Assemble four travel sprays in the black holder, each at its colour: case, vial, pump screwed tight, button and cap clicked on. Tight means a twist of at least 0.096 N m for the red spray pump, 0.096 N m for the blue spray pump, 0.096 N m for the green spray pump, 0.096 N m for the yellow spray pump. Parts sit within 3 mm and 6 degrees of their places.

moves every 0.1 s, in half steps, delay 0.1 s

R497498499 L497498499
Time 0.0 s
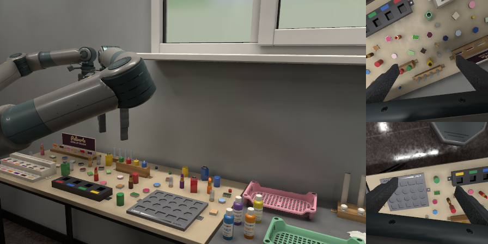C512 R440568497500600500429500571128e468515418 L385566610500600500429500570128e301512612

B502496505
B508486519
B515474537
B521464552
B525458561
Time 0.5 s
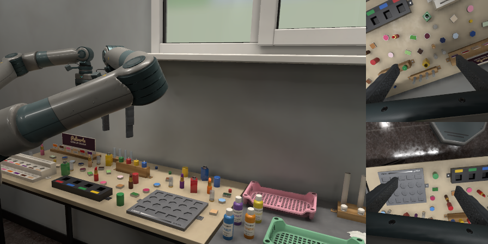C512 R446568506500600500422500563128e483515431 L380566614500600500422500563128e297512607

B527456563
B525460558
B520468547
B512479532
B505491514
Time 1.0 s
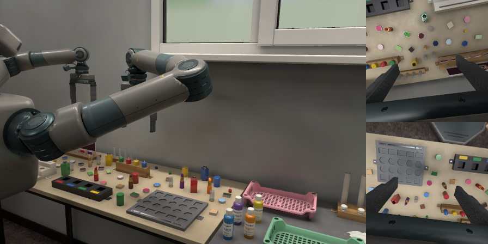C512 R459569527499600500412500547128e507515459 L373566619499600500412500547128e291512597

hold
hold
hold
hold
hold
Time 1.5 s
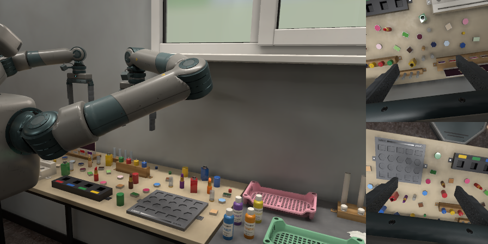C512 R457568527500600500412500547128e507515460 L371566619500600500412500547128e291512597

hold
hold
hold
hold
hold
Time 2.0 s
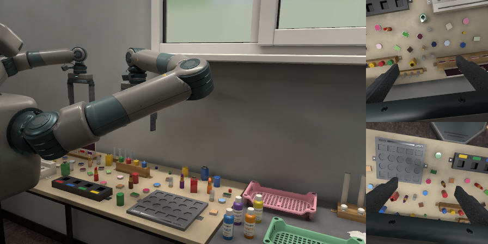C512 R458568527500600500412500547128e508515460 L372566619500600500412500547128e291512597

R508524506504506499460 L502522499500496500460
R518554515507512496460 L506550500500490500460
R532588525509518495460 L511584503500486500460
R542610537509522495460e516552505 L518606504502484499460
R555618545510526492460 L523620507500482500500e520552521
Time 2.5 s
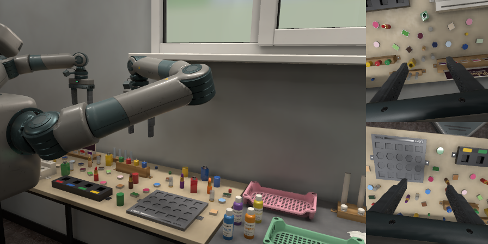C512 R462580531502600504416500554059e510521460 L374577620500600500409500541055e291517599

R563618551510526492500 L530624507500480500500e528552520
R572610558510528492500 L539622508499480498500e539554521
R583600565510528492500 L548620512501478497500
R594584574510530491500 L565608519502478499500
R603564584510530491500 L582596524502478499500
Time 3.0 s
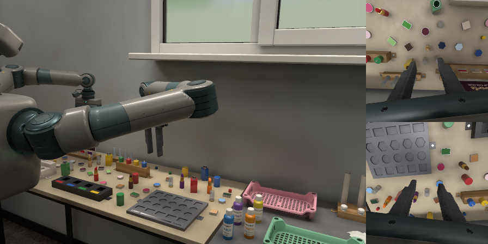C512 R477603543508599508428500570048e512531463 L382602622500600500404500527048e300528603

R609544588510532491500 L593580526500480500500
R615528593510532491500e491514549 L595572528502480499500
R617518594509532489500 L580568524501480497500
R617512594507530489500 L560566516501480497500e571542498
R617512594507530489500 L535560510501482497500e548536499
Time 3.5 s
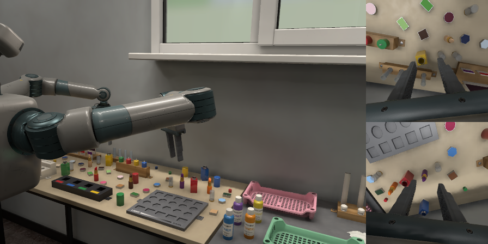C512 R501610562516598510446500584048e511535473 L400618628499600499401500513048e319538604

R615512595507530489500 L518548504502486499500
R612520591506530492500 L505530503502490499500
R607526589503528495500
R593538577503526497500
R575548562501526497500
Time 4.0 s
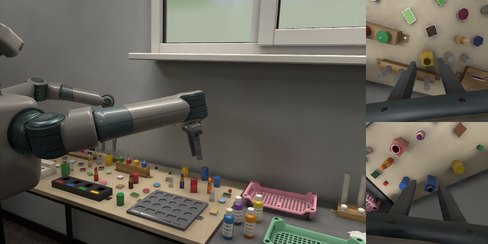C512 R523616580522597508464501593048e505540490 L403625628500600500400500506048e322541604

R549550541501524497500
R528544522501520497500
R512528511503514497500
hold
hold
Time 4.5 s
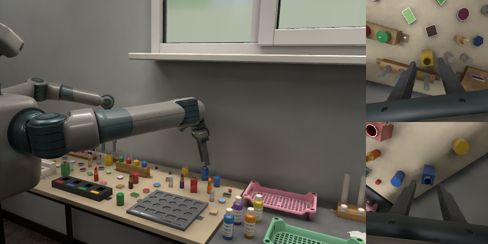C512 R531624585523597506476500597048e501546498 L403625628500600500400500506048e322541604

hold
R497498499500500500500
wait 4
R495494497 L497496497
R495492497
hold
hold
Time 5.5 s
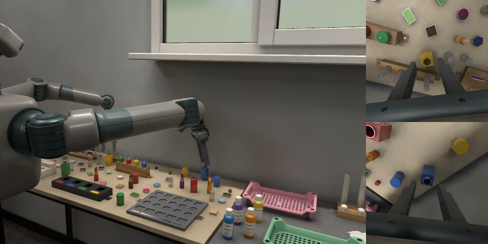C512 R530624586524597506476500597048e501546498 L402624628500600500400500506048e322541604

hold
hold
L497516499
L497534499
L497552499500502500500
L497556499
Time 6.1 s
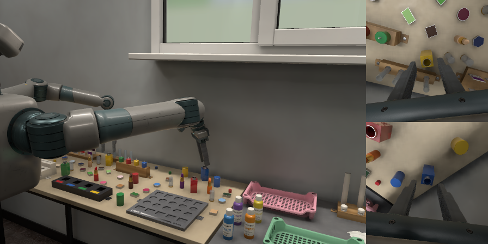C512 R530624585524597506476500597048e501546498 L402628628500600500400500506048e322543604

L497550499
L497538499
L497522499
hold
hold
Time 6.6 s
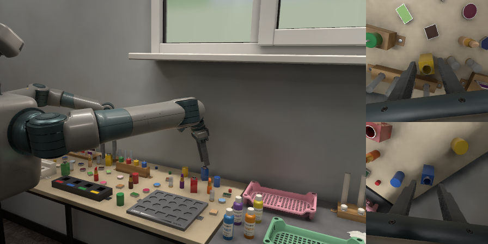C512 R530624585524597506476500597048e501546498 L402636628500600500400500507048e323548605

hold
hold
L499498498500500500460
L499498498500500500460
L499498498500500500460
L497498499499500498490
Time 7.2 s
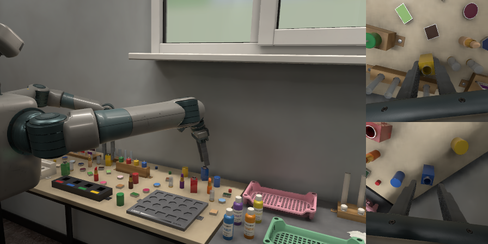C512 R530624585524597506476500597048e501546498 L402637628500600500400500507029e323548605

L497484499499500498490e504490499
L497460499500500500490
L497426499
L499396498500500500500
L500380487500502500500
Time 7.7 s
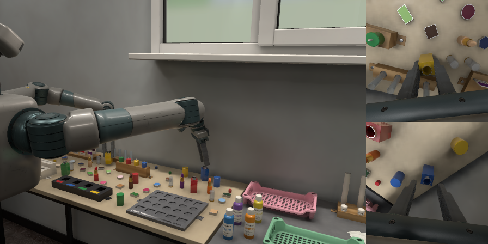C512 R530624586524597506476500597048e501546498 L402630628500600500400500507029e322542604

L501378466500506500500e497434491
L507392437500510500500e496436489
L512416408500512500500e503444489
L514444384498514501500e507460489
L516466370498516501500e511468490
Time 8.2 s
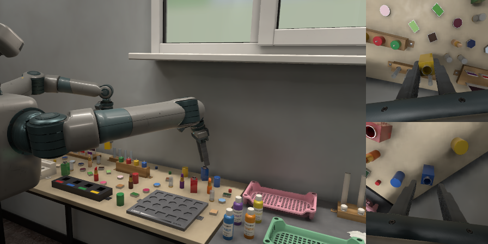C512 R530624585524597506476500597048e501546498 L404608618500600501401500512029e320529602

L518482363498516501500
L520490363498518501500
L519496361498518501500
L518498362498518501500
L518498362497518499500e547486484
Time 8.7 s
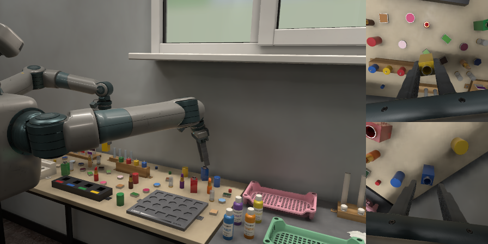C512 R530624585524597506476500597048e501546498 L408605590500600501403500524029e325525600

L518498362499518498500
L518500362499518498500
L518502362498518501500
L518506363498518501500
L519514365498516501500
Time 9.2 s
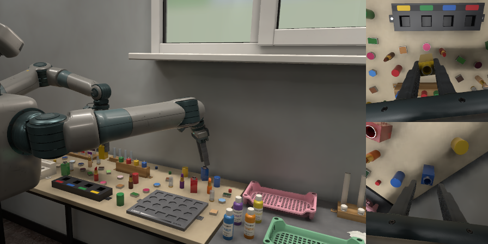C512 R530624585524597506476500597048e501546498 L412606562500600501407500536029e338521595

L517532374500516500500e580506469
L514556388500514500500e581522471
L508574415498512501500e567538480
L505584450
L499580477497504499500
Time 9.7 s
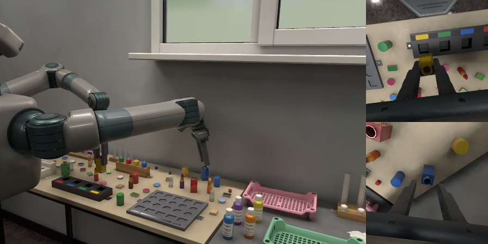C512 R530624585524597506476500597048e501546498 L416615540499600500411499545029e353525590

L497566492
L497544499
L497524499
hold
hold
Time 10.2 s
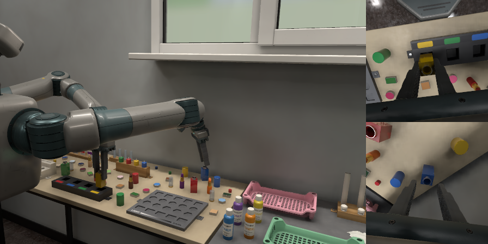C512 R530624585524597506476500597048e501546498 L416627538500600500411500546029e355532590

hold
hold
R497516499 L496500501
R496534499 L496506501
R497548499 L496514501
R497552499 L498520501
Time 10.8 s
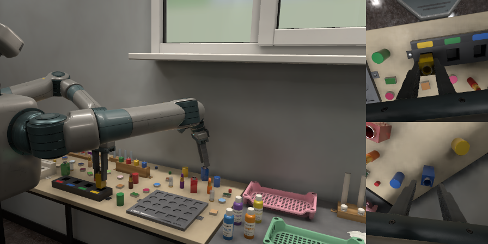C512 R530627585524597506476500597048e501548498 L416627538500600500411500546029e355532591

R497546499 L497528499
R496536499 L497534499
R496520499 L497530499
L497524499
L497516499
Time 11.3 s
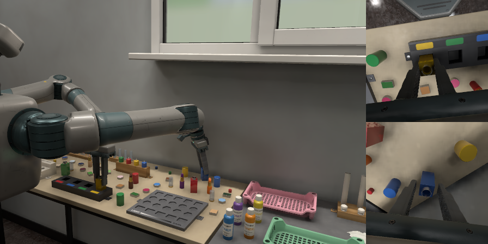C512 R530636586524597506476500597048e501552499 L416633538500600500411500546029e356537591

L497510499
hold
hold
hold
hold
R497498499500500500460 L497500499500500500510
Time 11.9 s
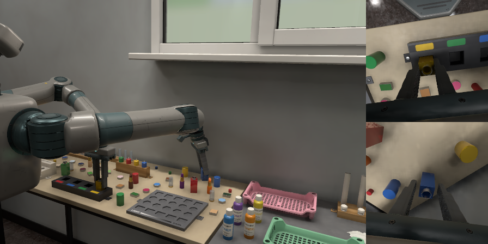C512 R530636585524597506476500597048e501552499 L416635538500600500411500546029e356538591

R497498499500500500460 L497500499500500500508
R497498499500500500463 L497500499
hold
R497482499 L497484499
R497456499 L497456499e493470498
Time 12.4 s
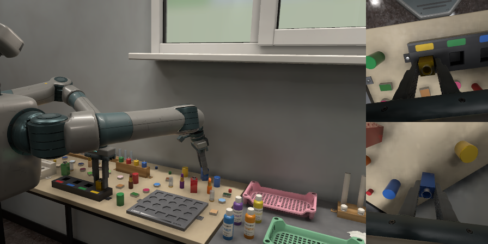C512 R530636585523597506476500597029e501552499 L416635538500600500411500546037e356538591

R497420499 L497424509502496499500e481448500
R496388499 L497396522502492499500e465432503
R482372496500496500500 L496392552499486498500e447438511
R454372490500492500500 L495408588500480500500
R423392483500486500500 L496436617500476500500
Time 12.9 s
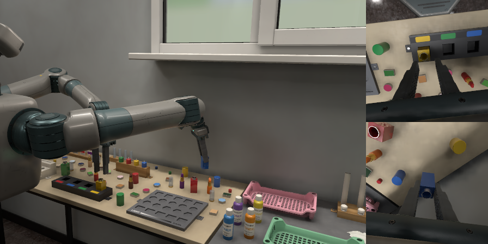C512 R528615585523597507475500597029e502541496 L416617545500600500409500540037e349526592

R393420476500484500500e506444473 L496462634500472500500
R375450472498482501500 L496480642500470500500
R361472468498480501500 L494490647500468500500
R355486468498478501500 L494496649500466500500e452518522
R354494466499476503500 L494498649502466499500e461516517
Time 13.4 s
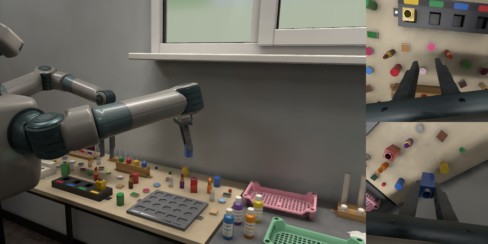C512 R504605580523597510462500593029e503532490 L416612574500600499402500520037e335527598

R352498467499476503500 L494498647502466499500e473518513
R352500467499476503500 L494498647502466499500e478520511
R350500467499476503500 L494498647502466499500
R351500469498476501500 L494500649502466499500
R350500467498474501500 L496502649502466499500
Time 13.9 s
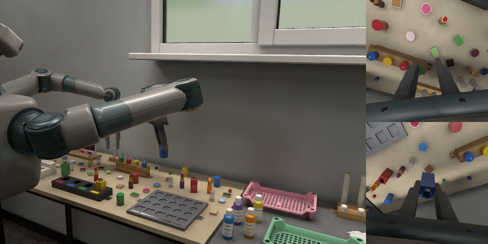C512 R474604574521597513447500585029e502529491 L415612605500600499400500496037e331530600

R351500469498474501500 L496504649502468499500
R352500467499474503500e468486549 L497508644502470499500e537534496
R352500467499474503500e461486555 L496518642504472499500
R352498467499474503500e456484559 L497538619504476501500
R354498466501474502500e446486566 L498560585504482501500
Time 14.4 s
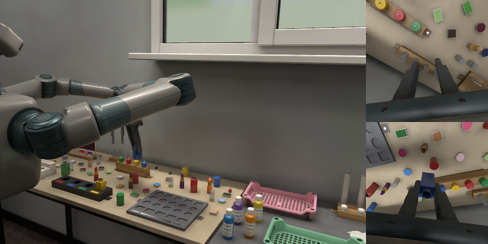C512 R445604568518597516432500574029e495525501 L415615634500600499403500475037e337538600

R355498468501474502500e440482568 L499572547
R355500468500476500500e434486574 L498566520
R354500466498476501500e426488577 L499548504502498499500
R354500466498476501500e419490579
R354504466499478503500e412490577 L499510498
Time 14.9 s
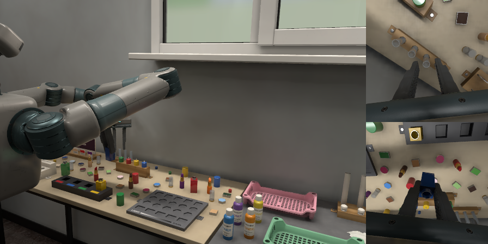C512 R415605561515597519420501561029e481521516 L414627641500600499405500470037e341546599

R357510467501480502500e404500580
R363528469501480502500e402512579
R375552472500482500500
R403572475500484500500
R440586484501488502500
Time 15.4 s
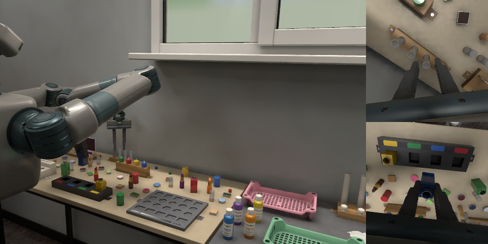C512 R388612556513597521413501549029e460523533 L414628641500600500405500470037e341546599

R472584490
R492572494
R499550496
hold
hold
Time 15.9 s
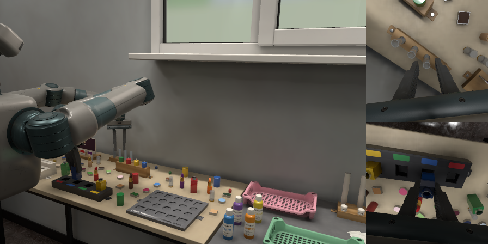C512 R385625555511597521412500547029e457534537 L415628641500600500405500470037e341546599

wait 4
R501498497 L501498496
R502500499
hold
hold
R501498497
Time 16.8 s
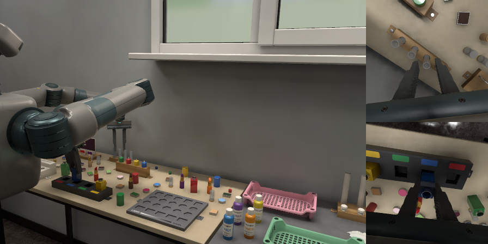C512 R385626555511597522412500547029e457534537 L415628641500600500405500470037e341546599

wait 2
R501502496
R501506496
R501514496
R499520496
R499528496
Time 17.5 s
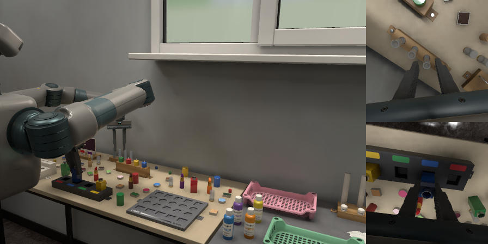C512 R385628555511597522412500547029e458536537 L415628641500600500405500470037e341546599

R499534498
R499532498
R499524498
R499516498
R499510498
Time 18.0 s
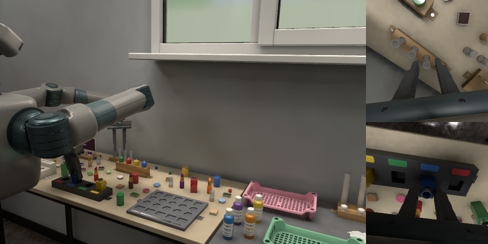C512 R385634555511597522412500547029e457540538 L415628641500600500405500470037e341546599

hold
hold
hold
R501500497500500500519 L501498497500500500475
hold
R499500498
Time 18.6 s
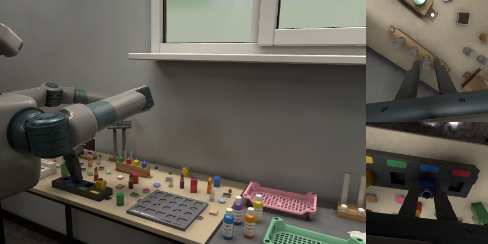C512 R385635555511597521412500547048e457541538 L415628641500600500405500470015e341546599

hold
R499484496498500501500 L499482496
R499458496496500501500e511466490 L499456496
R509426497494502502500e520442479 L499420496
R528402495493508504500 L498388494
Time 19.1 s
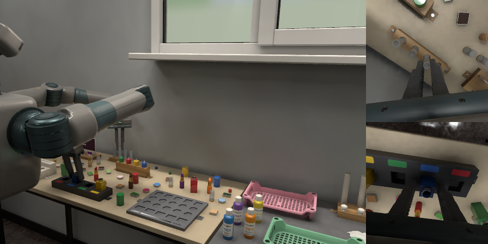C512 R385631555511597520412500547048e458537537 L415624641500600500405500470015e341543599

R557400494493514504500 L492378475500502500500
R592420493493520504500 L481386443500506500500e460428500
R620446492493524504500 L468412409500508500500e432428505
R637470493493526504500 L459440383500508500500e420436507
R643484493493528504500 L452464368498508501500e420452507
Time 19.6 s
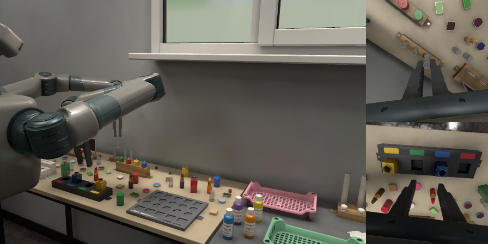C512 R401615554510599514418500557048e476527523 L412603632500600501404501473015e330528600

R645494494493530504500 L452482360498510501500e430464506
R644498495493532504500 L451492356496512501500e438472504
R644498495494532506500 L451498356496512501500e448476500
R643498493494532506500 L449498357498512501500
R643498493494534506500 L449500357498510501500
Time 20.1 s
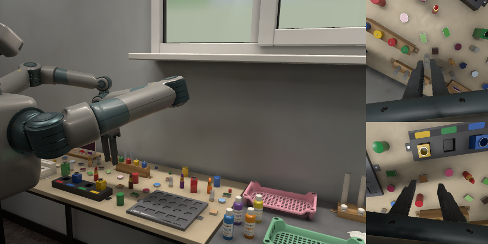C512 R430614553507599507432500573048e497531501 L402600604501600501402501480015e316520600

R643498493495534504500 L451500356498512501500
R644498495495536504500e550518410 L449502357496512501500e484480495
R644498495496536506500e543516414 L451504358496512501500e493476492
R644498495496536506500e537516420 L450508361498510501500e503478491
R642498495496534508500e531516427 L454516368498510501500
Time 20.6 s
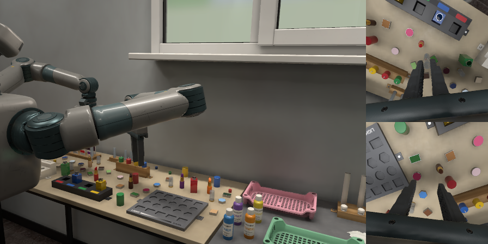C512 R460614552503600502452500588048e508535481 L392600575501600501401501488015e312515599

R642498495497534505500 L459524383498510501500
R642500497499534504500 L468532409498510501500
R644500497498532501500 L477538438498508501500
R642504497500532500500 L486534465498506501500
R640510498499530498500 L492520482498504501500
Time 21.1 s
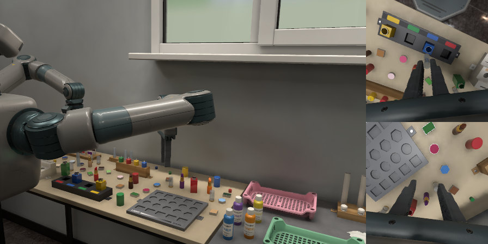C512 R490614552499600500474500597048e512538469 L386606556500600501400500495015e316515598

R628522498501530497500e506518487
R609534498501528497500e504516492
R581542496501526497500e503520501
R550544498501524497500
R527536498499518498500
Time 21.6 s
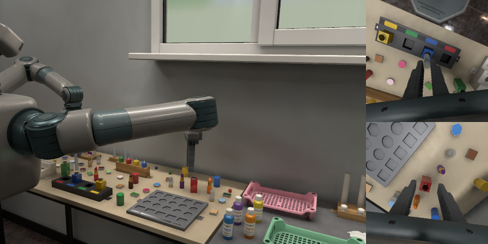C512 R513620551499600500494500600048e513542467 L385608554500600500400500496015e317516598

R510522499499512498500
hold
hold
hold
hold
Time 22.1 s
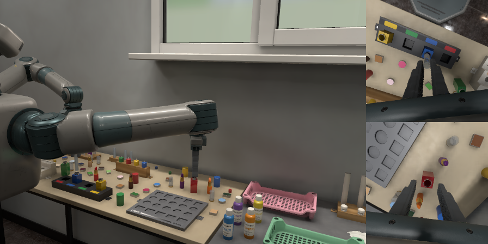C512 R516624551500600500501500600048e513544467 L385608554500600500400500496015e317516598

hold
R496496499 L496500501
R494496500
hold
L496500501
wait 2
L497498499
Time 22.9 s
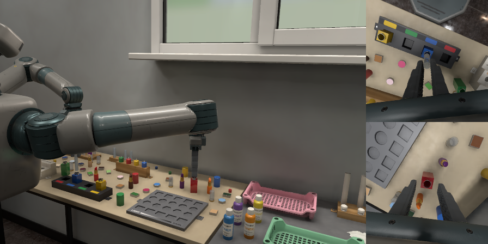C512 R515624551500600500501500600048e513543467 L385608555500600500400500496015e316516599

R497500499
R497516499 L497502497
R498534501 L497506497
R498548501 L497514497
R498554501 L497522499
R497548499 L497540499
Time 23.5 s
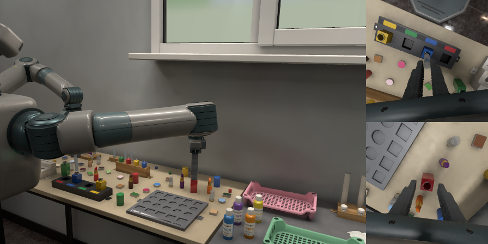C512 R515630551500600500501500600048e513547468 L385609555500600500400500496015e317517599

R497538499 L497558499
L496574499
R497510499 L496576499
L497560499
L497540499e512524504
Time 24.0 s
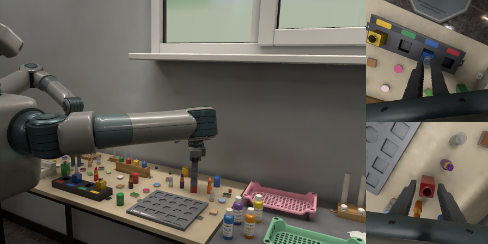C512 R515637551500600500501500600048e513549469 L385622555500600500400500496015e320527601

R497496499 L497520499e507512502
L497510499
hold
L497502499
hold
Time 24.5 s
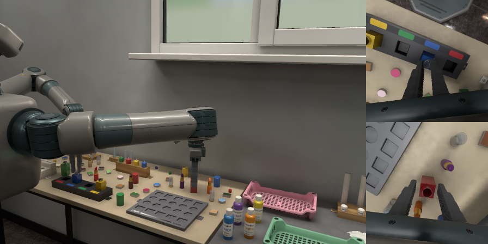C512 R515637551500600500501500600048e514549468 L385626555500600500400500496015e321528602

hold
L497500499500500500513
hold
hold
hold
L498484501
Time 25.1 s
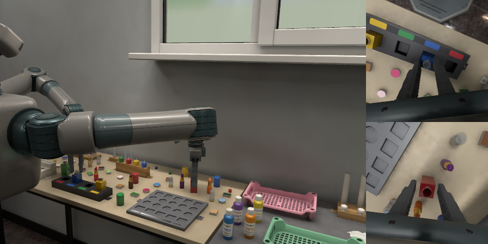C512 R515637551500600500501500600048e513549468 L385627555500600500400500496028e321528602

L499460503500502500500
L511440520500506500500
L528430548500512500500
L547436577500516500500
L560452600500518500500
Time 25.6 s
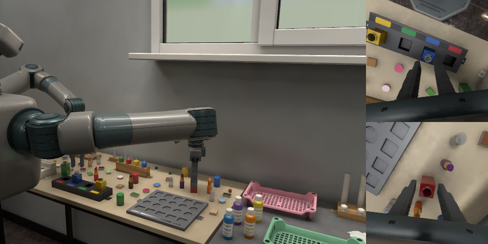C512 R515636551500600500501500600048e514549468 L388618559500600500400500500028e318523601

L565470613500520500500e507508502
L568484617502522499500e518516503
L569492619501524497500e528522501
L570496618501524497500
L570498618502524499500
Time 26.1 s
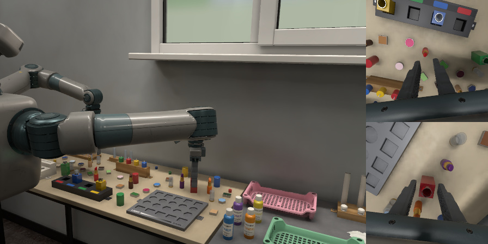C512 R515637551500600500501500600048e514549468 L402612582500600499401500515028e322526601

L571500620502524499500
L569500620502524499500
L570500618502524499500e572534489
L570502618504524499500e581536484
L570504618504522499500e591536476
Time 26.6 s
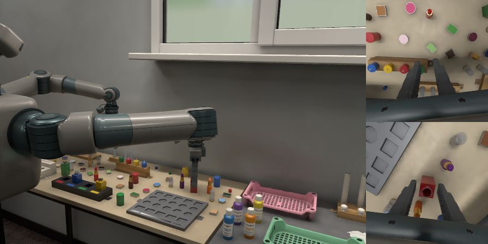C512 R515637551500600500501500600048e514549468 L417612606499600498405500532028e334533600

L567512615504520499500
L563522608504518499500
L555536591504516499500
L537554561504512499500
L520568535504508499500
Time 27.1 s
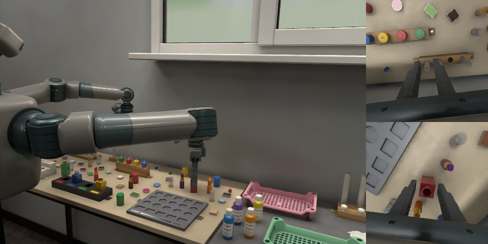C512 R515637551500600500501500600048e514549468 L430616628500600499410500544028e354543593

L507566515
R496496499 L500552506
L498530501
L497514499
hold
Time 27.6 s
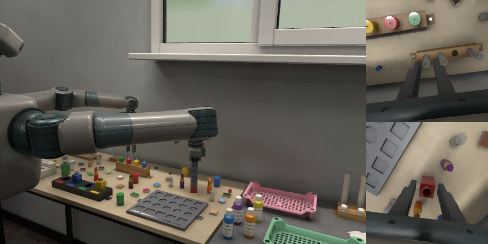C512 R515637551500600500501500600048e514549468 L432627632500600500411500546028e356550593

hold
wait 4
L495496497
hold
hold
hold
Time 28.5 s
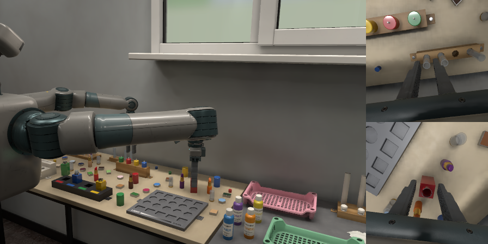C512 R515637551500600500501500600048e514549468 L432628632500600500411500546028e356550593

L497498497500500500484
hold
hold
L497480499
L497456499500500500496e510474491
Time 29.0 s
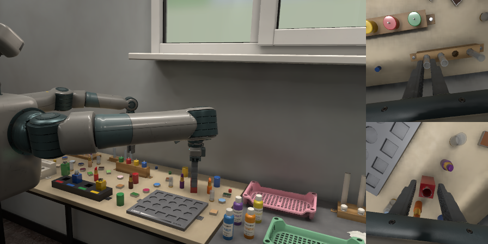C512 R515637551500600500501500600048e514549468 L432628631500600500411500546015e356550593

L497420499
L496392495
L492382475
L487388447
L480414414e453436511
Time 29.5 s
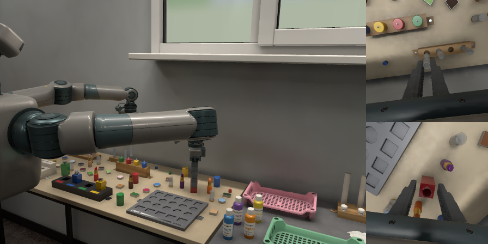C512 R515637551500600500501500600048e514549468 L432610630500600501411500546015e353538593

L478438387e447442513
L475464372e451454512
L474480363e459466509
L473492361e466470505
L471498362e473476502
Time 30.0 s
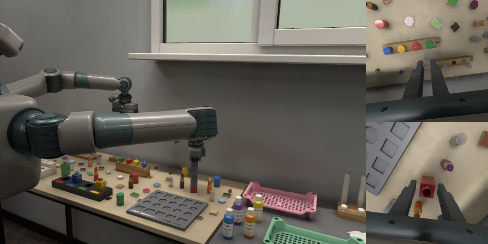C512 R515637551500600500501500600048e514549468 L428600607500600502411499546015e342527595

L471498362e483476499
L473500361e492480496
L475500361e502480493
L475500359e509478489
L475500359e515478487
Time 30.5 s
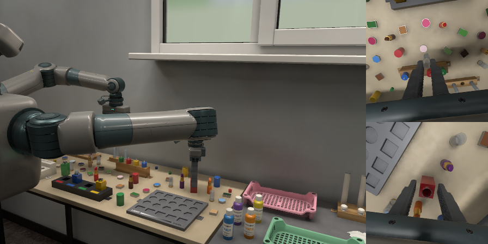C512 R515637551500600500501500600048e513549468 L423600579500600501411499546015e340521594

L475500361e522478482
L474506363e531480479
L475510367
L475518380
L478526396
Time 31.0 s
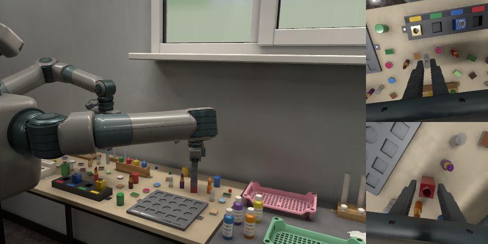C512 R515637551500600500501500600048e513549469 L418601551500600501411499546015e346515590

L483532423
L489534449497500499500
L493528473
hold
hold
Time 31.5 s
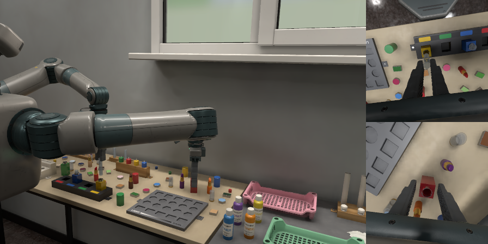C512 R515637551500600500501500600048e513549469 L416607539500600500411500546015e351517588

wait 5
L498500501
hold
hold
hold
L497502499
L497506497
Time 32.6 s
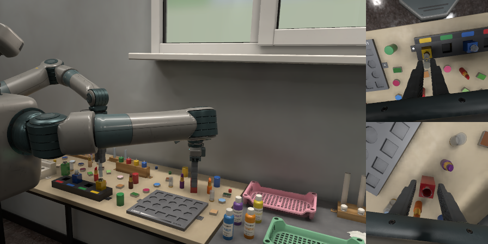C512 R515637551500600500501500600048e513549469 L416608539500600500411500546015e351518588

L497512497
L497520499
L497540499
L497560499e515536506
L497574499e520544504
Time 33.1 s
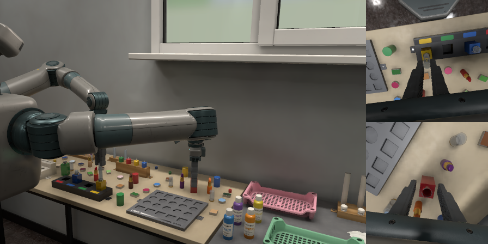C512 R515637551500600500501500600048e513549469 L416614538500600500411500546015e352521589

L497574499
L497558499
L497538499
L497522499
L497512499
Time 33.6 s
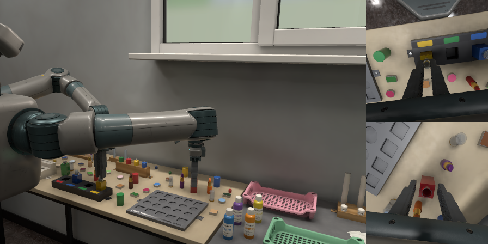C512 R515637551500600500501500600048e513549469 L416626538500600500411500546015e355528589

hold
hold
hold
R497498499500500500460 L497500499500500500513
R497498499500500500460
R497498499500500500460
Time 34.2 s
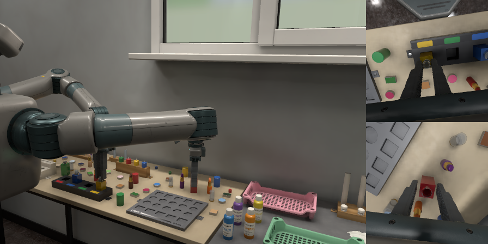C512 R515637551500600500501500600029e513549469 L416626538500600500411500546028e355529589

R497498499502500499490
R497482499502500499490 L498484501
R498456501500500500490 L497458505
R498422501 L496436527
R497390499e496452499 L491428562
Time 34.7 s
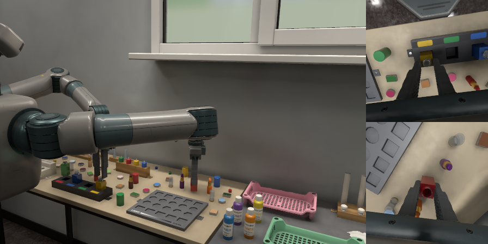C512 R515631552500600500501500600029e514547468 L416621539500600500411500546028e353526590

R481374500499496498500e494442496 L486436597
R456372502499488498500 L484454623
R422392505500482500500 L484472636
R392420506498478501500 L484488642e430514531
R372450508498476501500 L484494644
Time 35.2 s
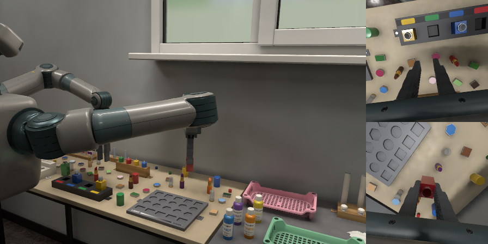C512 R505609552500600501493500600029e512536467 L414613563500600499411500546028e338524596

R360472508498474501500 L482496645
R354486510500472500500e482480548 L482498645
R351492509501470502500 L482498645
R351496509501470502500 L482500643e469526514
R353498508499468503500 L482498643e478522511
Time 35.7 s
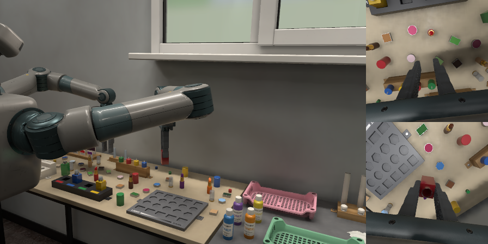C512 R476605555501600500473500596029e509532476 L411612593500600499411500546028e327529601

R353498508499468503500 L484498642e488522508
R353498508499466503500 L484498644e498528507
R353498508500466500500 L484502644e506530504
R351498509500466500500 L484502644e518532503
R351498509500466500500 L484510642e530538501
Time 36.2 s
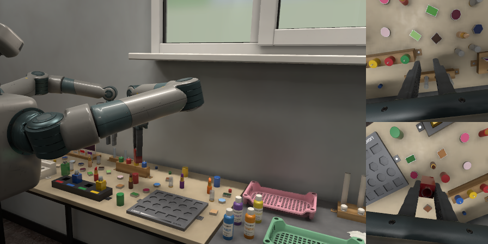C512 R447605557501600500451501587029e501528493 L408613623500600499411500546028e326534602

R351498509501468502500 L484520638e542548499
R353498508501468502500 L487540614e543552496
R355500508501468502500 L492560578
R355500508501468502500 L495570542
R353498508501468502500e409494593 L497564518
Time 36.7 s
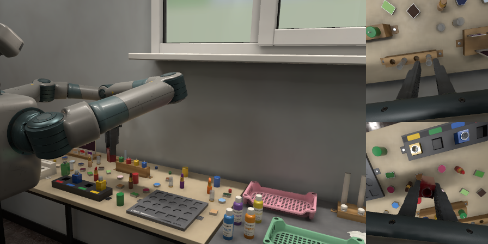C512 R417605559501600500432500574029e486526512 L406622644500600499411500546028e332543602

R353498508500468500500e400494592 L499546504
R353498508500470500500e394496588 L500524500
R353504508501472502500e390502582
R355510508501472502500
R363528507501474502500
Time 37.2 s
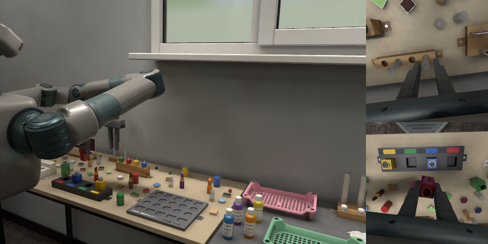C512 R387606561501600500418501558029e464524530 L406628645500600500411500546028e333547602

R376550507501476502500
R404572504501482502500
R444586502501488502500
R477584499
R495572497
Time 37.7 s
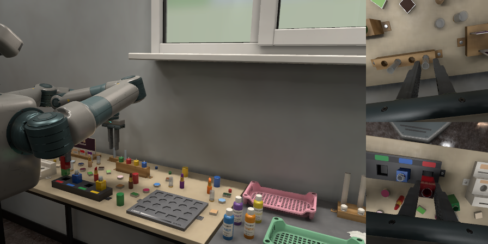C512 R369620563500600499412500547029e449534541 L406628645500600500411500546028e333547602

R501550496502498499500
hold
hold
R499500498500500500500
hold
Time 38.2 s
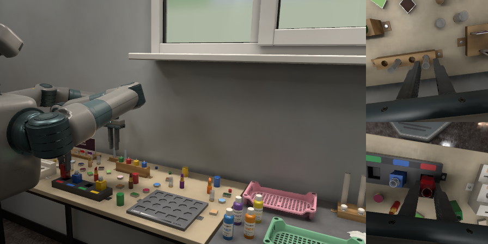C512 R369627563500600500411500547029e448538542 L406628645500600500411500546028e333547602

hold
R501498497
hold
R503498497 L503498495
R505500496
L502498493
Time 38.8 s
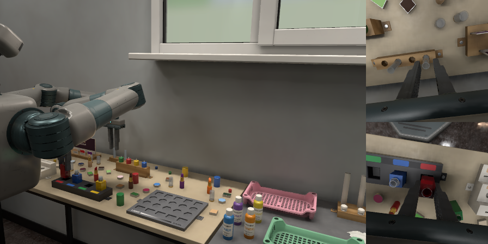C512 R369627563500600500412500547029e448538542 L406628645500600500411500546028e333547602

hold
L501496496
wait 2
R501500496
R499506496
R499512496
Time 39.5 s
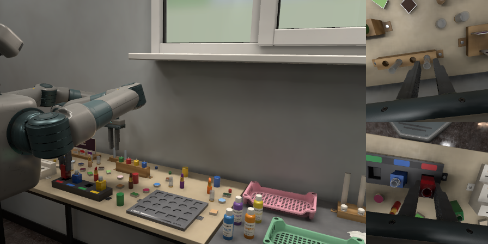C512 R370627562500600500412500547029e449539542 L406628645500600500411500546028e333547602

R499518498
R501526497e497514503
R501532497
R501532497
R499524498
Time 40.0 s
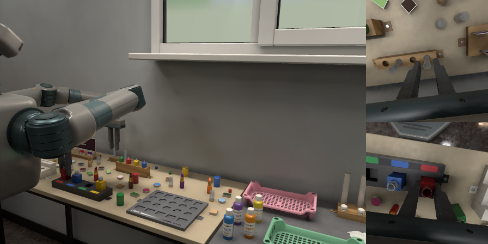C512 R369633562500600500412500547029e448541542 L406628645500600500411500546028e333547602

R499516498
R501510497
hold
hold
hold
R501500497500500500510 L499498498500500500484
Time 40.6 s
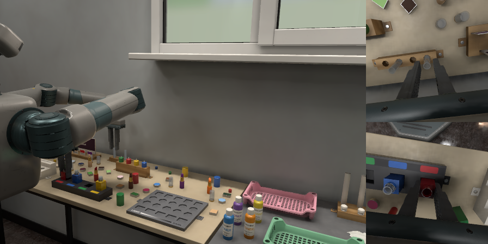C512 R369635563500600500412500547029e448543543 L406628645500600500411500546028e333547602

R501500497500500500509
hold
hold
R499484498 L501498496500500500496
R499460498
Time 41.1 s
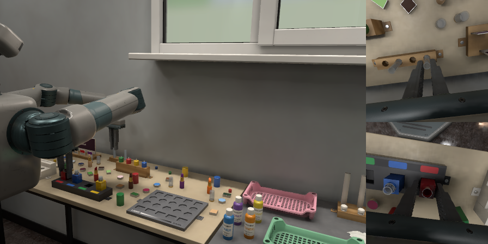C512 R369635562500600500412500547038e448543543 L406628645500600500411500546015e333547602

R506430500500498500500
R518404503500494500500
R542400512500490500500
R575416522500484500500
R601442532500480500500 L501484497
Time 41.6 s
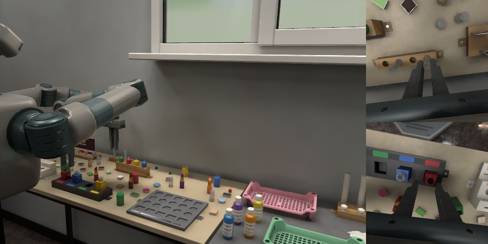C512 R375619564500600500409500542038e453533539 L406628645500600500411500546015e333547602

R620464538500476500500 L501458497
R627480540500474500500e587504450 L501422497
R630490542500472500500e582510450 L498390494
R630496542500470500500e573514453 L490376476
R630498543502470499500 L476386445e457424497
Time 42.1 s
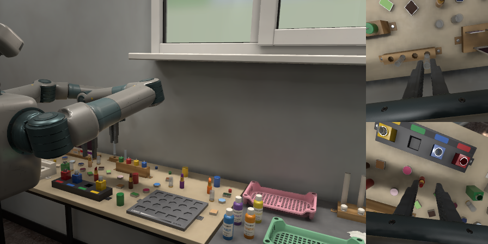C512 R400614573499600500403500525038e471533528 L406613644500600500411500546015e331539602

R630498543501470497500 L460410412
R630498543501470497500 L449438389
R630498543501470497500 L442464374
R630500543500470500500 L439482366e417468502
R630502543500472500500 L440492364e424474500
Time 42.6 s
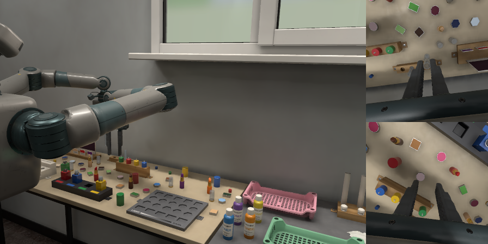C512 R427614583500600500400500503038e483537519 L397600623501600501411500546015e313526602

R630506542502474499500 L440496362e432476497
R625516541501476497500 L440500362e442482496
R618532539501476497500 L438500363e446482495
R594550530501480497500 L438502363e454484494
R559568519 L438502363e462486494
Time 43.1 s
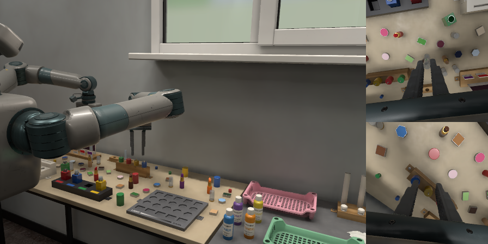C512 R452619591499600499401499486038e488542515 L385600596501600501411500546015e300521601

R528570508 L440504362e470484493
R507562502502498499500 L440508364e479484492
R502544499 L444514373
L450524388
L462532411
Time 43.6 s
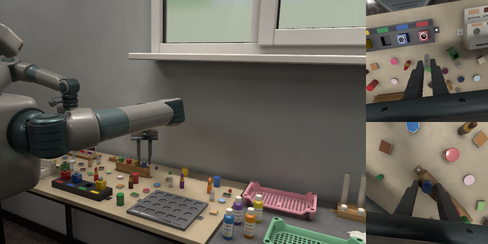C512 R455630592500600500401500483038e489549515 L373602570500600501411500546015e295517599

L474538439
L484532465
L494520483
L497508492
hold
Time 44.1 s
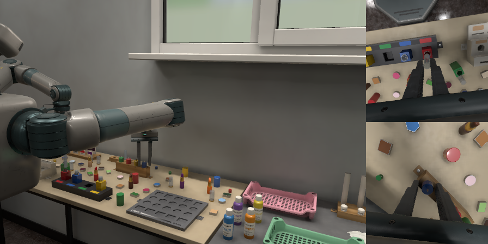C512 R455631592500600500401500483038e489549515 L370608563500600500411500546015e297519600

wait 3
R497498499
L498500501
hold
R497498499
L499498498
hold
hold
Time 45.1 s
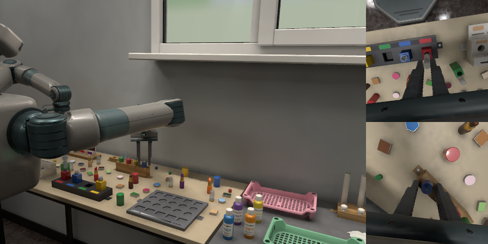C512 R455631593500600500401500483038e489549515 L369608563500600500411500546015e296519600

L499502496
L499508496
L499514496
L501522496
L501540497
L499558498
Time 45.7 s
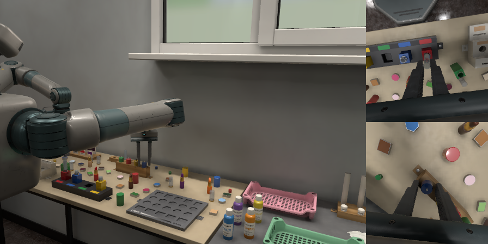C512 R455631593500600500401500483038e489549515 L369612562500600500411500546015e297522601

L499572498
L499574498e519546513
L499560498e516538510
L499540498
L499520498
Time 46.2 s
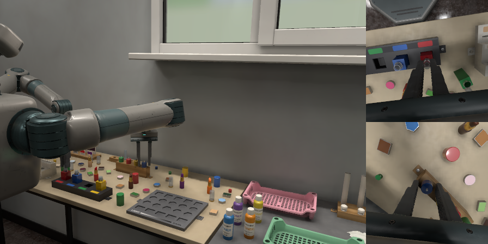C512 R455631593500600500401500483038e489549515 L370625563500600500411500546015e301530604

L499510498
hold
L499502498
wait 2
R499498498500500500462 L499500498500500500533
hold
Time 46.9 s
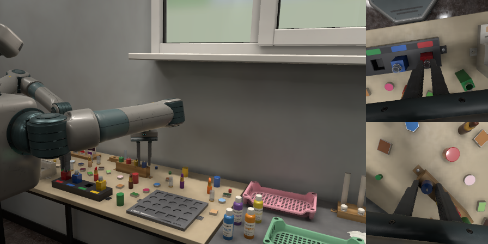C512 R455631593500600500401500483038e489549515 L370626563500600500411500546016e301531604

hold
hold
R499484498 L499486496
R499458498 L499464498
R497424497500498500500 L495434504
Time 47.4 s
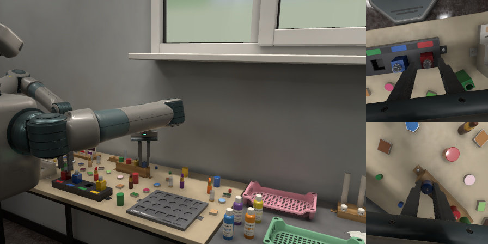C512 R455629593500600500401500483024e489548515 L370625562500600500411500546048e300530604

R494392496500494500500 L490406514
R474382485500488500500 L477396533
R445392468500480500500e491438499 L461402555
R412418451497472499500e489448499 L448426578
R390446440497464499500e484458508 L438452594
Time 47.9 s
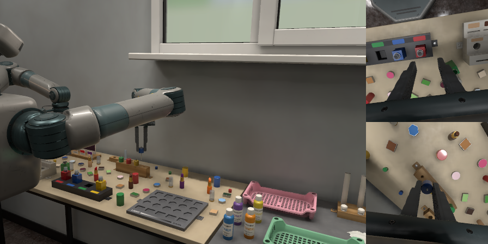C512 R448608589500600501404500474024e488537514 L365606571500600500411500546048e286521600

R379468433498460501500 L433476604
R376484429498458501500 L434494606
R373494428499456503500 L437508597e425528485
R373498428498454501500 L447522583
R373500428499454503500 L459528562
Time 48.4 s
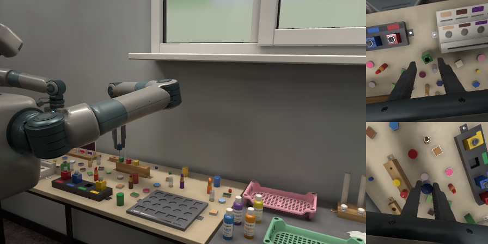C512 R423604575501600500416501447024e484532517 L352605591500600499411501546048e267526596

R372500426498454501500 L473532540
R375502427499454503500e449496544 L486528521
R375504427501454502500e442492547 L494518508
R383508433501456502500
R396514440500458500500
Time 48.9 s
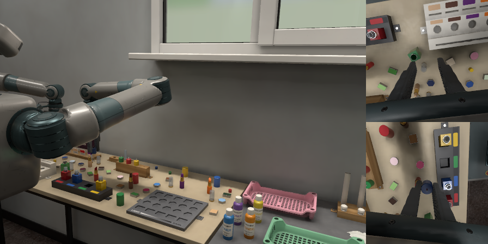C512 R397605561500600501437501422024e473530526 L348610597500600499411500546048e264530596

R419520451498462501500
R442526464498464501500
R465524478499472503500
hold
hold
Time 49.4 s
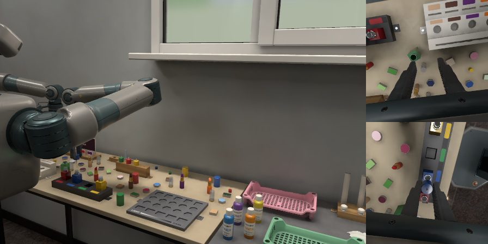C512 R385610555500600500457500410024e466533532 L348610597500600500411500546048e264530596

hold
hold
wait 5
R503502497
R503508497
R503524497
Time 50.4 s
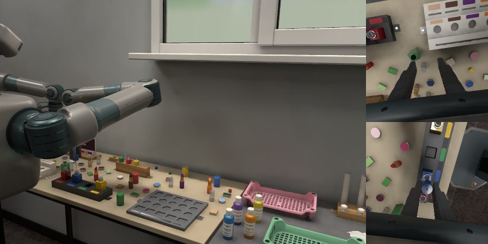C512 R385611555500600500457500410024e466534532 L348610597500600500411500546048e264530596

R501540497 L503498497
R501550496
R501554497
R501546497e497526505
R501540497
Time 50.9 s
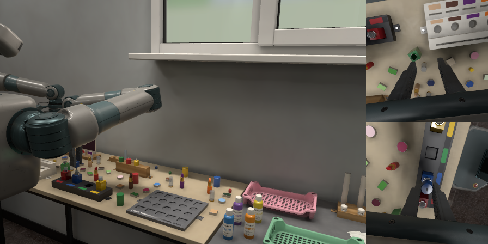C512 R385620554500600499457499410024e466540533 L348610597500600500411500546048e264530596

R501530497
R501524497
R501518496
R501514496500508500500
R499508498502546499500
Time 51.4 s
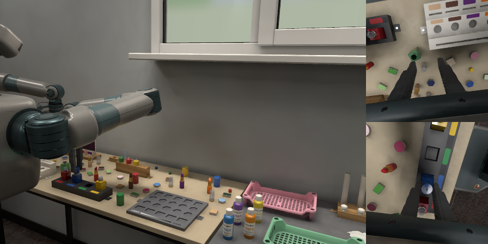C512 R385625554500600500457500410024e466543534 L348610597500600500411500546048e264530596

R499504498502592499500
R501502497500626500500
R502502499500642500500e500496500 L499498498
R502502499500648500500
R501502497500650500500
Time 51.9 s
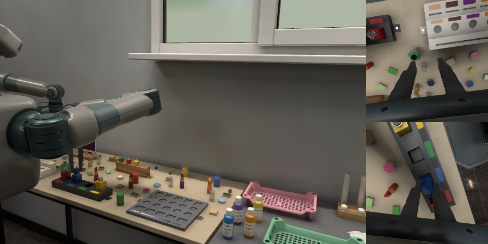C512 R385626555500600500405500468024e466542534 L348610597500600500411500546048e264530596

R501502497500650500500
R501502497500650500500
R501502497500650500500e500496500
R501502497500652500500
R501502497500652500500
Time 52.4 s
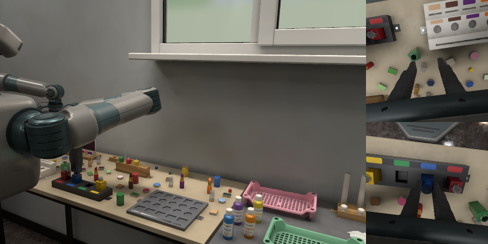C512 R385626555500600500426500567024e465541534 L348610597500600500411500546048e264530596

R501502497500650500500e500496500
R501502497500650500500
R501502497500650500500
R501502497500650500500e498496501
R501502497500650500500
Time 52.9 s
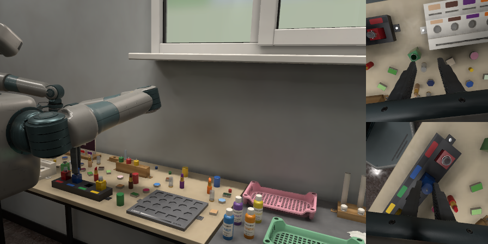C512 R385626554500600500521500598024e465540534 L348610597500600500411500546048e264529596

R501502497500650500500e497488499
R501502497500652500500
R501502497500652500500
R501502497500650500500 L501496497
R501502496500650500500
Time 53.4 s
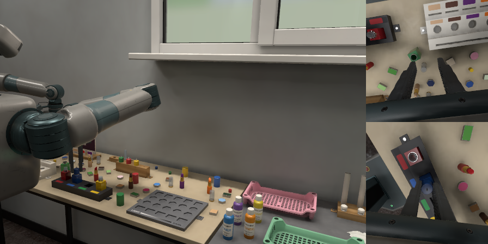C512 R385626554500600500596500529024e465538534 L348610597500600500411500546048e264530596

R501502496500650500500
R501502497500650500500e496492501
R501502497500650500500
R501502497500650500500
R501502497500652500500
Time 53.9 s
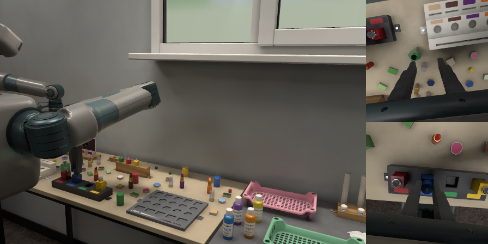C512 R385626554500600500573500432024e464536534 L348610597500600500411500546048e264529596

R501502497500650500500e496488499
R501502497500618500500
R501502497500570500500
R501502497500532500500
hold
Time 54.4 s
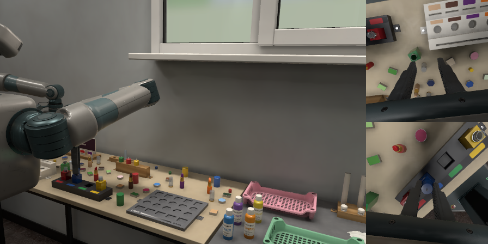C512 R385626554500600500510500400024e463534534 L348610597500600500411500546048e264530596

hold
hold
R501500497500500500510
R501498497500492500500
R501498497500454500500
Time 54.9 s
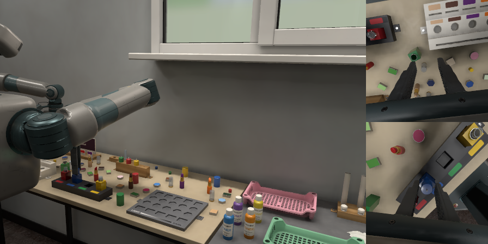C512 R385626554500600500509500400034e463534534 L348610597500600500411500546048e264530596

R501496497500410500500
R501498497500374500500
R501498497502360499500e504512501
R499498498500354500500
R499498498500354500500
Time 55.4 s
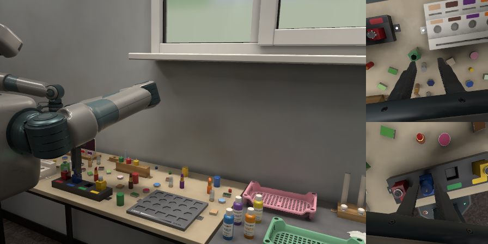C512 R385626555500600500577500437034e464536534 L348610597500600500411500546048e264530596

R499498496500354500500
R501498497500354500500e506508498
R501498497501352502500
R501498497500352500500
R501498497500352500500
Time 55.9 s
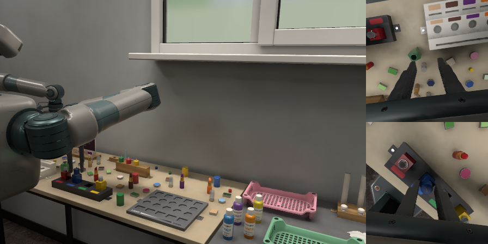C512 R385626554500600500594500535034e465538534 L348610597500600500411500546048e264530596

R501498497500354500500e503512501
R501500497500354500500
R501500497500352500500
R501500497500352500500e502508499
R501498497500352500500
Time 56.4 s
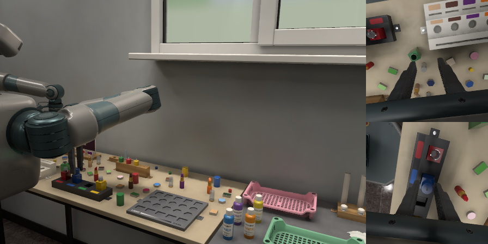C512 R385626554500600500517500599034e465540534 L348610597500600500411500546048e264530596

R499498498500354500500
R499498498500354500500
R499498498500354500500e503510501
R501498497500352500500
R501498497500352500500
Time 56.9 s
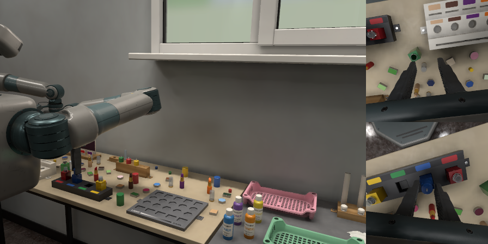C512 R385626555500600500424500565034e465542534 L348610597500600500411500546048e264529596

R501500496500352500500
R501498496500354500500e500508500
R501498497500354500500
R501498497500352500500
R501498497500352500500e500504500
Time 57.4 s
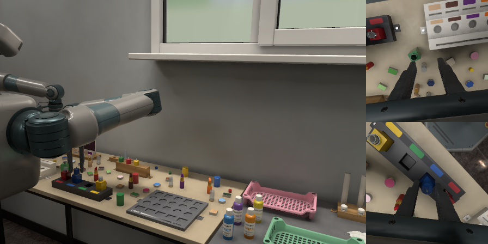C512 R385626554500600500406500467034e466544534 L348610597500600500411500546048e264529596

R499498498500352500500
R499498498500360500500
R499498498502400499500
R501498497502444499500
hold
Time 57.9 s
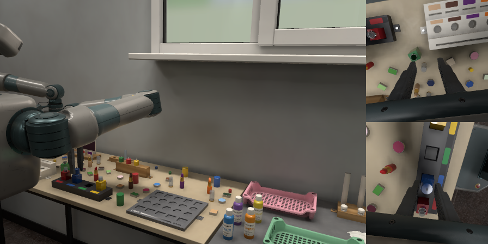C512 R385626554500600500462500408034e466544534 L348610597500600500411500546048e264530596

hold
hold
hold
R501500497500500500466
hold
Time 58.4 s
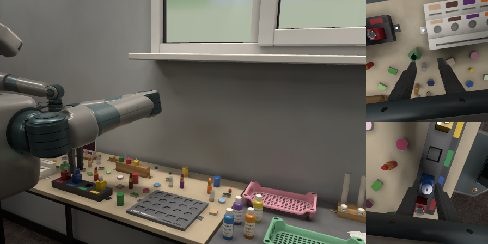C512 R385626554500600500464500407024e466544534 L348610597500600500411500546048e264530596

hold
hold
R501500497500526500500
R501504497500570500500e498500501
R501506497500610500500
R501506497500634500500
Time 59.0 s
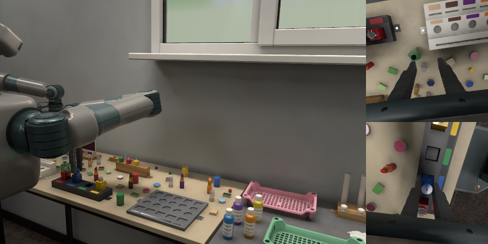C512 R385626554500600500446500416024e466544534 L348610597500600500411500546048e264530596

R501506497500644500500
R501506497500648500500e498498501
R501506497500648500500
R501506497500648500500
R501506497500648500500
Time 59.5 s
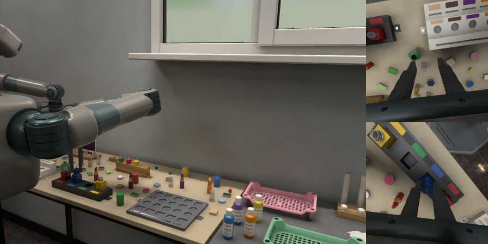C512 R385626554500600500400500501024e465543534 L348610597500600500411500546048e264530596

R501506497500648500500
R501506497500648500500e500498500
R501506497500648500500
R501506497500648500500
R501506497502648499500
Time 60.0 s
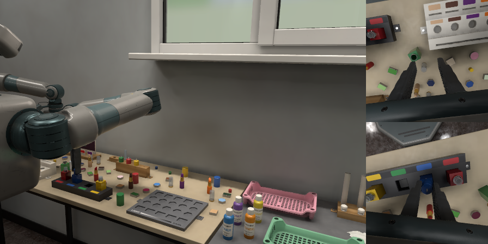C512 R385626554500600500450500587024e465542534 L348610597500600500411500546048e264530596

R501506497502650499500
R503506497500650500500e500498500
R503506497500648500500
R503506497500648500500
R503506497500648500500
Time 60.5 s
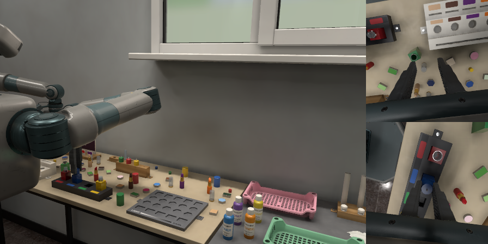C512 R385626555500600500550500587024e465541534 L348610597500600500411500546048e264530596

R503506497500648500500
R501506497500648500500e496496501
R501506497499648498500
R501506496499648498500
R501506496500648500500
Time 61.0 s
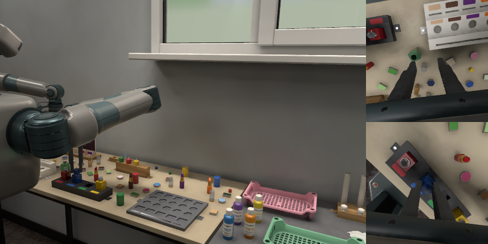C512 R385626555500600500600500501024e465539534 L348610597500600500411500546048e264530596

R501506496500648500500
R501506496500650500500e496496501
R501506496500650500500
R501506496500648500500
R501506496500622500500
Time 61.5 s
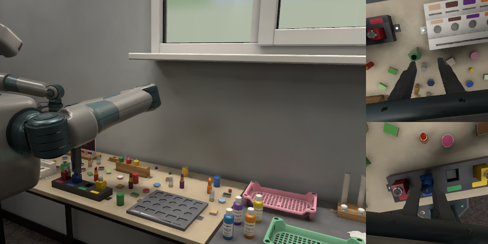C512 R385626555500600500551500414024e465538534 L348610597500600500411500546048e264530596

R501506497500578500500
R501506497500538500500
hold
hold
hold
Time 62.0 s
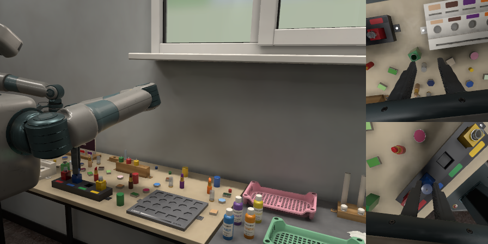C512 R385626554500600500509500400024e465538534 L348610597500600500411500546048e264530596

R501502497500500500510
R501500497500494500500
R499498498500456500500
R499496496500412500500e500498500
R499496496500378500500
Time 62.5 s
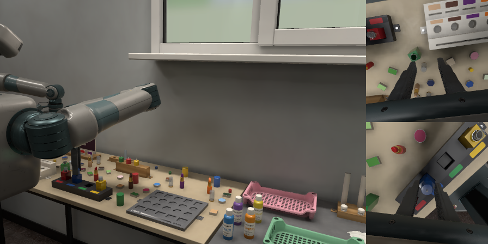C512 R385627555500600500521500402034e465538534 L348610597500600500411500546048e264530596

R501498497500364500500
R501498497500358500500
R501498497500356500500
R501498497500356500500
R501498497500356500500e502506499
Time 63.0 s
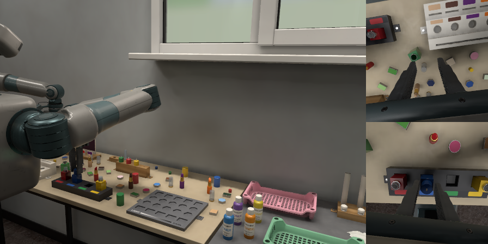C512 R385626554500600500592500461034e465540534 L348610597500600500411500546048e264530596

R501500497500358500500
R499498498500358500500
R499498498500356500500
R501498497500356500500e503512501
R501500497500356500500
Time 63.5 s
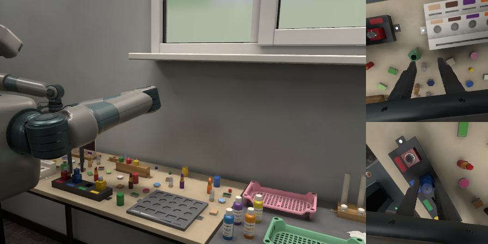C512 R385626554500600500581500558034e465541534 L348610597500600500411500546048e264530596

R501498497500358500500
R501500497500358500500e502506499
R501498497500356500500
R501498497500356500500
R499498496500364500500
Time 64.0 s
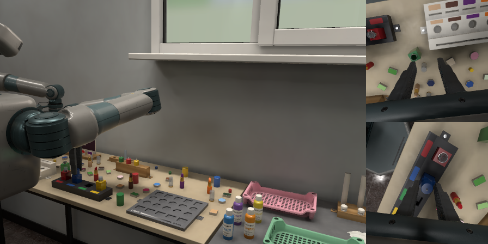C512 R385626555501600500494500600034e465542534 L348610597500600500411500546048e264530596

R499500496500402500500
R501500497500446500500
hold
R501498497500494500500
hold
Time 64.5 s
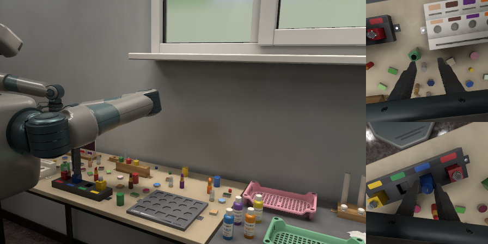C512 R385626554500600500444500583034e466543534 L348610597500600500411500546048e264530596

hold
hold
R499498498500500500466
hold
hold
hold
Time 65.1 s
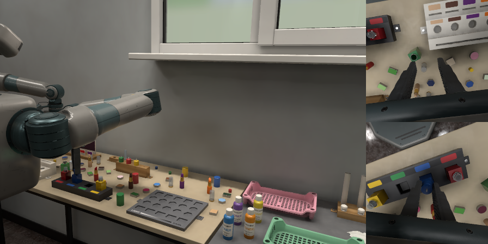C512 R385626554500600500443500582024e465543534 L348610597500600500411500546048e264530596

R501500497500524500500
R501504497500566500500e500498500
R501506497500606500500
R501506497501628502500
R501506497501638502500
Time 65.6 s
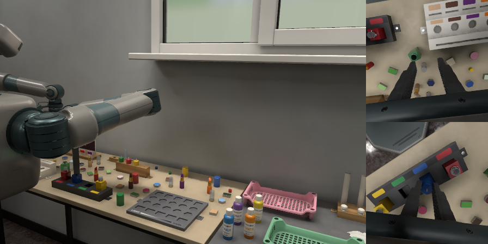C512 R385626554501600500478501597024e465543534 L348610597500600500411500546048e264530596

R501506497503640501500e502502499
R501506497502642499500
R501506497500642500500
R501506497500642500500e498500501
R501506497500642500500
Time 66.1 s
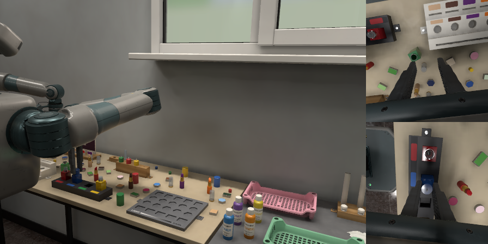C512 R385627555500600500569500572024e465542534 L348610597500600500411500546048e264529596

R501504497500644500500
R501504497500644500500
R501502497500644500500e498498501
R501502496500644500500
R501502496500644500500
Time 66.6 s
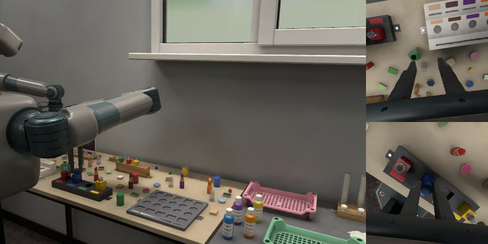C512 R385627555500600500598500482025e465541534 L348610597500600500411500546048e264529596

R501502497500642500500e498496501
R501500497500642500500
R501500497500642500500
R501500497500620500500
R501500497500578500500
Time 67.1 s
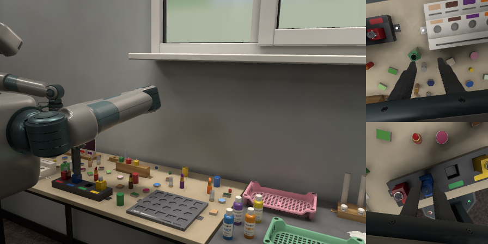C512 R385627554500600500538500408025e465540534 L348610597500600500411500546048e264529596

hold
hold
hold
hold
R501500497500502500513
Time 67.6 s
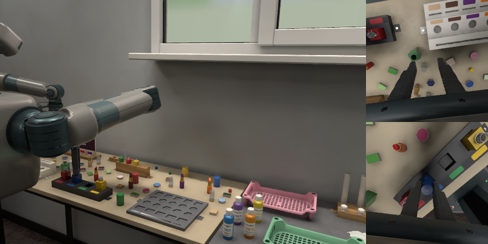C512 R385627554500600500516500401024e465540534 L348610597500600500411500546048e264529596

hold
hold
hold
R501494497500496500500
R501476497500474500500e499482496
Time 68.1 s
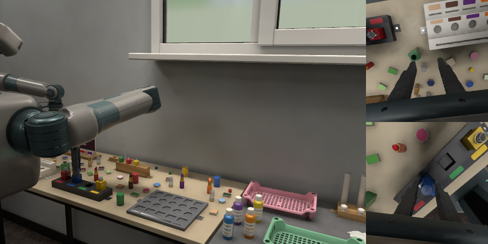C512 R385628554500600500516500401037e465540534 L348610597500600500411500546048e264529596

R502456499500448500500 L505500496
R516436510502422499500 L523508486500488500500
R535428522500406500500 L542520475502476499500
R559440539500396500500 L551544470500464500500
R576460553500392500500 L548562472500458500500e563516524
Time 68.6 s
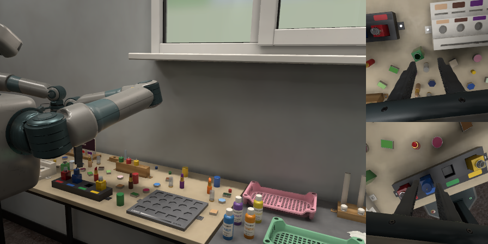C512 R390617558500600500563500422037e468534530 L353613594500600500407500537048e270530598

R585478560500390500500 L530564482500458500500
R588488562500388500500 L515556489500460500500
R586494562500388500500 L506536494500470500500
R587496560502386499500 L501520496
R588498562502386499500
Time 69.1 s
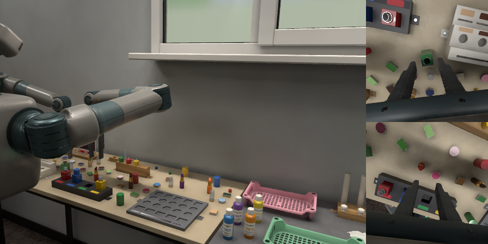C512 R407614571500600499599500489037e478538525 L357624592500600500401500513048e276533601

R589498559502386499500e525518481
R588498562502388499500 L501498497
R588498562502388499500
R590500563502390499500
R593504564500390500500
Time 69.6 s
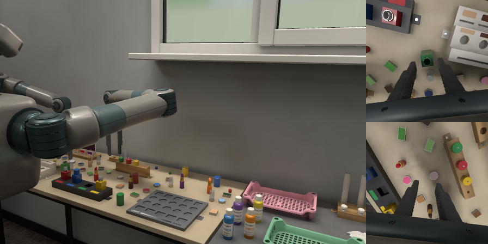C512 R425614584500600500577500563037e482542521 L357624592500600500401500512048e276534601

R594510568500392500500
R591524565502398499500
R585540558502404499500
R562558541502428499500
R535570522502454499500
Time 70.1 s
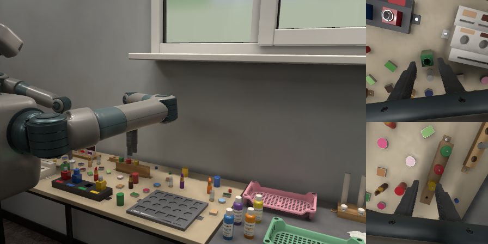C512 R443620597499600499519501598037e482549522 L357624592500600500401500512048e276534601

R513570508501478497500
R504558501
R501536497
R499518498502498499500
hold
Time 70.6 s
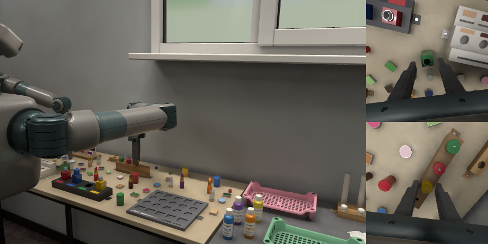C512 R444630598500600500509500600037e482555522 L357624592500600500401500512048e276534601

hold
R501498497
hold
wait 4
R501498497500500500462
hold
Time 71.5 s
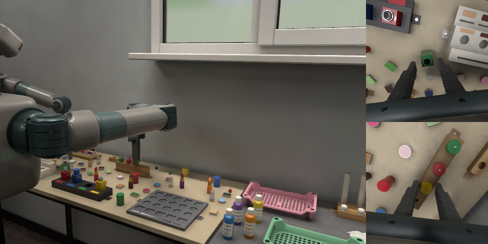C512 R444631598500600500509500600026e482555522 L357624592500600500401500512048e276534601

hold
hold
R501488496
R499464496
R499434496500498500500
R499402496500490500500
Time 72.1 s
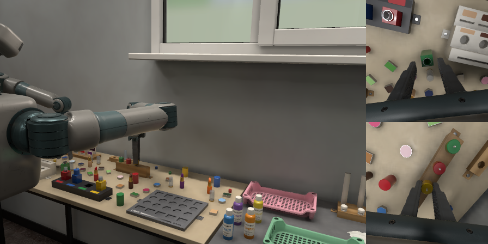C512 R445627598500600500509500600024e482553522 L357624592500600500401500512048e276534601

R494386483500476500500e502436493
R482392459500450500500e513438481
R469412430500426500500
R457438409498404501500
R452460394498392501500
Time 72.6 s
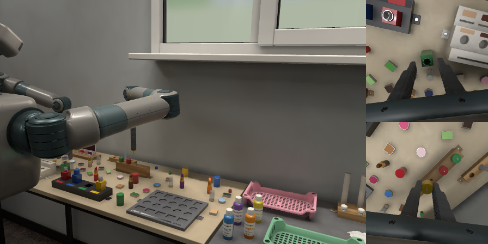C512 R440607589501600501472499596024e486541517 L357624592500600500401500512048e276534601

R448480387498382501500
R447490385498376501500
R447496383498372501500
R447498383496368501500e523508474
R445500383497368499500e518508479
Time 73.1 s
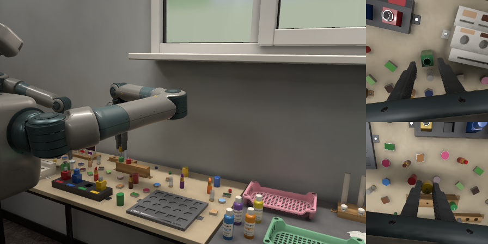C512 R430604567500600501409500540024e493541510 L357624592500600500401500512048e276534601

R447504383497368499500e512510485
R448506387498370501500e511514488
R450512394496374501500e508514493
R457516409498380501500
R465520425498388501500
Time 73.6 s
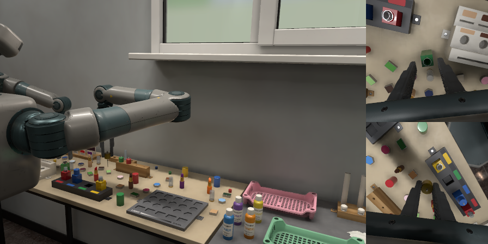C512 R419606545500600501412500453024e495543507 L357624592500600500401500512048e276534601

R474524447498398501500
R485524467498416501500
R492516482500446500500
R497506491500474500500
hold
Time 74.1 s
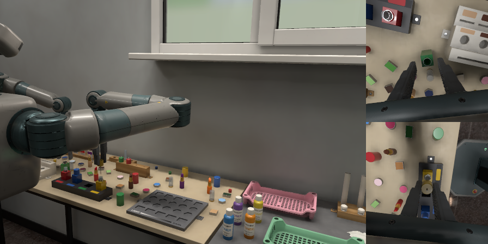C512 R416610538500600500448500415024e495548508 L357624592500600500401500512048e276534601

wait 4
R499500498
hold
hold
hold
R499504498 L499516498
R499510498 L499534498
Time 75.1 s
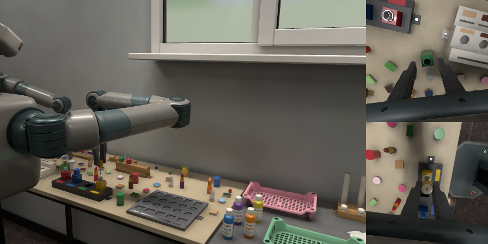C512 R416610538500600500449500414024e495548508 L357624592500600500401500512048e276534601

R499524498 L499550498
R500538500 L499556498
R499550498 L499550498
R499554498e502534499 L499540498
R499548498
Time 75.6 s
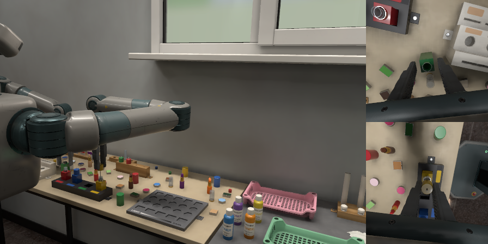C512 R416617538500600499449500414024e495554508 L357634592500600499401500512048e278540602

R499540498 L499510498
R501530497
R501524497
R501518497
R499514498502506499500
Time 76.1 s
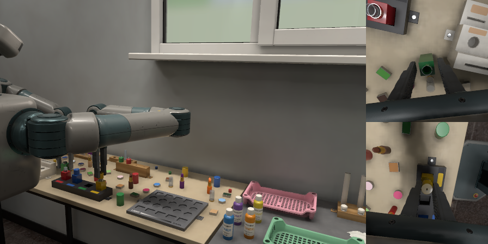C512 R416624538500600500449500414024e495558508 L357637592500600500401500512048e278541602

R499508498500546500500
R499504498500590500500
R499504498500624500500
R499504498500640500500
R499504498500644500500e500508500
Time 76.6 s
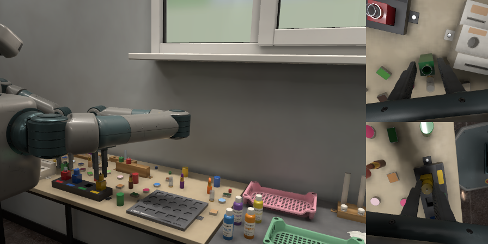C512 R416625538500600500415500448024e495560508 L357636592500600500401500512048e278541602

R499504498500646500500 Le504496501
R499504498500646500500
R501504497500648500500
R501504497501648502500
R501504497501648502500
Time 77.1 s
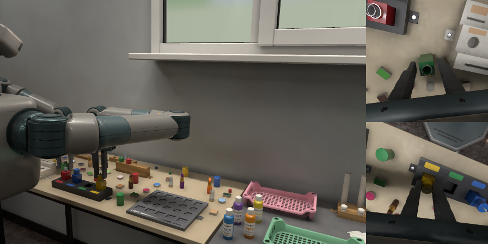C512 R416626538500600500411500546024e495561508 L357636592500600500401500512048e278541602

R499504498500648500500
R499504498500648500500e498510501
R499504498500648500500
R501504497500646500500
R501504497500646500500
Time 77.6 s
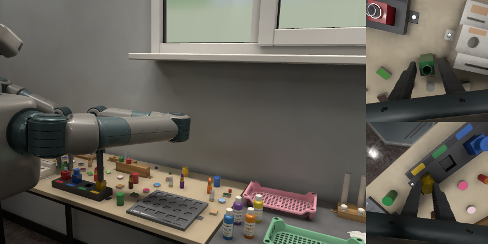C512 R416626538500600500494500600024e495562508 L357636592500600500401500512048e278540602

R499504498500646500500e503512497
R499504498500648500500
R499504498500648500500
R499504498500648500500e503512497
R499504498500648500500
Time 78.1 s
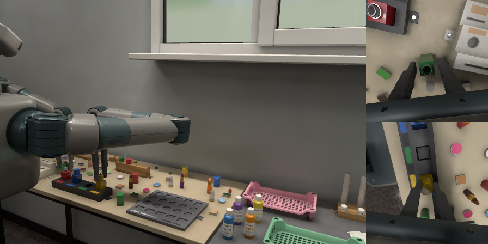C512 R416626538500600500583500556024e494564508 L357636592500600500401500512048e278540602

R499504498500648500500
R499504498500648500500
R499504498502646499500e498510501
R499504498502646499500
R499504498500646500500
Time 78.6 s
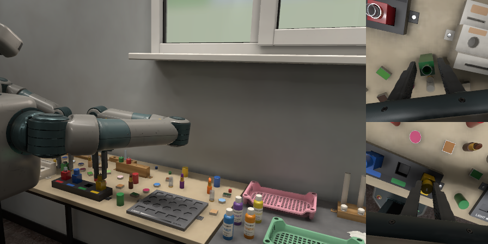C512 R416626538500600500591500458024e494566508 L357636592500600500401500512048e278541602

R499504498500648500500
R499504498500648500500e501512497
R499504498500640500500
R499504498500602500500
hold
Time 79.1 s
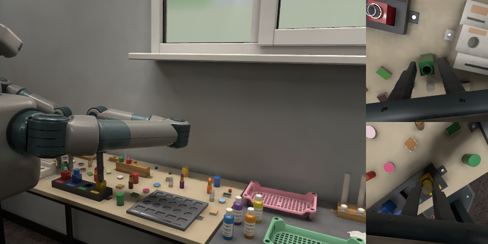C512 R416626538500600500513500401024e494567508 L357636592500600500401500512048e278540602

hold
R499504498500508500500
hold
hold
hold
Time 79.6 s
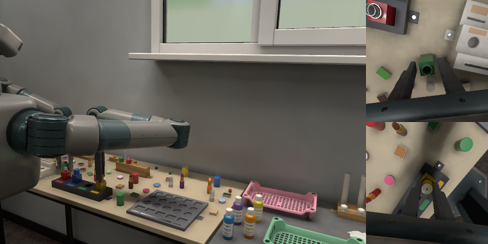C512 R416626538500600500496500400024e494568508 L357636592500600500401500512048e278540602

R499502498500500500510
R499500498500492500500
R499500498500454500500
R501496497500410500500
R501496497500376500500e502490499
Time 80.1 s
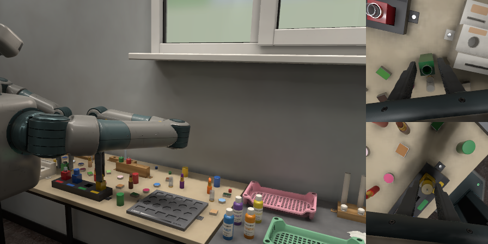C512 R416626538500600500517500401034e494568508 L357637592500600500401500512048e278540602

R501498497500360500500
R499498498500354500500
R499498498500352500500e504488499
R499498498501352502500
R499498498501354502500
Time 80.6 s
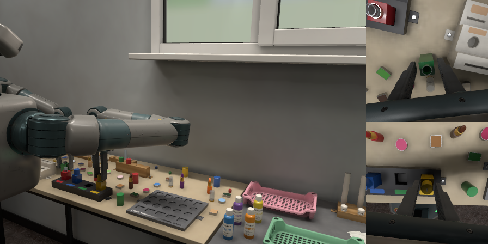C512 R416626538500600500593500462034e494565508 L357636592500600500401500512048e278540602

R501500497500354500500
R501500497500354500500
R499500498500352500500e504490499
R499498498500352500500
R499498498500352500500
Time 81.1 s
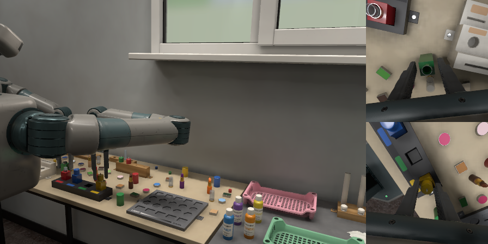C512 R416626538500600500579500561034e494564508 L357636592500600500401500512048e278540602

R499498498500354500500
R499498498500354500500
R499498498500352500500
R499498498500352500500e502492499
R499500498500352500500
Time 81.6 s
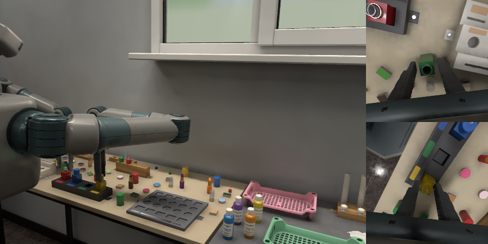C512 R416626538500600500487500599034e494563508 L357637592500600500401500512048e278540602

R501500497500354500500
R501498497500354500500
R501498497500354500500e503490497
R499498498500352500500
R499498498500352500500
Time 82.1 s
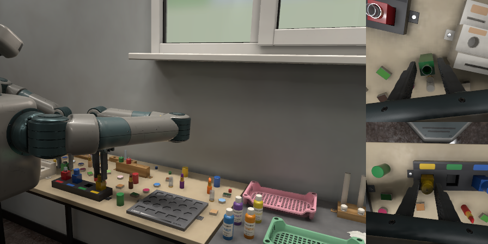C512 R416626538500600500408500539034e495561508 L357636592500600500401500512048e278540602

R499500498500352500500
R499500498500354500500
R501498497500354500500e498490501
R501498497500354500500
R501498497500360500500
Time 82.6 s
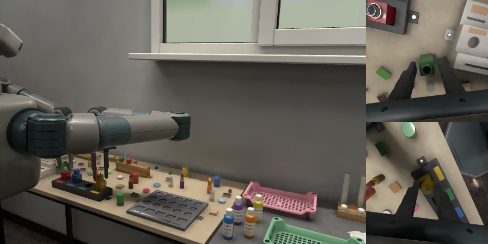C512 R416626538500600500420500441034e495560508 L357637592500600500401500512048e278540602

R499498498500398500500
hold
R499498498502478499500
hold
hold
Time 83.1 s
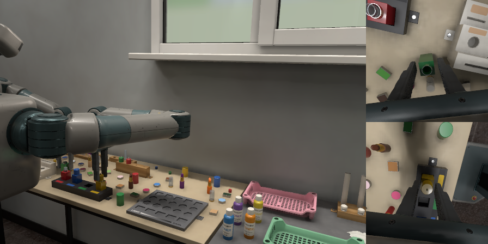C512 R416626538500600500453500411034e495559508 L357636592500600500401500512048e278540602

hold
R499498498500500500466
hold
hold
hold
R499500498500526500500
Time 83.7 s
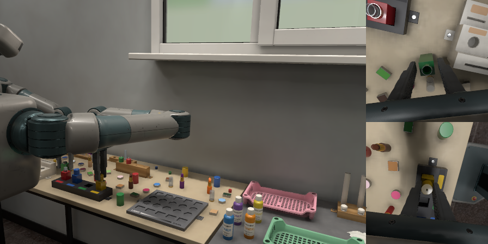C512 R416626538500600500454500411024e495559508 L357636592500600500401500512048e278540602

R499504498500570500500
R499506498500610500500
R499506498500634500500e498510501
R499506498500644500500
R499506498500648500500
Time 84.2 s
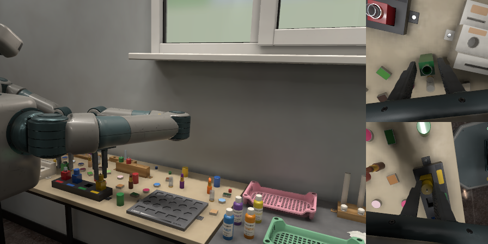C512 R416626538500600500412500453024e495560508 L357636592500600500401500512048e278541602

R499506498500648500500
R499506498500648500500
R499506498500648500500e503510497
R501506497500648500500
R501506497500648500500
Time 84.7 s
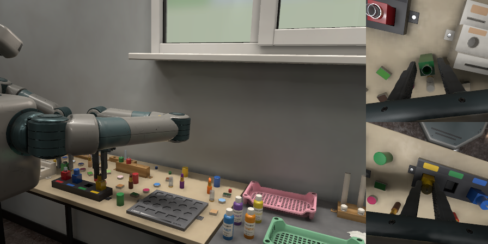C512 R416626538500600500415500552024e495562508 L357636592500600500401500512048e278540602

R501506497500648500500
R499506498500648500500
R499506498500648500500e498514501
R499506498500648500500
R501506497500648500500
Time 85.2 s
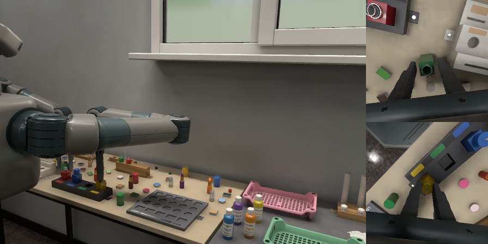C512 R416626538500600500502500600024e494564508 L357637592500600500401500512048e278541602

R501506497500648500500
R501506497500650500500e499512498
R501506497500650500500
R499506498500648500500
R499506498500648500500
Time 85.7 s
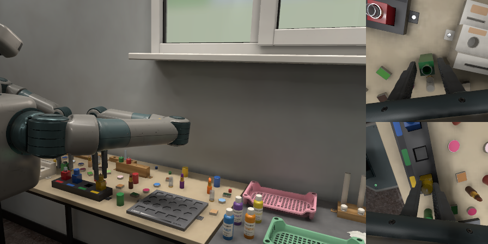C512 R416626538500600500587500548024e494566508 L357636592500600500401500512048e278540602

R499506498500648500500
R499506498500648500500e501512497
R499506498500648500500
R499506498500648500500
R499506498500648500500
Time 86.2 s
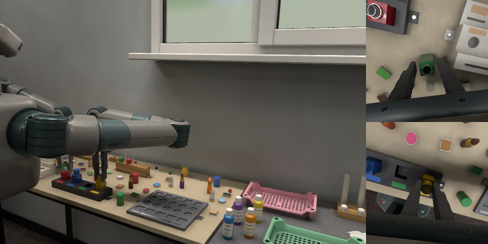C512 R416626538500600500586500449024e494568508 L357636592500600500401500512048e278540602

R499506498502648499500
R499506498502648499500
R499506498500624500500e497514499
R499506498500580500500
hold
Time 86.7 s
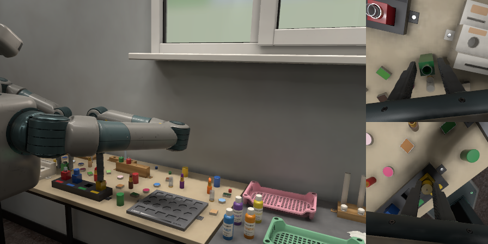C512 R416627538500600500506500400024e494570508 L357636592500600500401500512048e278540602

hold
hold
hold
R499502498500500500510
R499500498500492500500
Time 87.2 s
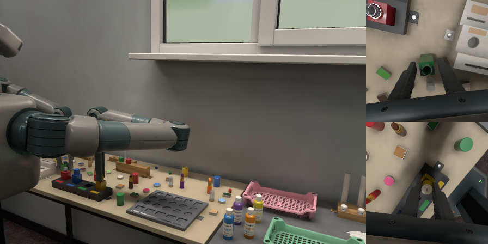C512 R416627538500600500496500400024e494570508 L357636592500600500401500512048e278540602

R499498498500456500500
R499496498500412500500
R499496496502380499500
R499498496500364500500e506488498
R499498498500360500500
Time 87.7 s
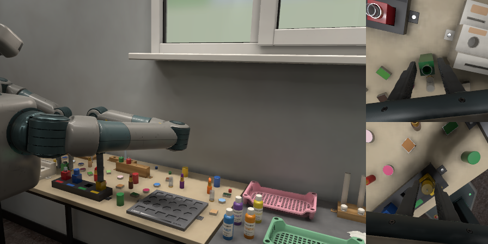C512 R416627538500600500542500409034e494569508 L357636592500600500401500512048e278540602

R499498498500358500500
R499500498500358500500
R501498497500358500500
R501498497500358500500e505492496
R501498497500358500500
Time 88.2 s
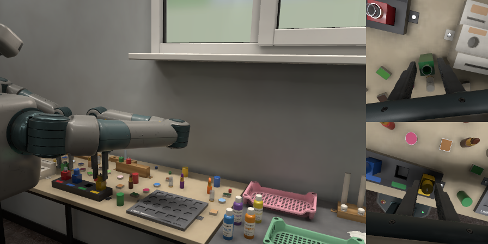C512 R416627538501600500599499487034e494567508 L357636592500600500401500512048e278540602

R499498498500358500500
R499500498500358500500
R499500498500358500500e502490499
R499500498500358500500
R499498498500358500500
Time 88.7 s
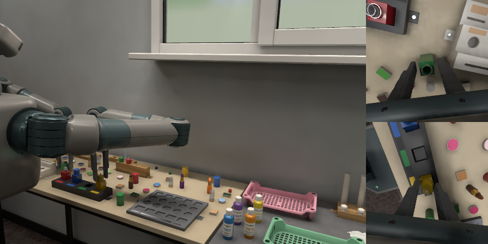C512 R416627538500600500564499577034e494565508 L357637592500600500401500512048e278540602

R499498498498358501500
R501498497500358500500
R501498497500366500500e503490497
R501498497500402500500
R499498498
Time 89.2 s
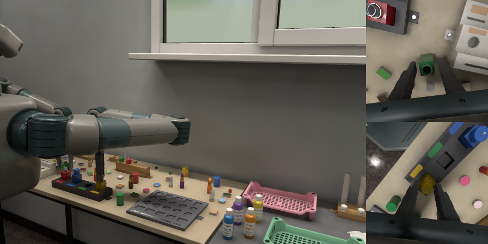C512 R416627538500600500472500596034e495563508 L357636592500600500401500512048e278540602

hold
R499500498500494500500
hold
hold
hold
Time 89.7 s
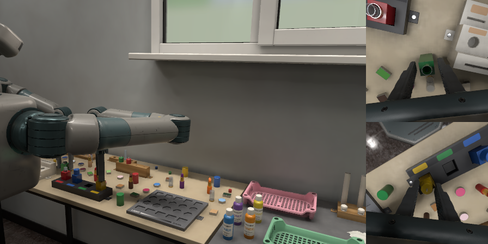C512 R416627538500600500457500590034e495563508 L357636592500600500401500512048e278540602

R499498498500500500465
hold
hold
hold
R499500498500524500500
R499504498500566500500
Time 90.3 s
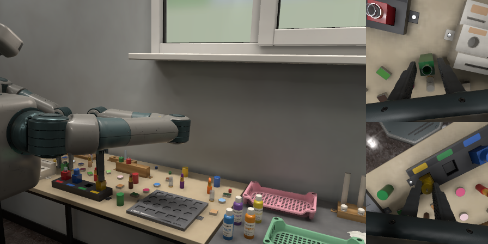C512 R416627538500600500459500591024e495563508 L357636592500600500401500512048e278540602

R499506498500604500500
R499506498500628500500
R499506498500636500500
R499506498500640500500e503512497
R499506498500640500500
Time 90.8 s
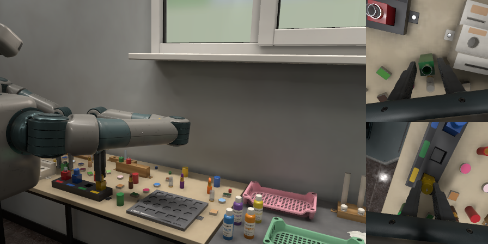C512 R416627538500600500540500592024e494565508 L357636592500600500401500512048e278540602

R499506498500640500500
R499506498500640500500
R499506498500640500500
R499506498500640500500
R499506498500640500500e501512497
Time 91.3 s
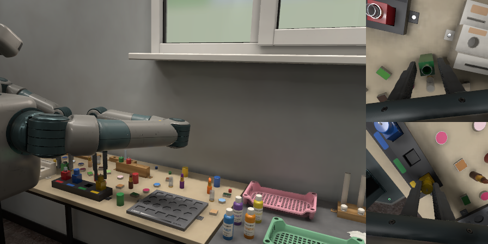C512 R416627538500600500599500517024e494568508 L357636592500600500401500512048e278540602

R499506498500642500500
R499506498500642500500
R499506498500640500500
R499506498500640500500
R499504498502642499500
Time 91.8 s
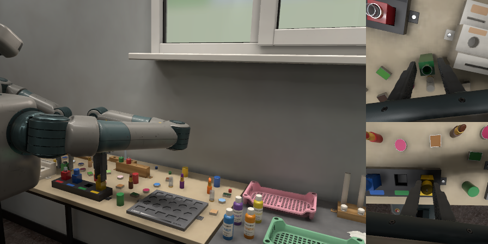C512 R416627538500600500569500428025e494570507 L357637592500600500401500512048e278540602

R499504498502644499500e499512498
R499502498500618500500
R499502498500578500500
hold
hold
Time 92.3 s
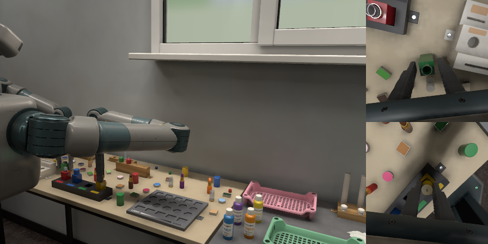C512 R416627538500600500505500400024e494571508 L357636592500600500401500512048e278540602

hold
hold
R499500498500504500510 L499498498502500499460
R499500498500504500509 L499498498502500499460
L499498498500500500466
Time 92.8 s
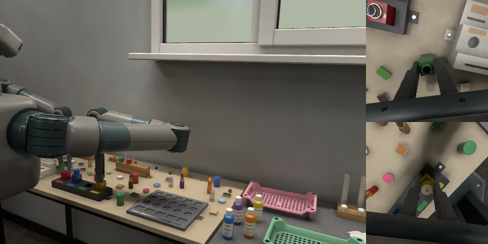C512 R416628538500600500503500400033e494571508 L357636592500600500401500512029e278540602

hold
R499494498 L501494497
R499472498501508504500 L501470497
R501448502501518508500 L501440497
R516430524501526510500 L501404497
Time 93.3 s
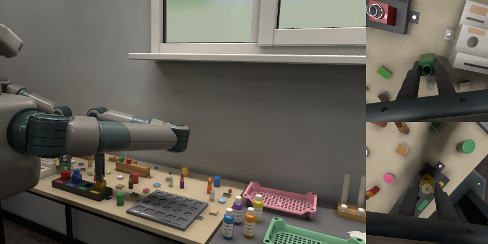C512 R416624538499600500499500400033e494570507 L357633592500600500401500512029e277539602

R534428552501530510500 L504380492e487436485
R554444581501534510500 L520372477500506500500e508428487
R567464600502536512500 L539382453500512500500e537428492
R573480613504538511500 L565408428500518500500e575436498
R578492615504540511500 L584438409501522502500
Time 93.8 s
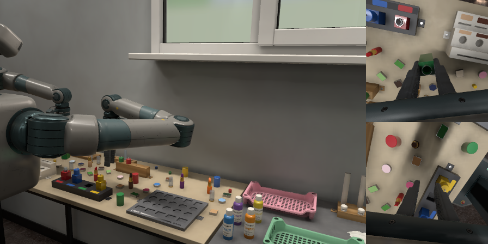C512 R426614554491600502475499403033e498564503 L362610586500600500401500517029e280525600

R579496617506540511500 L595464397500524500500
R579498619505542509500 L600480393500524500500
R578498622507544508500 L601492391499524498500
R576498622509544508500 L601498391499524498500e647482492
R578500622509544508500 L599506392497524499500e648486483
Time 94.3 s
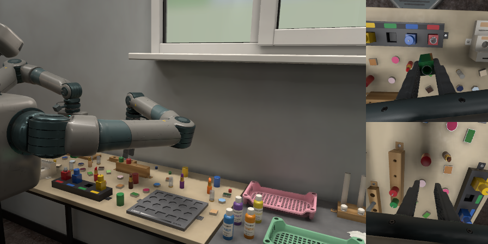C512 R442614579485599508448499415033e497565504 L383605565500600501406499534029e308518600

R580500621509544508500 L598514394497522499500e650496476
R580502621508542506500 L588538404498520501500
R578506622508542504500 L572562419499516498500
R577518618507540502500 L546582447499512498500
R570534612506540498500 L521590474
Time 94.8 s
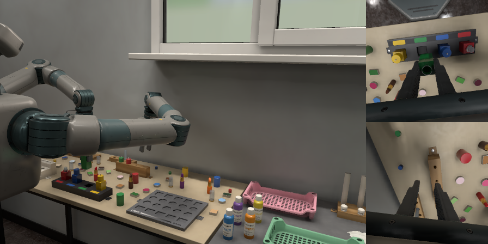C512 R458615604483597517425498434033e491565512 L400614547499600500411499546029e336521596

R559550590503538497500 L505580490
R543562568503536497500 L499564496
R528562541501532497500 L497538499
R516552522501528497500
R505534509501520497500
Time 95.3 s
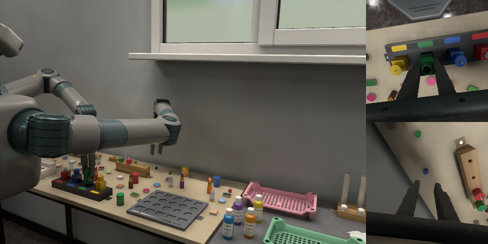C512 R468626618488597521411499454033e484568519 L401626546500600500412500547029e340529597

hold
hold
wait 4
R497496499 L497498499
R496496499 L496498499
hold
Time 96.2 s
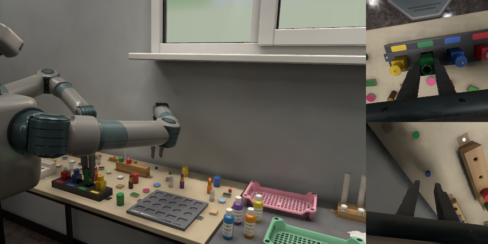C512 R468628618490597522409500458033e484569519 L401626546500600500412500547029e340529597

hold
hold
hold
R497520499500500500496 L497502499500498500500
R497544499 L497508499
R499566498 L497516499
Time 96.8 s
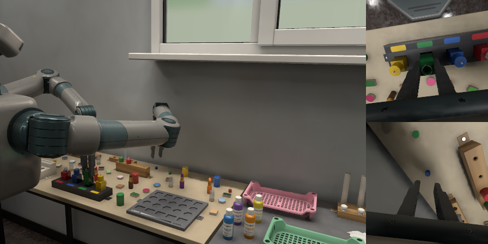C512 R468629618490597522409500458029e484571519 L400627546500600500411500547029e339530597

R499574498 L499522498
R499566498502500499500 L499528498
R497550499 L499532498
R497530499 L499530498
L497524499
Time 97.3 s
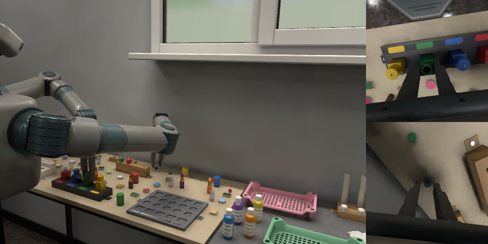C512 R468643618490597522409500458029e483577518 L400632546500600500411500546029e341534598

L497516499
L497510499
hold
L499502498
hold
hold
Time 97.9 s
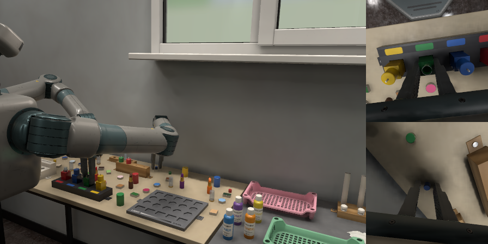C512 R468644618490597522409500458029e482578518 L400635546500600500411500546029e341536598

R497498499500500500471 L499502498500500500510
L499502498500500500508e502498499
hold
hold
R499482496 L497482499
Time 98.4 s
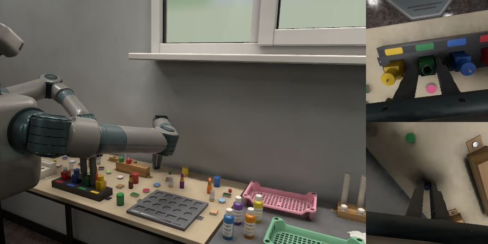C512 R468644618490597522409500458014e482578518 L401635546500600500411500546037e342535598

R499458498 L497456499
R499424498500498500500 L493424504
R497394497500496500500 L487396511
R492382494500480500500 L468394532
R484390489500454500500 L443416563
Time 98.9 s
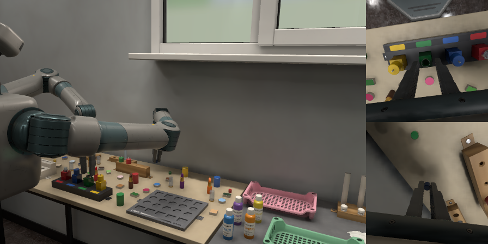C512 R468629618489597522411500455014e484570519 L399621548500600500411500546037e336526597

R472406478498428501500 L422448589e367476525
R458422468498412501500 L409472606500500500500e353494525
R444438457500402500500 L403486610e351506520
R434452448500396500500 L402492612e353514513
R430464441500390500500 L402496610
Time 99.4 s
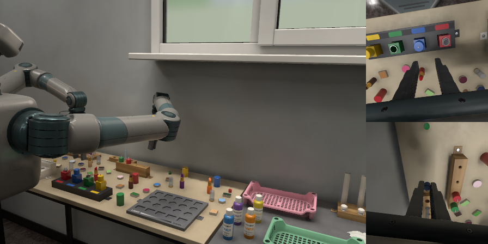C512 R459614612479597512451500413014e484563520 L382614569501600500411501546037e306523602

R429474437500386500500 L402498612
R428484435498380501500 L402500612
R427492433498376501500 L402500612
R430494435498372501500e473478526 L402500612e387524483
R432496434500370500500e474462523 L402500612e394520478
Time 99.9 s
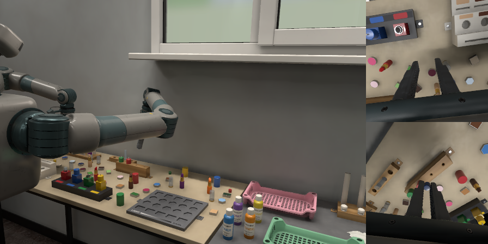C512 R445611599478597492533500406014e481561523 L362614592500600499411501546037e279529600

R434496435500366500500e474442523 L404498612e406520476
R434498435500364500500e472442524 L403498610e414522476
R437498437498362501500e468438523 L404498612e427524478
R438498438498362501500e468446523 L404500612e436526479
R438498440498360501500e465442522 L406508611e448524481
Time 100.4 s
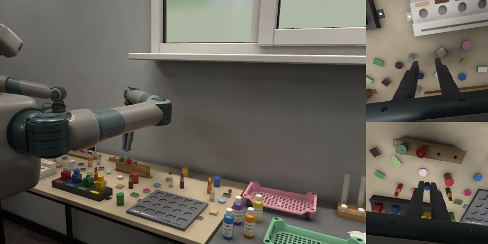C512 R431611587495597477597499474014e476548527 L342614616501600499411501546037e260533595

R441498442498360501500e468454519 L407522607e457526485
R439498444498358501500e468464519 L417538595
R440498446498360501500e471456514 L433554577
R437498449498360501500e471460514 L454560553
R437498449498362501500e473470513 L473558532
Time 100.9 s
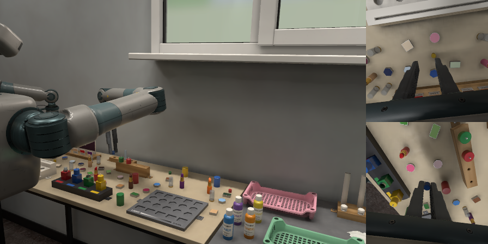C512 R418611576517597483574499567014e470538530 L326622635500600499411501546037e253539593

R435498450498362501500e478484511 L488544515
R433498450498364501500e480492511 L497524503
R429498452498366501500e482494510 L500508500
R429500450498370501500
R427502452498374501500
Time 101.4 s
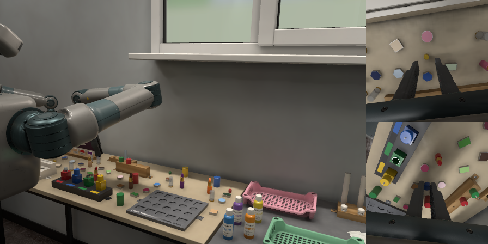C512 R404611566524597504486500599014e466535532 L324628637500600500411500546037e253542593

R427504452498376501500
R432508455500380500500
R438510457500384500500
R446512463500390500500
R452514469498396501500
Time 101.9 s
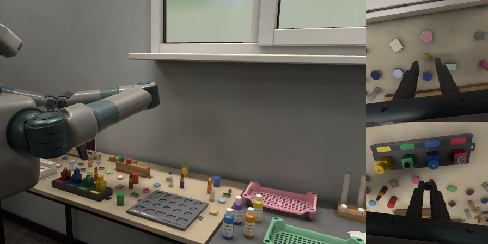C512 R390613558514597521416500555014e464537534 L324628637500600500411500546037e253542593

R463516476498402501500e520518491
R473518483500408500500e527520487
R484516490500426500500e527520487
R492510494500454500500e518512490
Re509506495
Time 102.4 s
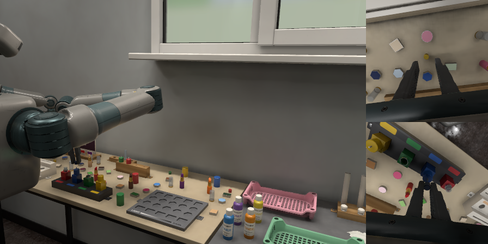C512 R385616555500597524400500499014e468540532 L325628637500600500411500546037e253541593

hold
hold
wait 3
R503498497 L503498497
R505500496
L503496495
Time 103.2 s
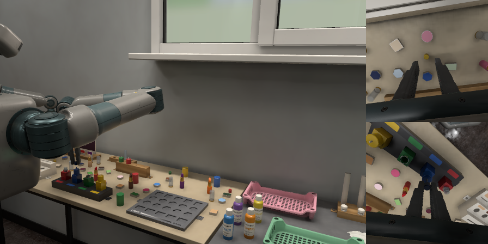C512 R385616555499597524400500496014e469540531 L325628637500600500411500546037e254542593

hold
hold
hold
R499502496 L501522497500500500492
R499506496 L501546497
R499514496 L501568497
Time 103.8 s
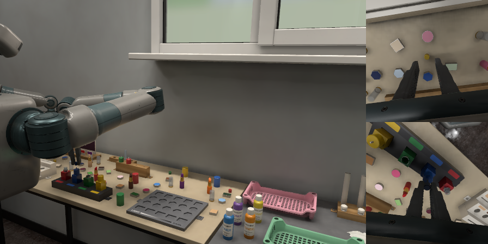C512 R385617555499597524400500496014e469541531 L325630636500600500411500546029e254543594

R499522498 L501574497
R499524498 L501566497
R499522498 L501552497
R501516497 L501530497
R501514497 L501514497
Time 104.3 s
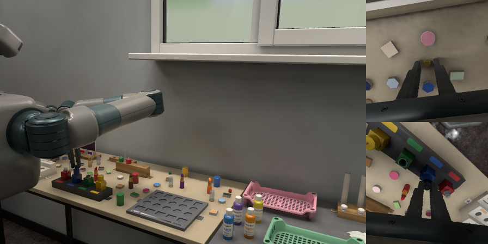C512 R385621555499597524400500496014e469544532 L325643637500600500411500546029e256548595

hold
R501512497
R501498497
R501488497
R501484497
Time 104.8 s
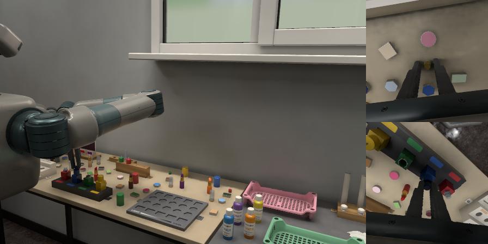C512 R385621555499597524400500496014e469544532 L325645636500600500411500546029e256549595

hold
hold
hold
hold
R499498498
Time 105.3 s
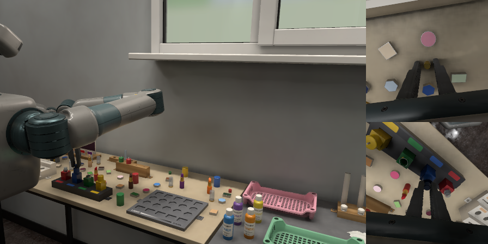C512 R385619555499597524400500496014e469543532 L325645637500600500411500546029e256549595

hold
hold
R499498496
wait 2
R499506498
R499512498
R499512498
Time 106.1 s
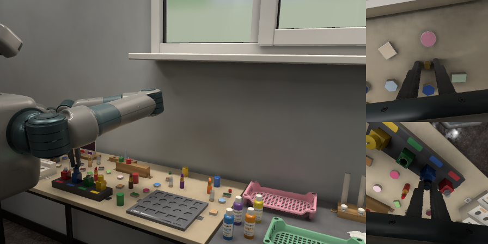C512 R385620555500597524400501496014e468543532 L325645636500600500411500546029e256549595

hold
R501502496
hold
hold
R501500497501500502530 L499496498500502500471
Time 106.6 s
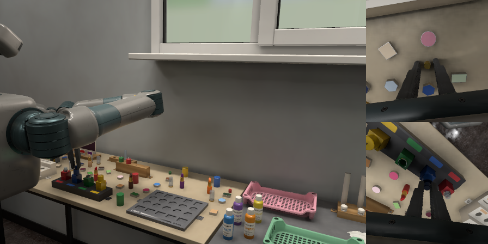C512 R385621555500597524400501496014e468544532 L325645636500600500411500546029e256549595

hold
hold
L501498497
R503486497498500501500 L501484497e504486501
R509462497496502499500 L501458497
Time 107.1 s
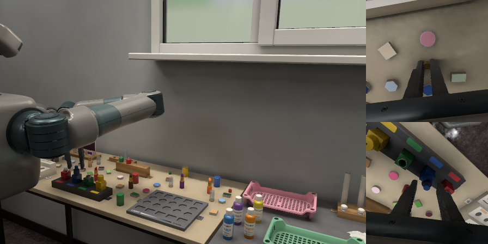C512 R385621555499597524400500496044e469544532 L325644637500600500412500547014e256548595

R535448499494504500500 L501422497
R575448503494506500500 L501390496
R611462504494510500500 L510372486
R635476506494512500500e601490410 L524370471e503450495
R644488507492512501500e599498404 L546386449e515448499
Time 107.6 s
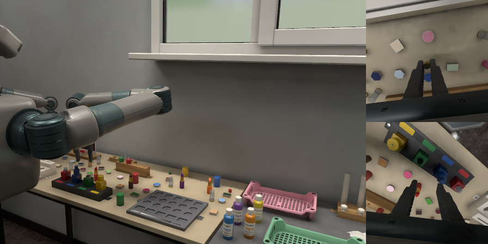C512 R400612556500598520400500501044e482539521 L326624635501600500412501547014e253540593

R646494509492514501500 L566412426e527452506
R644498507492514501500 L581440408e542462513
R645498507493516498500 L591464398e552470519
R645500507493516498500 L596480395e564474523
R645500507493516498500 L599490392e574478526
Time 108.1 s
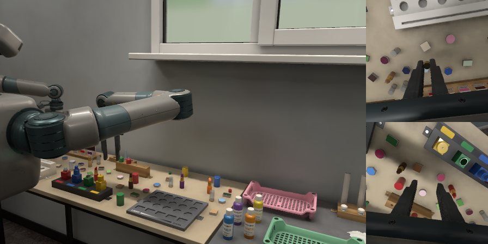C512 R430612558501599514401500511044e499540501 L342612618500600500412500547014e261532595

R644500509494516500500 L599496392e582476526
R644498507494516500500 L598498390
R644498507492518501500 L598498390
R645498507492518501500 L598498390
R644498507494518500500 L597500390
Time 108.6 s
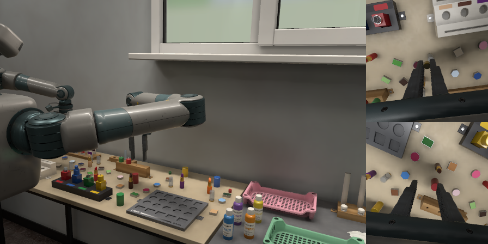C512 R459612560501600508403500523044e507543485 L363611596500600500412499547014e280527600

R644498509494518500500 L597500392e620478513
R644498509494518500500 L597498390
R642498510494518502500e509502476 L597498390
R642498508494518502500 L597498390
R642496508494516500500 L597498392
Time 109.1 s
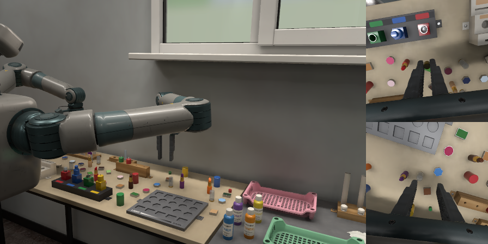C512 R489612562500600503406499535044e510544478 L383611574499600500412499547014e306522601

R642498508494516500500 L597498392
R642498510496516499500 L597500392
R640500511497516499500 L595502393e640490464
R640504511499516498500 L593504393
R637514512501516497500 L587508400
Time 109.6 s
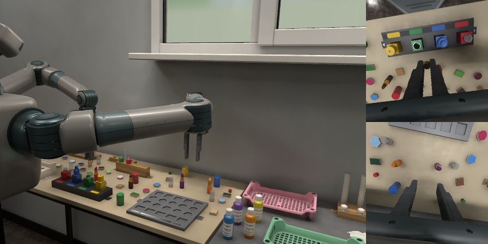C512 R519612564499600499411499545044e510546480 L403612552499600500412499547014e335519596

R632528511501516497500 L578514411
R613546511501514497500 L561520429
R587562509501514496500 L543526450
R557566507501512496500 L524524471
R531560505501512496500
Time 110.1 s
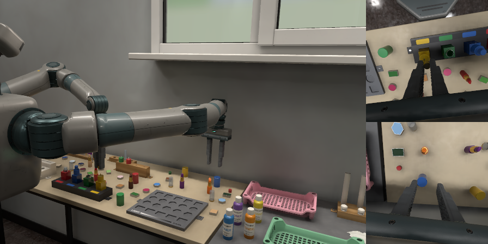C512 R541622566499600500416499555044e507551488 L416616539499600500412500547014e353522589

R513542502 L502506493
R503524501
hold
R497500499500502500500
hold
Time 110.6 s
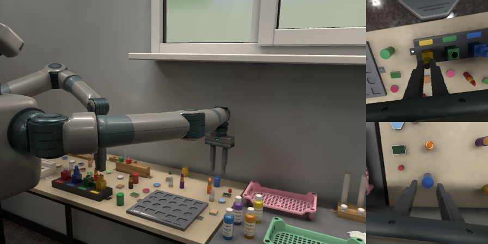C512 R543628567500600500418500557044e506554490 L416617538500600500412500547014e354523589

hold
R496498499
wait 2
R496496499 L496498501
R494496500 L494498502
hold
L494498500
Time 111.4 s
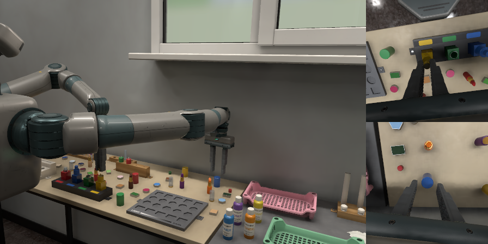C512 R543628567499600500418500558044e506554490 L416617538500600500412500547014e353523589

hold
hold
hold
R496518499 L497502499
R495540497 L499508498
R495552497 L499516498
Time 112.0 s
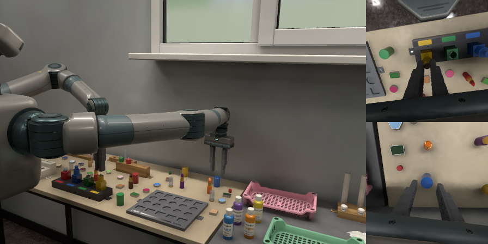C512 R543630567499600500418500558044e506556490 L416618538500600500412500547014e353523589

R497548499 L500524500
R497530499 L498524501
L497522499
L497516499
L497514499
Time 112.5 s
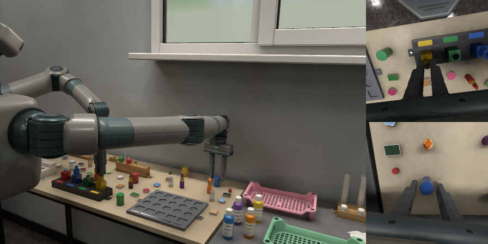C512 R543637567499600500418500558044e506559490 L416621538500600500412500547014e354526589

hold
L497510499
L497498499
L497488499
L497484499
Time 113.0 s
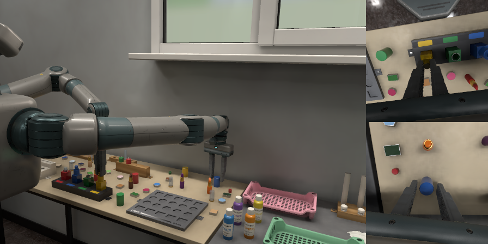C512 R543638567499600500418500558044e505559491 L416622538500600500412500547014e354526589

hold
hold
hold
hold
hold
L497506499
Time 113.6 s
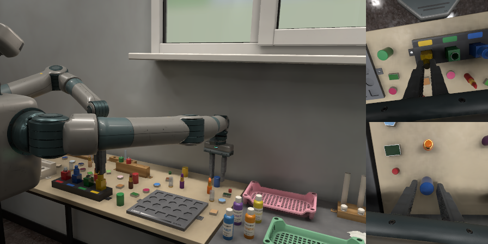C512 R543637567499600500418500558044e506559490 L416620538500600500412500547014e354525589

L497514499
Le506506498
hold
hold
hold
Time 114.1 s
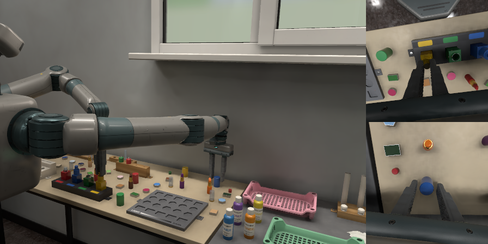C512 R543637567500600500418500558044e506559490 L416622538500600500412500547014e354525589

R497498499499500498460 L497502499500500500514
R497498499499500498460
R497496499500500500461
R497496499
R497492499 L496494501
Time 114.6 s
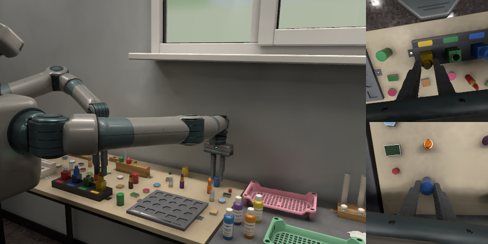C512 R543637567500600500418500558029e506559491 L416622538500600500412500547028e355525589

R496470499 L497472505
R496440499 L499450517
R496402499 L500442552
R492378496e497438499 L503450592
R473368496e500430494 L505466623
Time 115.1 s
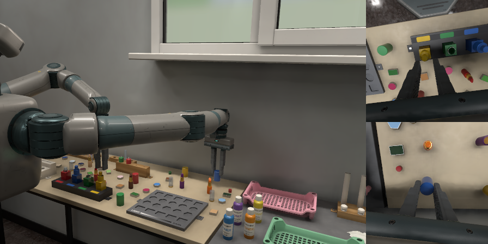C512 R543625567500600500418500558029e506553489 L417614545500600500412500547028e349522591

R450372495 L508480639
R415396492 L508492645
R389418488 L508494645e459524524
R369448486500500500500 L508496645e468522519
R358470486 L508498645e480524515
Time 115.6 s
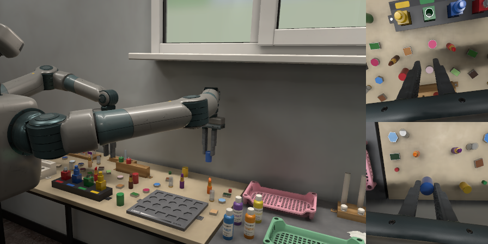C512 R526605566501600500419500558029e509541482 L419612574500600499412500547028e339526596

R352486486 L508498647e485528513
R350494486 L506498647e493530511
R350498486 L508498647e500530506
R350500486 L508500647504498499500e513530502
R348500487 L508502645
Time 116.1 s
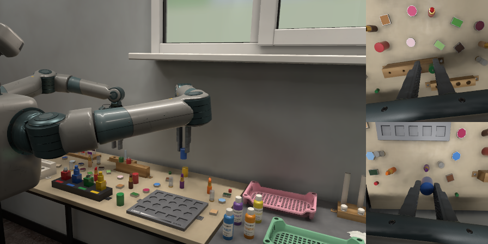C512 R497603563501600500419501558029e509539479 L421612604500600499412500547028e337531599

R348498487 L508504645
R348498487 L508516640
R349500489 L508530632
R349500489 L505554599
R351500488 L504570562e542560488
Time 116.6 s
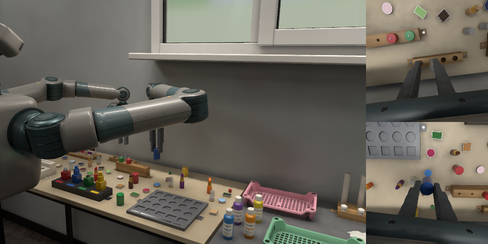C512 R467603561501600500419501558029e506538486 L423616632500600499411500546028e345541597

R350498486 L501572527e527550493
R350498486e459484573 L501558508e519538494
R350498486e452480577 L501536502
R352498486
R352500486
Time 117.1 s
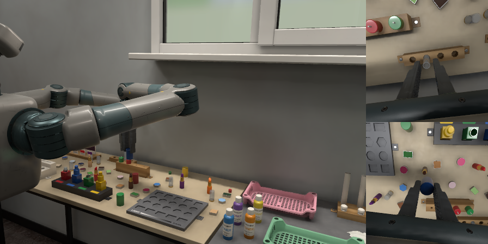C512 R437603559501600500419501558029e498534500 L423628636500600500411500546028e348548597

R352500486
R352500486 L497498497
R353500487
R353502487e411484586
R357504488
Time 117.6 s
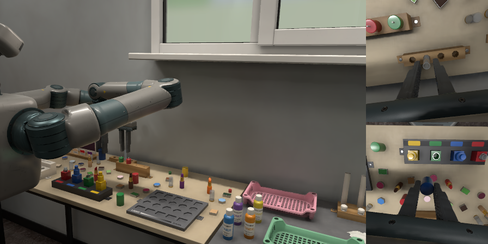C512 R407603556501600500419501558029e482531519 L423628636500600500411500546028e348548597

R372510488
R389516488
R419524491
R445526493
R471520495
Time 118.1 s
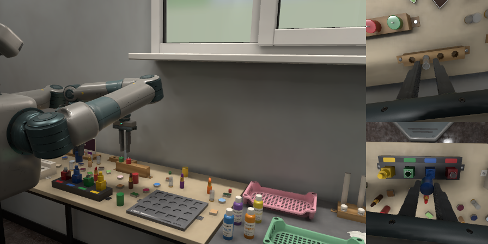C512 R386607555501600500419501558029e466530531 L423628636500600500411500546028e348548597

hold
hold
hold
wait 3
R503500497 L501496496
hold
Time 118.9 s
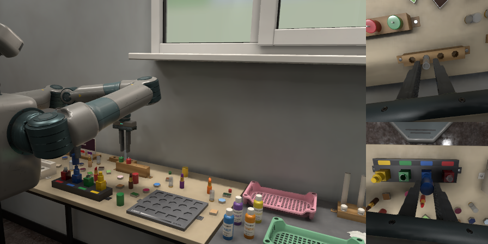C512 R385609554500600500418500558029e465531532 L423628636500600500411500546028e348548597

hold
R501498497
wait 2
R499502498
R499508498
R497522499
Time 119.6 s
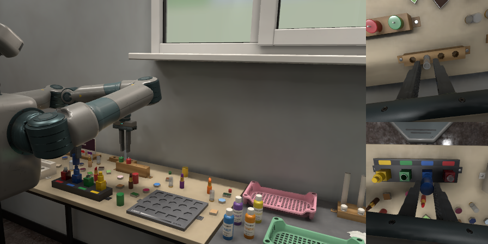C512 R385609554500600500419500558029e465532532 L423628636500600500411500546028e348548597

R499532498
R499534498
R499530498
R499530498
R499532498
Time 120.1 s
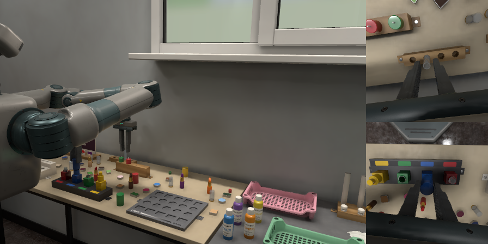C512 R385615554500600500419500558029e465536533 L423628636500600500411500546028e348548597

R499530498
R499526498
hold
hold
hold
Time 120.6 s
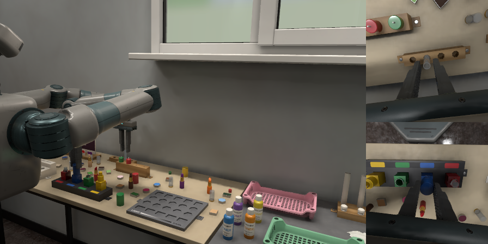C512 R385620554500600500418500558029e465540534 L423628636500600500411500546028e348548597

hold
hold
R499502498500500500510
R499502498500500500508
R499500498
hold
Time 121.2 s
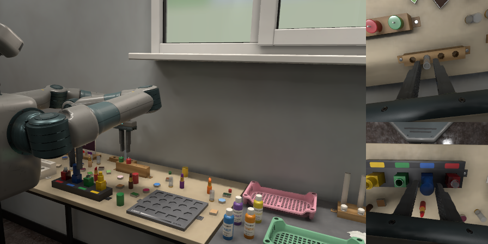C512 R385621554500600500418500558037e465540534 L423628636500600500411500546028e348548597

R499486498
R500468500
R500462500
R499470498
hold
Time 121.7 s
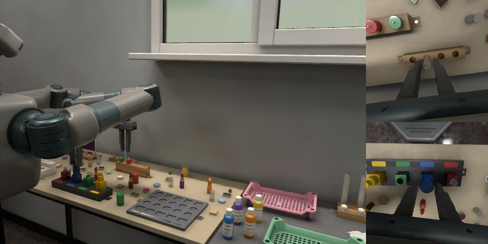C512 R385617555500600500418500558037e465537533 L423628636500600500411500546028e348548597

hold
hold
hold
R499498498500500500463
hold
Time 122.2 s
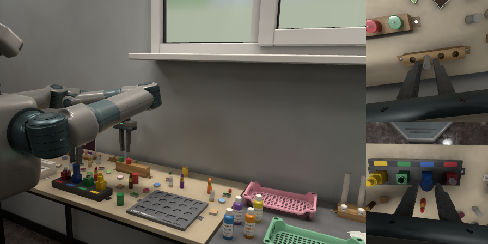C512 R385616554500600500418500558022e465537533 L423628636500600500411500546028e348548597

hold
hold
R499502498e502500499
R499508498e502502499
R499514498
R499520498
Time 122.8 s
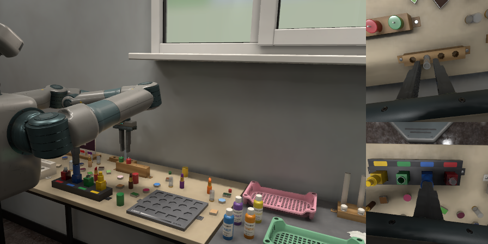C512 R385616554500600500418500558000e465537533 L423628636500600500411500546028e348548597

R499522498
R501528497
R501530497
hold
R501522497
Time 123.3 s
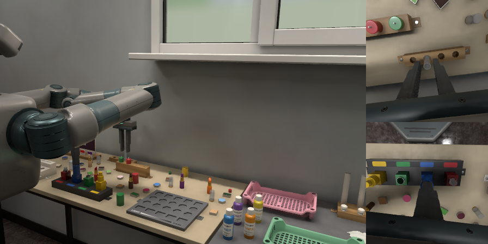C512 R385617554500600501418500558000e465537533 L423627635500600500411500546028e348548597

R501508497
R501500497
hold
R499500498
R499500498
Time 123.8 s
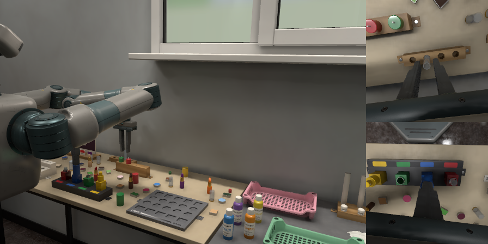C512 R385617554500600500418500558000e465537533 L423628636500600500411500546028e348548597

hold
hold
R499500498500500500540 L499498498500500500484
R499500498500500500540
R499500498500500500540
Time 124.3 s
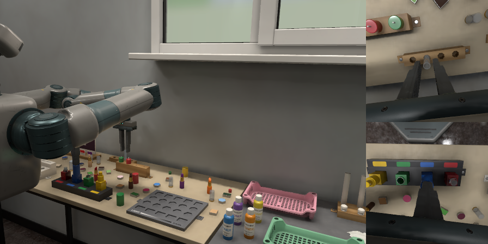C512 R385617554500600500418500558012e465537533 L423627636500600500411500546015e348548597

R499500498500500500517
R502496499 L499500496500500500496
R516480503
R535464510500498500500
R570458521
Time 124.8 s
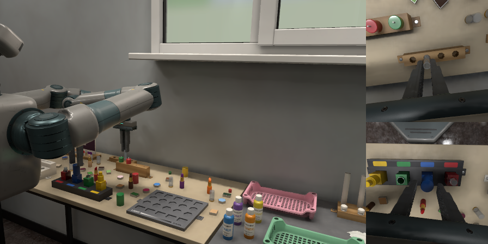C512 R386616555500600500418500558044e467536532 L423627636500600500411500546015e348548597

R601466532500496500500
R625478541
R636488543e584506430
R639494545500498500500
R639496545502496499500 L497494499
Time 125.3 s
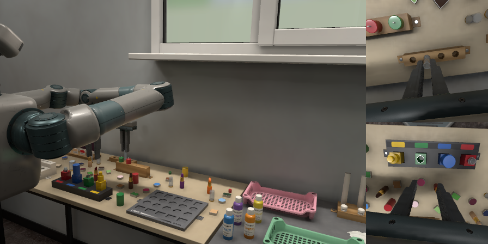C512 R408611562500600500417500556044e483535519 L423627636500600500411500546015e348548597

R639498545 L497472499
R639500545501496497500 L497440499
R639498545501496497500 L498402494
R639498545501496497500 L496378487e501436491
R639498545501496497500 L487380456e479426499
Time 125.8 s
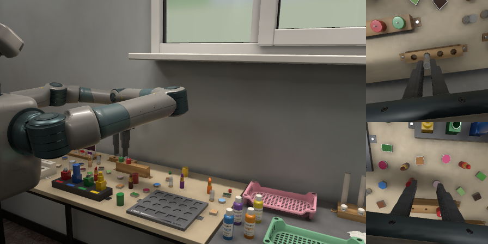C512 R437611572499600500416500554044e494539507 L424618636500600500411500546015e347541596

R639498545499496498500 L478396421e453424505
R639498545499496498500 L467428389e434436511
R637498545501496497500 L463454369e434448511
R639498545501496497500 L460476359e440462509
R640498547502496499500 L461490355e451468506
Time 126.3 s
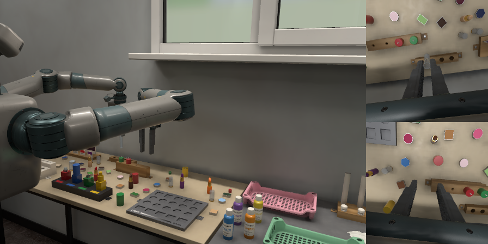C512 R466610582500600499414500551044e498541503 L419601618500600501411500546015e334526598

R638502547502496499500 L460496353e461472502
R635510546501496497500 L460500353e470474499
R630526543501496497500 L459500351e478474497
R621542540501496497500 L458500354e488478496
R597560533 L460502353e497476492
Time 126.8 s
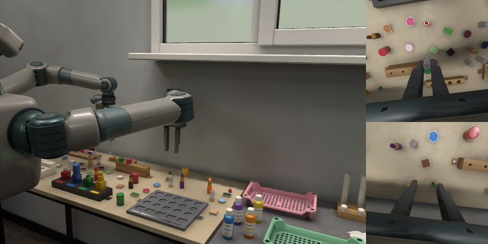C512 R494613591499600499413499549044e495545507 L411600588500600501411500546015e327519598

R569572526501496497500 L460502353e507476489
R539570517 L462506353e517480488
R518558509 L461510357e525482486
R506536504 L466520370e532490487
L470528390e536496488
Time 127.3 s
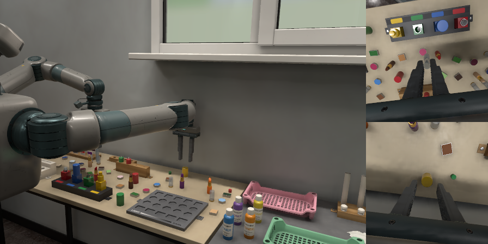C512 R506626595499600499412500547044e492553511 L404601559500600501411500546015e330513595

L478536421
L486536450
L491528473
hold
hold
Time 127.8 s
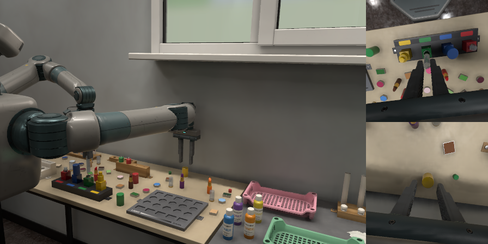C512 R507628595500600500412500547044e492553512 L401607546500600500411500546015e335515594

hold
R497496497
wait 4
R495496497 L496498499
hold
hold
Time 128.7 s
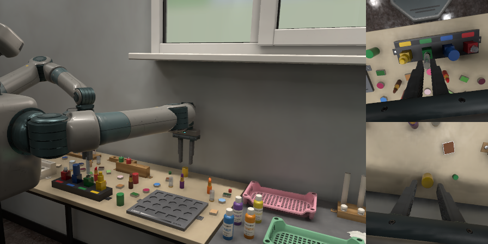C512 R506628595500600500412500547044e492553511 L400608546500600500411500546015e335515594

hold
R496520499 L498504501
R496540499 L498508501
R496552499 L498514501
R497548499 L498520501
R497532497 L498540501
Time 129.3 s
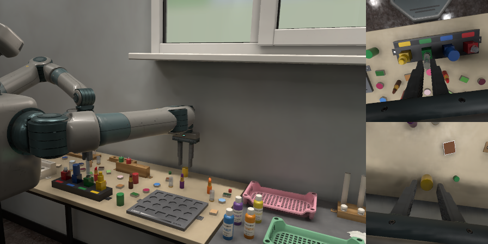C512 R506634595500600499412500547044e492557512 L400609546500600500411500546015e335516594

R497514497502498499500 L497558499
L497574499
L499574498
R497498499 L497560499
L497540499
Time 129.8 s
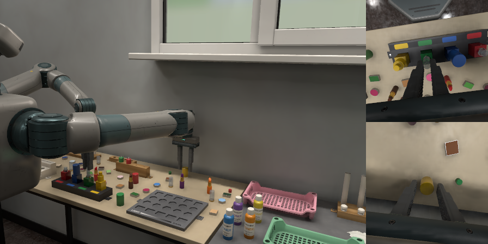C512 R506637595500600500411500546044e492558511 L400622546500600500411500546015e339525596

L497522499
L497510499
L497504499
hold
hold
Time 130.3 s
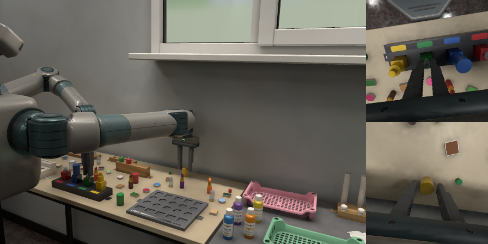C512 R506637595500600500411500546044e492558511 L400626546500600500411500546015e340527596

R497498499500500500460 L498502501500502500523
R497498499500500500460
R497498499500500500460
hold
R497484499 L497484499
R497458499 L497458499e490470495
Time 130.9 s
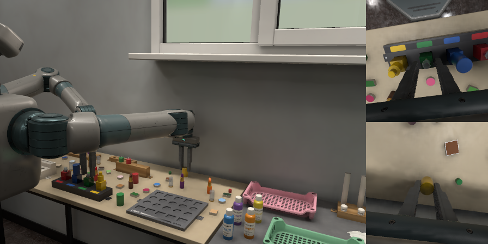C512 R506637595500600500411500546029e492558511 L400626547500600500412500547038e340527596

R497422499 L496424506500496500500
R497390497 L492396520500492500500
R487372492 L482392548500486500500
R471368482 L472408581500482500500
R447382467 L462436609500480500500
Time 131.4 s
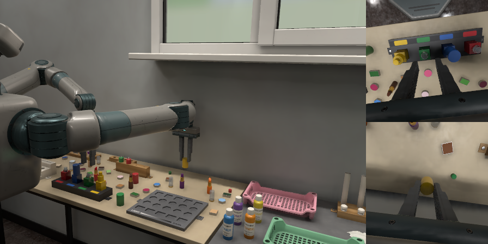C512 R505620595500600501411500546029e494548509 L399610551500600501410500543038e330516596

R422406450e525444460 L460460627500478500500
R402434438 L456478635500476500500
R390458427498500501500 L455490637500474500500e411516517
R382476423 L455496637500474500500e420520514
R377488421 L455498639502472499500e430520511
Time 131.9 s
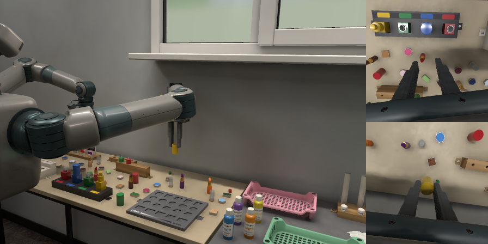C512 R488604584501600501411500546029e500538498 L391603577500600499404500527038e309518600

R377496421 L455498639502472499500e437522508
R377500421 L455498639502472499500
R377500421 L457502636502474499500
R377500421e502490493 L457506636503474501500
R375500421e498488501 L460512627503476501500
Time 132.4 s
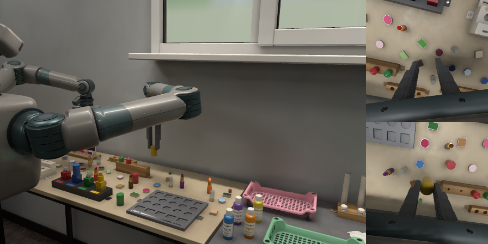C512 R464603569501600501411501546029e503536493 L383603606501600499400501508038e298522601

R377500421e492486509 L464520613503476501500
R376502419e487488519 L472528587502478499500
R377502421e482488527 L481532559502480499500
R377502421e478488535 L488528533502484499500
R379504422e470488544 L494518515
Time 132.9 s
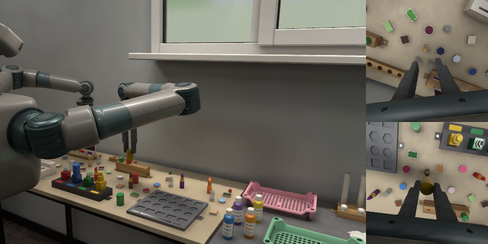C512 R439603553501600501411501546029e500532496 L377609626500600499400500492038e295527603

R385510426e466490549
R398516435
R419522447
R443526462
R465524476
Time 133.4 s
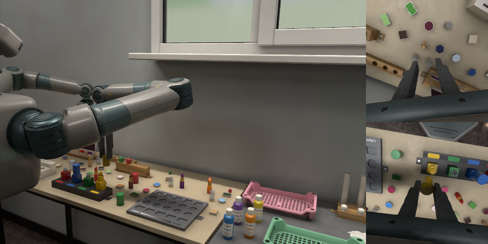C512 R419606540501600500411501546029e494531505 L376610627500600500401500489038e295528603

R483516487
hold
hold
hold
hold
hold
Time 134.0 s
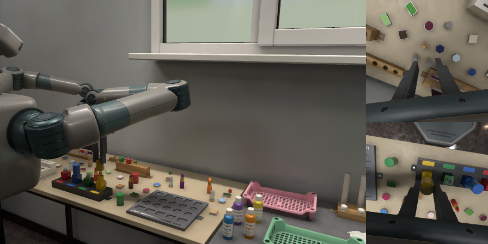C512 R416608538500600500411500546029e493532506 L376610627500600500401500489038e295528603

hold
R502500499 L501498496
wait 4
R499502496
R499508496
R499522496
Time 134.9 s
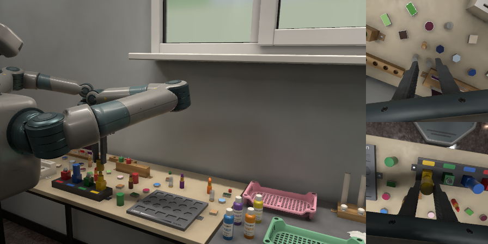C512 R416609538500600500411500546029e494533506 L376610627500600500401500489038e295528603

R499532498
R499534498
R499530498
R499530498
R499532498
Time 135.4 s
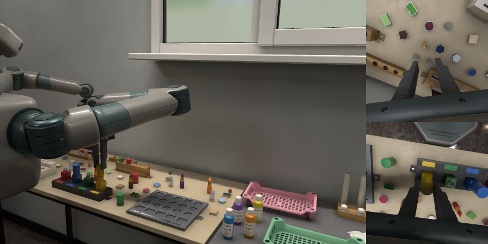C512 R416616538500600500411500546029e494538507 L376610627500600500401500489038e295528603

R501530497e499520504
R501526497e501514502
hold
R499508496 L499498498
hold
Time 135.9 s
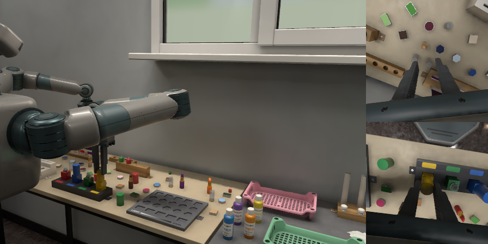C512 R416620538500600500411500546029e494540508 L376610627500600500401500489038e295528603

hold
hold
R499502498500500500510
R499502498500500500508
hold
hold
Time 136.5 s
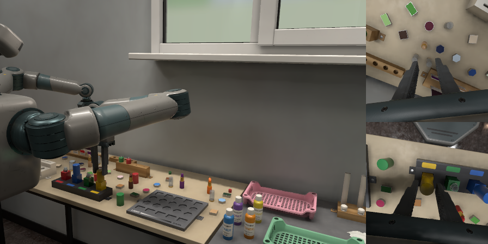C512 R416621538500600500411500546037e494540508 L376610627500600500401500489038e295528603

R499488498
R499470498
R500462500
hold
hold
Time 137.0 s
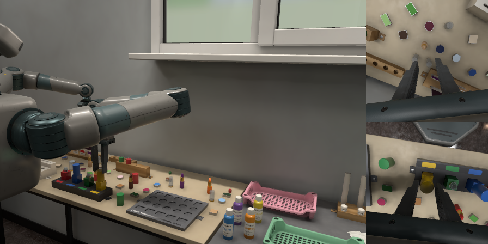C512 R416617538500600500411500546037e494537507 L376610627500600500401500489038e295528603

hold
hold
R499498496500500500463
hold
hold
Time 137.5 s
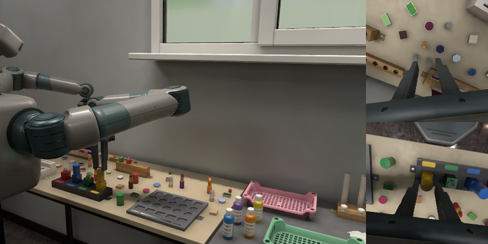C512 R416616538500600500411500546004e494537507 L376610627500600500401500489038e295528603

R499498498
hold
R499504498
R499512498
R499518498
R501522497
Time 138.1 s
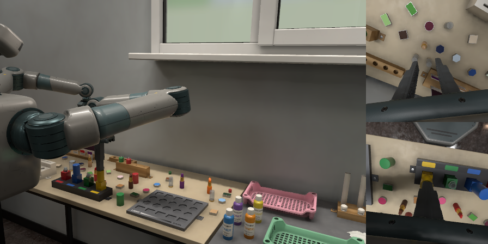C512 R416617538500600500411500546000e494538508 L376610627500600500401500489038e295528603

R501526497
R501530497
R501530497
R501528497
R501516497
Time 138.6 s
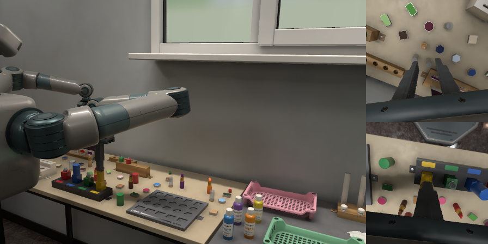C512 R416617538500600501411500546000e494539508 L376610627500600500401500489038e296528603

R501504497
R501500497
hold
hold
hold
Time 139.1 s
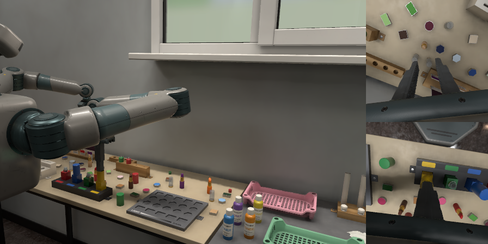C512 R416617538500600500411500546000e494539508 L376610627500600500401500489038e295528603

hold
hold
R504476501500500500537 L524500490500498500500
R514452504e505468484 L550502479
R539432517e519458462 L584504466500496500500
R567430531 L608506456501496502500
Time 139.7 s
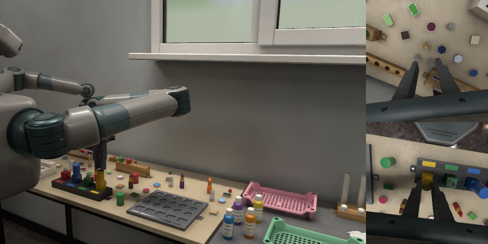C512 R417613539500600500411500546037e495535505 L381611625500600500401500488038e301528603

R594442543 L623508451e620504494
R610460552 L629510449500496500500e627506490
R619476555 L630514449502496499500e627510483
R620488557 L627520450501496497500e626516480
R623494559 L621534452501496497500
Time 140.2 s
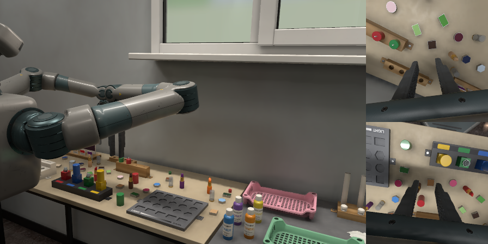C512 R437604549499600499411500546037e502533493 L406613616499600500401499485038e326529601

R623498559 L606548457499496498500
R623500559 L574566469
R621502559 L539576483
R618504558e504510494 L513570494
R614508557 L501556497
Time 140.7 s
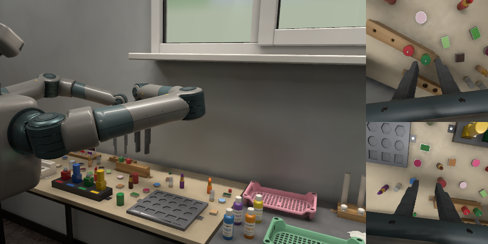C512 R463604561499600499411499546037e505537488 L423625609499600500401499483038e341538598

R601516551 L497534499
R583524542
R559530531
R536530520
R516522510
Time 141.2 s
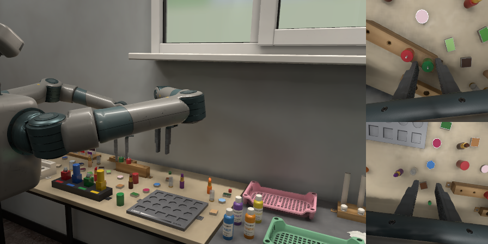C512 R481608570499600499411500546037e505540489 L424631609500600500401500484038e341540599

hold
R500502500
hold
hold
hold
hold
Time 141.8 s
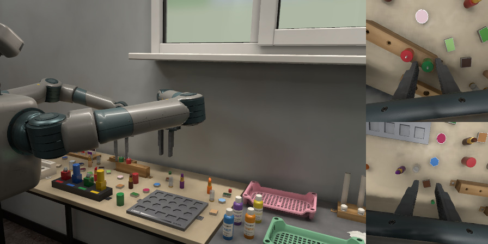C512 R483610571500600500411500546037e506541489 L423631609500600500401500484038e341540599

R494498500 L496498499
hold
hold
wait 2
R497496499 L497498499502500499462
hold
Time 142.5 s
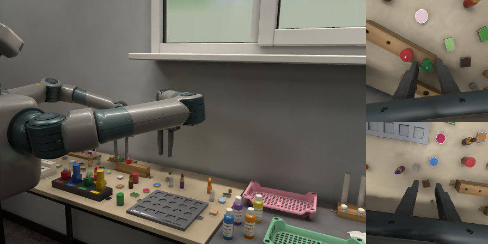C512 R482610571500600500411500546037e505541489 L423631609500600500401500484038e341540599

hold
hold
L497494499
L497472499
L497444499e503470495
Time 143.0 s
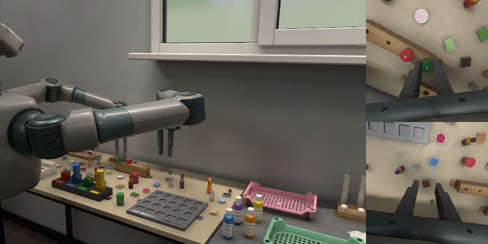C512 R482610571500600500411500546037e505541489 L423630609500600501401500484024e341540599

R497498499 L497408497500498500500e499450492
L494384487500496500500e492436490
L482386458498492501500e480430490
L471402423498490501500
L459432396498488501500
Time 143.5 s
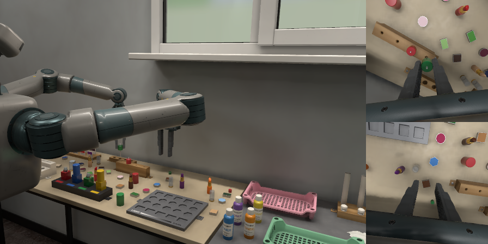C512 R482610571500600500411500546037e505541489 L421610604500600501402500480024e337526597

L454456378498486501500
L450478369498484501500e472454492
L449490365498482501500
L448496361498482501500
L448500361498482501500
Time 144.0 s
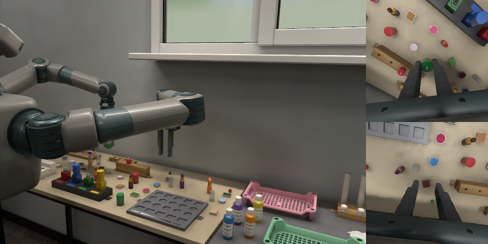C512 R482610571500600500411500546037e505541489 L412605578500600501405500469024e331515595

L449502363498482501500e505466484
L450508367498482501500e511468484
L454512380498484501500e521472480
L462520397498484501500
L471524423498486501500
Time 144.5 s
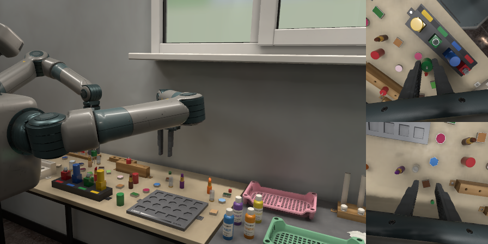C512 R482610571500600500411500546037e505541489 L403606553500600501409500458024e334508591

L479528448498488501500
L489520472
hold
L496504495499498498500
L497500497
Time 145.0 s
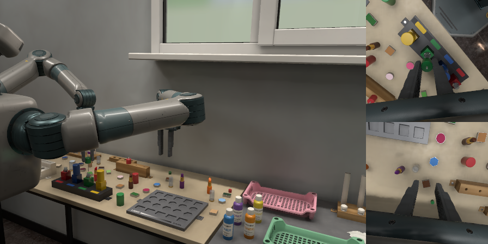C512 R482610571500600500411500546037e505541489 L401610546500600500412500453024e336508590

hold
hold
L497502499
L497508499
L496524499
L496538499
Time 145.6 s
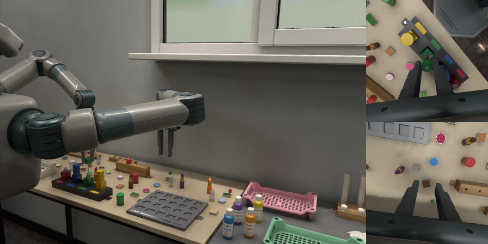C512 R482610571500600500411500546037e505541489 L400611546500600500412500453024e337509590

L497550499
L497552499500500500500
L497548499
L497538499
L497530499
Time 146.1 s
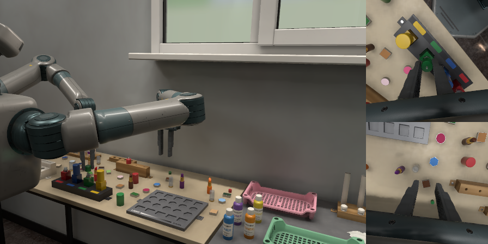C512 R482610571500600500411500546037e505541489 L400621546500600500412500453024e340515592

L498524501
L498518501
L498514501500508500500
L497508499500546500500e503512503
L497504499500590500500e500516506
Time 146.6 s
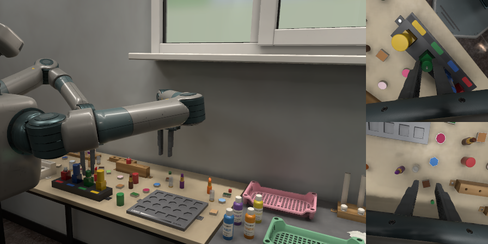C512 R482610571500600500411500546037e505541489 L400625546500600500411500455024e341518593

L497502499500624500500
L497502499500640500500
L497502499500644500500e497526509
L497502499500646500500
L497502499500648500500
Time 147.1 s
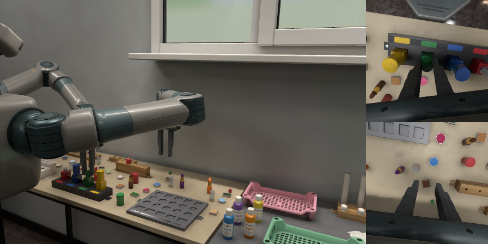C512 R482610571500600500411500546037e505541489 L400626546500600500408500539024e341522594

L497502499500648500500e495524510
L497502499500648500500
L497502499500646500500
L497502499500646500500e498520507
L497502499500648500500
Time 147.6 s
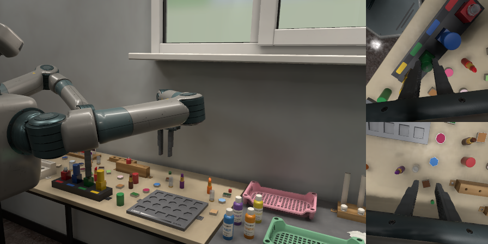C512 R482610571500600500411500546037e505541489 L401626546500600500487500599024e340526596

L497502499502648499500
L497502499502648499500e499518504
L497502499500648500500
L497502499500648500500
L497502499500648500500e497516505
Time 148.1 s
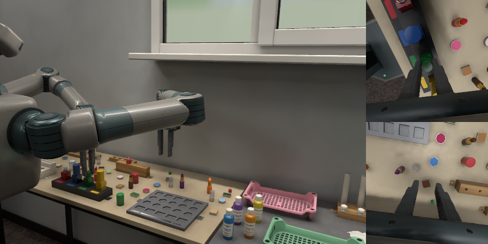C512 R482610571500600500411500546037e505541489 L400626546500600500579500562024e339529597

L496502499500646500500
L496502499500646500500
L497502499500648500500e497516505
L498502501500648500500
L498502501500648500500
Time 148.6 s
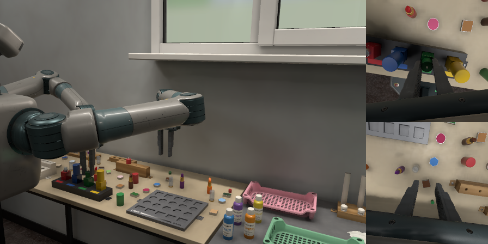C512 R482610571500600500411500546037e505541489 L400626546500600500593500464024e339531598

L498502501500648500500e496514506
L498502501500648500500
L498502501500646500500
L498502501500646500500e496516506
L498502501500646500500
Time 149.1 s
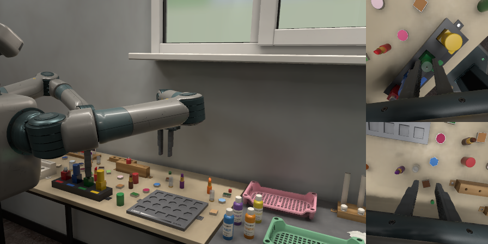C512 R482610571500600500411500546037e505541489 L400626546499600500517500401024e339534598

L498502501500640500500e497510503
L497502499500602500500
L497502499500558500500
hold
hold
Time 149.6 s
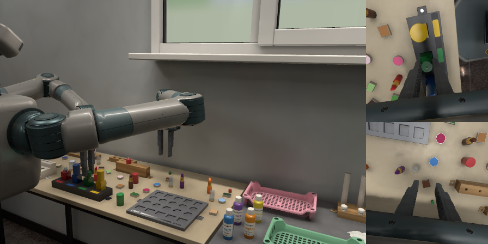C512 R482610571500600500411500546037e505541489 L400626546500600500446500416024e338534599

hold
hold
L497500499499500498510
L497498499499492498500
L497498499500454500500
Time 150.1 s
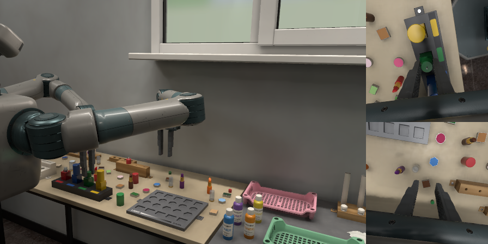C512 R482610571500600500411500546037e505541489 L400626546500600500445500417034e338535599

L497496499500410500500e503492497
L497498499500376500500
L498498501500360500500
L497498499500354500500e501492497
L498498501500352500500
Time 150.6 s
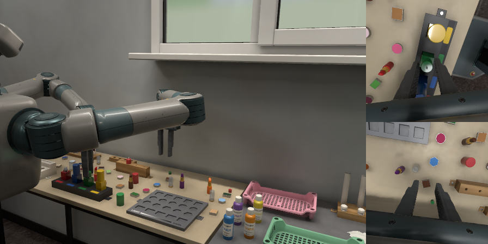C512 R482610571500600500411500546037e505541489 L400626546500600500511500401034e338533598

L497498499502352499500
L497498499502352499500e503490497
L497498499500352500500
L497498499499352498500e503488495
L497498499499352498500
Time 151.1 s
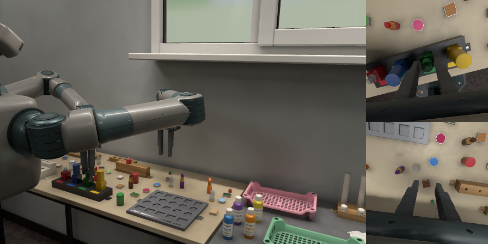C512 R482610571500600500411500546037e505541489 L400626546500600500592500460034e339531598

L497498499500352500500
L497498499500352500500e501490497
L497500499500352500500
L498500501500352500500e503486495
L497498499500354500500
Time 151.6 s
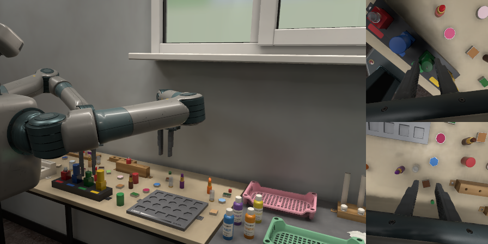C512 R482610571500600500411500546037e505541489 L400626546500600500580500559034e339528597

L498498501500354500500
L497498499500352500500e503486495
L497498499500352500500
L497498499500352500500
L497498499500352500500e504484494
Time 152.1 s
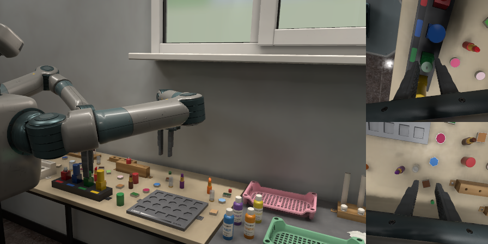C512 R482610571500600500411500546037e505541489 L400626546500600500489500599034e340525595

L497498499500352500500
L497498499500352500500
L497500499499352498500
L497498499501352497500e502484493
L497498499500352500500
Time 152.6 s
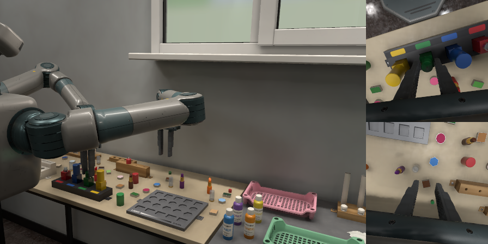C512 R482610571500600500411500546037e505541489 L400626546500600500408500540034e341521594

L497498499500354500500e505478490
L497500499500360500500
L498498501500400500500
L497498499499444498500
hold
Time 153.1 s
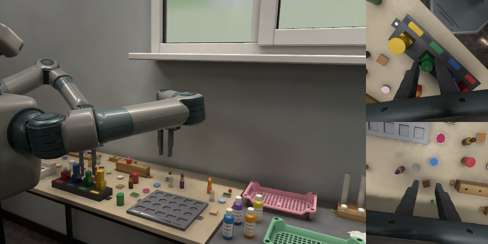C512 R482610571500600500411500546037e505541489 L400626546500600500412500452034e342517592

hold
L497498499500498500500
hold
hold
L497500499500500500466
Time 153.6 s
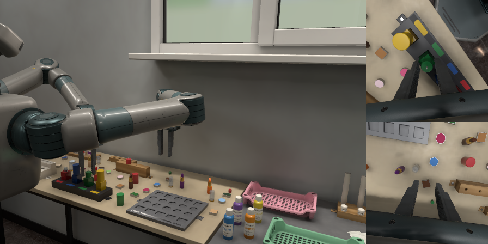C512 R482610571500600500411500546037e505541489 L400626546500600500415500447034e342517592

hold
hold
hold
L497502499500526500500
L497504499500570500500e498514507
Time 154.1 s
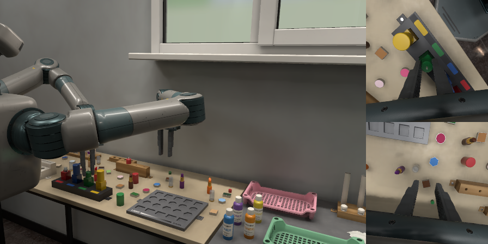C512 R482610571500600500411500546037e505541489 L400626546500600500414500449024e342517592

L497506499500612500500
L497506499500636500500
L498506501500644500500e496528512
L498506501500648500500
L498506501500648500500e497524509
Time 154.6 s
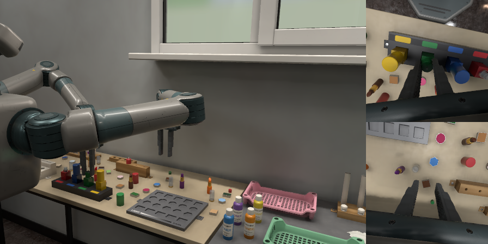C512 R482610571500600500411500546037e505541489 L400626546500600500406500534024e341521594

L498506501500648500500
L498506501500650500500
L498506501500650500500e500522506
L497508499500650500500
L497506499502648499500
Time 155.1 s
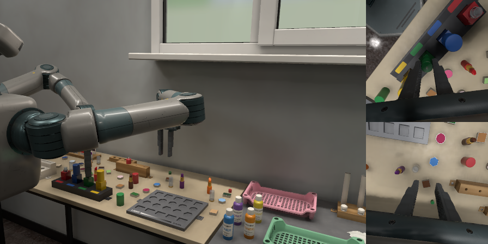C512 R482610571500600500411500546037e505541489 L400626546500600500483500599024e340525595

L497506499502648499500e498522507
L497506499500650500500
L497506499500650500500e498522507
L497508499500650500500
L497506499500650500500e501518504
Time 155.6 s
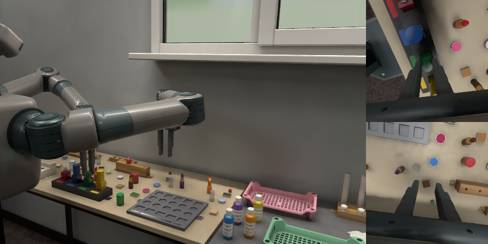C512 R482610571500600500411500546037e505541489 L400626546500600500577500564024e340528597

L497506499500650500500
L497506499500648500500
L497506499500648500500e499518504
L497506499500648500500
L497506499500650500500
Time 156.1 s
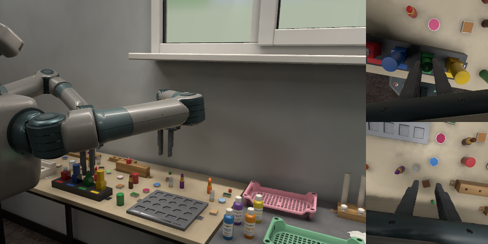C512 R482610571500600500411500546037e505541489 L400626546500600500594500466024e339530597

L497508499500650500500e499516504
L497506499500650500500e497514505
L497506499500650500500
L497506499500650500500
L497506499500648500500e497518505
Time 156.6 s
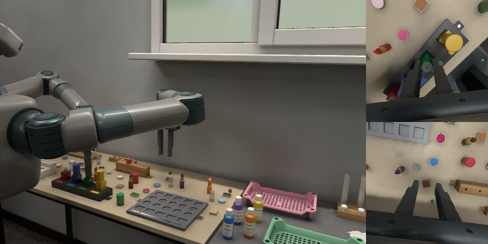C512 R482610571500600500411500546037e505541489 L400626546500600500517500402024e339532598

L497508499500648500500
L497506499500624500500
L497506499500580500500
hold
hold
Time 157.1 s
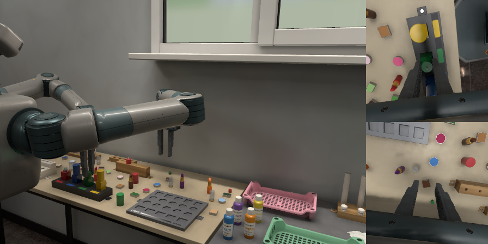C512 R482610571500600500411500546037e505541489 L400626546500600500446500416024e338534599

hold
hold
L497504499500502500510
L497500499500494500500
L498496501500456500500e501494497
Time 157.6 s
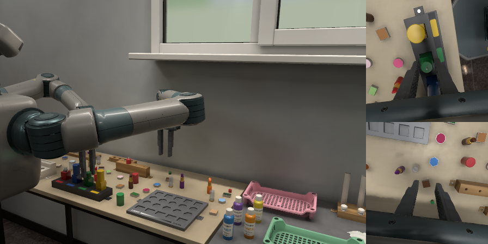C512 R482610571500600500411500546037e505541489 L400627546500600500445500417034e339535599

L498492501502414499500
L497496499502380499500
L497498499499366498500e497490499
L497500499499360498500
L497498499499360498500
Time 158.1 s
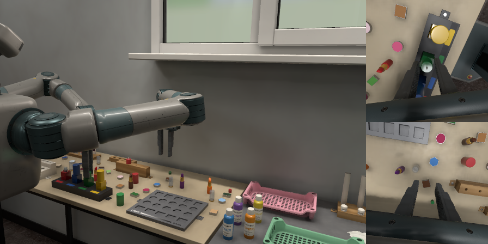C512 R482610571500600500411500546037e505541489 L400626546500600500518500402034e339532598

L497498499500360500500e501490497
L497498499500360500500
L498498501500358500500
L497498499500358500500e501490497
L497498499500358500500
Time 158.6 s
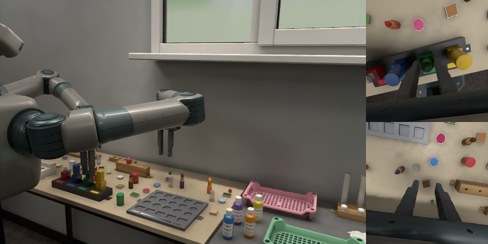C512 R482610571500600500411500546037e505541489 L400626546500600500592500462034e339530597

L497500499500360500500
L497500499500360500500e501490497
L497500499500360500500
L497498499500360500500
L497498499500358500500e503486495
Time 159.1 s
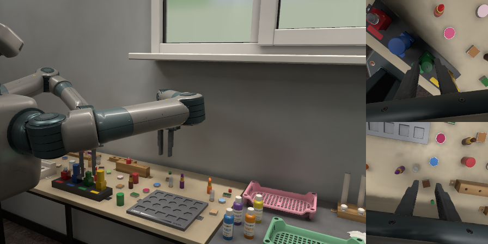C512 R482610571500600500411500546037e505541489 L400626546500600500582500557034e340527596

L497498499500358500500
L497498499500366500500
L497498499500404500500
L497498499500446500500
hold
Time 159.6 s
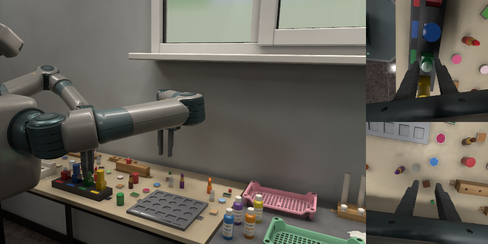C512 R482610571500600500411500546037e505541489 L400626546500600500516500599034e340525595

hold
hold
hold
L497498499502500499466
hold
hold
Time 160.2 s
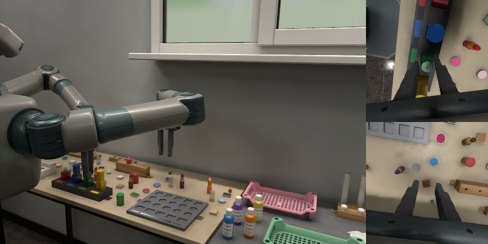C512 R482610571500600500411500546037e505541489 L400626546500600500514500599024e341525595

hold
L498500501500526500500
L498504501500570500500e497512505
L498506501500612500500
L498506501500636500500
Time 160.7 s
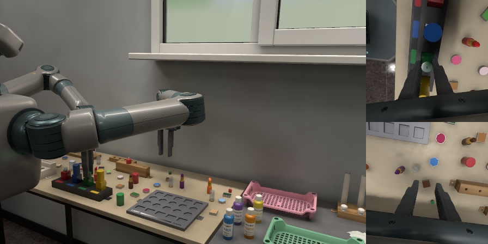C512 R482610571500600500411500546037e505541489 L400626546500600500534500594024e340526596

L497506499500646500500e498520507
L497506499500648500500
L497506499500648500500
L497506499500648500500e499516504
L497506499500650500500
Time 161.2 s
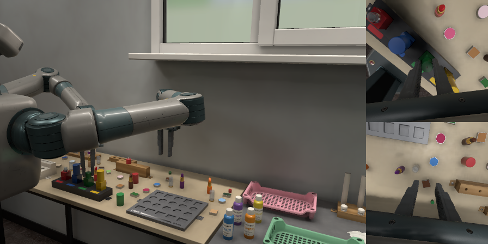C512 R482610571500600500411500546037e505541489 L400627546499600500598500522026e340529597

L498504501500652500500
L497504499500652500500e497516505
L497502499500652500500
L497502499500650500500
L497502499500652500500e496514506
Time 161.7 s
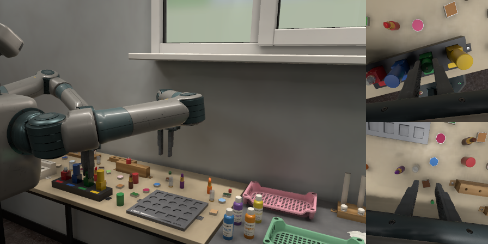C512 R482610571500600500411500546037e505541489 L400627546500600500567500426026e339531598

L497502499500652500500
L497502499500652500500
L497500499500650500500
L497500499500616500500e499510503
L497500499500572500500
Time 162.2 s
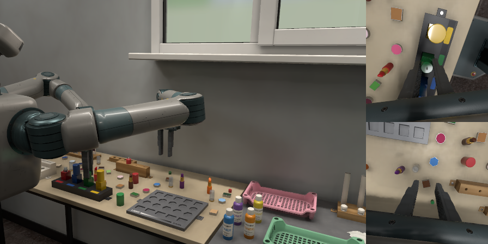C512 R482610571500600500411500546037e505541489 L400627546500600500470500405026e339534598

hold
hold
hold
hold
R497498499500502500492 L497500499500504500514
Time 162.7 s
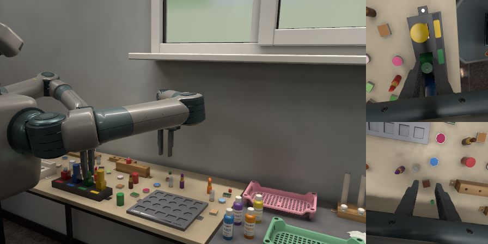C512 R482610571500600500411500546037e505541489 L400627546500600500451500413024e339533598

hold
hold
hold
R498498507 L498490501502496499500
R501500529 L497466499502484499500
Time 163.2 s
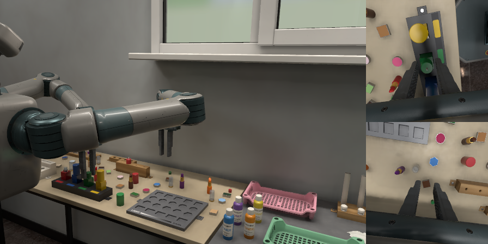C512 R482610571500600500412500547029e505541489 L400628546500600500450500413038e339533598

R507504559 L497434503500472500500
R511510591 L492404515500460500500
R512518612 L487388536500454500500e444428497
R514532620 L476398569500448500500e421438503
R514548611 L467420597500444500500e403458511
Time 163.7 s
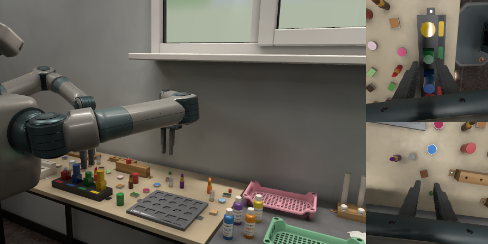C512 R485613586499600499412500547029e497544505 L399612550500600500471500404038e331522598

R509564585 L460448621500442500500e396482515
R506570557 L457470632500440500500e398496517
R504564530 L457484636500438500500e406506514
R502550514 L455492637500438500500e413512512
L455496639502436499500e423518510
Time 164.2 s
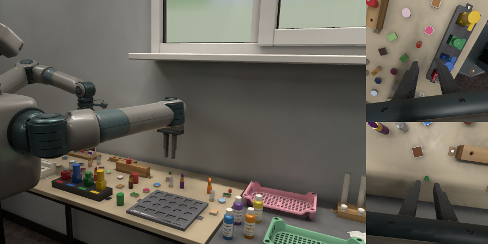C512 R487625601499600499412500547029e488552516 L392603575500600500513500401038e310520600

L455498639502436499500e433516507
L455500639502436499500e445516506
L455502639503438501500e455516504
L457504636503440501500e466520505
L459510631503442501500e477522506
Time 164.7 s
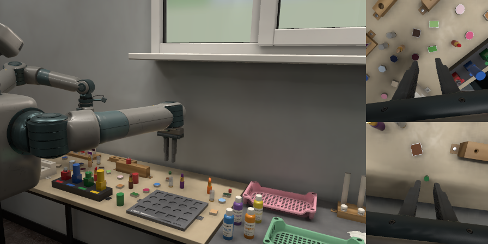C512 R487628601500600500412500547029e488553516 L383603604500600500555500417038e298523601

L463516618502446499500e485524507
L469524599502448499500e494524506
L478530568502454499500e500522506
L487532542502460499500
L492522520502474499500
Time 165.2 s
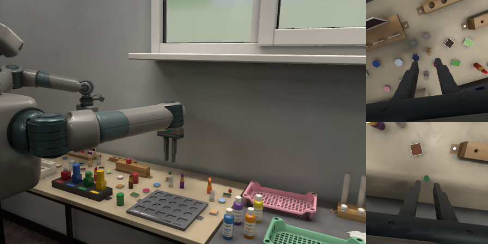C512 R487628601500600500412500547029e488553516 L377608625500600499582500443038e295527603

hold
hold
hold
hold
hold
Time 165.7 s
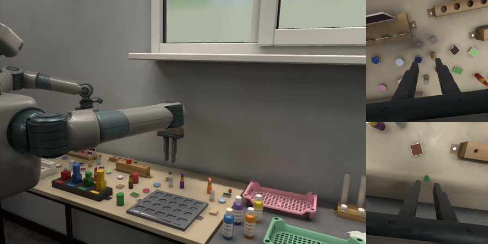C512 R487628601500600500412500547029e488553516 L376610627500600500587500450038e295528603

L501498497
R501500496 L503496497
hold
hold
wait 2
R499520498
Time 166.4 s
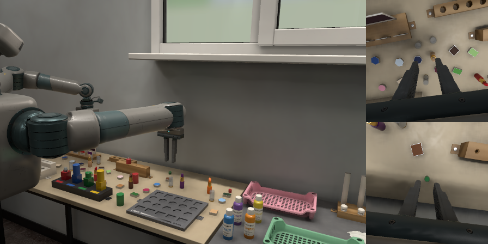C512 R487628601500600500412500547029e488553516 L377610627500600500587500450038e295527603

R499544498
R499568498
R499574498
R499568496
R497552497502498499500
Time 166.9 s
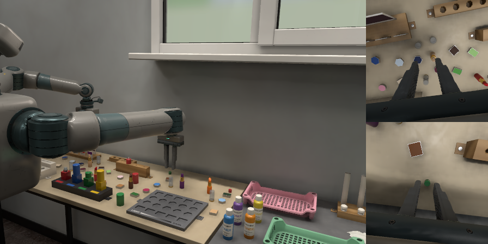C512 R487640601500600499412500547029e488559517 L377610627500600500587500450038e295527603

R497532497
hold
hold
hold
R499498498
hold
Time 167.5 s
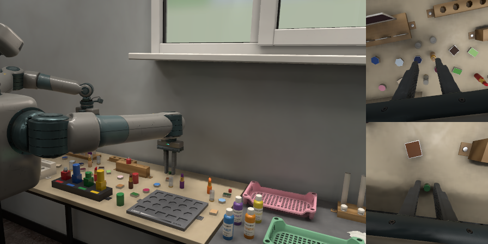C512 R487645601500600500411500546029e487562516 L377610627500600500587500450038e295527603

R499498498500500500471
hold
hold
hold
R499484498
R499460498
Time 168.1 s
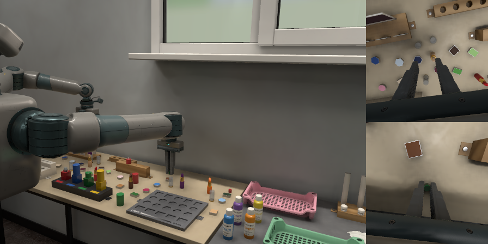C512 R487644601500600500411500546013e487562517 L377610627500600500587500450038e295527603

R499426498
R499396496
R491376492
R478370484
R456382468
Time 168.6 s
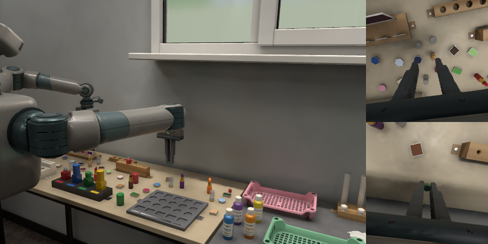C512 R486625600500600500411500546013e489551515 L377610627500600500587500450038e295527603

R432402453e517442475
R408428440e520454470
R395452429e518466473
R387474426e515476476
R384488422
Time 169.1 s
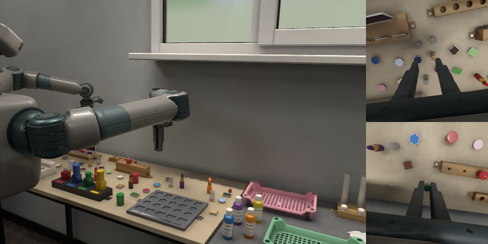C512 R468610589501600501411500546013e494541508 L376610627500600500587500450038e295527603

R381496421
R379500422
R379500422
R379500422
R379500422
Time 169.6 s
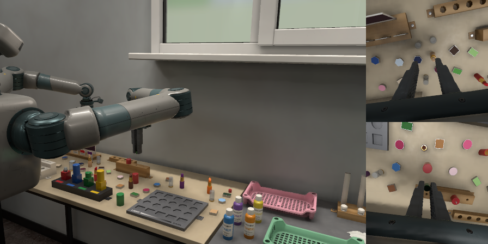C512 R444610574501600501411501546013e495539506 L377610627500600500587500450038e295528603

R379500422e478486524
R380500424
R380502424
R380504424
R383508425
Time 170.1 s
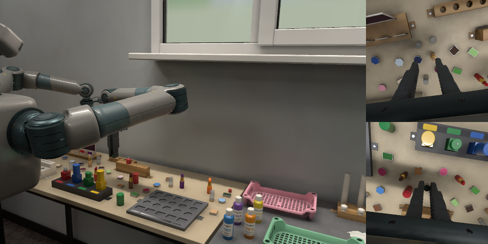C512 R420610559501600501411500546013e490536512 L376610627500600500587500450038e295528603

R393514430
R408520438e454502547
R427526450
R451530466
R472528478
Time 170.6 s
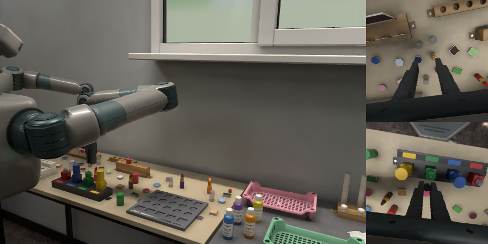C512 R402615547501600500411500546013e481536521 L376610627500600500587500450038e295528603

R488518489
hold
hold
hold
R499502498
R499508498
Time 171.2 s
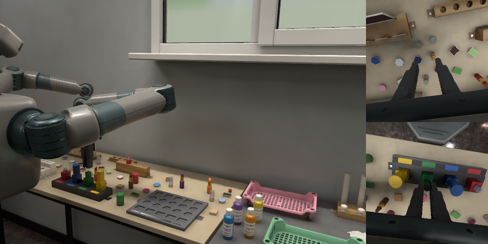C512 R400617546500600500411500546013e480538522 L376610627500600500587500450038e295528603

R501516497
R501522497
R501524497
R501522497
R499518498
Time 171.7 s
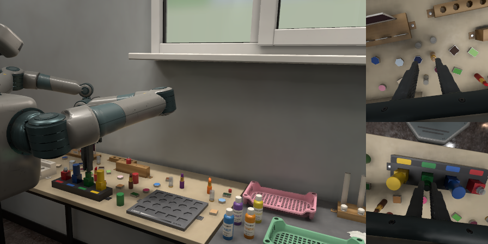C512 R400621546500600500411500546013e480541522 L376610627500600500587500450038e295528603

R499514498
hold
R499510498
R499500498
R499488498
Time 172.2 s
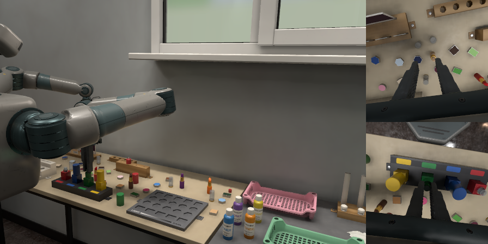C512 R400622546500600500411500546013e480541523 L376610627500600500587500450038e296528603

R499486498
hold
hold
hold
hold
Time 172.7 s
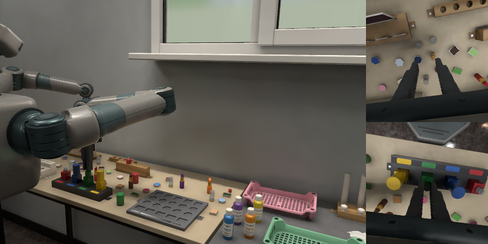C512 R400620546500600500411500546013e480540522 L376610627500600500587500450038e295528603

hold
R499506498
R499512498
R499512496
hold
R501502497
hold
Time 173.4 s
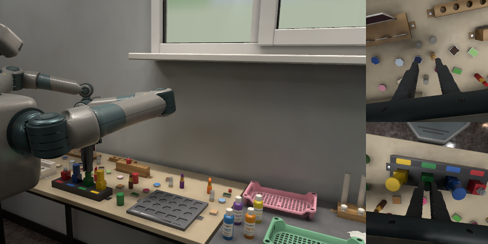C512 R400621546500600500411500546013e480541523 L376610627500600500587500450038e295528603

hold
R499502498500502500530
hold
hold
hold
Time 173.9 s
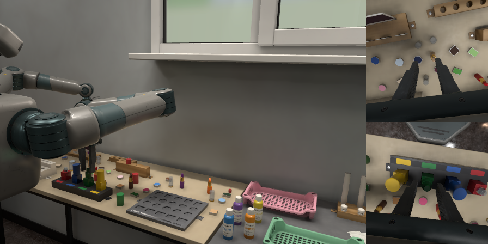C512 R400622546500600500412500547043e480541523 L376610627500600500587500450038e295528603

R503484497 L508498493500486500500
R504462494 L520500489500460500500
R523446482e524462471 L538500481500432500500e546490500
R556446458e552462441 L555502476500412500500e563484498
R587458438e580474410 L570502469500400500500e577482496
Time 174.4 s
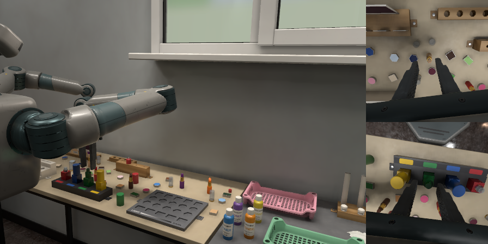C512 R403615544500600500412500547043e483536519 L381611625500600500598500478038e300526603

R607474423e593490387 L581502465500390500500e582482494
R614488418e596504376 L587504463500384500500e590486491
R614498418e593514366 L587504463500378500500e593486488
R610514419e585526362 L587504463500374500500e596486483
R605530423e575538364 L587504463500370500500e596486479
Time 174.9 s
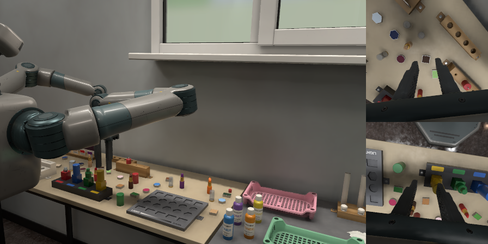C512 R426613529500600501412500547043e503536493 L398612618500600500582500557038e318522600

R589548433e560548381 L585504464500370500500e595486475
R568562450e542552410 L585504464502370499500e596488472
R544568467 L585506464502372499500e595490469
R523560482 L585508464502374499500e596494466
R510544491 L583512464499378498500e596498464
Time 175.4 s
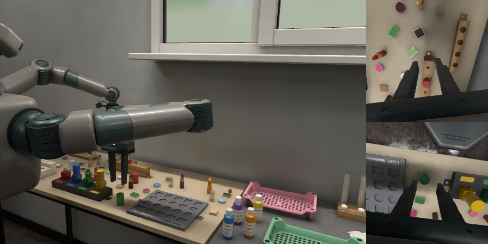C512 R440625519500600500412500547043e511546475 L416613611499600500505500600038e337519595

L583516464499384498500e595506462
L577524466499392498500e585524470
L570536469501400497500e575540477
L551550477502420499500
L531564486502446499500
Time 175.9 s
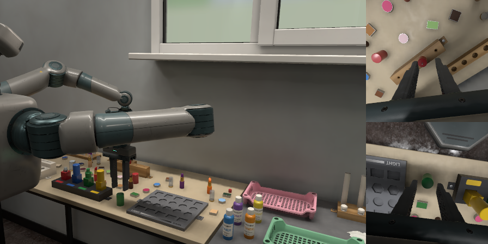C512 R441628518500600500412500547043e512548475 L432619604499600500436500577038e353522588

L513566494499472498500
L503560497499488498500
L497542499
L497524499
hold
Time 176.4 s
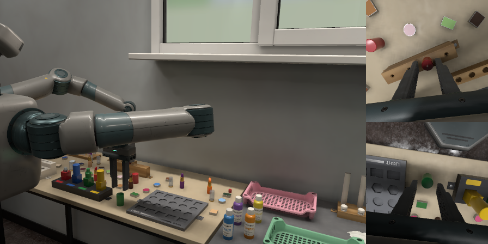C512 R440628518500600500412500547043e512548475 L434630604500600500426500568038e357529589

hold
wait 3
L496496499
R496498501 L494496500
hold
L494498502
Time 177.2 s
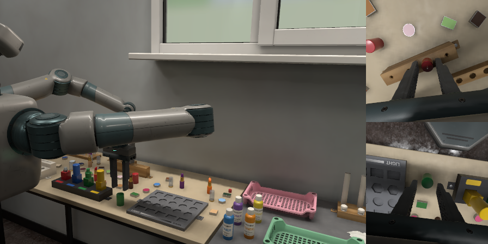C512 R440628519500600500412500547043e512548475 L434631604500600500427500568038e356530589

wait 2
L497498499
hold
R497510499
R497532499
R497548499
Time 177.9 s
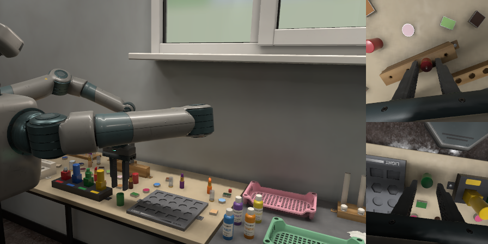C512 R440629519500600500412500547043e512549475 L434631604500600500427500568038e356530589

R497552499
R497540499
R496524499
hold
hold
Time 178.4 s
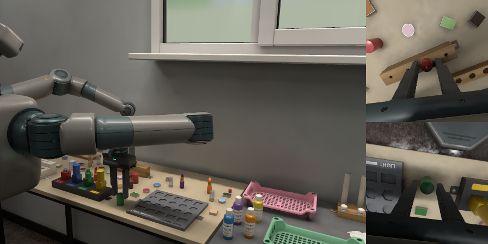C512 R440637519500600500412500547043e511555476 L434631604500600500427500568038e356530589

hold
hold
R498498501500498500460
R498498501500498500460
R497498499500500500470
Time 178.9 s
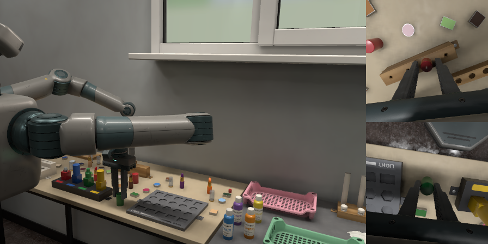C512 R440637519500600500411500546029e511555476 L434631604500600500427500568038e356530589

hold
R497484499
R497458499
R498422501e500446494
R497392499e499424490
R489374504
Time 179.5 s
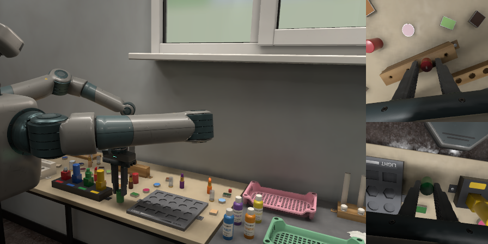C512 R440630519500600500412500547029e512548475 L434631604500600500427500568038e356530589

R475366513
R451380529
R424404550e454426589
R402434566e434440621
R388460575e419456636
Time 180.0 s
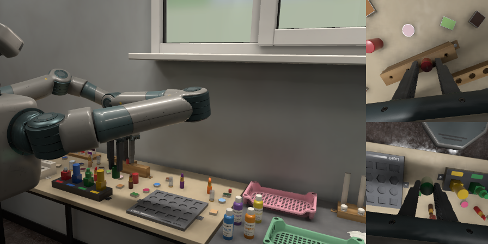C512 R432606524500600500412500547029e504531487 L434631604500600500427500568038e356530589

R382480577e414470634
R380494577
R389506572
R399514565
R420524552
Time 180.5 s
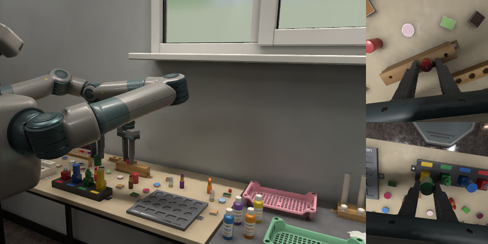C512 R410604540501600499412501547029e486527513 L434631604500600500427500568038e356530589

R444528535
R466526519
hold
hold
hold
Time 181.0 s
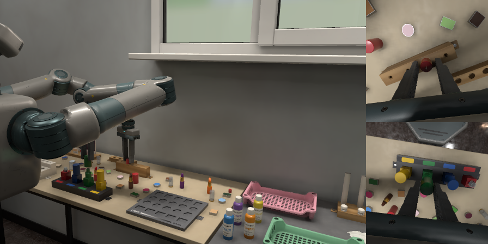C512 R400608546500600500412500547029e480530521 L434631604500600500427500568038e356530589

hold
R499502498
R499508498
R499516498
R499520498e503510501
R497524499
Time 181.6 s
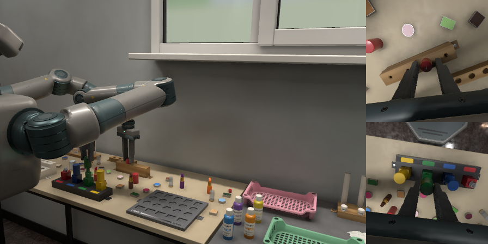C512 R400610546500600500412500547029e480532521 L434631604500600500427500568038e356530589

R497526499
R497524499
R499524498
R499526498
R499530498
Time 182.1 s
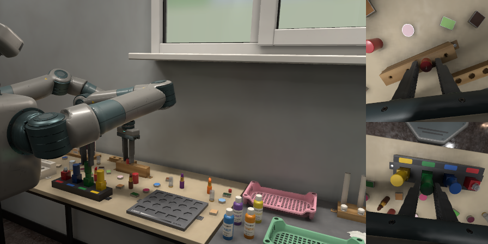C512 R400616546500600500412500547029e480535522 L434631604500600500427500568038e356530589

R497530499
R497526499
R497516499
hold
hold
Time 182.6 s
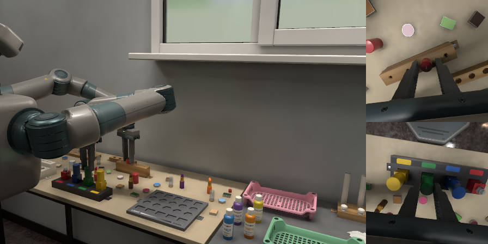C512 R400621546500600500412500547029e480538523 L434631604500600500427500568038e356530589

hold
R499502498500500500510
R499502498500500500508
hold
R497498499
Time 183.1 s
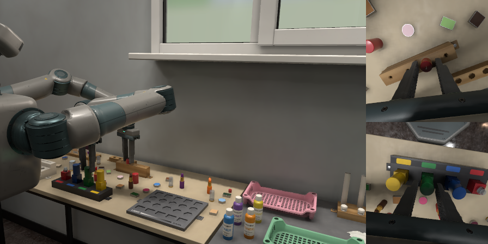C512 R400621546500600500412500547037e480539523 L434631604500600500427500568038e356530589

R497488499
R497468499
R497460499
hold
R499484498
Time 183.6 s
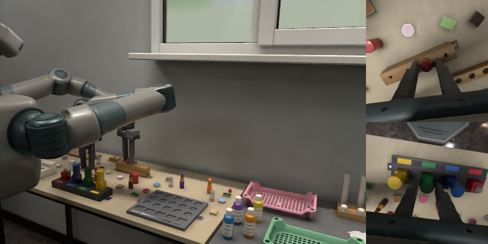C512 R400617546500600500412500547037e480535522 L434631604500600500427500568038e356530589

hold
hold
hold
R497498499500500500463
hold
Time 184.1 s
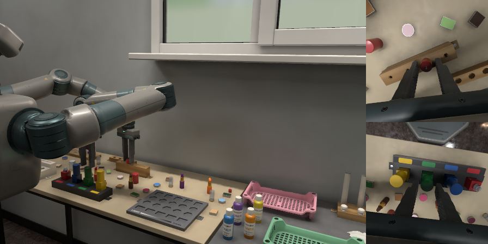C512 R400616546500600500412500547026e480535522 L434631604500600500427500568038e356530589

hold
hold
R499500498
R499506498
R499512498
R497518499
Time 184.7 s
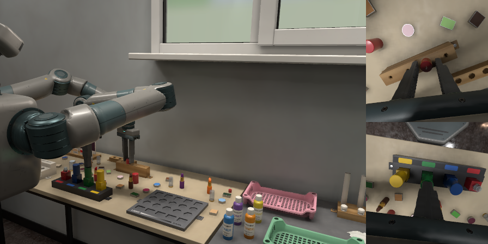C512 R400617546500600500412500547000e480536522 L434631604500600500427500568038e356530589

R497520499
R499526498
R499532498
hold
R499528498
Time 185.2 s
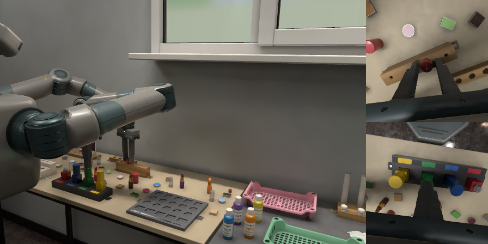C512 R400617546500600501412500547000e480537522 L434631604500600500427500568038e356530589

R499516498
R499504498e498500501
R499500498e499494498
Re498498501
hold
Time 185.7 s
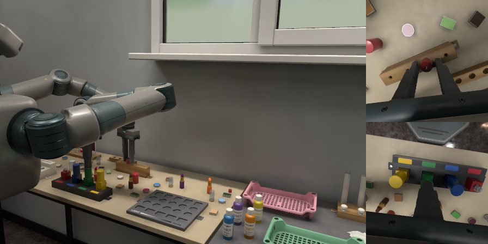C512 R401617546500600500412500547000e480536522 L434631604500600500427500568038e356530589

hold
hold
hold
R497502499500500500537 L497498499500500500462
hold
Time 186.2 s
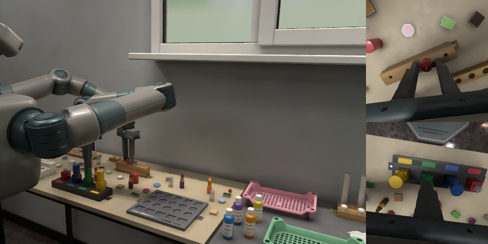C512 R400617546500600500412500547000e480536522 L434631604500600500427500568024e356529589

hold
hold
hold
hold
R506490498 L499486498
R519472500 L499462498
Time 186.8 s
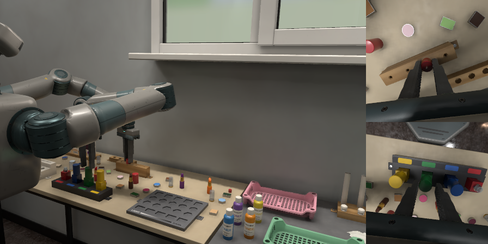C512 R400617546500600500412500547037e480536522 L433631604500600500427500568024e356529589

R549460501500502500500 L499430498500498500500
R585462502502504499500 L497398497500494500500
R614472502 L486380490500484500500
R632482503500504500500e584504398 L470376478500472500500e462420487
R638490503500506500500e579508396 L448390463500458500500e447408486
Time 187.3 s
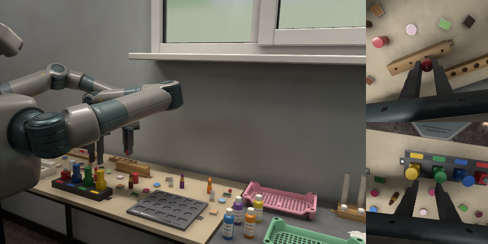C512 R415611547500600500412500548037e492534508 L433614603500600500423500564024e351518588

R638494503 L420412449500448500500e429404488
R638496503499506498500 L402438438498440501500e418408489
R638498503499506498500 L389462431498436501500e413420491
R640498504499506498500 L383480427498432501500e407442499
R640498504501506497500 L381492426498430501500
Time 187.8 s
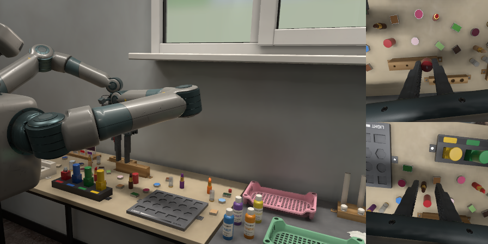C512 R444610548499600500414500552037e505536487 L416599593500600501405500530024e334498585

R640498504501508497500 L380498424498428501500e408462501
R638498503 L380500424498428501500e411466500
R638498503499508498500 L380502424498430501500e414468495
R638498503499506498500 L380504424498430501500e413478499
R640500504499508498500 L383508425498434501500e418480493
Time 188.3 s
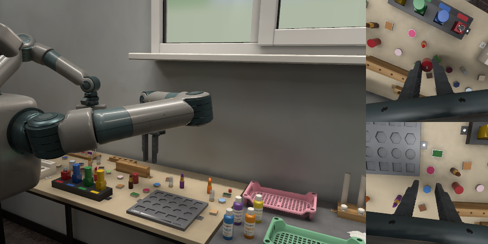C512 R473610549499600500417500556037e512539472 L392599577500600501402501481024e315490584

R640498504501508497500 L385514426498436501500e429476488
R640498504501508497500 L398526435498442501500e450476483
R640498502501506497500 L419542447498448501500e479482486
R640498502501506497500 L444550464498460501500
R638498505501506497500 L468550481498476501500
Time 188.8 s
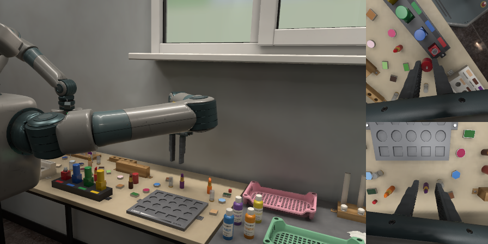C512 R502611550499600500420500560037e514542465 L372604564500600501419501442024e306485581

R639498507501506497500 L487538492
R637496507499506498500 L494522496500496500500
R637500506499506498500
R636506504499506498500e490506546
R632520505501506497500 L497500499
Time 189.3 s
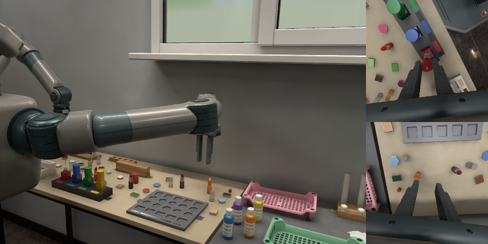C512 R531611551499600500422499563037e513544469 L369610563500600500423500436024e308486582

R626536505501506497500
R605554505501506497500
R577570504501506496500
R550570505501506496500
R524560503
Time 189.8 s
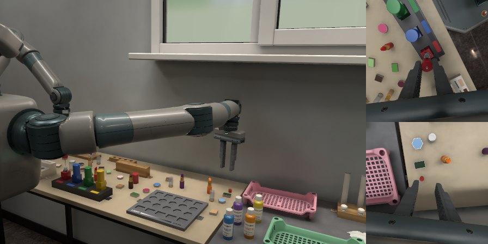C512 R554621552499600500425499566037e511550479 L369610563500600500423500436024e308486582

R509542503501504497500
R501524502
R498508501
hold
hold
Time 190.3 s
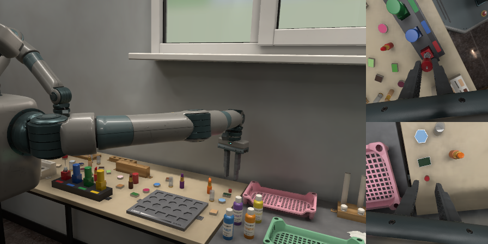C512 R556628552500600500427500568037e510553480 L369610563500600500423500436024e308486582

hold
hold
hold
R496496499 L497500499
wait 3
R497520497500500500488 L498504501
R497544497 L498510501
R497568497 L498524501
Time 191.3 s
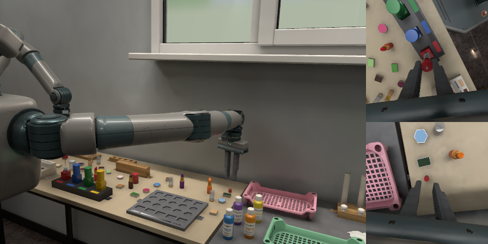C512 R556631552500600500427500568025e510554480 L369611563500600500423500436024e309487582

R497574499 L497538499e518534528
R497566497 L496548499e514554542
R496550499 L496552499e508566550
R495530497 L496548499e504566545
L497540499e504558537
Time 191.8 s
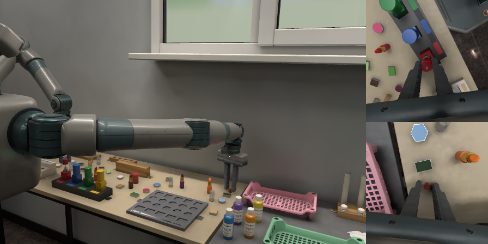C512 R556644552500600500427500568025e510561481 L369620563500600500423500436024e311496589

L497530499e501550529
L499524498e498544526
L497520499e495540525
L497514499500508500500e489544525
L497508499500546500500e478558530
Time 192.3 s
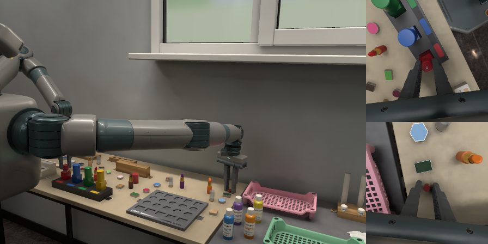C512 R556645552500600500427500568025e510561481 L369625563500600500423500437024e311505594

L498504501500590500500
L498504501500624500500
L498504501500640500500
L498504501500646500500e496518508
L497504499500648500500
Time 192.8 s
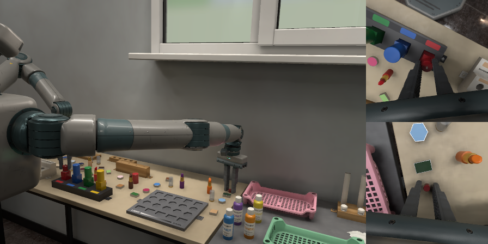C512 R556645552500600500427500568025e510561481 L369626563500600500400500510024e307512598

L497504499500648500500e499510504
L497504499500648500500
L497504499500648500500
L497504499500648500500e500512506
L497504499500648500500
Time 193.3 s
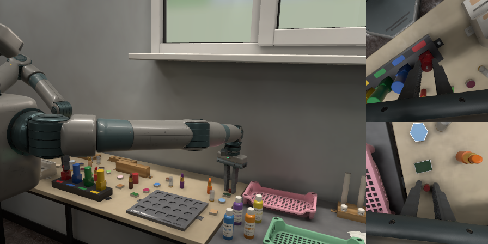C512 R556645552500600500427500568025e510561481 L370626563500600500458500591024e306514598

L497504499500648500500
L497504499500648500500e501510504
L497504499500648500500
L497504499500648500500
L497504499500648500500e499510504
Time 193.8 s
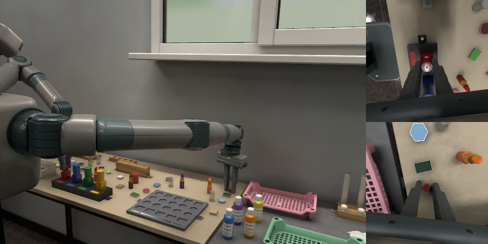C512 R556645552500600500427500568025e510561481 L370626563500600500557500582024e306515599

L496504499500648500500
L496504499500648500500
L496504499500648500500e499510504
L496504501500648500500
L496504501500648500500e503504501
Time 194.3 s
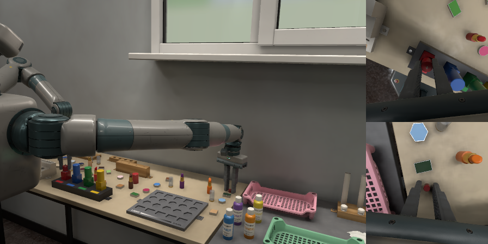C512 R556644552500600500427500568025e510561481 L369626562500600500600500493024e305517600

L496504501502648499500
L498504501502648499500
L498504501502650499500
L498504501500648500500e499510504
L498504501500648500500
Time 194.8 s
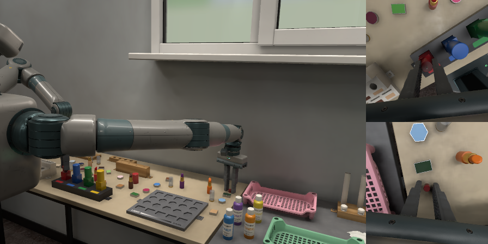C512 R556645552500600500427500568025e510561481 L369626563500600500544500410024e304518600

L498504501500648500500e501508504
L498504501500642500500
L498504501500602500500
L498504501500558500500
hold
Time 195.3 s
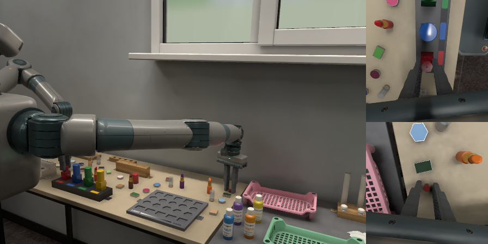C512 R556645552500600500427500568025e510561481 L369626563499600500463500407024e304519601

hold
hold
hold
L497500499501500497510
L497500499501492497500
L497498499500454500500e503492497
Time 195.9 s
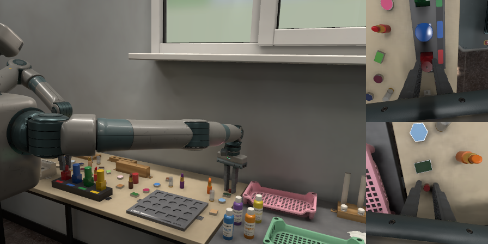C512 R556645552500600500427500568025e510561481 L369626563500600500460500408034e304520601

R497496499 L497498499500410500500
L497496499500376500500
L497498499500360500500e504494499
L497498499500354500500
L498498501500354500500
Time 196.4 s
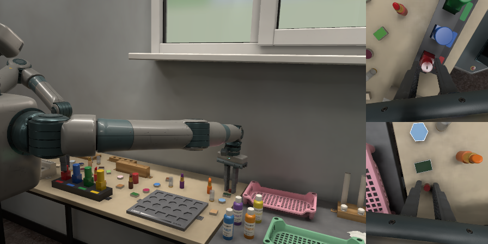C512 R556644552500600500427500568025e510561481 L369626563500600500528500404034e305518600

L499500498502354499500e504498501
L497500499502354499500e506496498
L497500499500352500500e505492496
L497498499500352500500
L497498499500352500500
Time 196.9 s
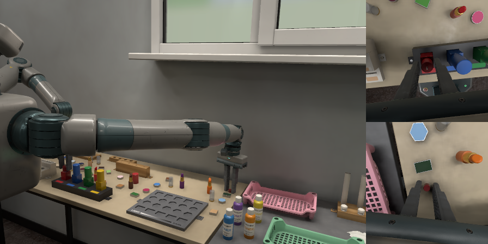C512 R556645552500600500427500568025e510561481 L369626563500600500597500476034e305516599

L497498499500354500500e504494499
L497500499500354500500
L497500499500354500500
L497500499502352499500e506496498
L498498501502352499500e505492496
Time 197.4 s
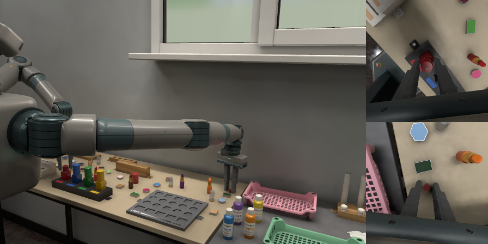C512 R556645552500600500427500568025e510561481 L369626563500600500570500571034e306515599

L498498501500352500500
L497498499499354498500e501494497
L497500499499354498500
L497498499500354500500e507490496
L497498499500352500500
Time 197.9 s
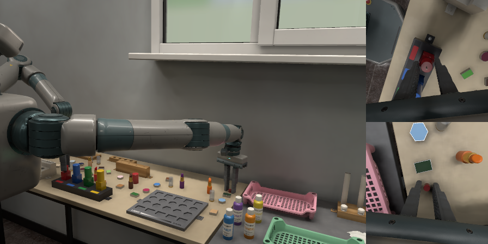C512 R556644552500600500427500568025e510561481 L369626563500600500474500597034e306514598

L497498499500352500500
L497500499500352500500e506494498
L497500499499354498500
L497500499499354498500e507490496
L497498499500354500500
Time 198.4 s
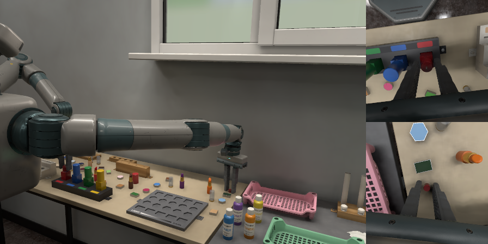C512 R556645552500600500427500568025e510561481 L369626563500600500403500526034e307512597

L497498499500354500500
L497498499500360500500e505494496
L497500499499398498500
hold
L497498499500478500500
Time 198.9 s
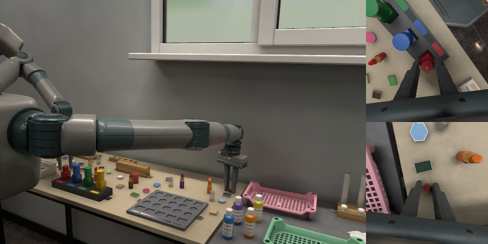C512 R556645552500600500427500568025e510561481 L369626563500600500421500439034e308510597

hold
hold
hold
L497500499500500500466
hold
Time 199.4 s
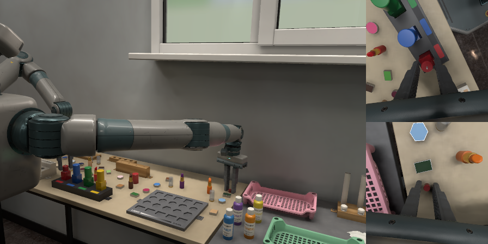C512 R556645552500600500427500568025e510561481 L369626563500600500424500435034e309510597

hold
hold
L497502499500526500500
L497504499500570500500
L497506499500610500500e500514506
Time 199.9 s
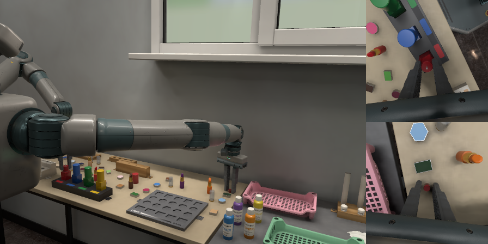C512 R556645552500600500427500568025e510561481 L369626563500600500420500440024e308510597

L497506499500634500500
L497506499500644500500e500512506
L497506499500648500500
L498506501500650500500e500514506
L498506501500650500500
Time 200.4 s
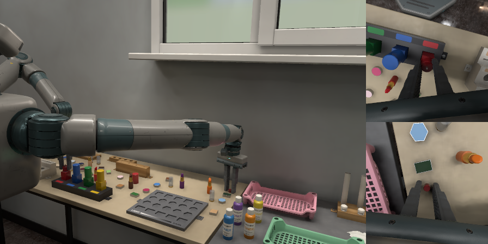C512 R556645552500600500427500568025e509561481 L369626563500600500404500530024e307512598

L498506501500648500500
L497506499500648500500e501512504
L498506501500648500500
L498506501500650500500
L498506501502650499500e500514506
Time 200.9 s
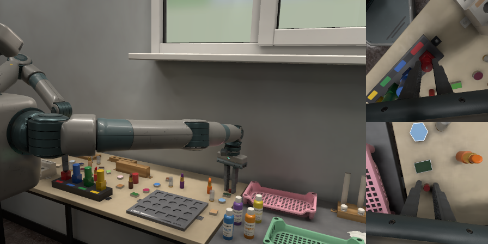C512 R556645552500600500427500568025e509561481 L369626563500600500478500597024e307514598

L496506501502648499500
L498506501502648499500e503508503
L498506501502648499500
L498506501502650499500
L498506501502650499500e502512506
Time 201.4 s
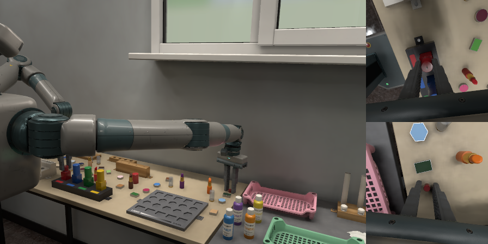C512 R556645552500600500427500568025e509561481 L369626563500600500573500568024e306515599

L498506501502648499500
L498506501502648499500e503508503
L498506501500648500500
L498506501500650500500e499510504
L498506501499650498500
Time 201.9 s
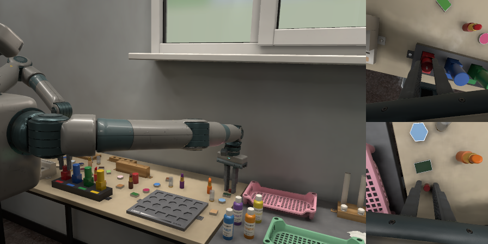C512 R556645552500600500427500568025e509561481 L369626563499600500596501471024e306516599

L498506501499648498500e499510504
L498506501499648498500
L498506501500648500500
L498506501500650500500e501512504
L498506501500650500500
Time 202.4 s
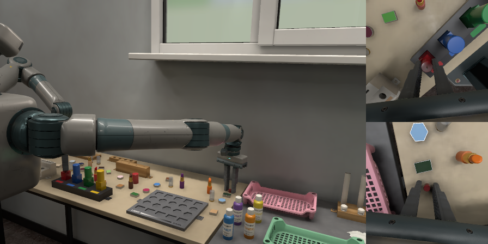C512 R556645552500600500427500568025e509561481 L369626563499600500523500403024e306517600

L497506499499624498500
L497506499499578498500e501508502
L497506499500538500500
L497506499500514500500
hold
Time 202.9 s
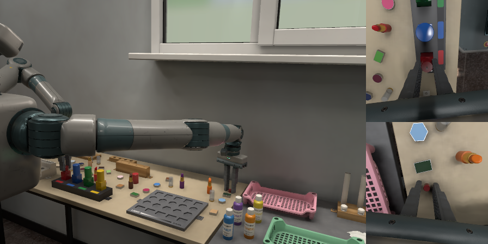C512 R556644552500600500427500568025e509561481 L369626563500600500459500409024e306517600

hold
L498504501500500500510
L498500501500492500500
L498500501500456500500
L497496499499414498500
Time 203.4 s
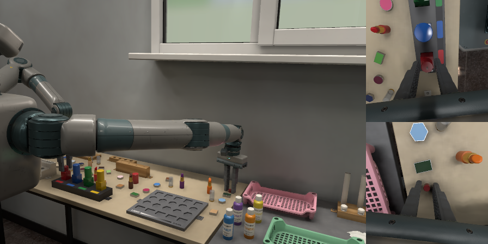C512 R556645552500600500427500568025e509561481 L369627563499600500461500408034e306517600

L497496499499382498500e499496498
L497498497500366500500
L497498499500362500500
L497498499500360500500e505494496
L497498499500360500500
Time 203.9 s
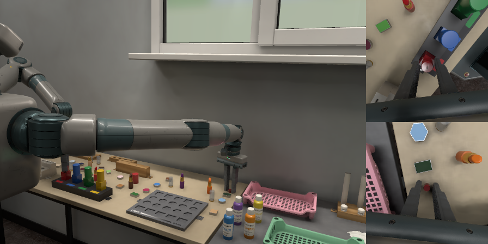C512 R556645552500600500427500568025e510561481 L369626563500600500542500409034e306516599

L497498499500360500500
L497500499500360500500e504496499
L498500501502358499500
L498500501502358499500
L497498499500360500500e504496499
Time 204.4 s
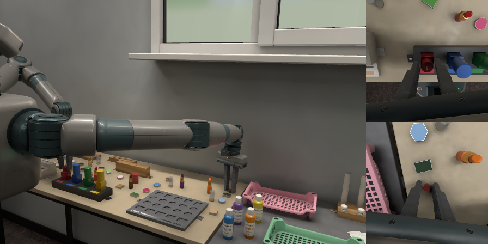C512 R556644552500600500427500568025e510561481 L369626563500600500599500486034e306515599

L497498499500360500500
L497498499500360500500e507490496
L497500499500360500500
L497500499500360500500
L497500499500360500500e504496499
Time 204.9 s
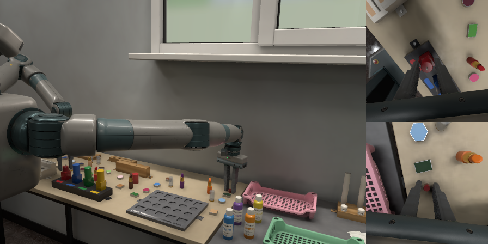C512 R556645552500600500427500568025e510561481 L369626563500600500565500576034e307513598

L497498499500366500500
L497498499500402500500
hold
hold
hold
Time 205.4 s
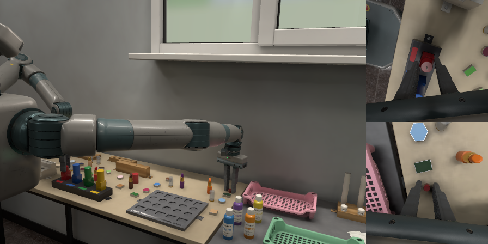C512 R556645552500600500427500568025e510561481 L369626563500600500500500600034e307513598

hold
hold
L497500499500500500466
hold
hold
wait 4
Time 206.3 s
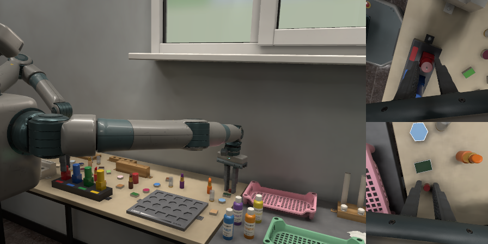C512 R556645552500600500427500568025e510561481 L369626563499600500499500600024e307513598

hold
L497500499499524498500e490526509
L497504499499570498500e486538515
L497506499500610500500
L498506501500636500500
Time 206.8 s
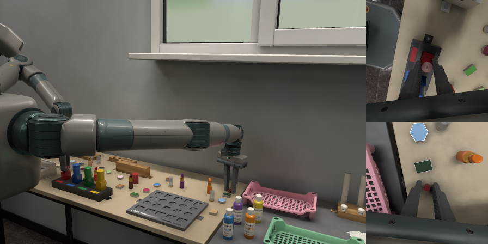C512 R556645552500600500427500568025e510561481 L369627563500600500519500598024e306516599

L498506501500644500500
L498506501500648500500e497514505
L497506499500648500500
L497506499500648500500e501510504
L497506499500648500500
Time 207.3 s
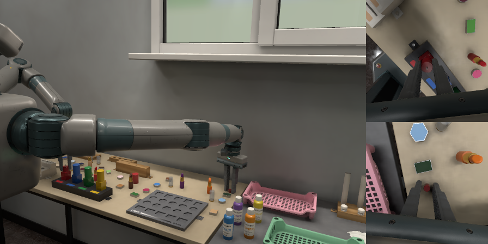C512 R556645552500600500427500568025e509561481 L369627563500600500593500536024e305518600

L497506499500648500500e501508504
L497506499500648500500
L498506501500650500500e501508504
L498506501500650500500
L496506501500650500500e501506502
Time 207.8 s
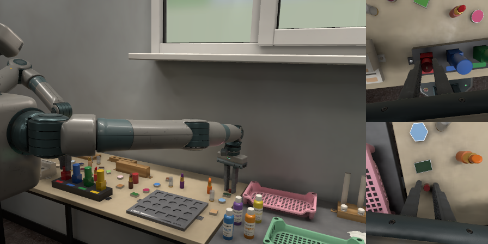C512 R556645552500600500427500568025e509561481 L369627563500600500578500437024e305519601

L496506501500648500500
L498506501500648500500
L498506501502650499500e503508503
L496504499502618499500
L496504499502574499500
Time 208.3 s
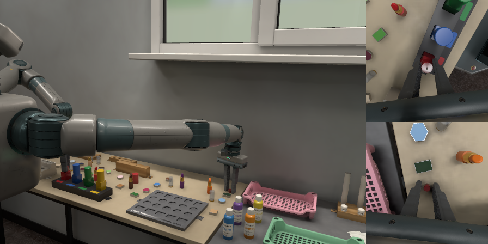C512 R556645552500600500427500568025e509561481 L370627563500600500486500401025e305520601

hold
hold
hold
hold
R497496499500500500475 L496502501500502500510
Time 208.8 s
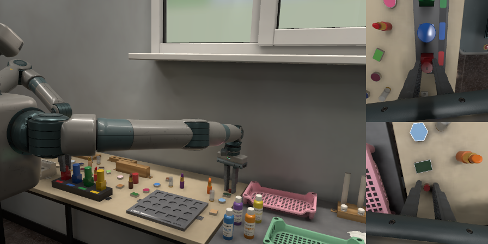C512 R556645552500600500427500568025e509561481 L369627563500600500466500406025e305520601

L496502501500502500508
hold
hold
R497488499 L499494498500492500500
R497464499 L499482498500466500500
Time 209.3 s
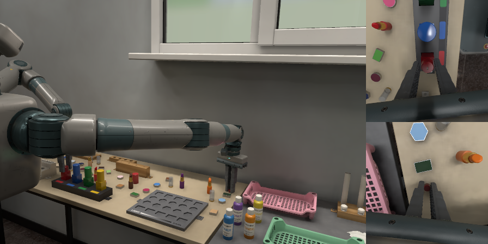C512 R556644552500600500427500568014e509561481 L369628563500600500465500406033e304520601

R496432499 L497468499500438500500
R495396497 L497452499500414500500e487464487
R487370498 L494440500500400500500e481452481
R468364500 L491428505500390500500e471444476
R439372501 L483424512500384500500e458444474
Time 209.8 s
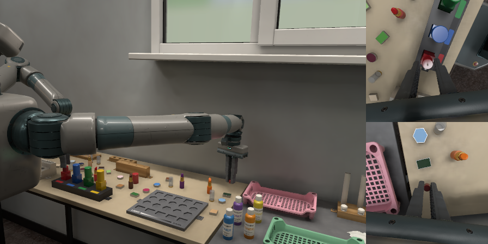C512 R555628552500600501427500568014e511551478 L369620563500600500514500401033e301513598

R406398503 L470428525500378500500e443448473
R379426504 L459438535500372500500e430454473
R361456506 L449450544500366500500e421464471
R353476506 L443462550500362500500e419472472
R348490506 L440472554500360500500e415502484
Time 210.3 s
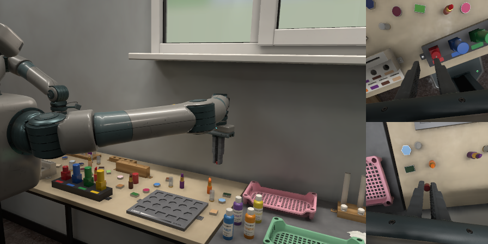C512 R535611553501600500427500568014e513543469 L363607569500600500586500449033e287503592

R346496506 L437482557500358500500e410520490
R346498506 L435490557500356500500e411544498
R345500509 L435494559501356502500e411548498
R347500508e489488531 L435496557501356502500e419554497
R347500508e487488542 L435500557501356502500
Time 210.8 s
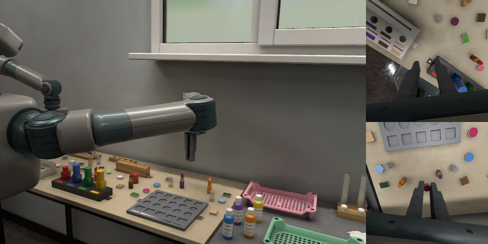C512 R504610555501600500427500568014e512541470 L350603581501600500589500546033e268510590

R346500506e484488547 L435502557500358500500e427552490
R346500506e481490557 L437504557500360500500e432546486
R348500506e476490563 L438508554500364500500e436556490
R348500506e471488571 L443510550501366502500e446548490
R348500506 L449512544501372502500e456538489
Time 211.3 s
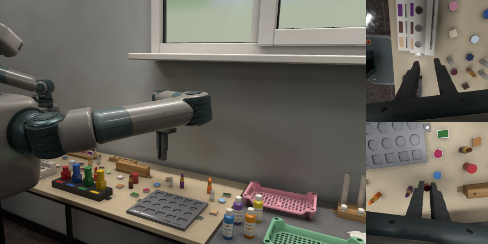C512 R473610557501600500427500568014e508538481 L337604593501600500509500600033e252520587

R350500505 L456516538501376502500e467526490
R350500505 L466520530501382502500e473534496
R350498505 L474520523500390500500
R350498505 L484522514500398500500
R350498505 L490518508502412499500
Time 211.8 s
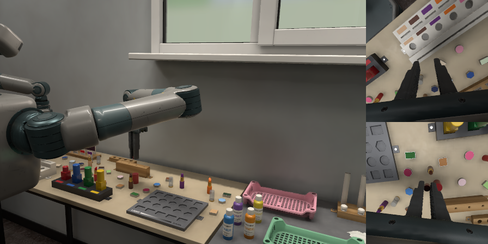C512 R442610558501600500427500568014e499535499 L329608600500600499431501573033e246527586

R352500505 L496512501503442501500
R352500505e417486599 L499504498
R352500505 L501500497500490500500
R351498507
R350498505
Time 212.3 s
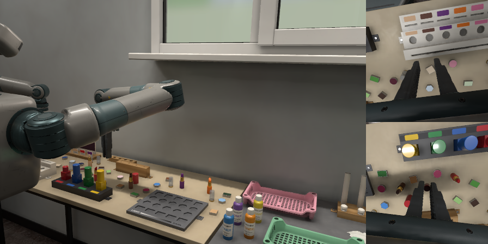C512 R412610560501600500427500568014e482532519 L329611601500600500411500547033e246528586

R352500505
R354504504e385494580
R358510505e383500574
R373516504
R394524503
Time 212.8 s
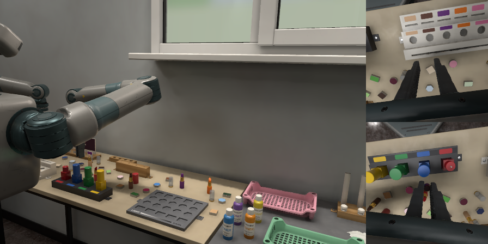C512 R382611562501600500427501568014e458531536 L329611601500600500411500547033e246528586

R427530501
R456530500
R479520499
hold
hold
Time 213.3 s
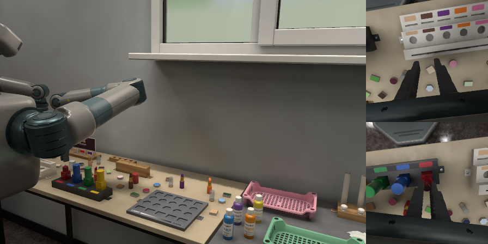C512 R369617563500600500427500568014e450534541 L329611601500600500412500547033e246527586

hold
R501500497
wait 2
R505500496 L503496497
R505502496
hold
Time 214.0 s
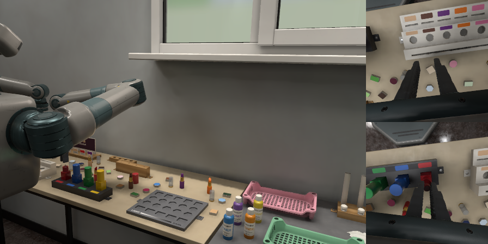C512 R369617563500600500427500568014e450535541 L329610601500600500412500547033e246527586

R503500497
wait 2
R501502497 L501498496
R501506497
R499514498
R499518498
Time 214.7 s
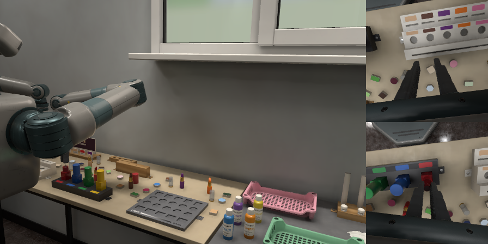C512 R370618563500600500427500568014e450536541 L329610601500600500412500547033e247527586

R499520498
R501520497
R501516497
R501512497
hold
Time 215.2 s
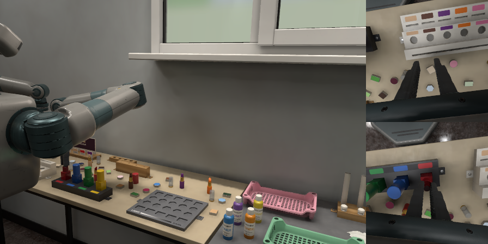C512 R369621563500600500427500568014e450538541 L329610601500600500412500547033e247527586

hold
R501498497
R501486497
R501484497
hold
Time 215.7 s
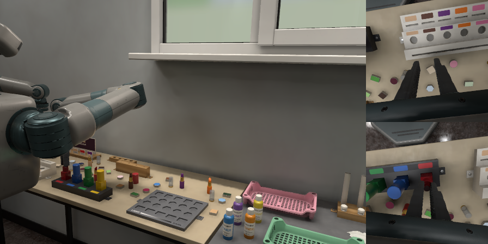C512 R369621563500600500427500568014e450537541 L329611601500600500412500547033e247527586

R501490496
hold
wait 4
R499496498
hold
hold
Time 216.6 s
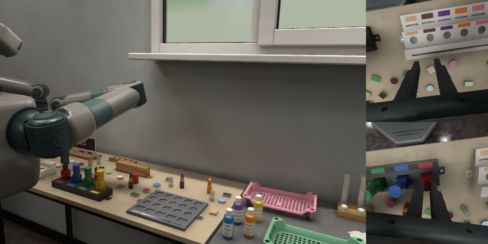C512 R369619563500600500427500568014e450536541 L329610601500600500412500547033e247527586

hold
R501506497
R501514496
hold
hold
hold
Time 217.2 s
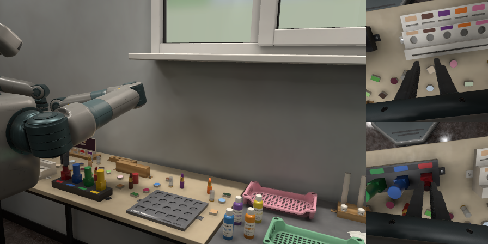C512 R369621562500600500427500568014e450538541 L329610601500600500412500547033e247527586

R501500497
hold
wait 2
R499498498500500500530
hold
hold
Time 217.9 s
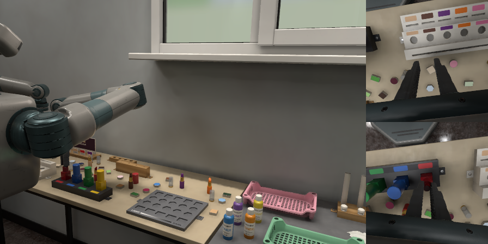C512 R369621563500600500427500568042e450538541 L329610601500600500412500547033e247527586

R501498497
R503494497
R508474497
R519450500500498500500
R556444505500496500500
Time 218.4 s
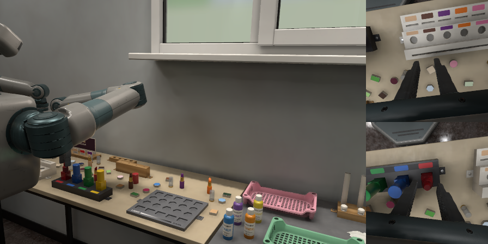C512 R370618563500600500426500568044e451536540 L329610601500600500412500547033e247527586

R595452509500492500500e578474455
R628468512500490500500e603484441
R644480514500490500500
R648490514500490500500
R648496514499488498500
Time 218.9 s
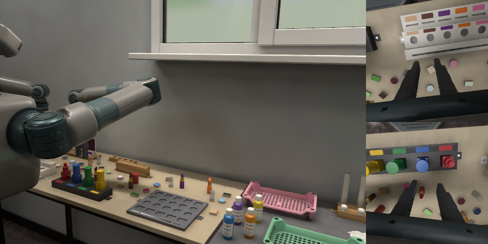C512 R394612566500600500422500563044e470533529 L329610601500600500412500547033e247527586

R646498515499488498500 L499498498
R647498517499488498500
R649502516500488500500
R648508514500488500500e573520428
R644522514502488499500e564524433
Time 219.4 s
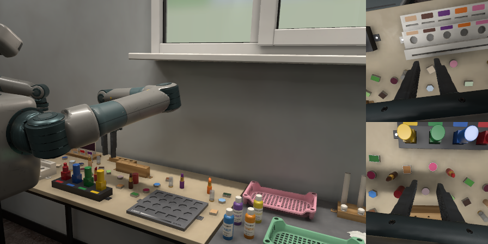C512 R424612569499600500417500556044e488537514 L329610601500600500412500547033e246528586

R635536512501488497500e553530443
R613554511501488497500e539536458
R585566508499488498500
R552566504499490498500
R528556501502492499500
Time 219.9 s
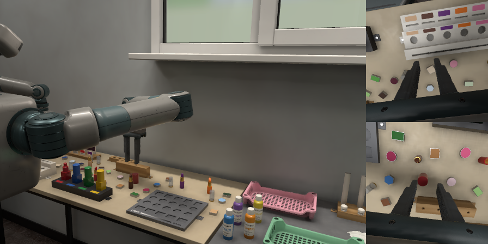C512 R446623572500600499413500549044e496544505 L329610601500600500412500547033e246528586

R510534499502494499500
hold
R501504497
hold
hold
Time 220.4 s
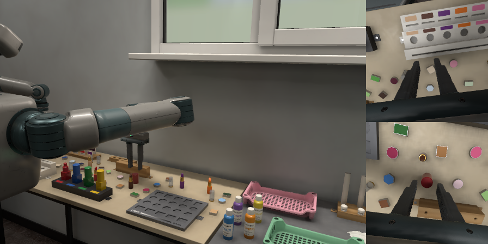C512 R447628572500600500411500546044e497546504 L329610601500600500412500547033e246528586

hold
R499522498
R499542498
R501556496
R501550497
R499532498
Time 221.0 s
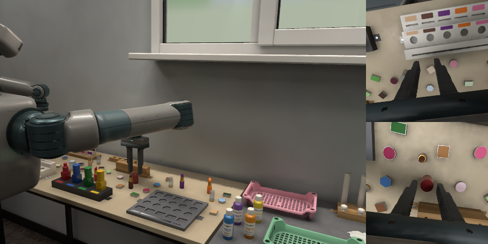C512 R447635572500600500411500546044e497551505 L329610601500600500412500547033e246528586

R499516498
hold
hold
hold
R501498497500500500460
R501498497500500500460
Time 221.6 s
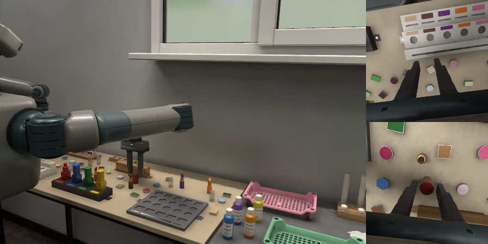C512 R447637572500600500411500546042e497552505 L329610601500600500412500547033e246528586

R501498497500500500460
R501498497500500500490
R499494498500500500490
R499474498500500500490
R499446498
R501412497
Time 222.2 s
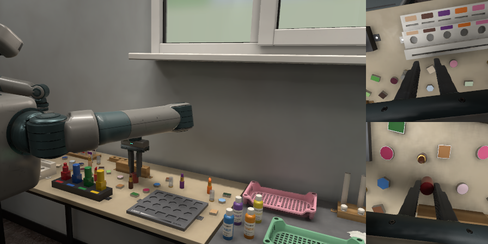C512 R447634572500600500411500546029e497550505 L329610601500600500412500547033e246528586

R499388496
R485376494e493430498
R466376492e484426508
R436392490
R409414486
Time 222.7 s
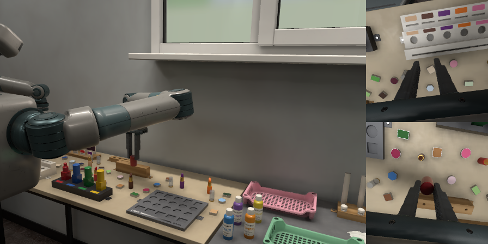C512 R443611571500600500411500547029e495537505 L329610601500600500412500547033e246528586

R386440485
R374462483
R367480481
R365490479e433480564
R365496479e427482566
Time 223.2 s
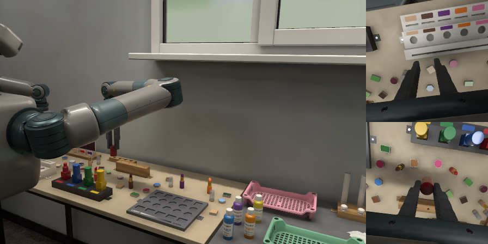C512 R417603569501600500411501546029e484530516 L329610601500600500412500547033e246528586

R365498479e421484566
R365500479e414488566
R365500481
R367502481
R372506481
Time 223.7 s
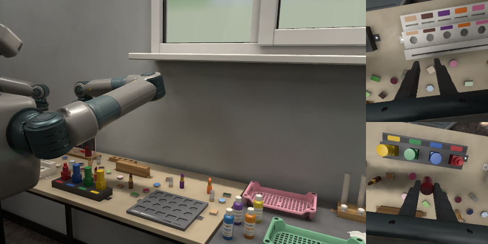C512 R390603565501600500411501546029e466527530 L329610601500600500412500547033e246528586

R385514483
R405520485
R431524489
R455526492
R477520493
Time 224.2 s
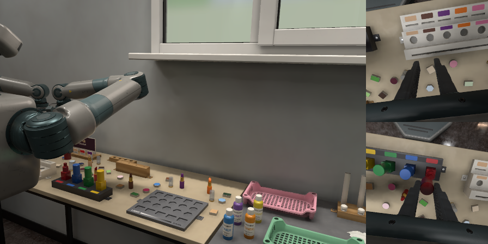C512 R371607563501600500411501546029e451528538 L329610601500600500412500547033e247528586

R490510495
hold
hold
R499502498
R499508498
R499522498
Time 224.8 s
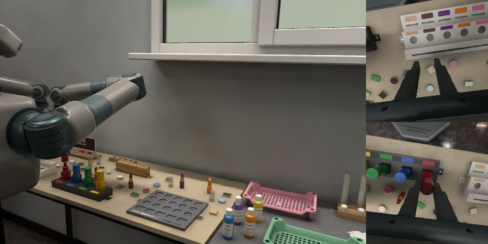C512 R369609563500600500411500546029e450530539 L329610601500600500412500547033e247528586

R501534497
R501536497
R501530497
R501530497e499516504
R501530497
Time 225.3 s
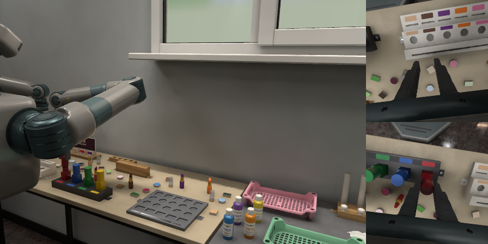C512 R369615563500600500411500546029e450534540 L329610601500600500412500547033e247528586

R501530496
R501526497
R499516498
hold
hold
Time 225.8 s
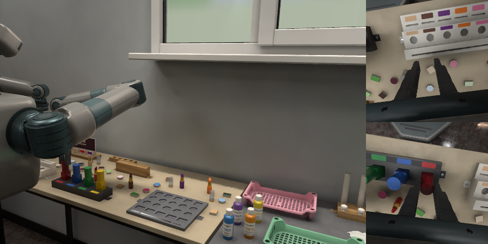C512 R369620563500600500411500546029e449536541 L329610601500600500412500547033e247527586

hold
R501502497500500500510
R501502497500500500508
hold
hold
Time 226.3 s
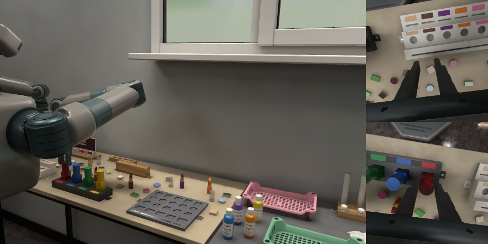C512 R369621563501600500411501546037e449536541 L329610601500600500412500547033e247527586

R501486496
R501468497
R501462497
R499470498
hold
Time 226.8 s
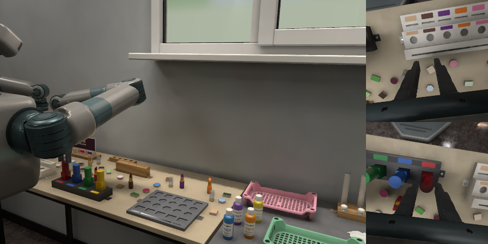C512 R369616563500600500411500546037e449533541 L329610601500600500412500547033e247527586

hold
hold
hold
R501498497501500502463
hold
hold
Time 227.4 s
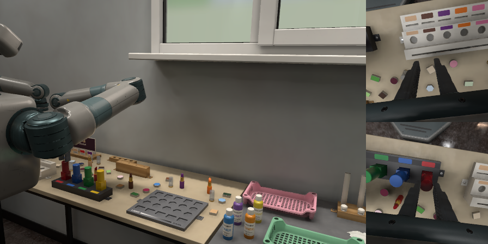C512 R369616563500600500411500546000e450533540 L329610601500600500412500547033e247527586

hold
R501502496
R501508496
R501514497
R501518497
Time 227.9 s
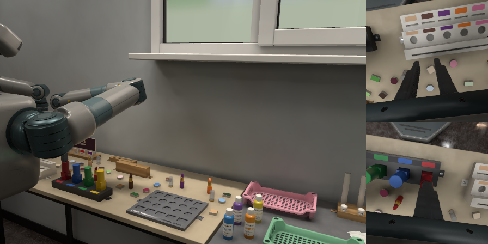C512 R369617563500600500411500546000e450534540 L329610601500600500412500547033e247527586

R501522497
R501528497
R501530497
R501530497499500498500
R501522497
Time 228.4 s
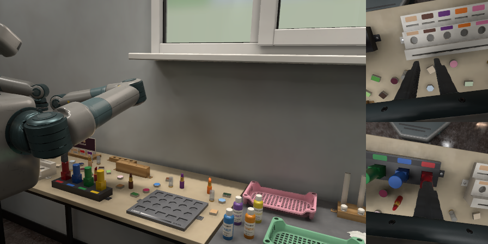C512 R369617563500600501411499546000e450535541 L329610601500600500412500547033e247527586

R501508497
R501500497
hold
hold
hold
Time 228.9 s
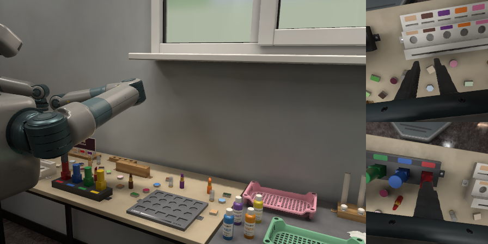C512 R369617563500600500411501546000e449534541 L329611601500600500412500547033e247528586

R501500497
hold
R501496497500500500540
R501476497500500500540
R505450496500500500540
R511416494501500502520e513446481
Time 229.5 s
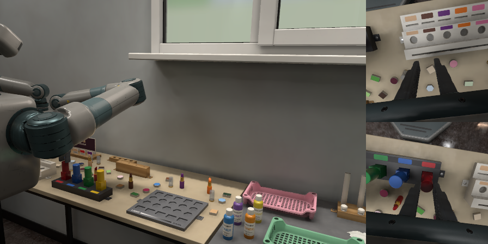C512 R369616563501600500411501546052e450533540 L329610601500600500412500547033e247527586

R521392487e522434472
R539384479
R560390470500500500500
R582408460
R601428454
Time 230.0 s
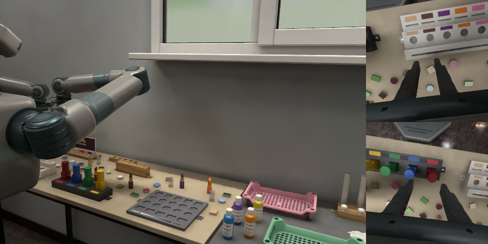C512 R376595560500600500411500546060e459520532 L329610601500600500412500547033e247528586

R613454448
R619474446e603496422
R622488443e605504415
R624494442e603510409
R624498442e601518404
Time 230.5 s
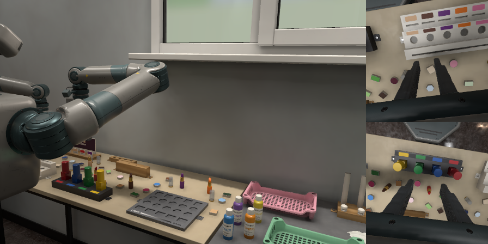C512 R400587550499600500411499546060e480518515 L329610601500600500412500547033e246528586

R624502442e595522399
R622506443
R617510445
R604518451
R586524459
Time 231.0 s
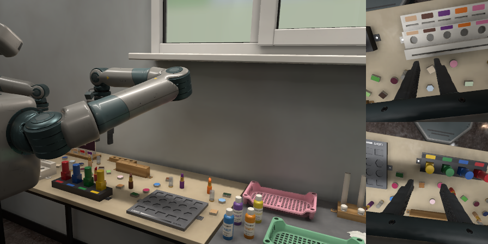C512 R424588539499600500411499546060e499524493 L329610601500600500412500547033e246528586

R562530471
R538530481e522522465
R520522489
hold
hold
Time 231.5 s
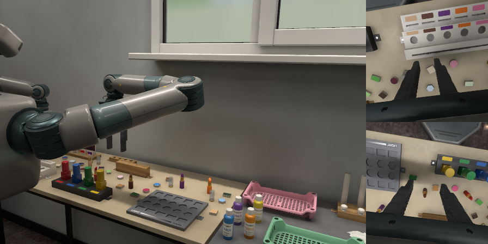C512 R435594534500600500411500546060e504528485 L329610601500600500412500547033e246528586

hold
R499500498
hold
hold
hold
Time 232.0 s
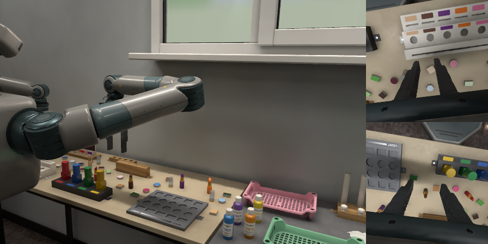C512 R435594534500600500411500546060e504528485 L329610601500600500412500547033e246528586

hold
hold
hold
hold
hold
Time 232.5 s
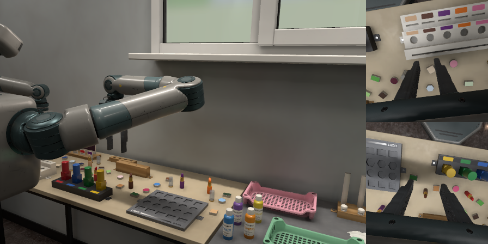C512 R435594534500600500411500546060e504528485 L329610601500600500412500547033e246528586

done
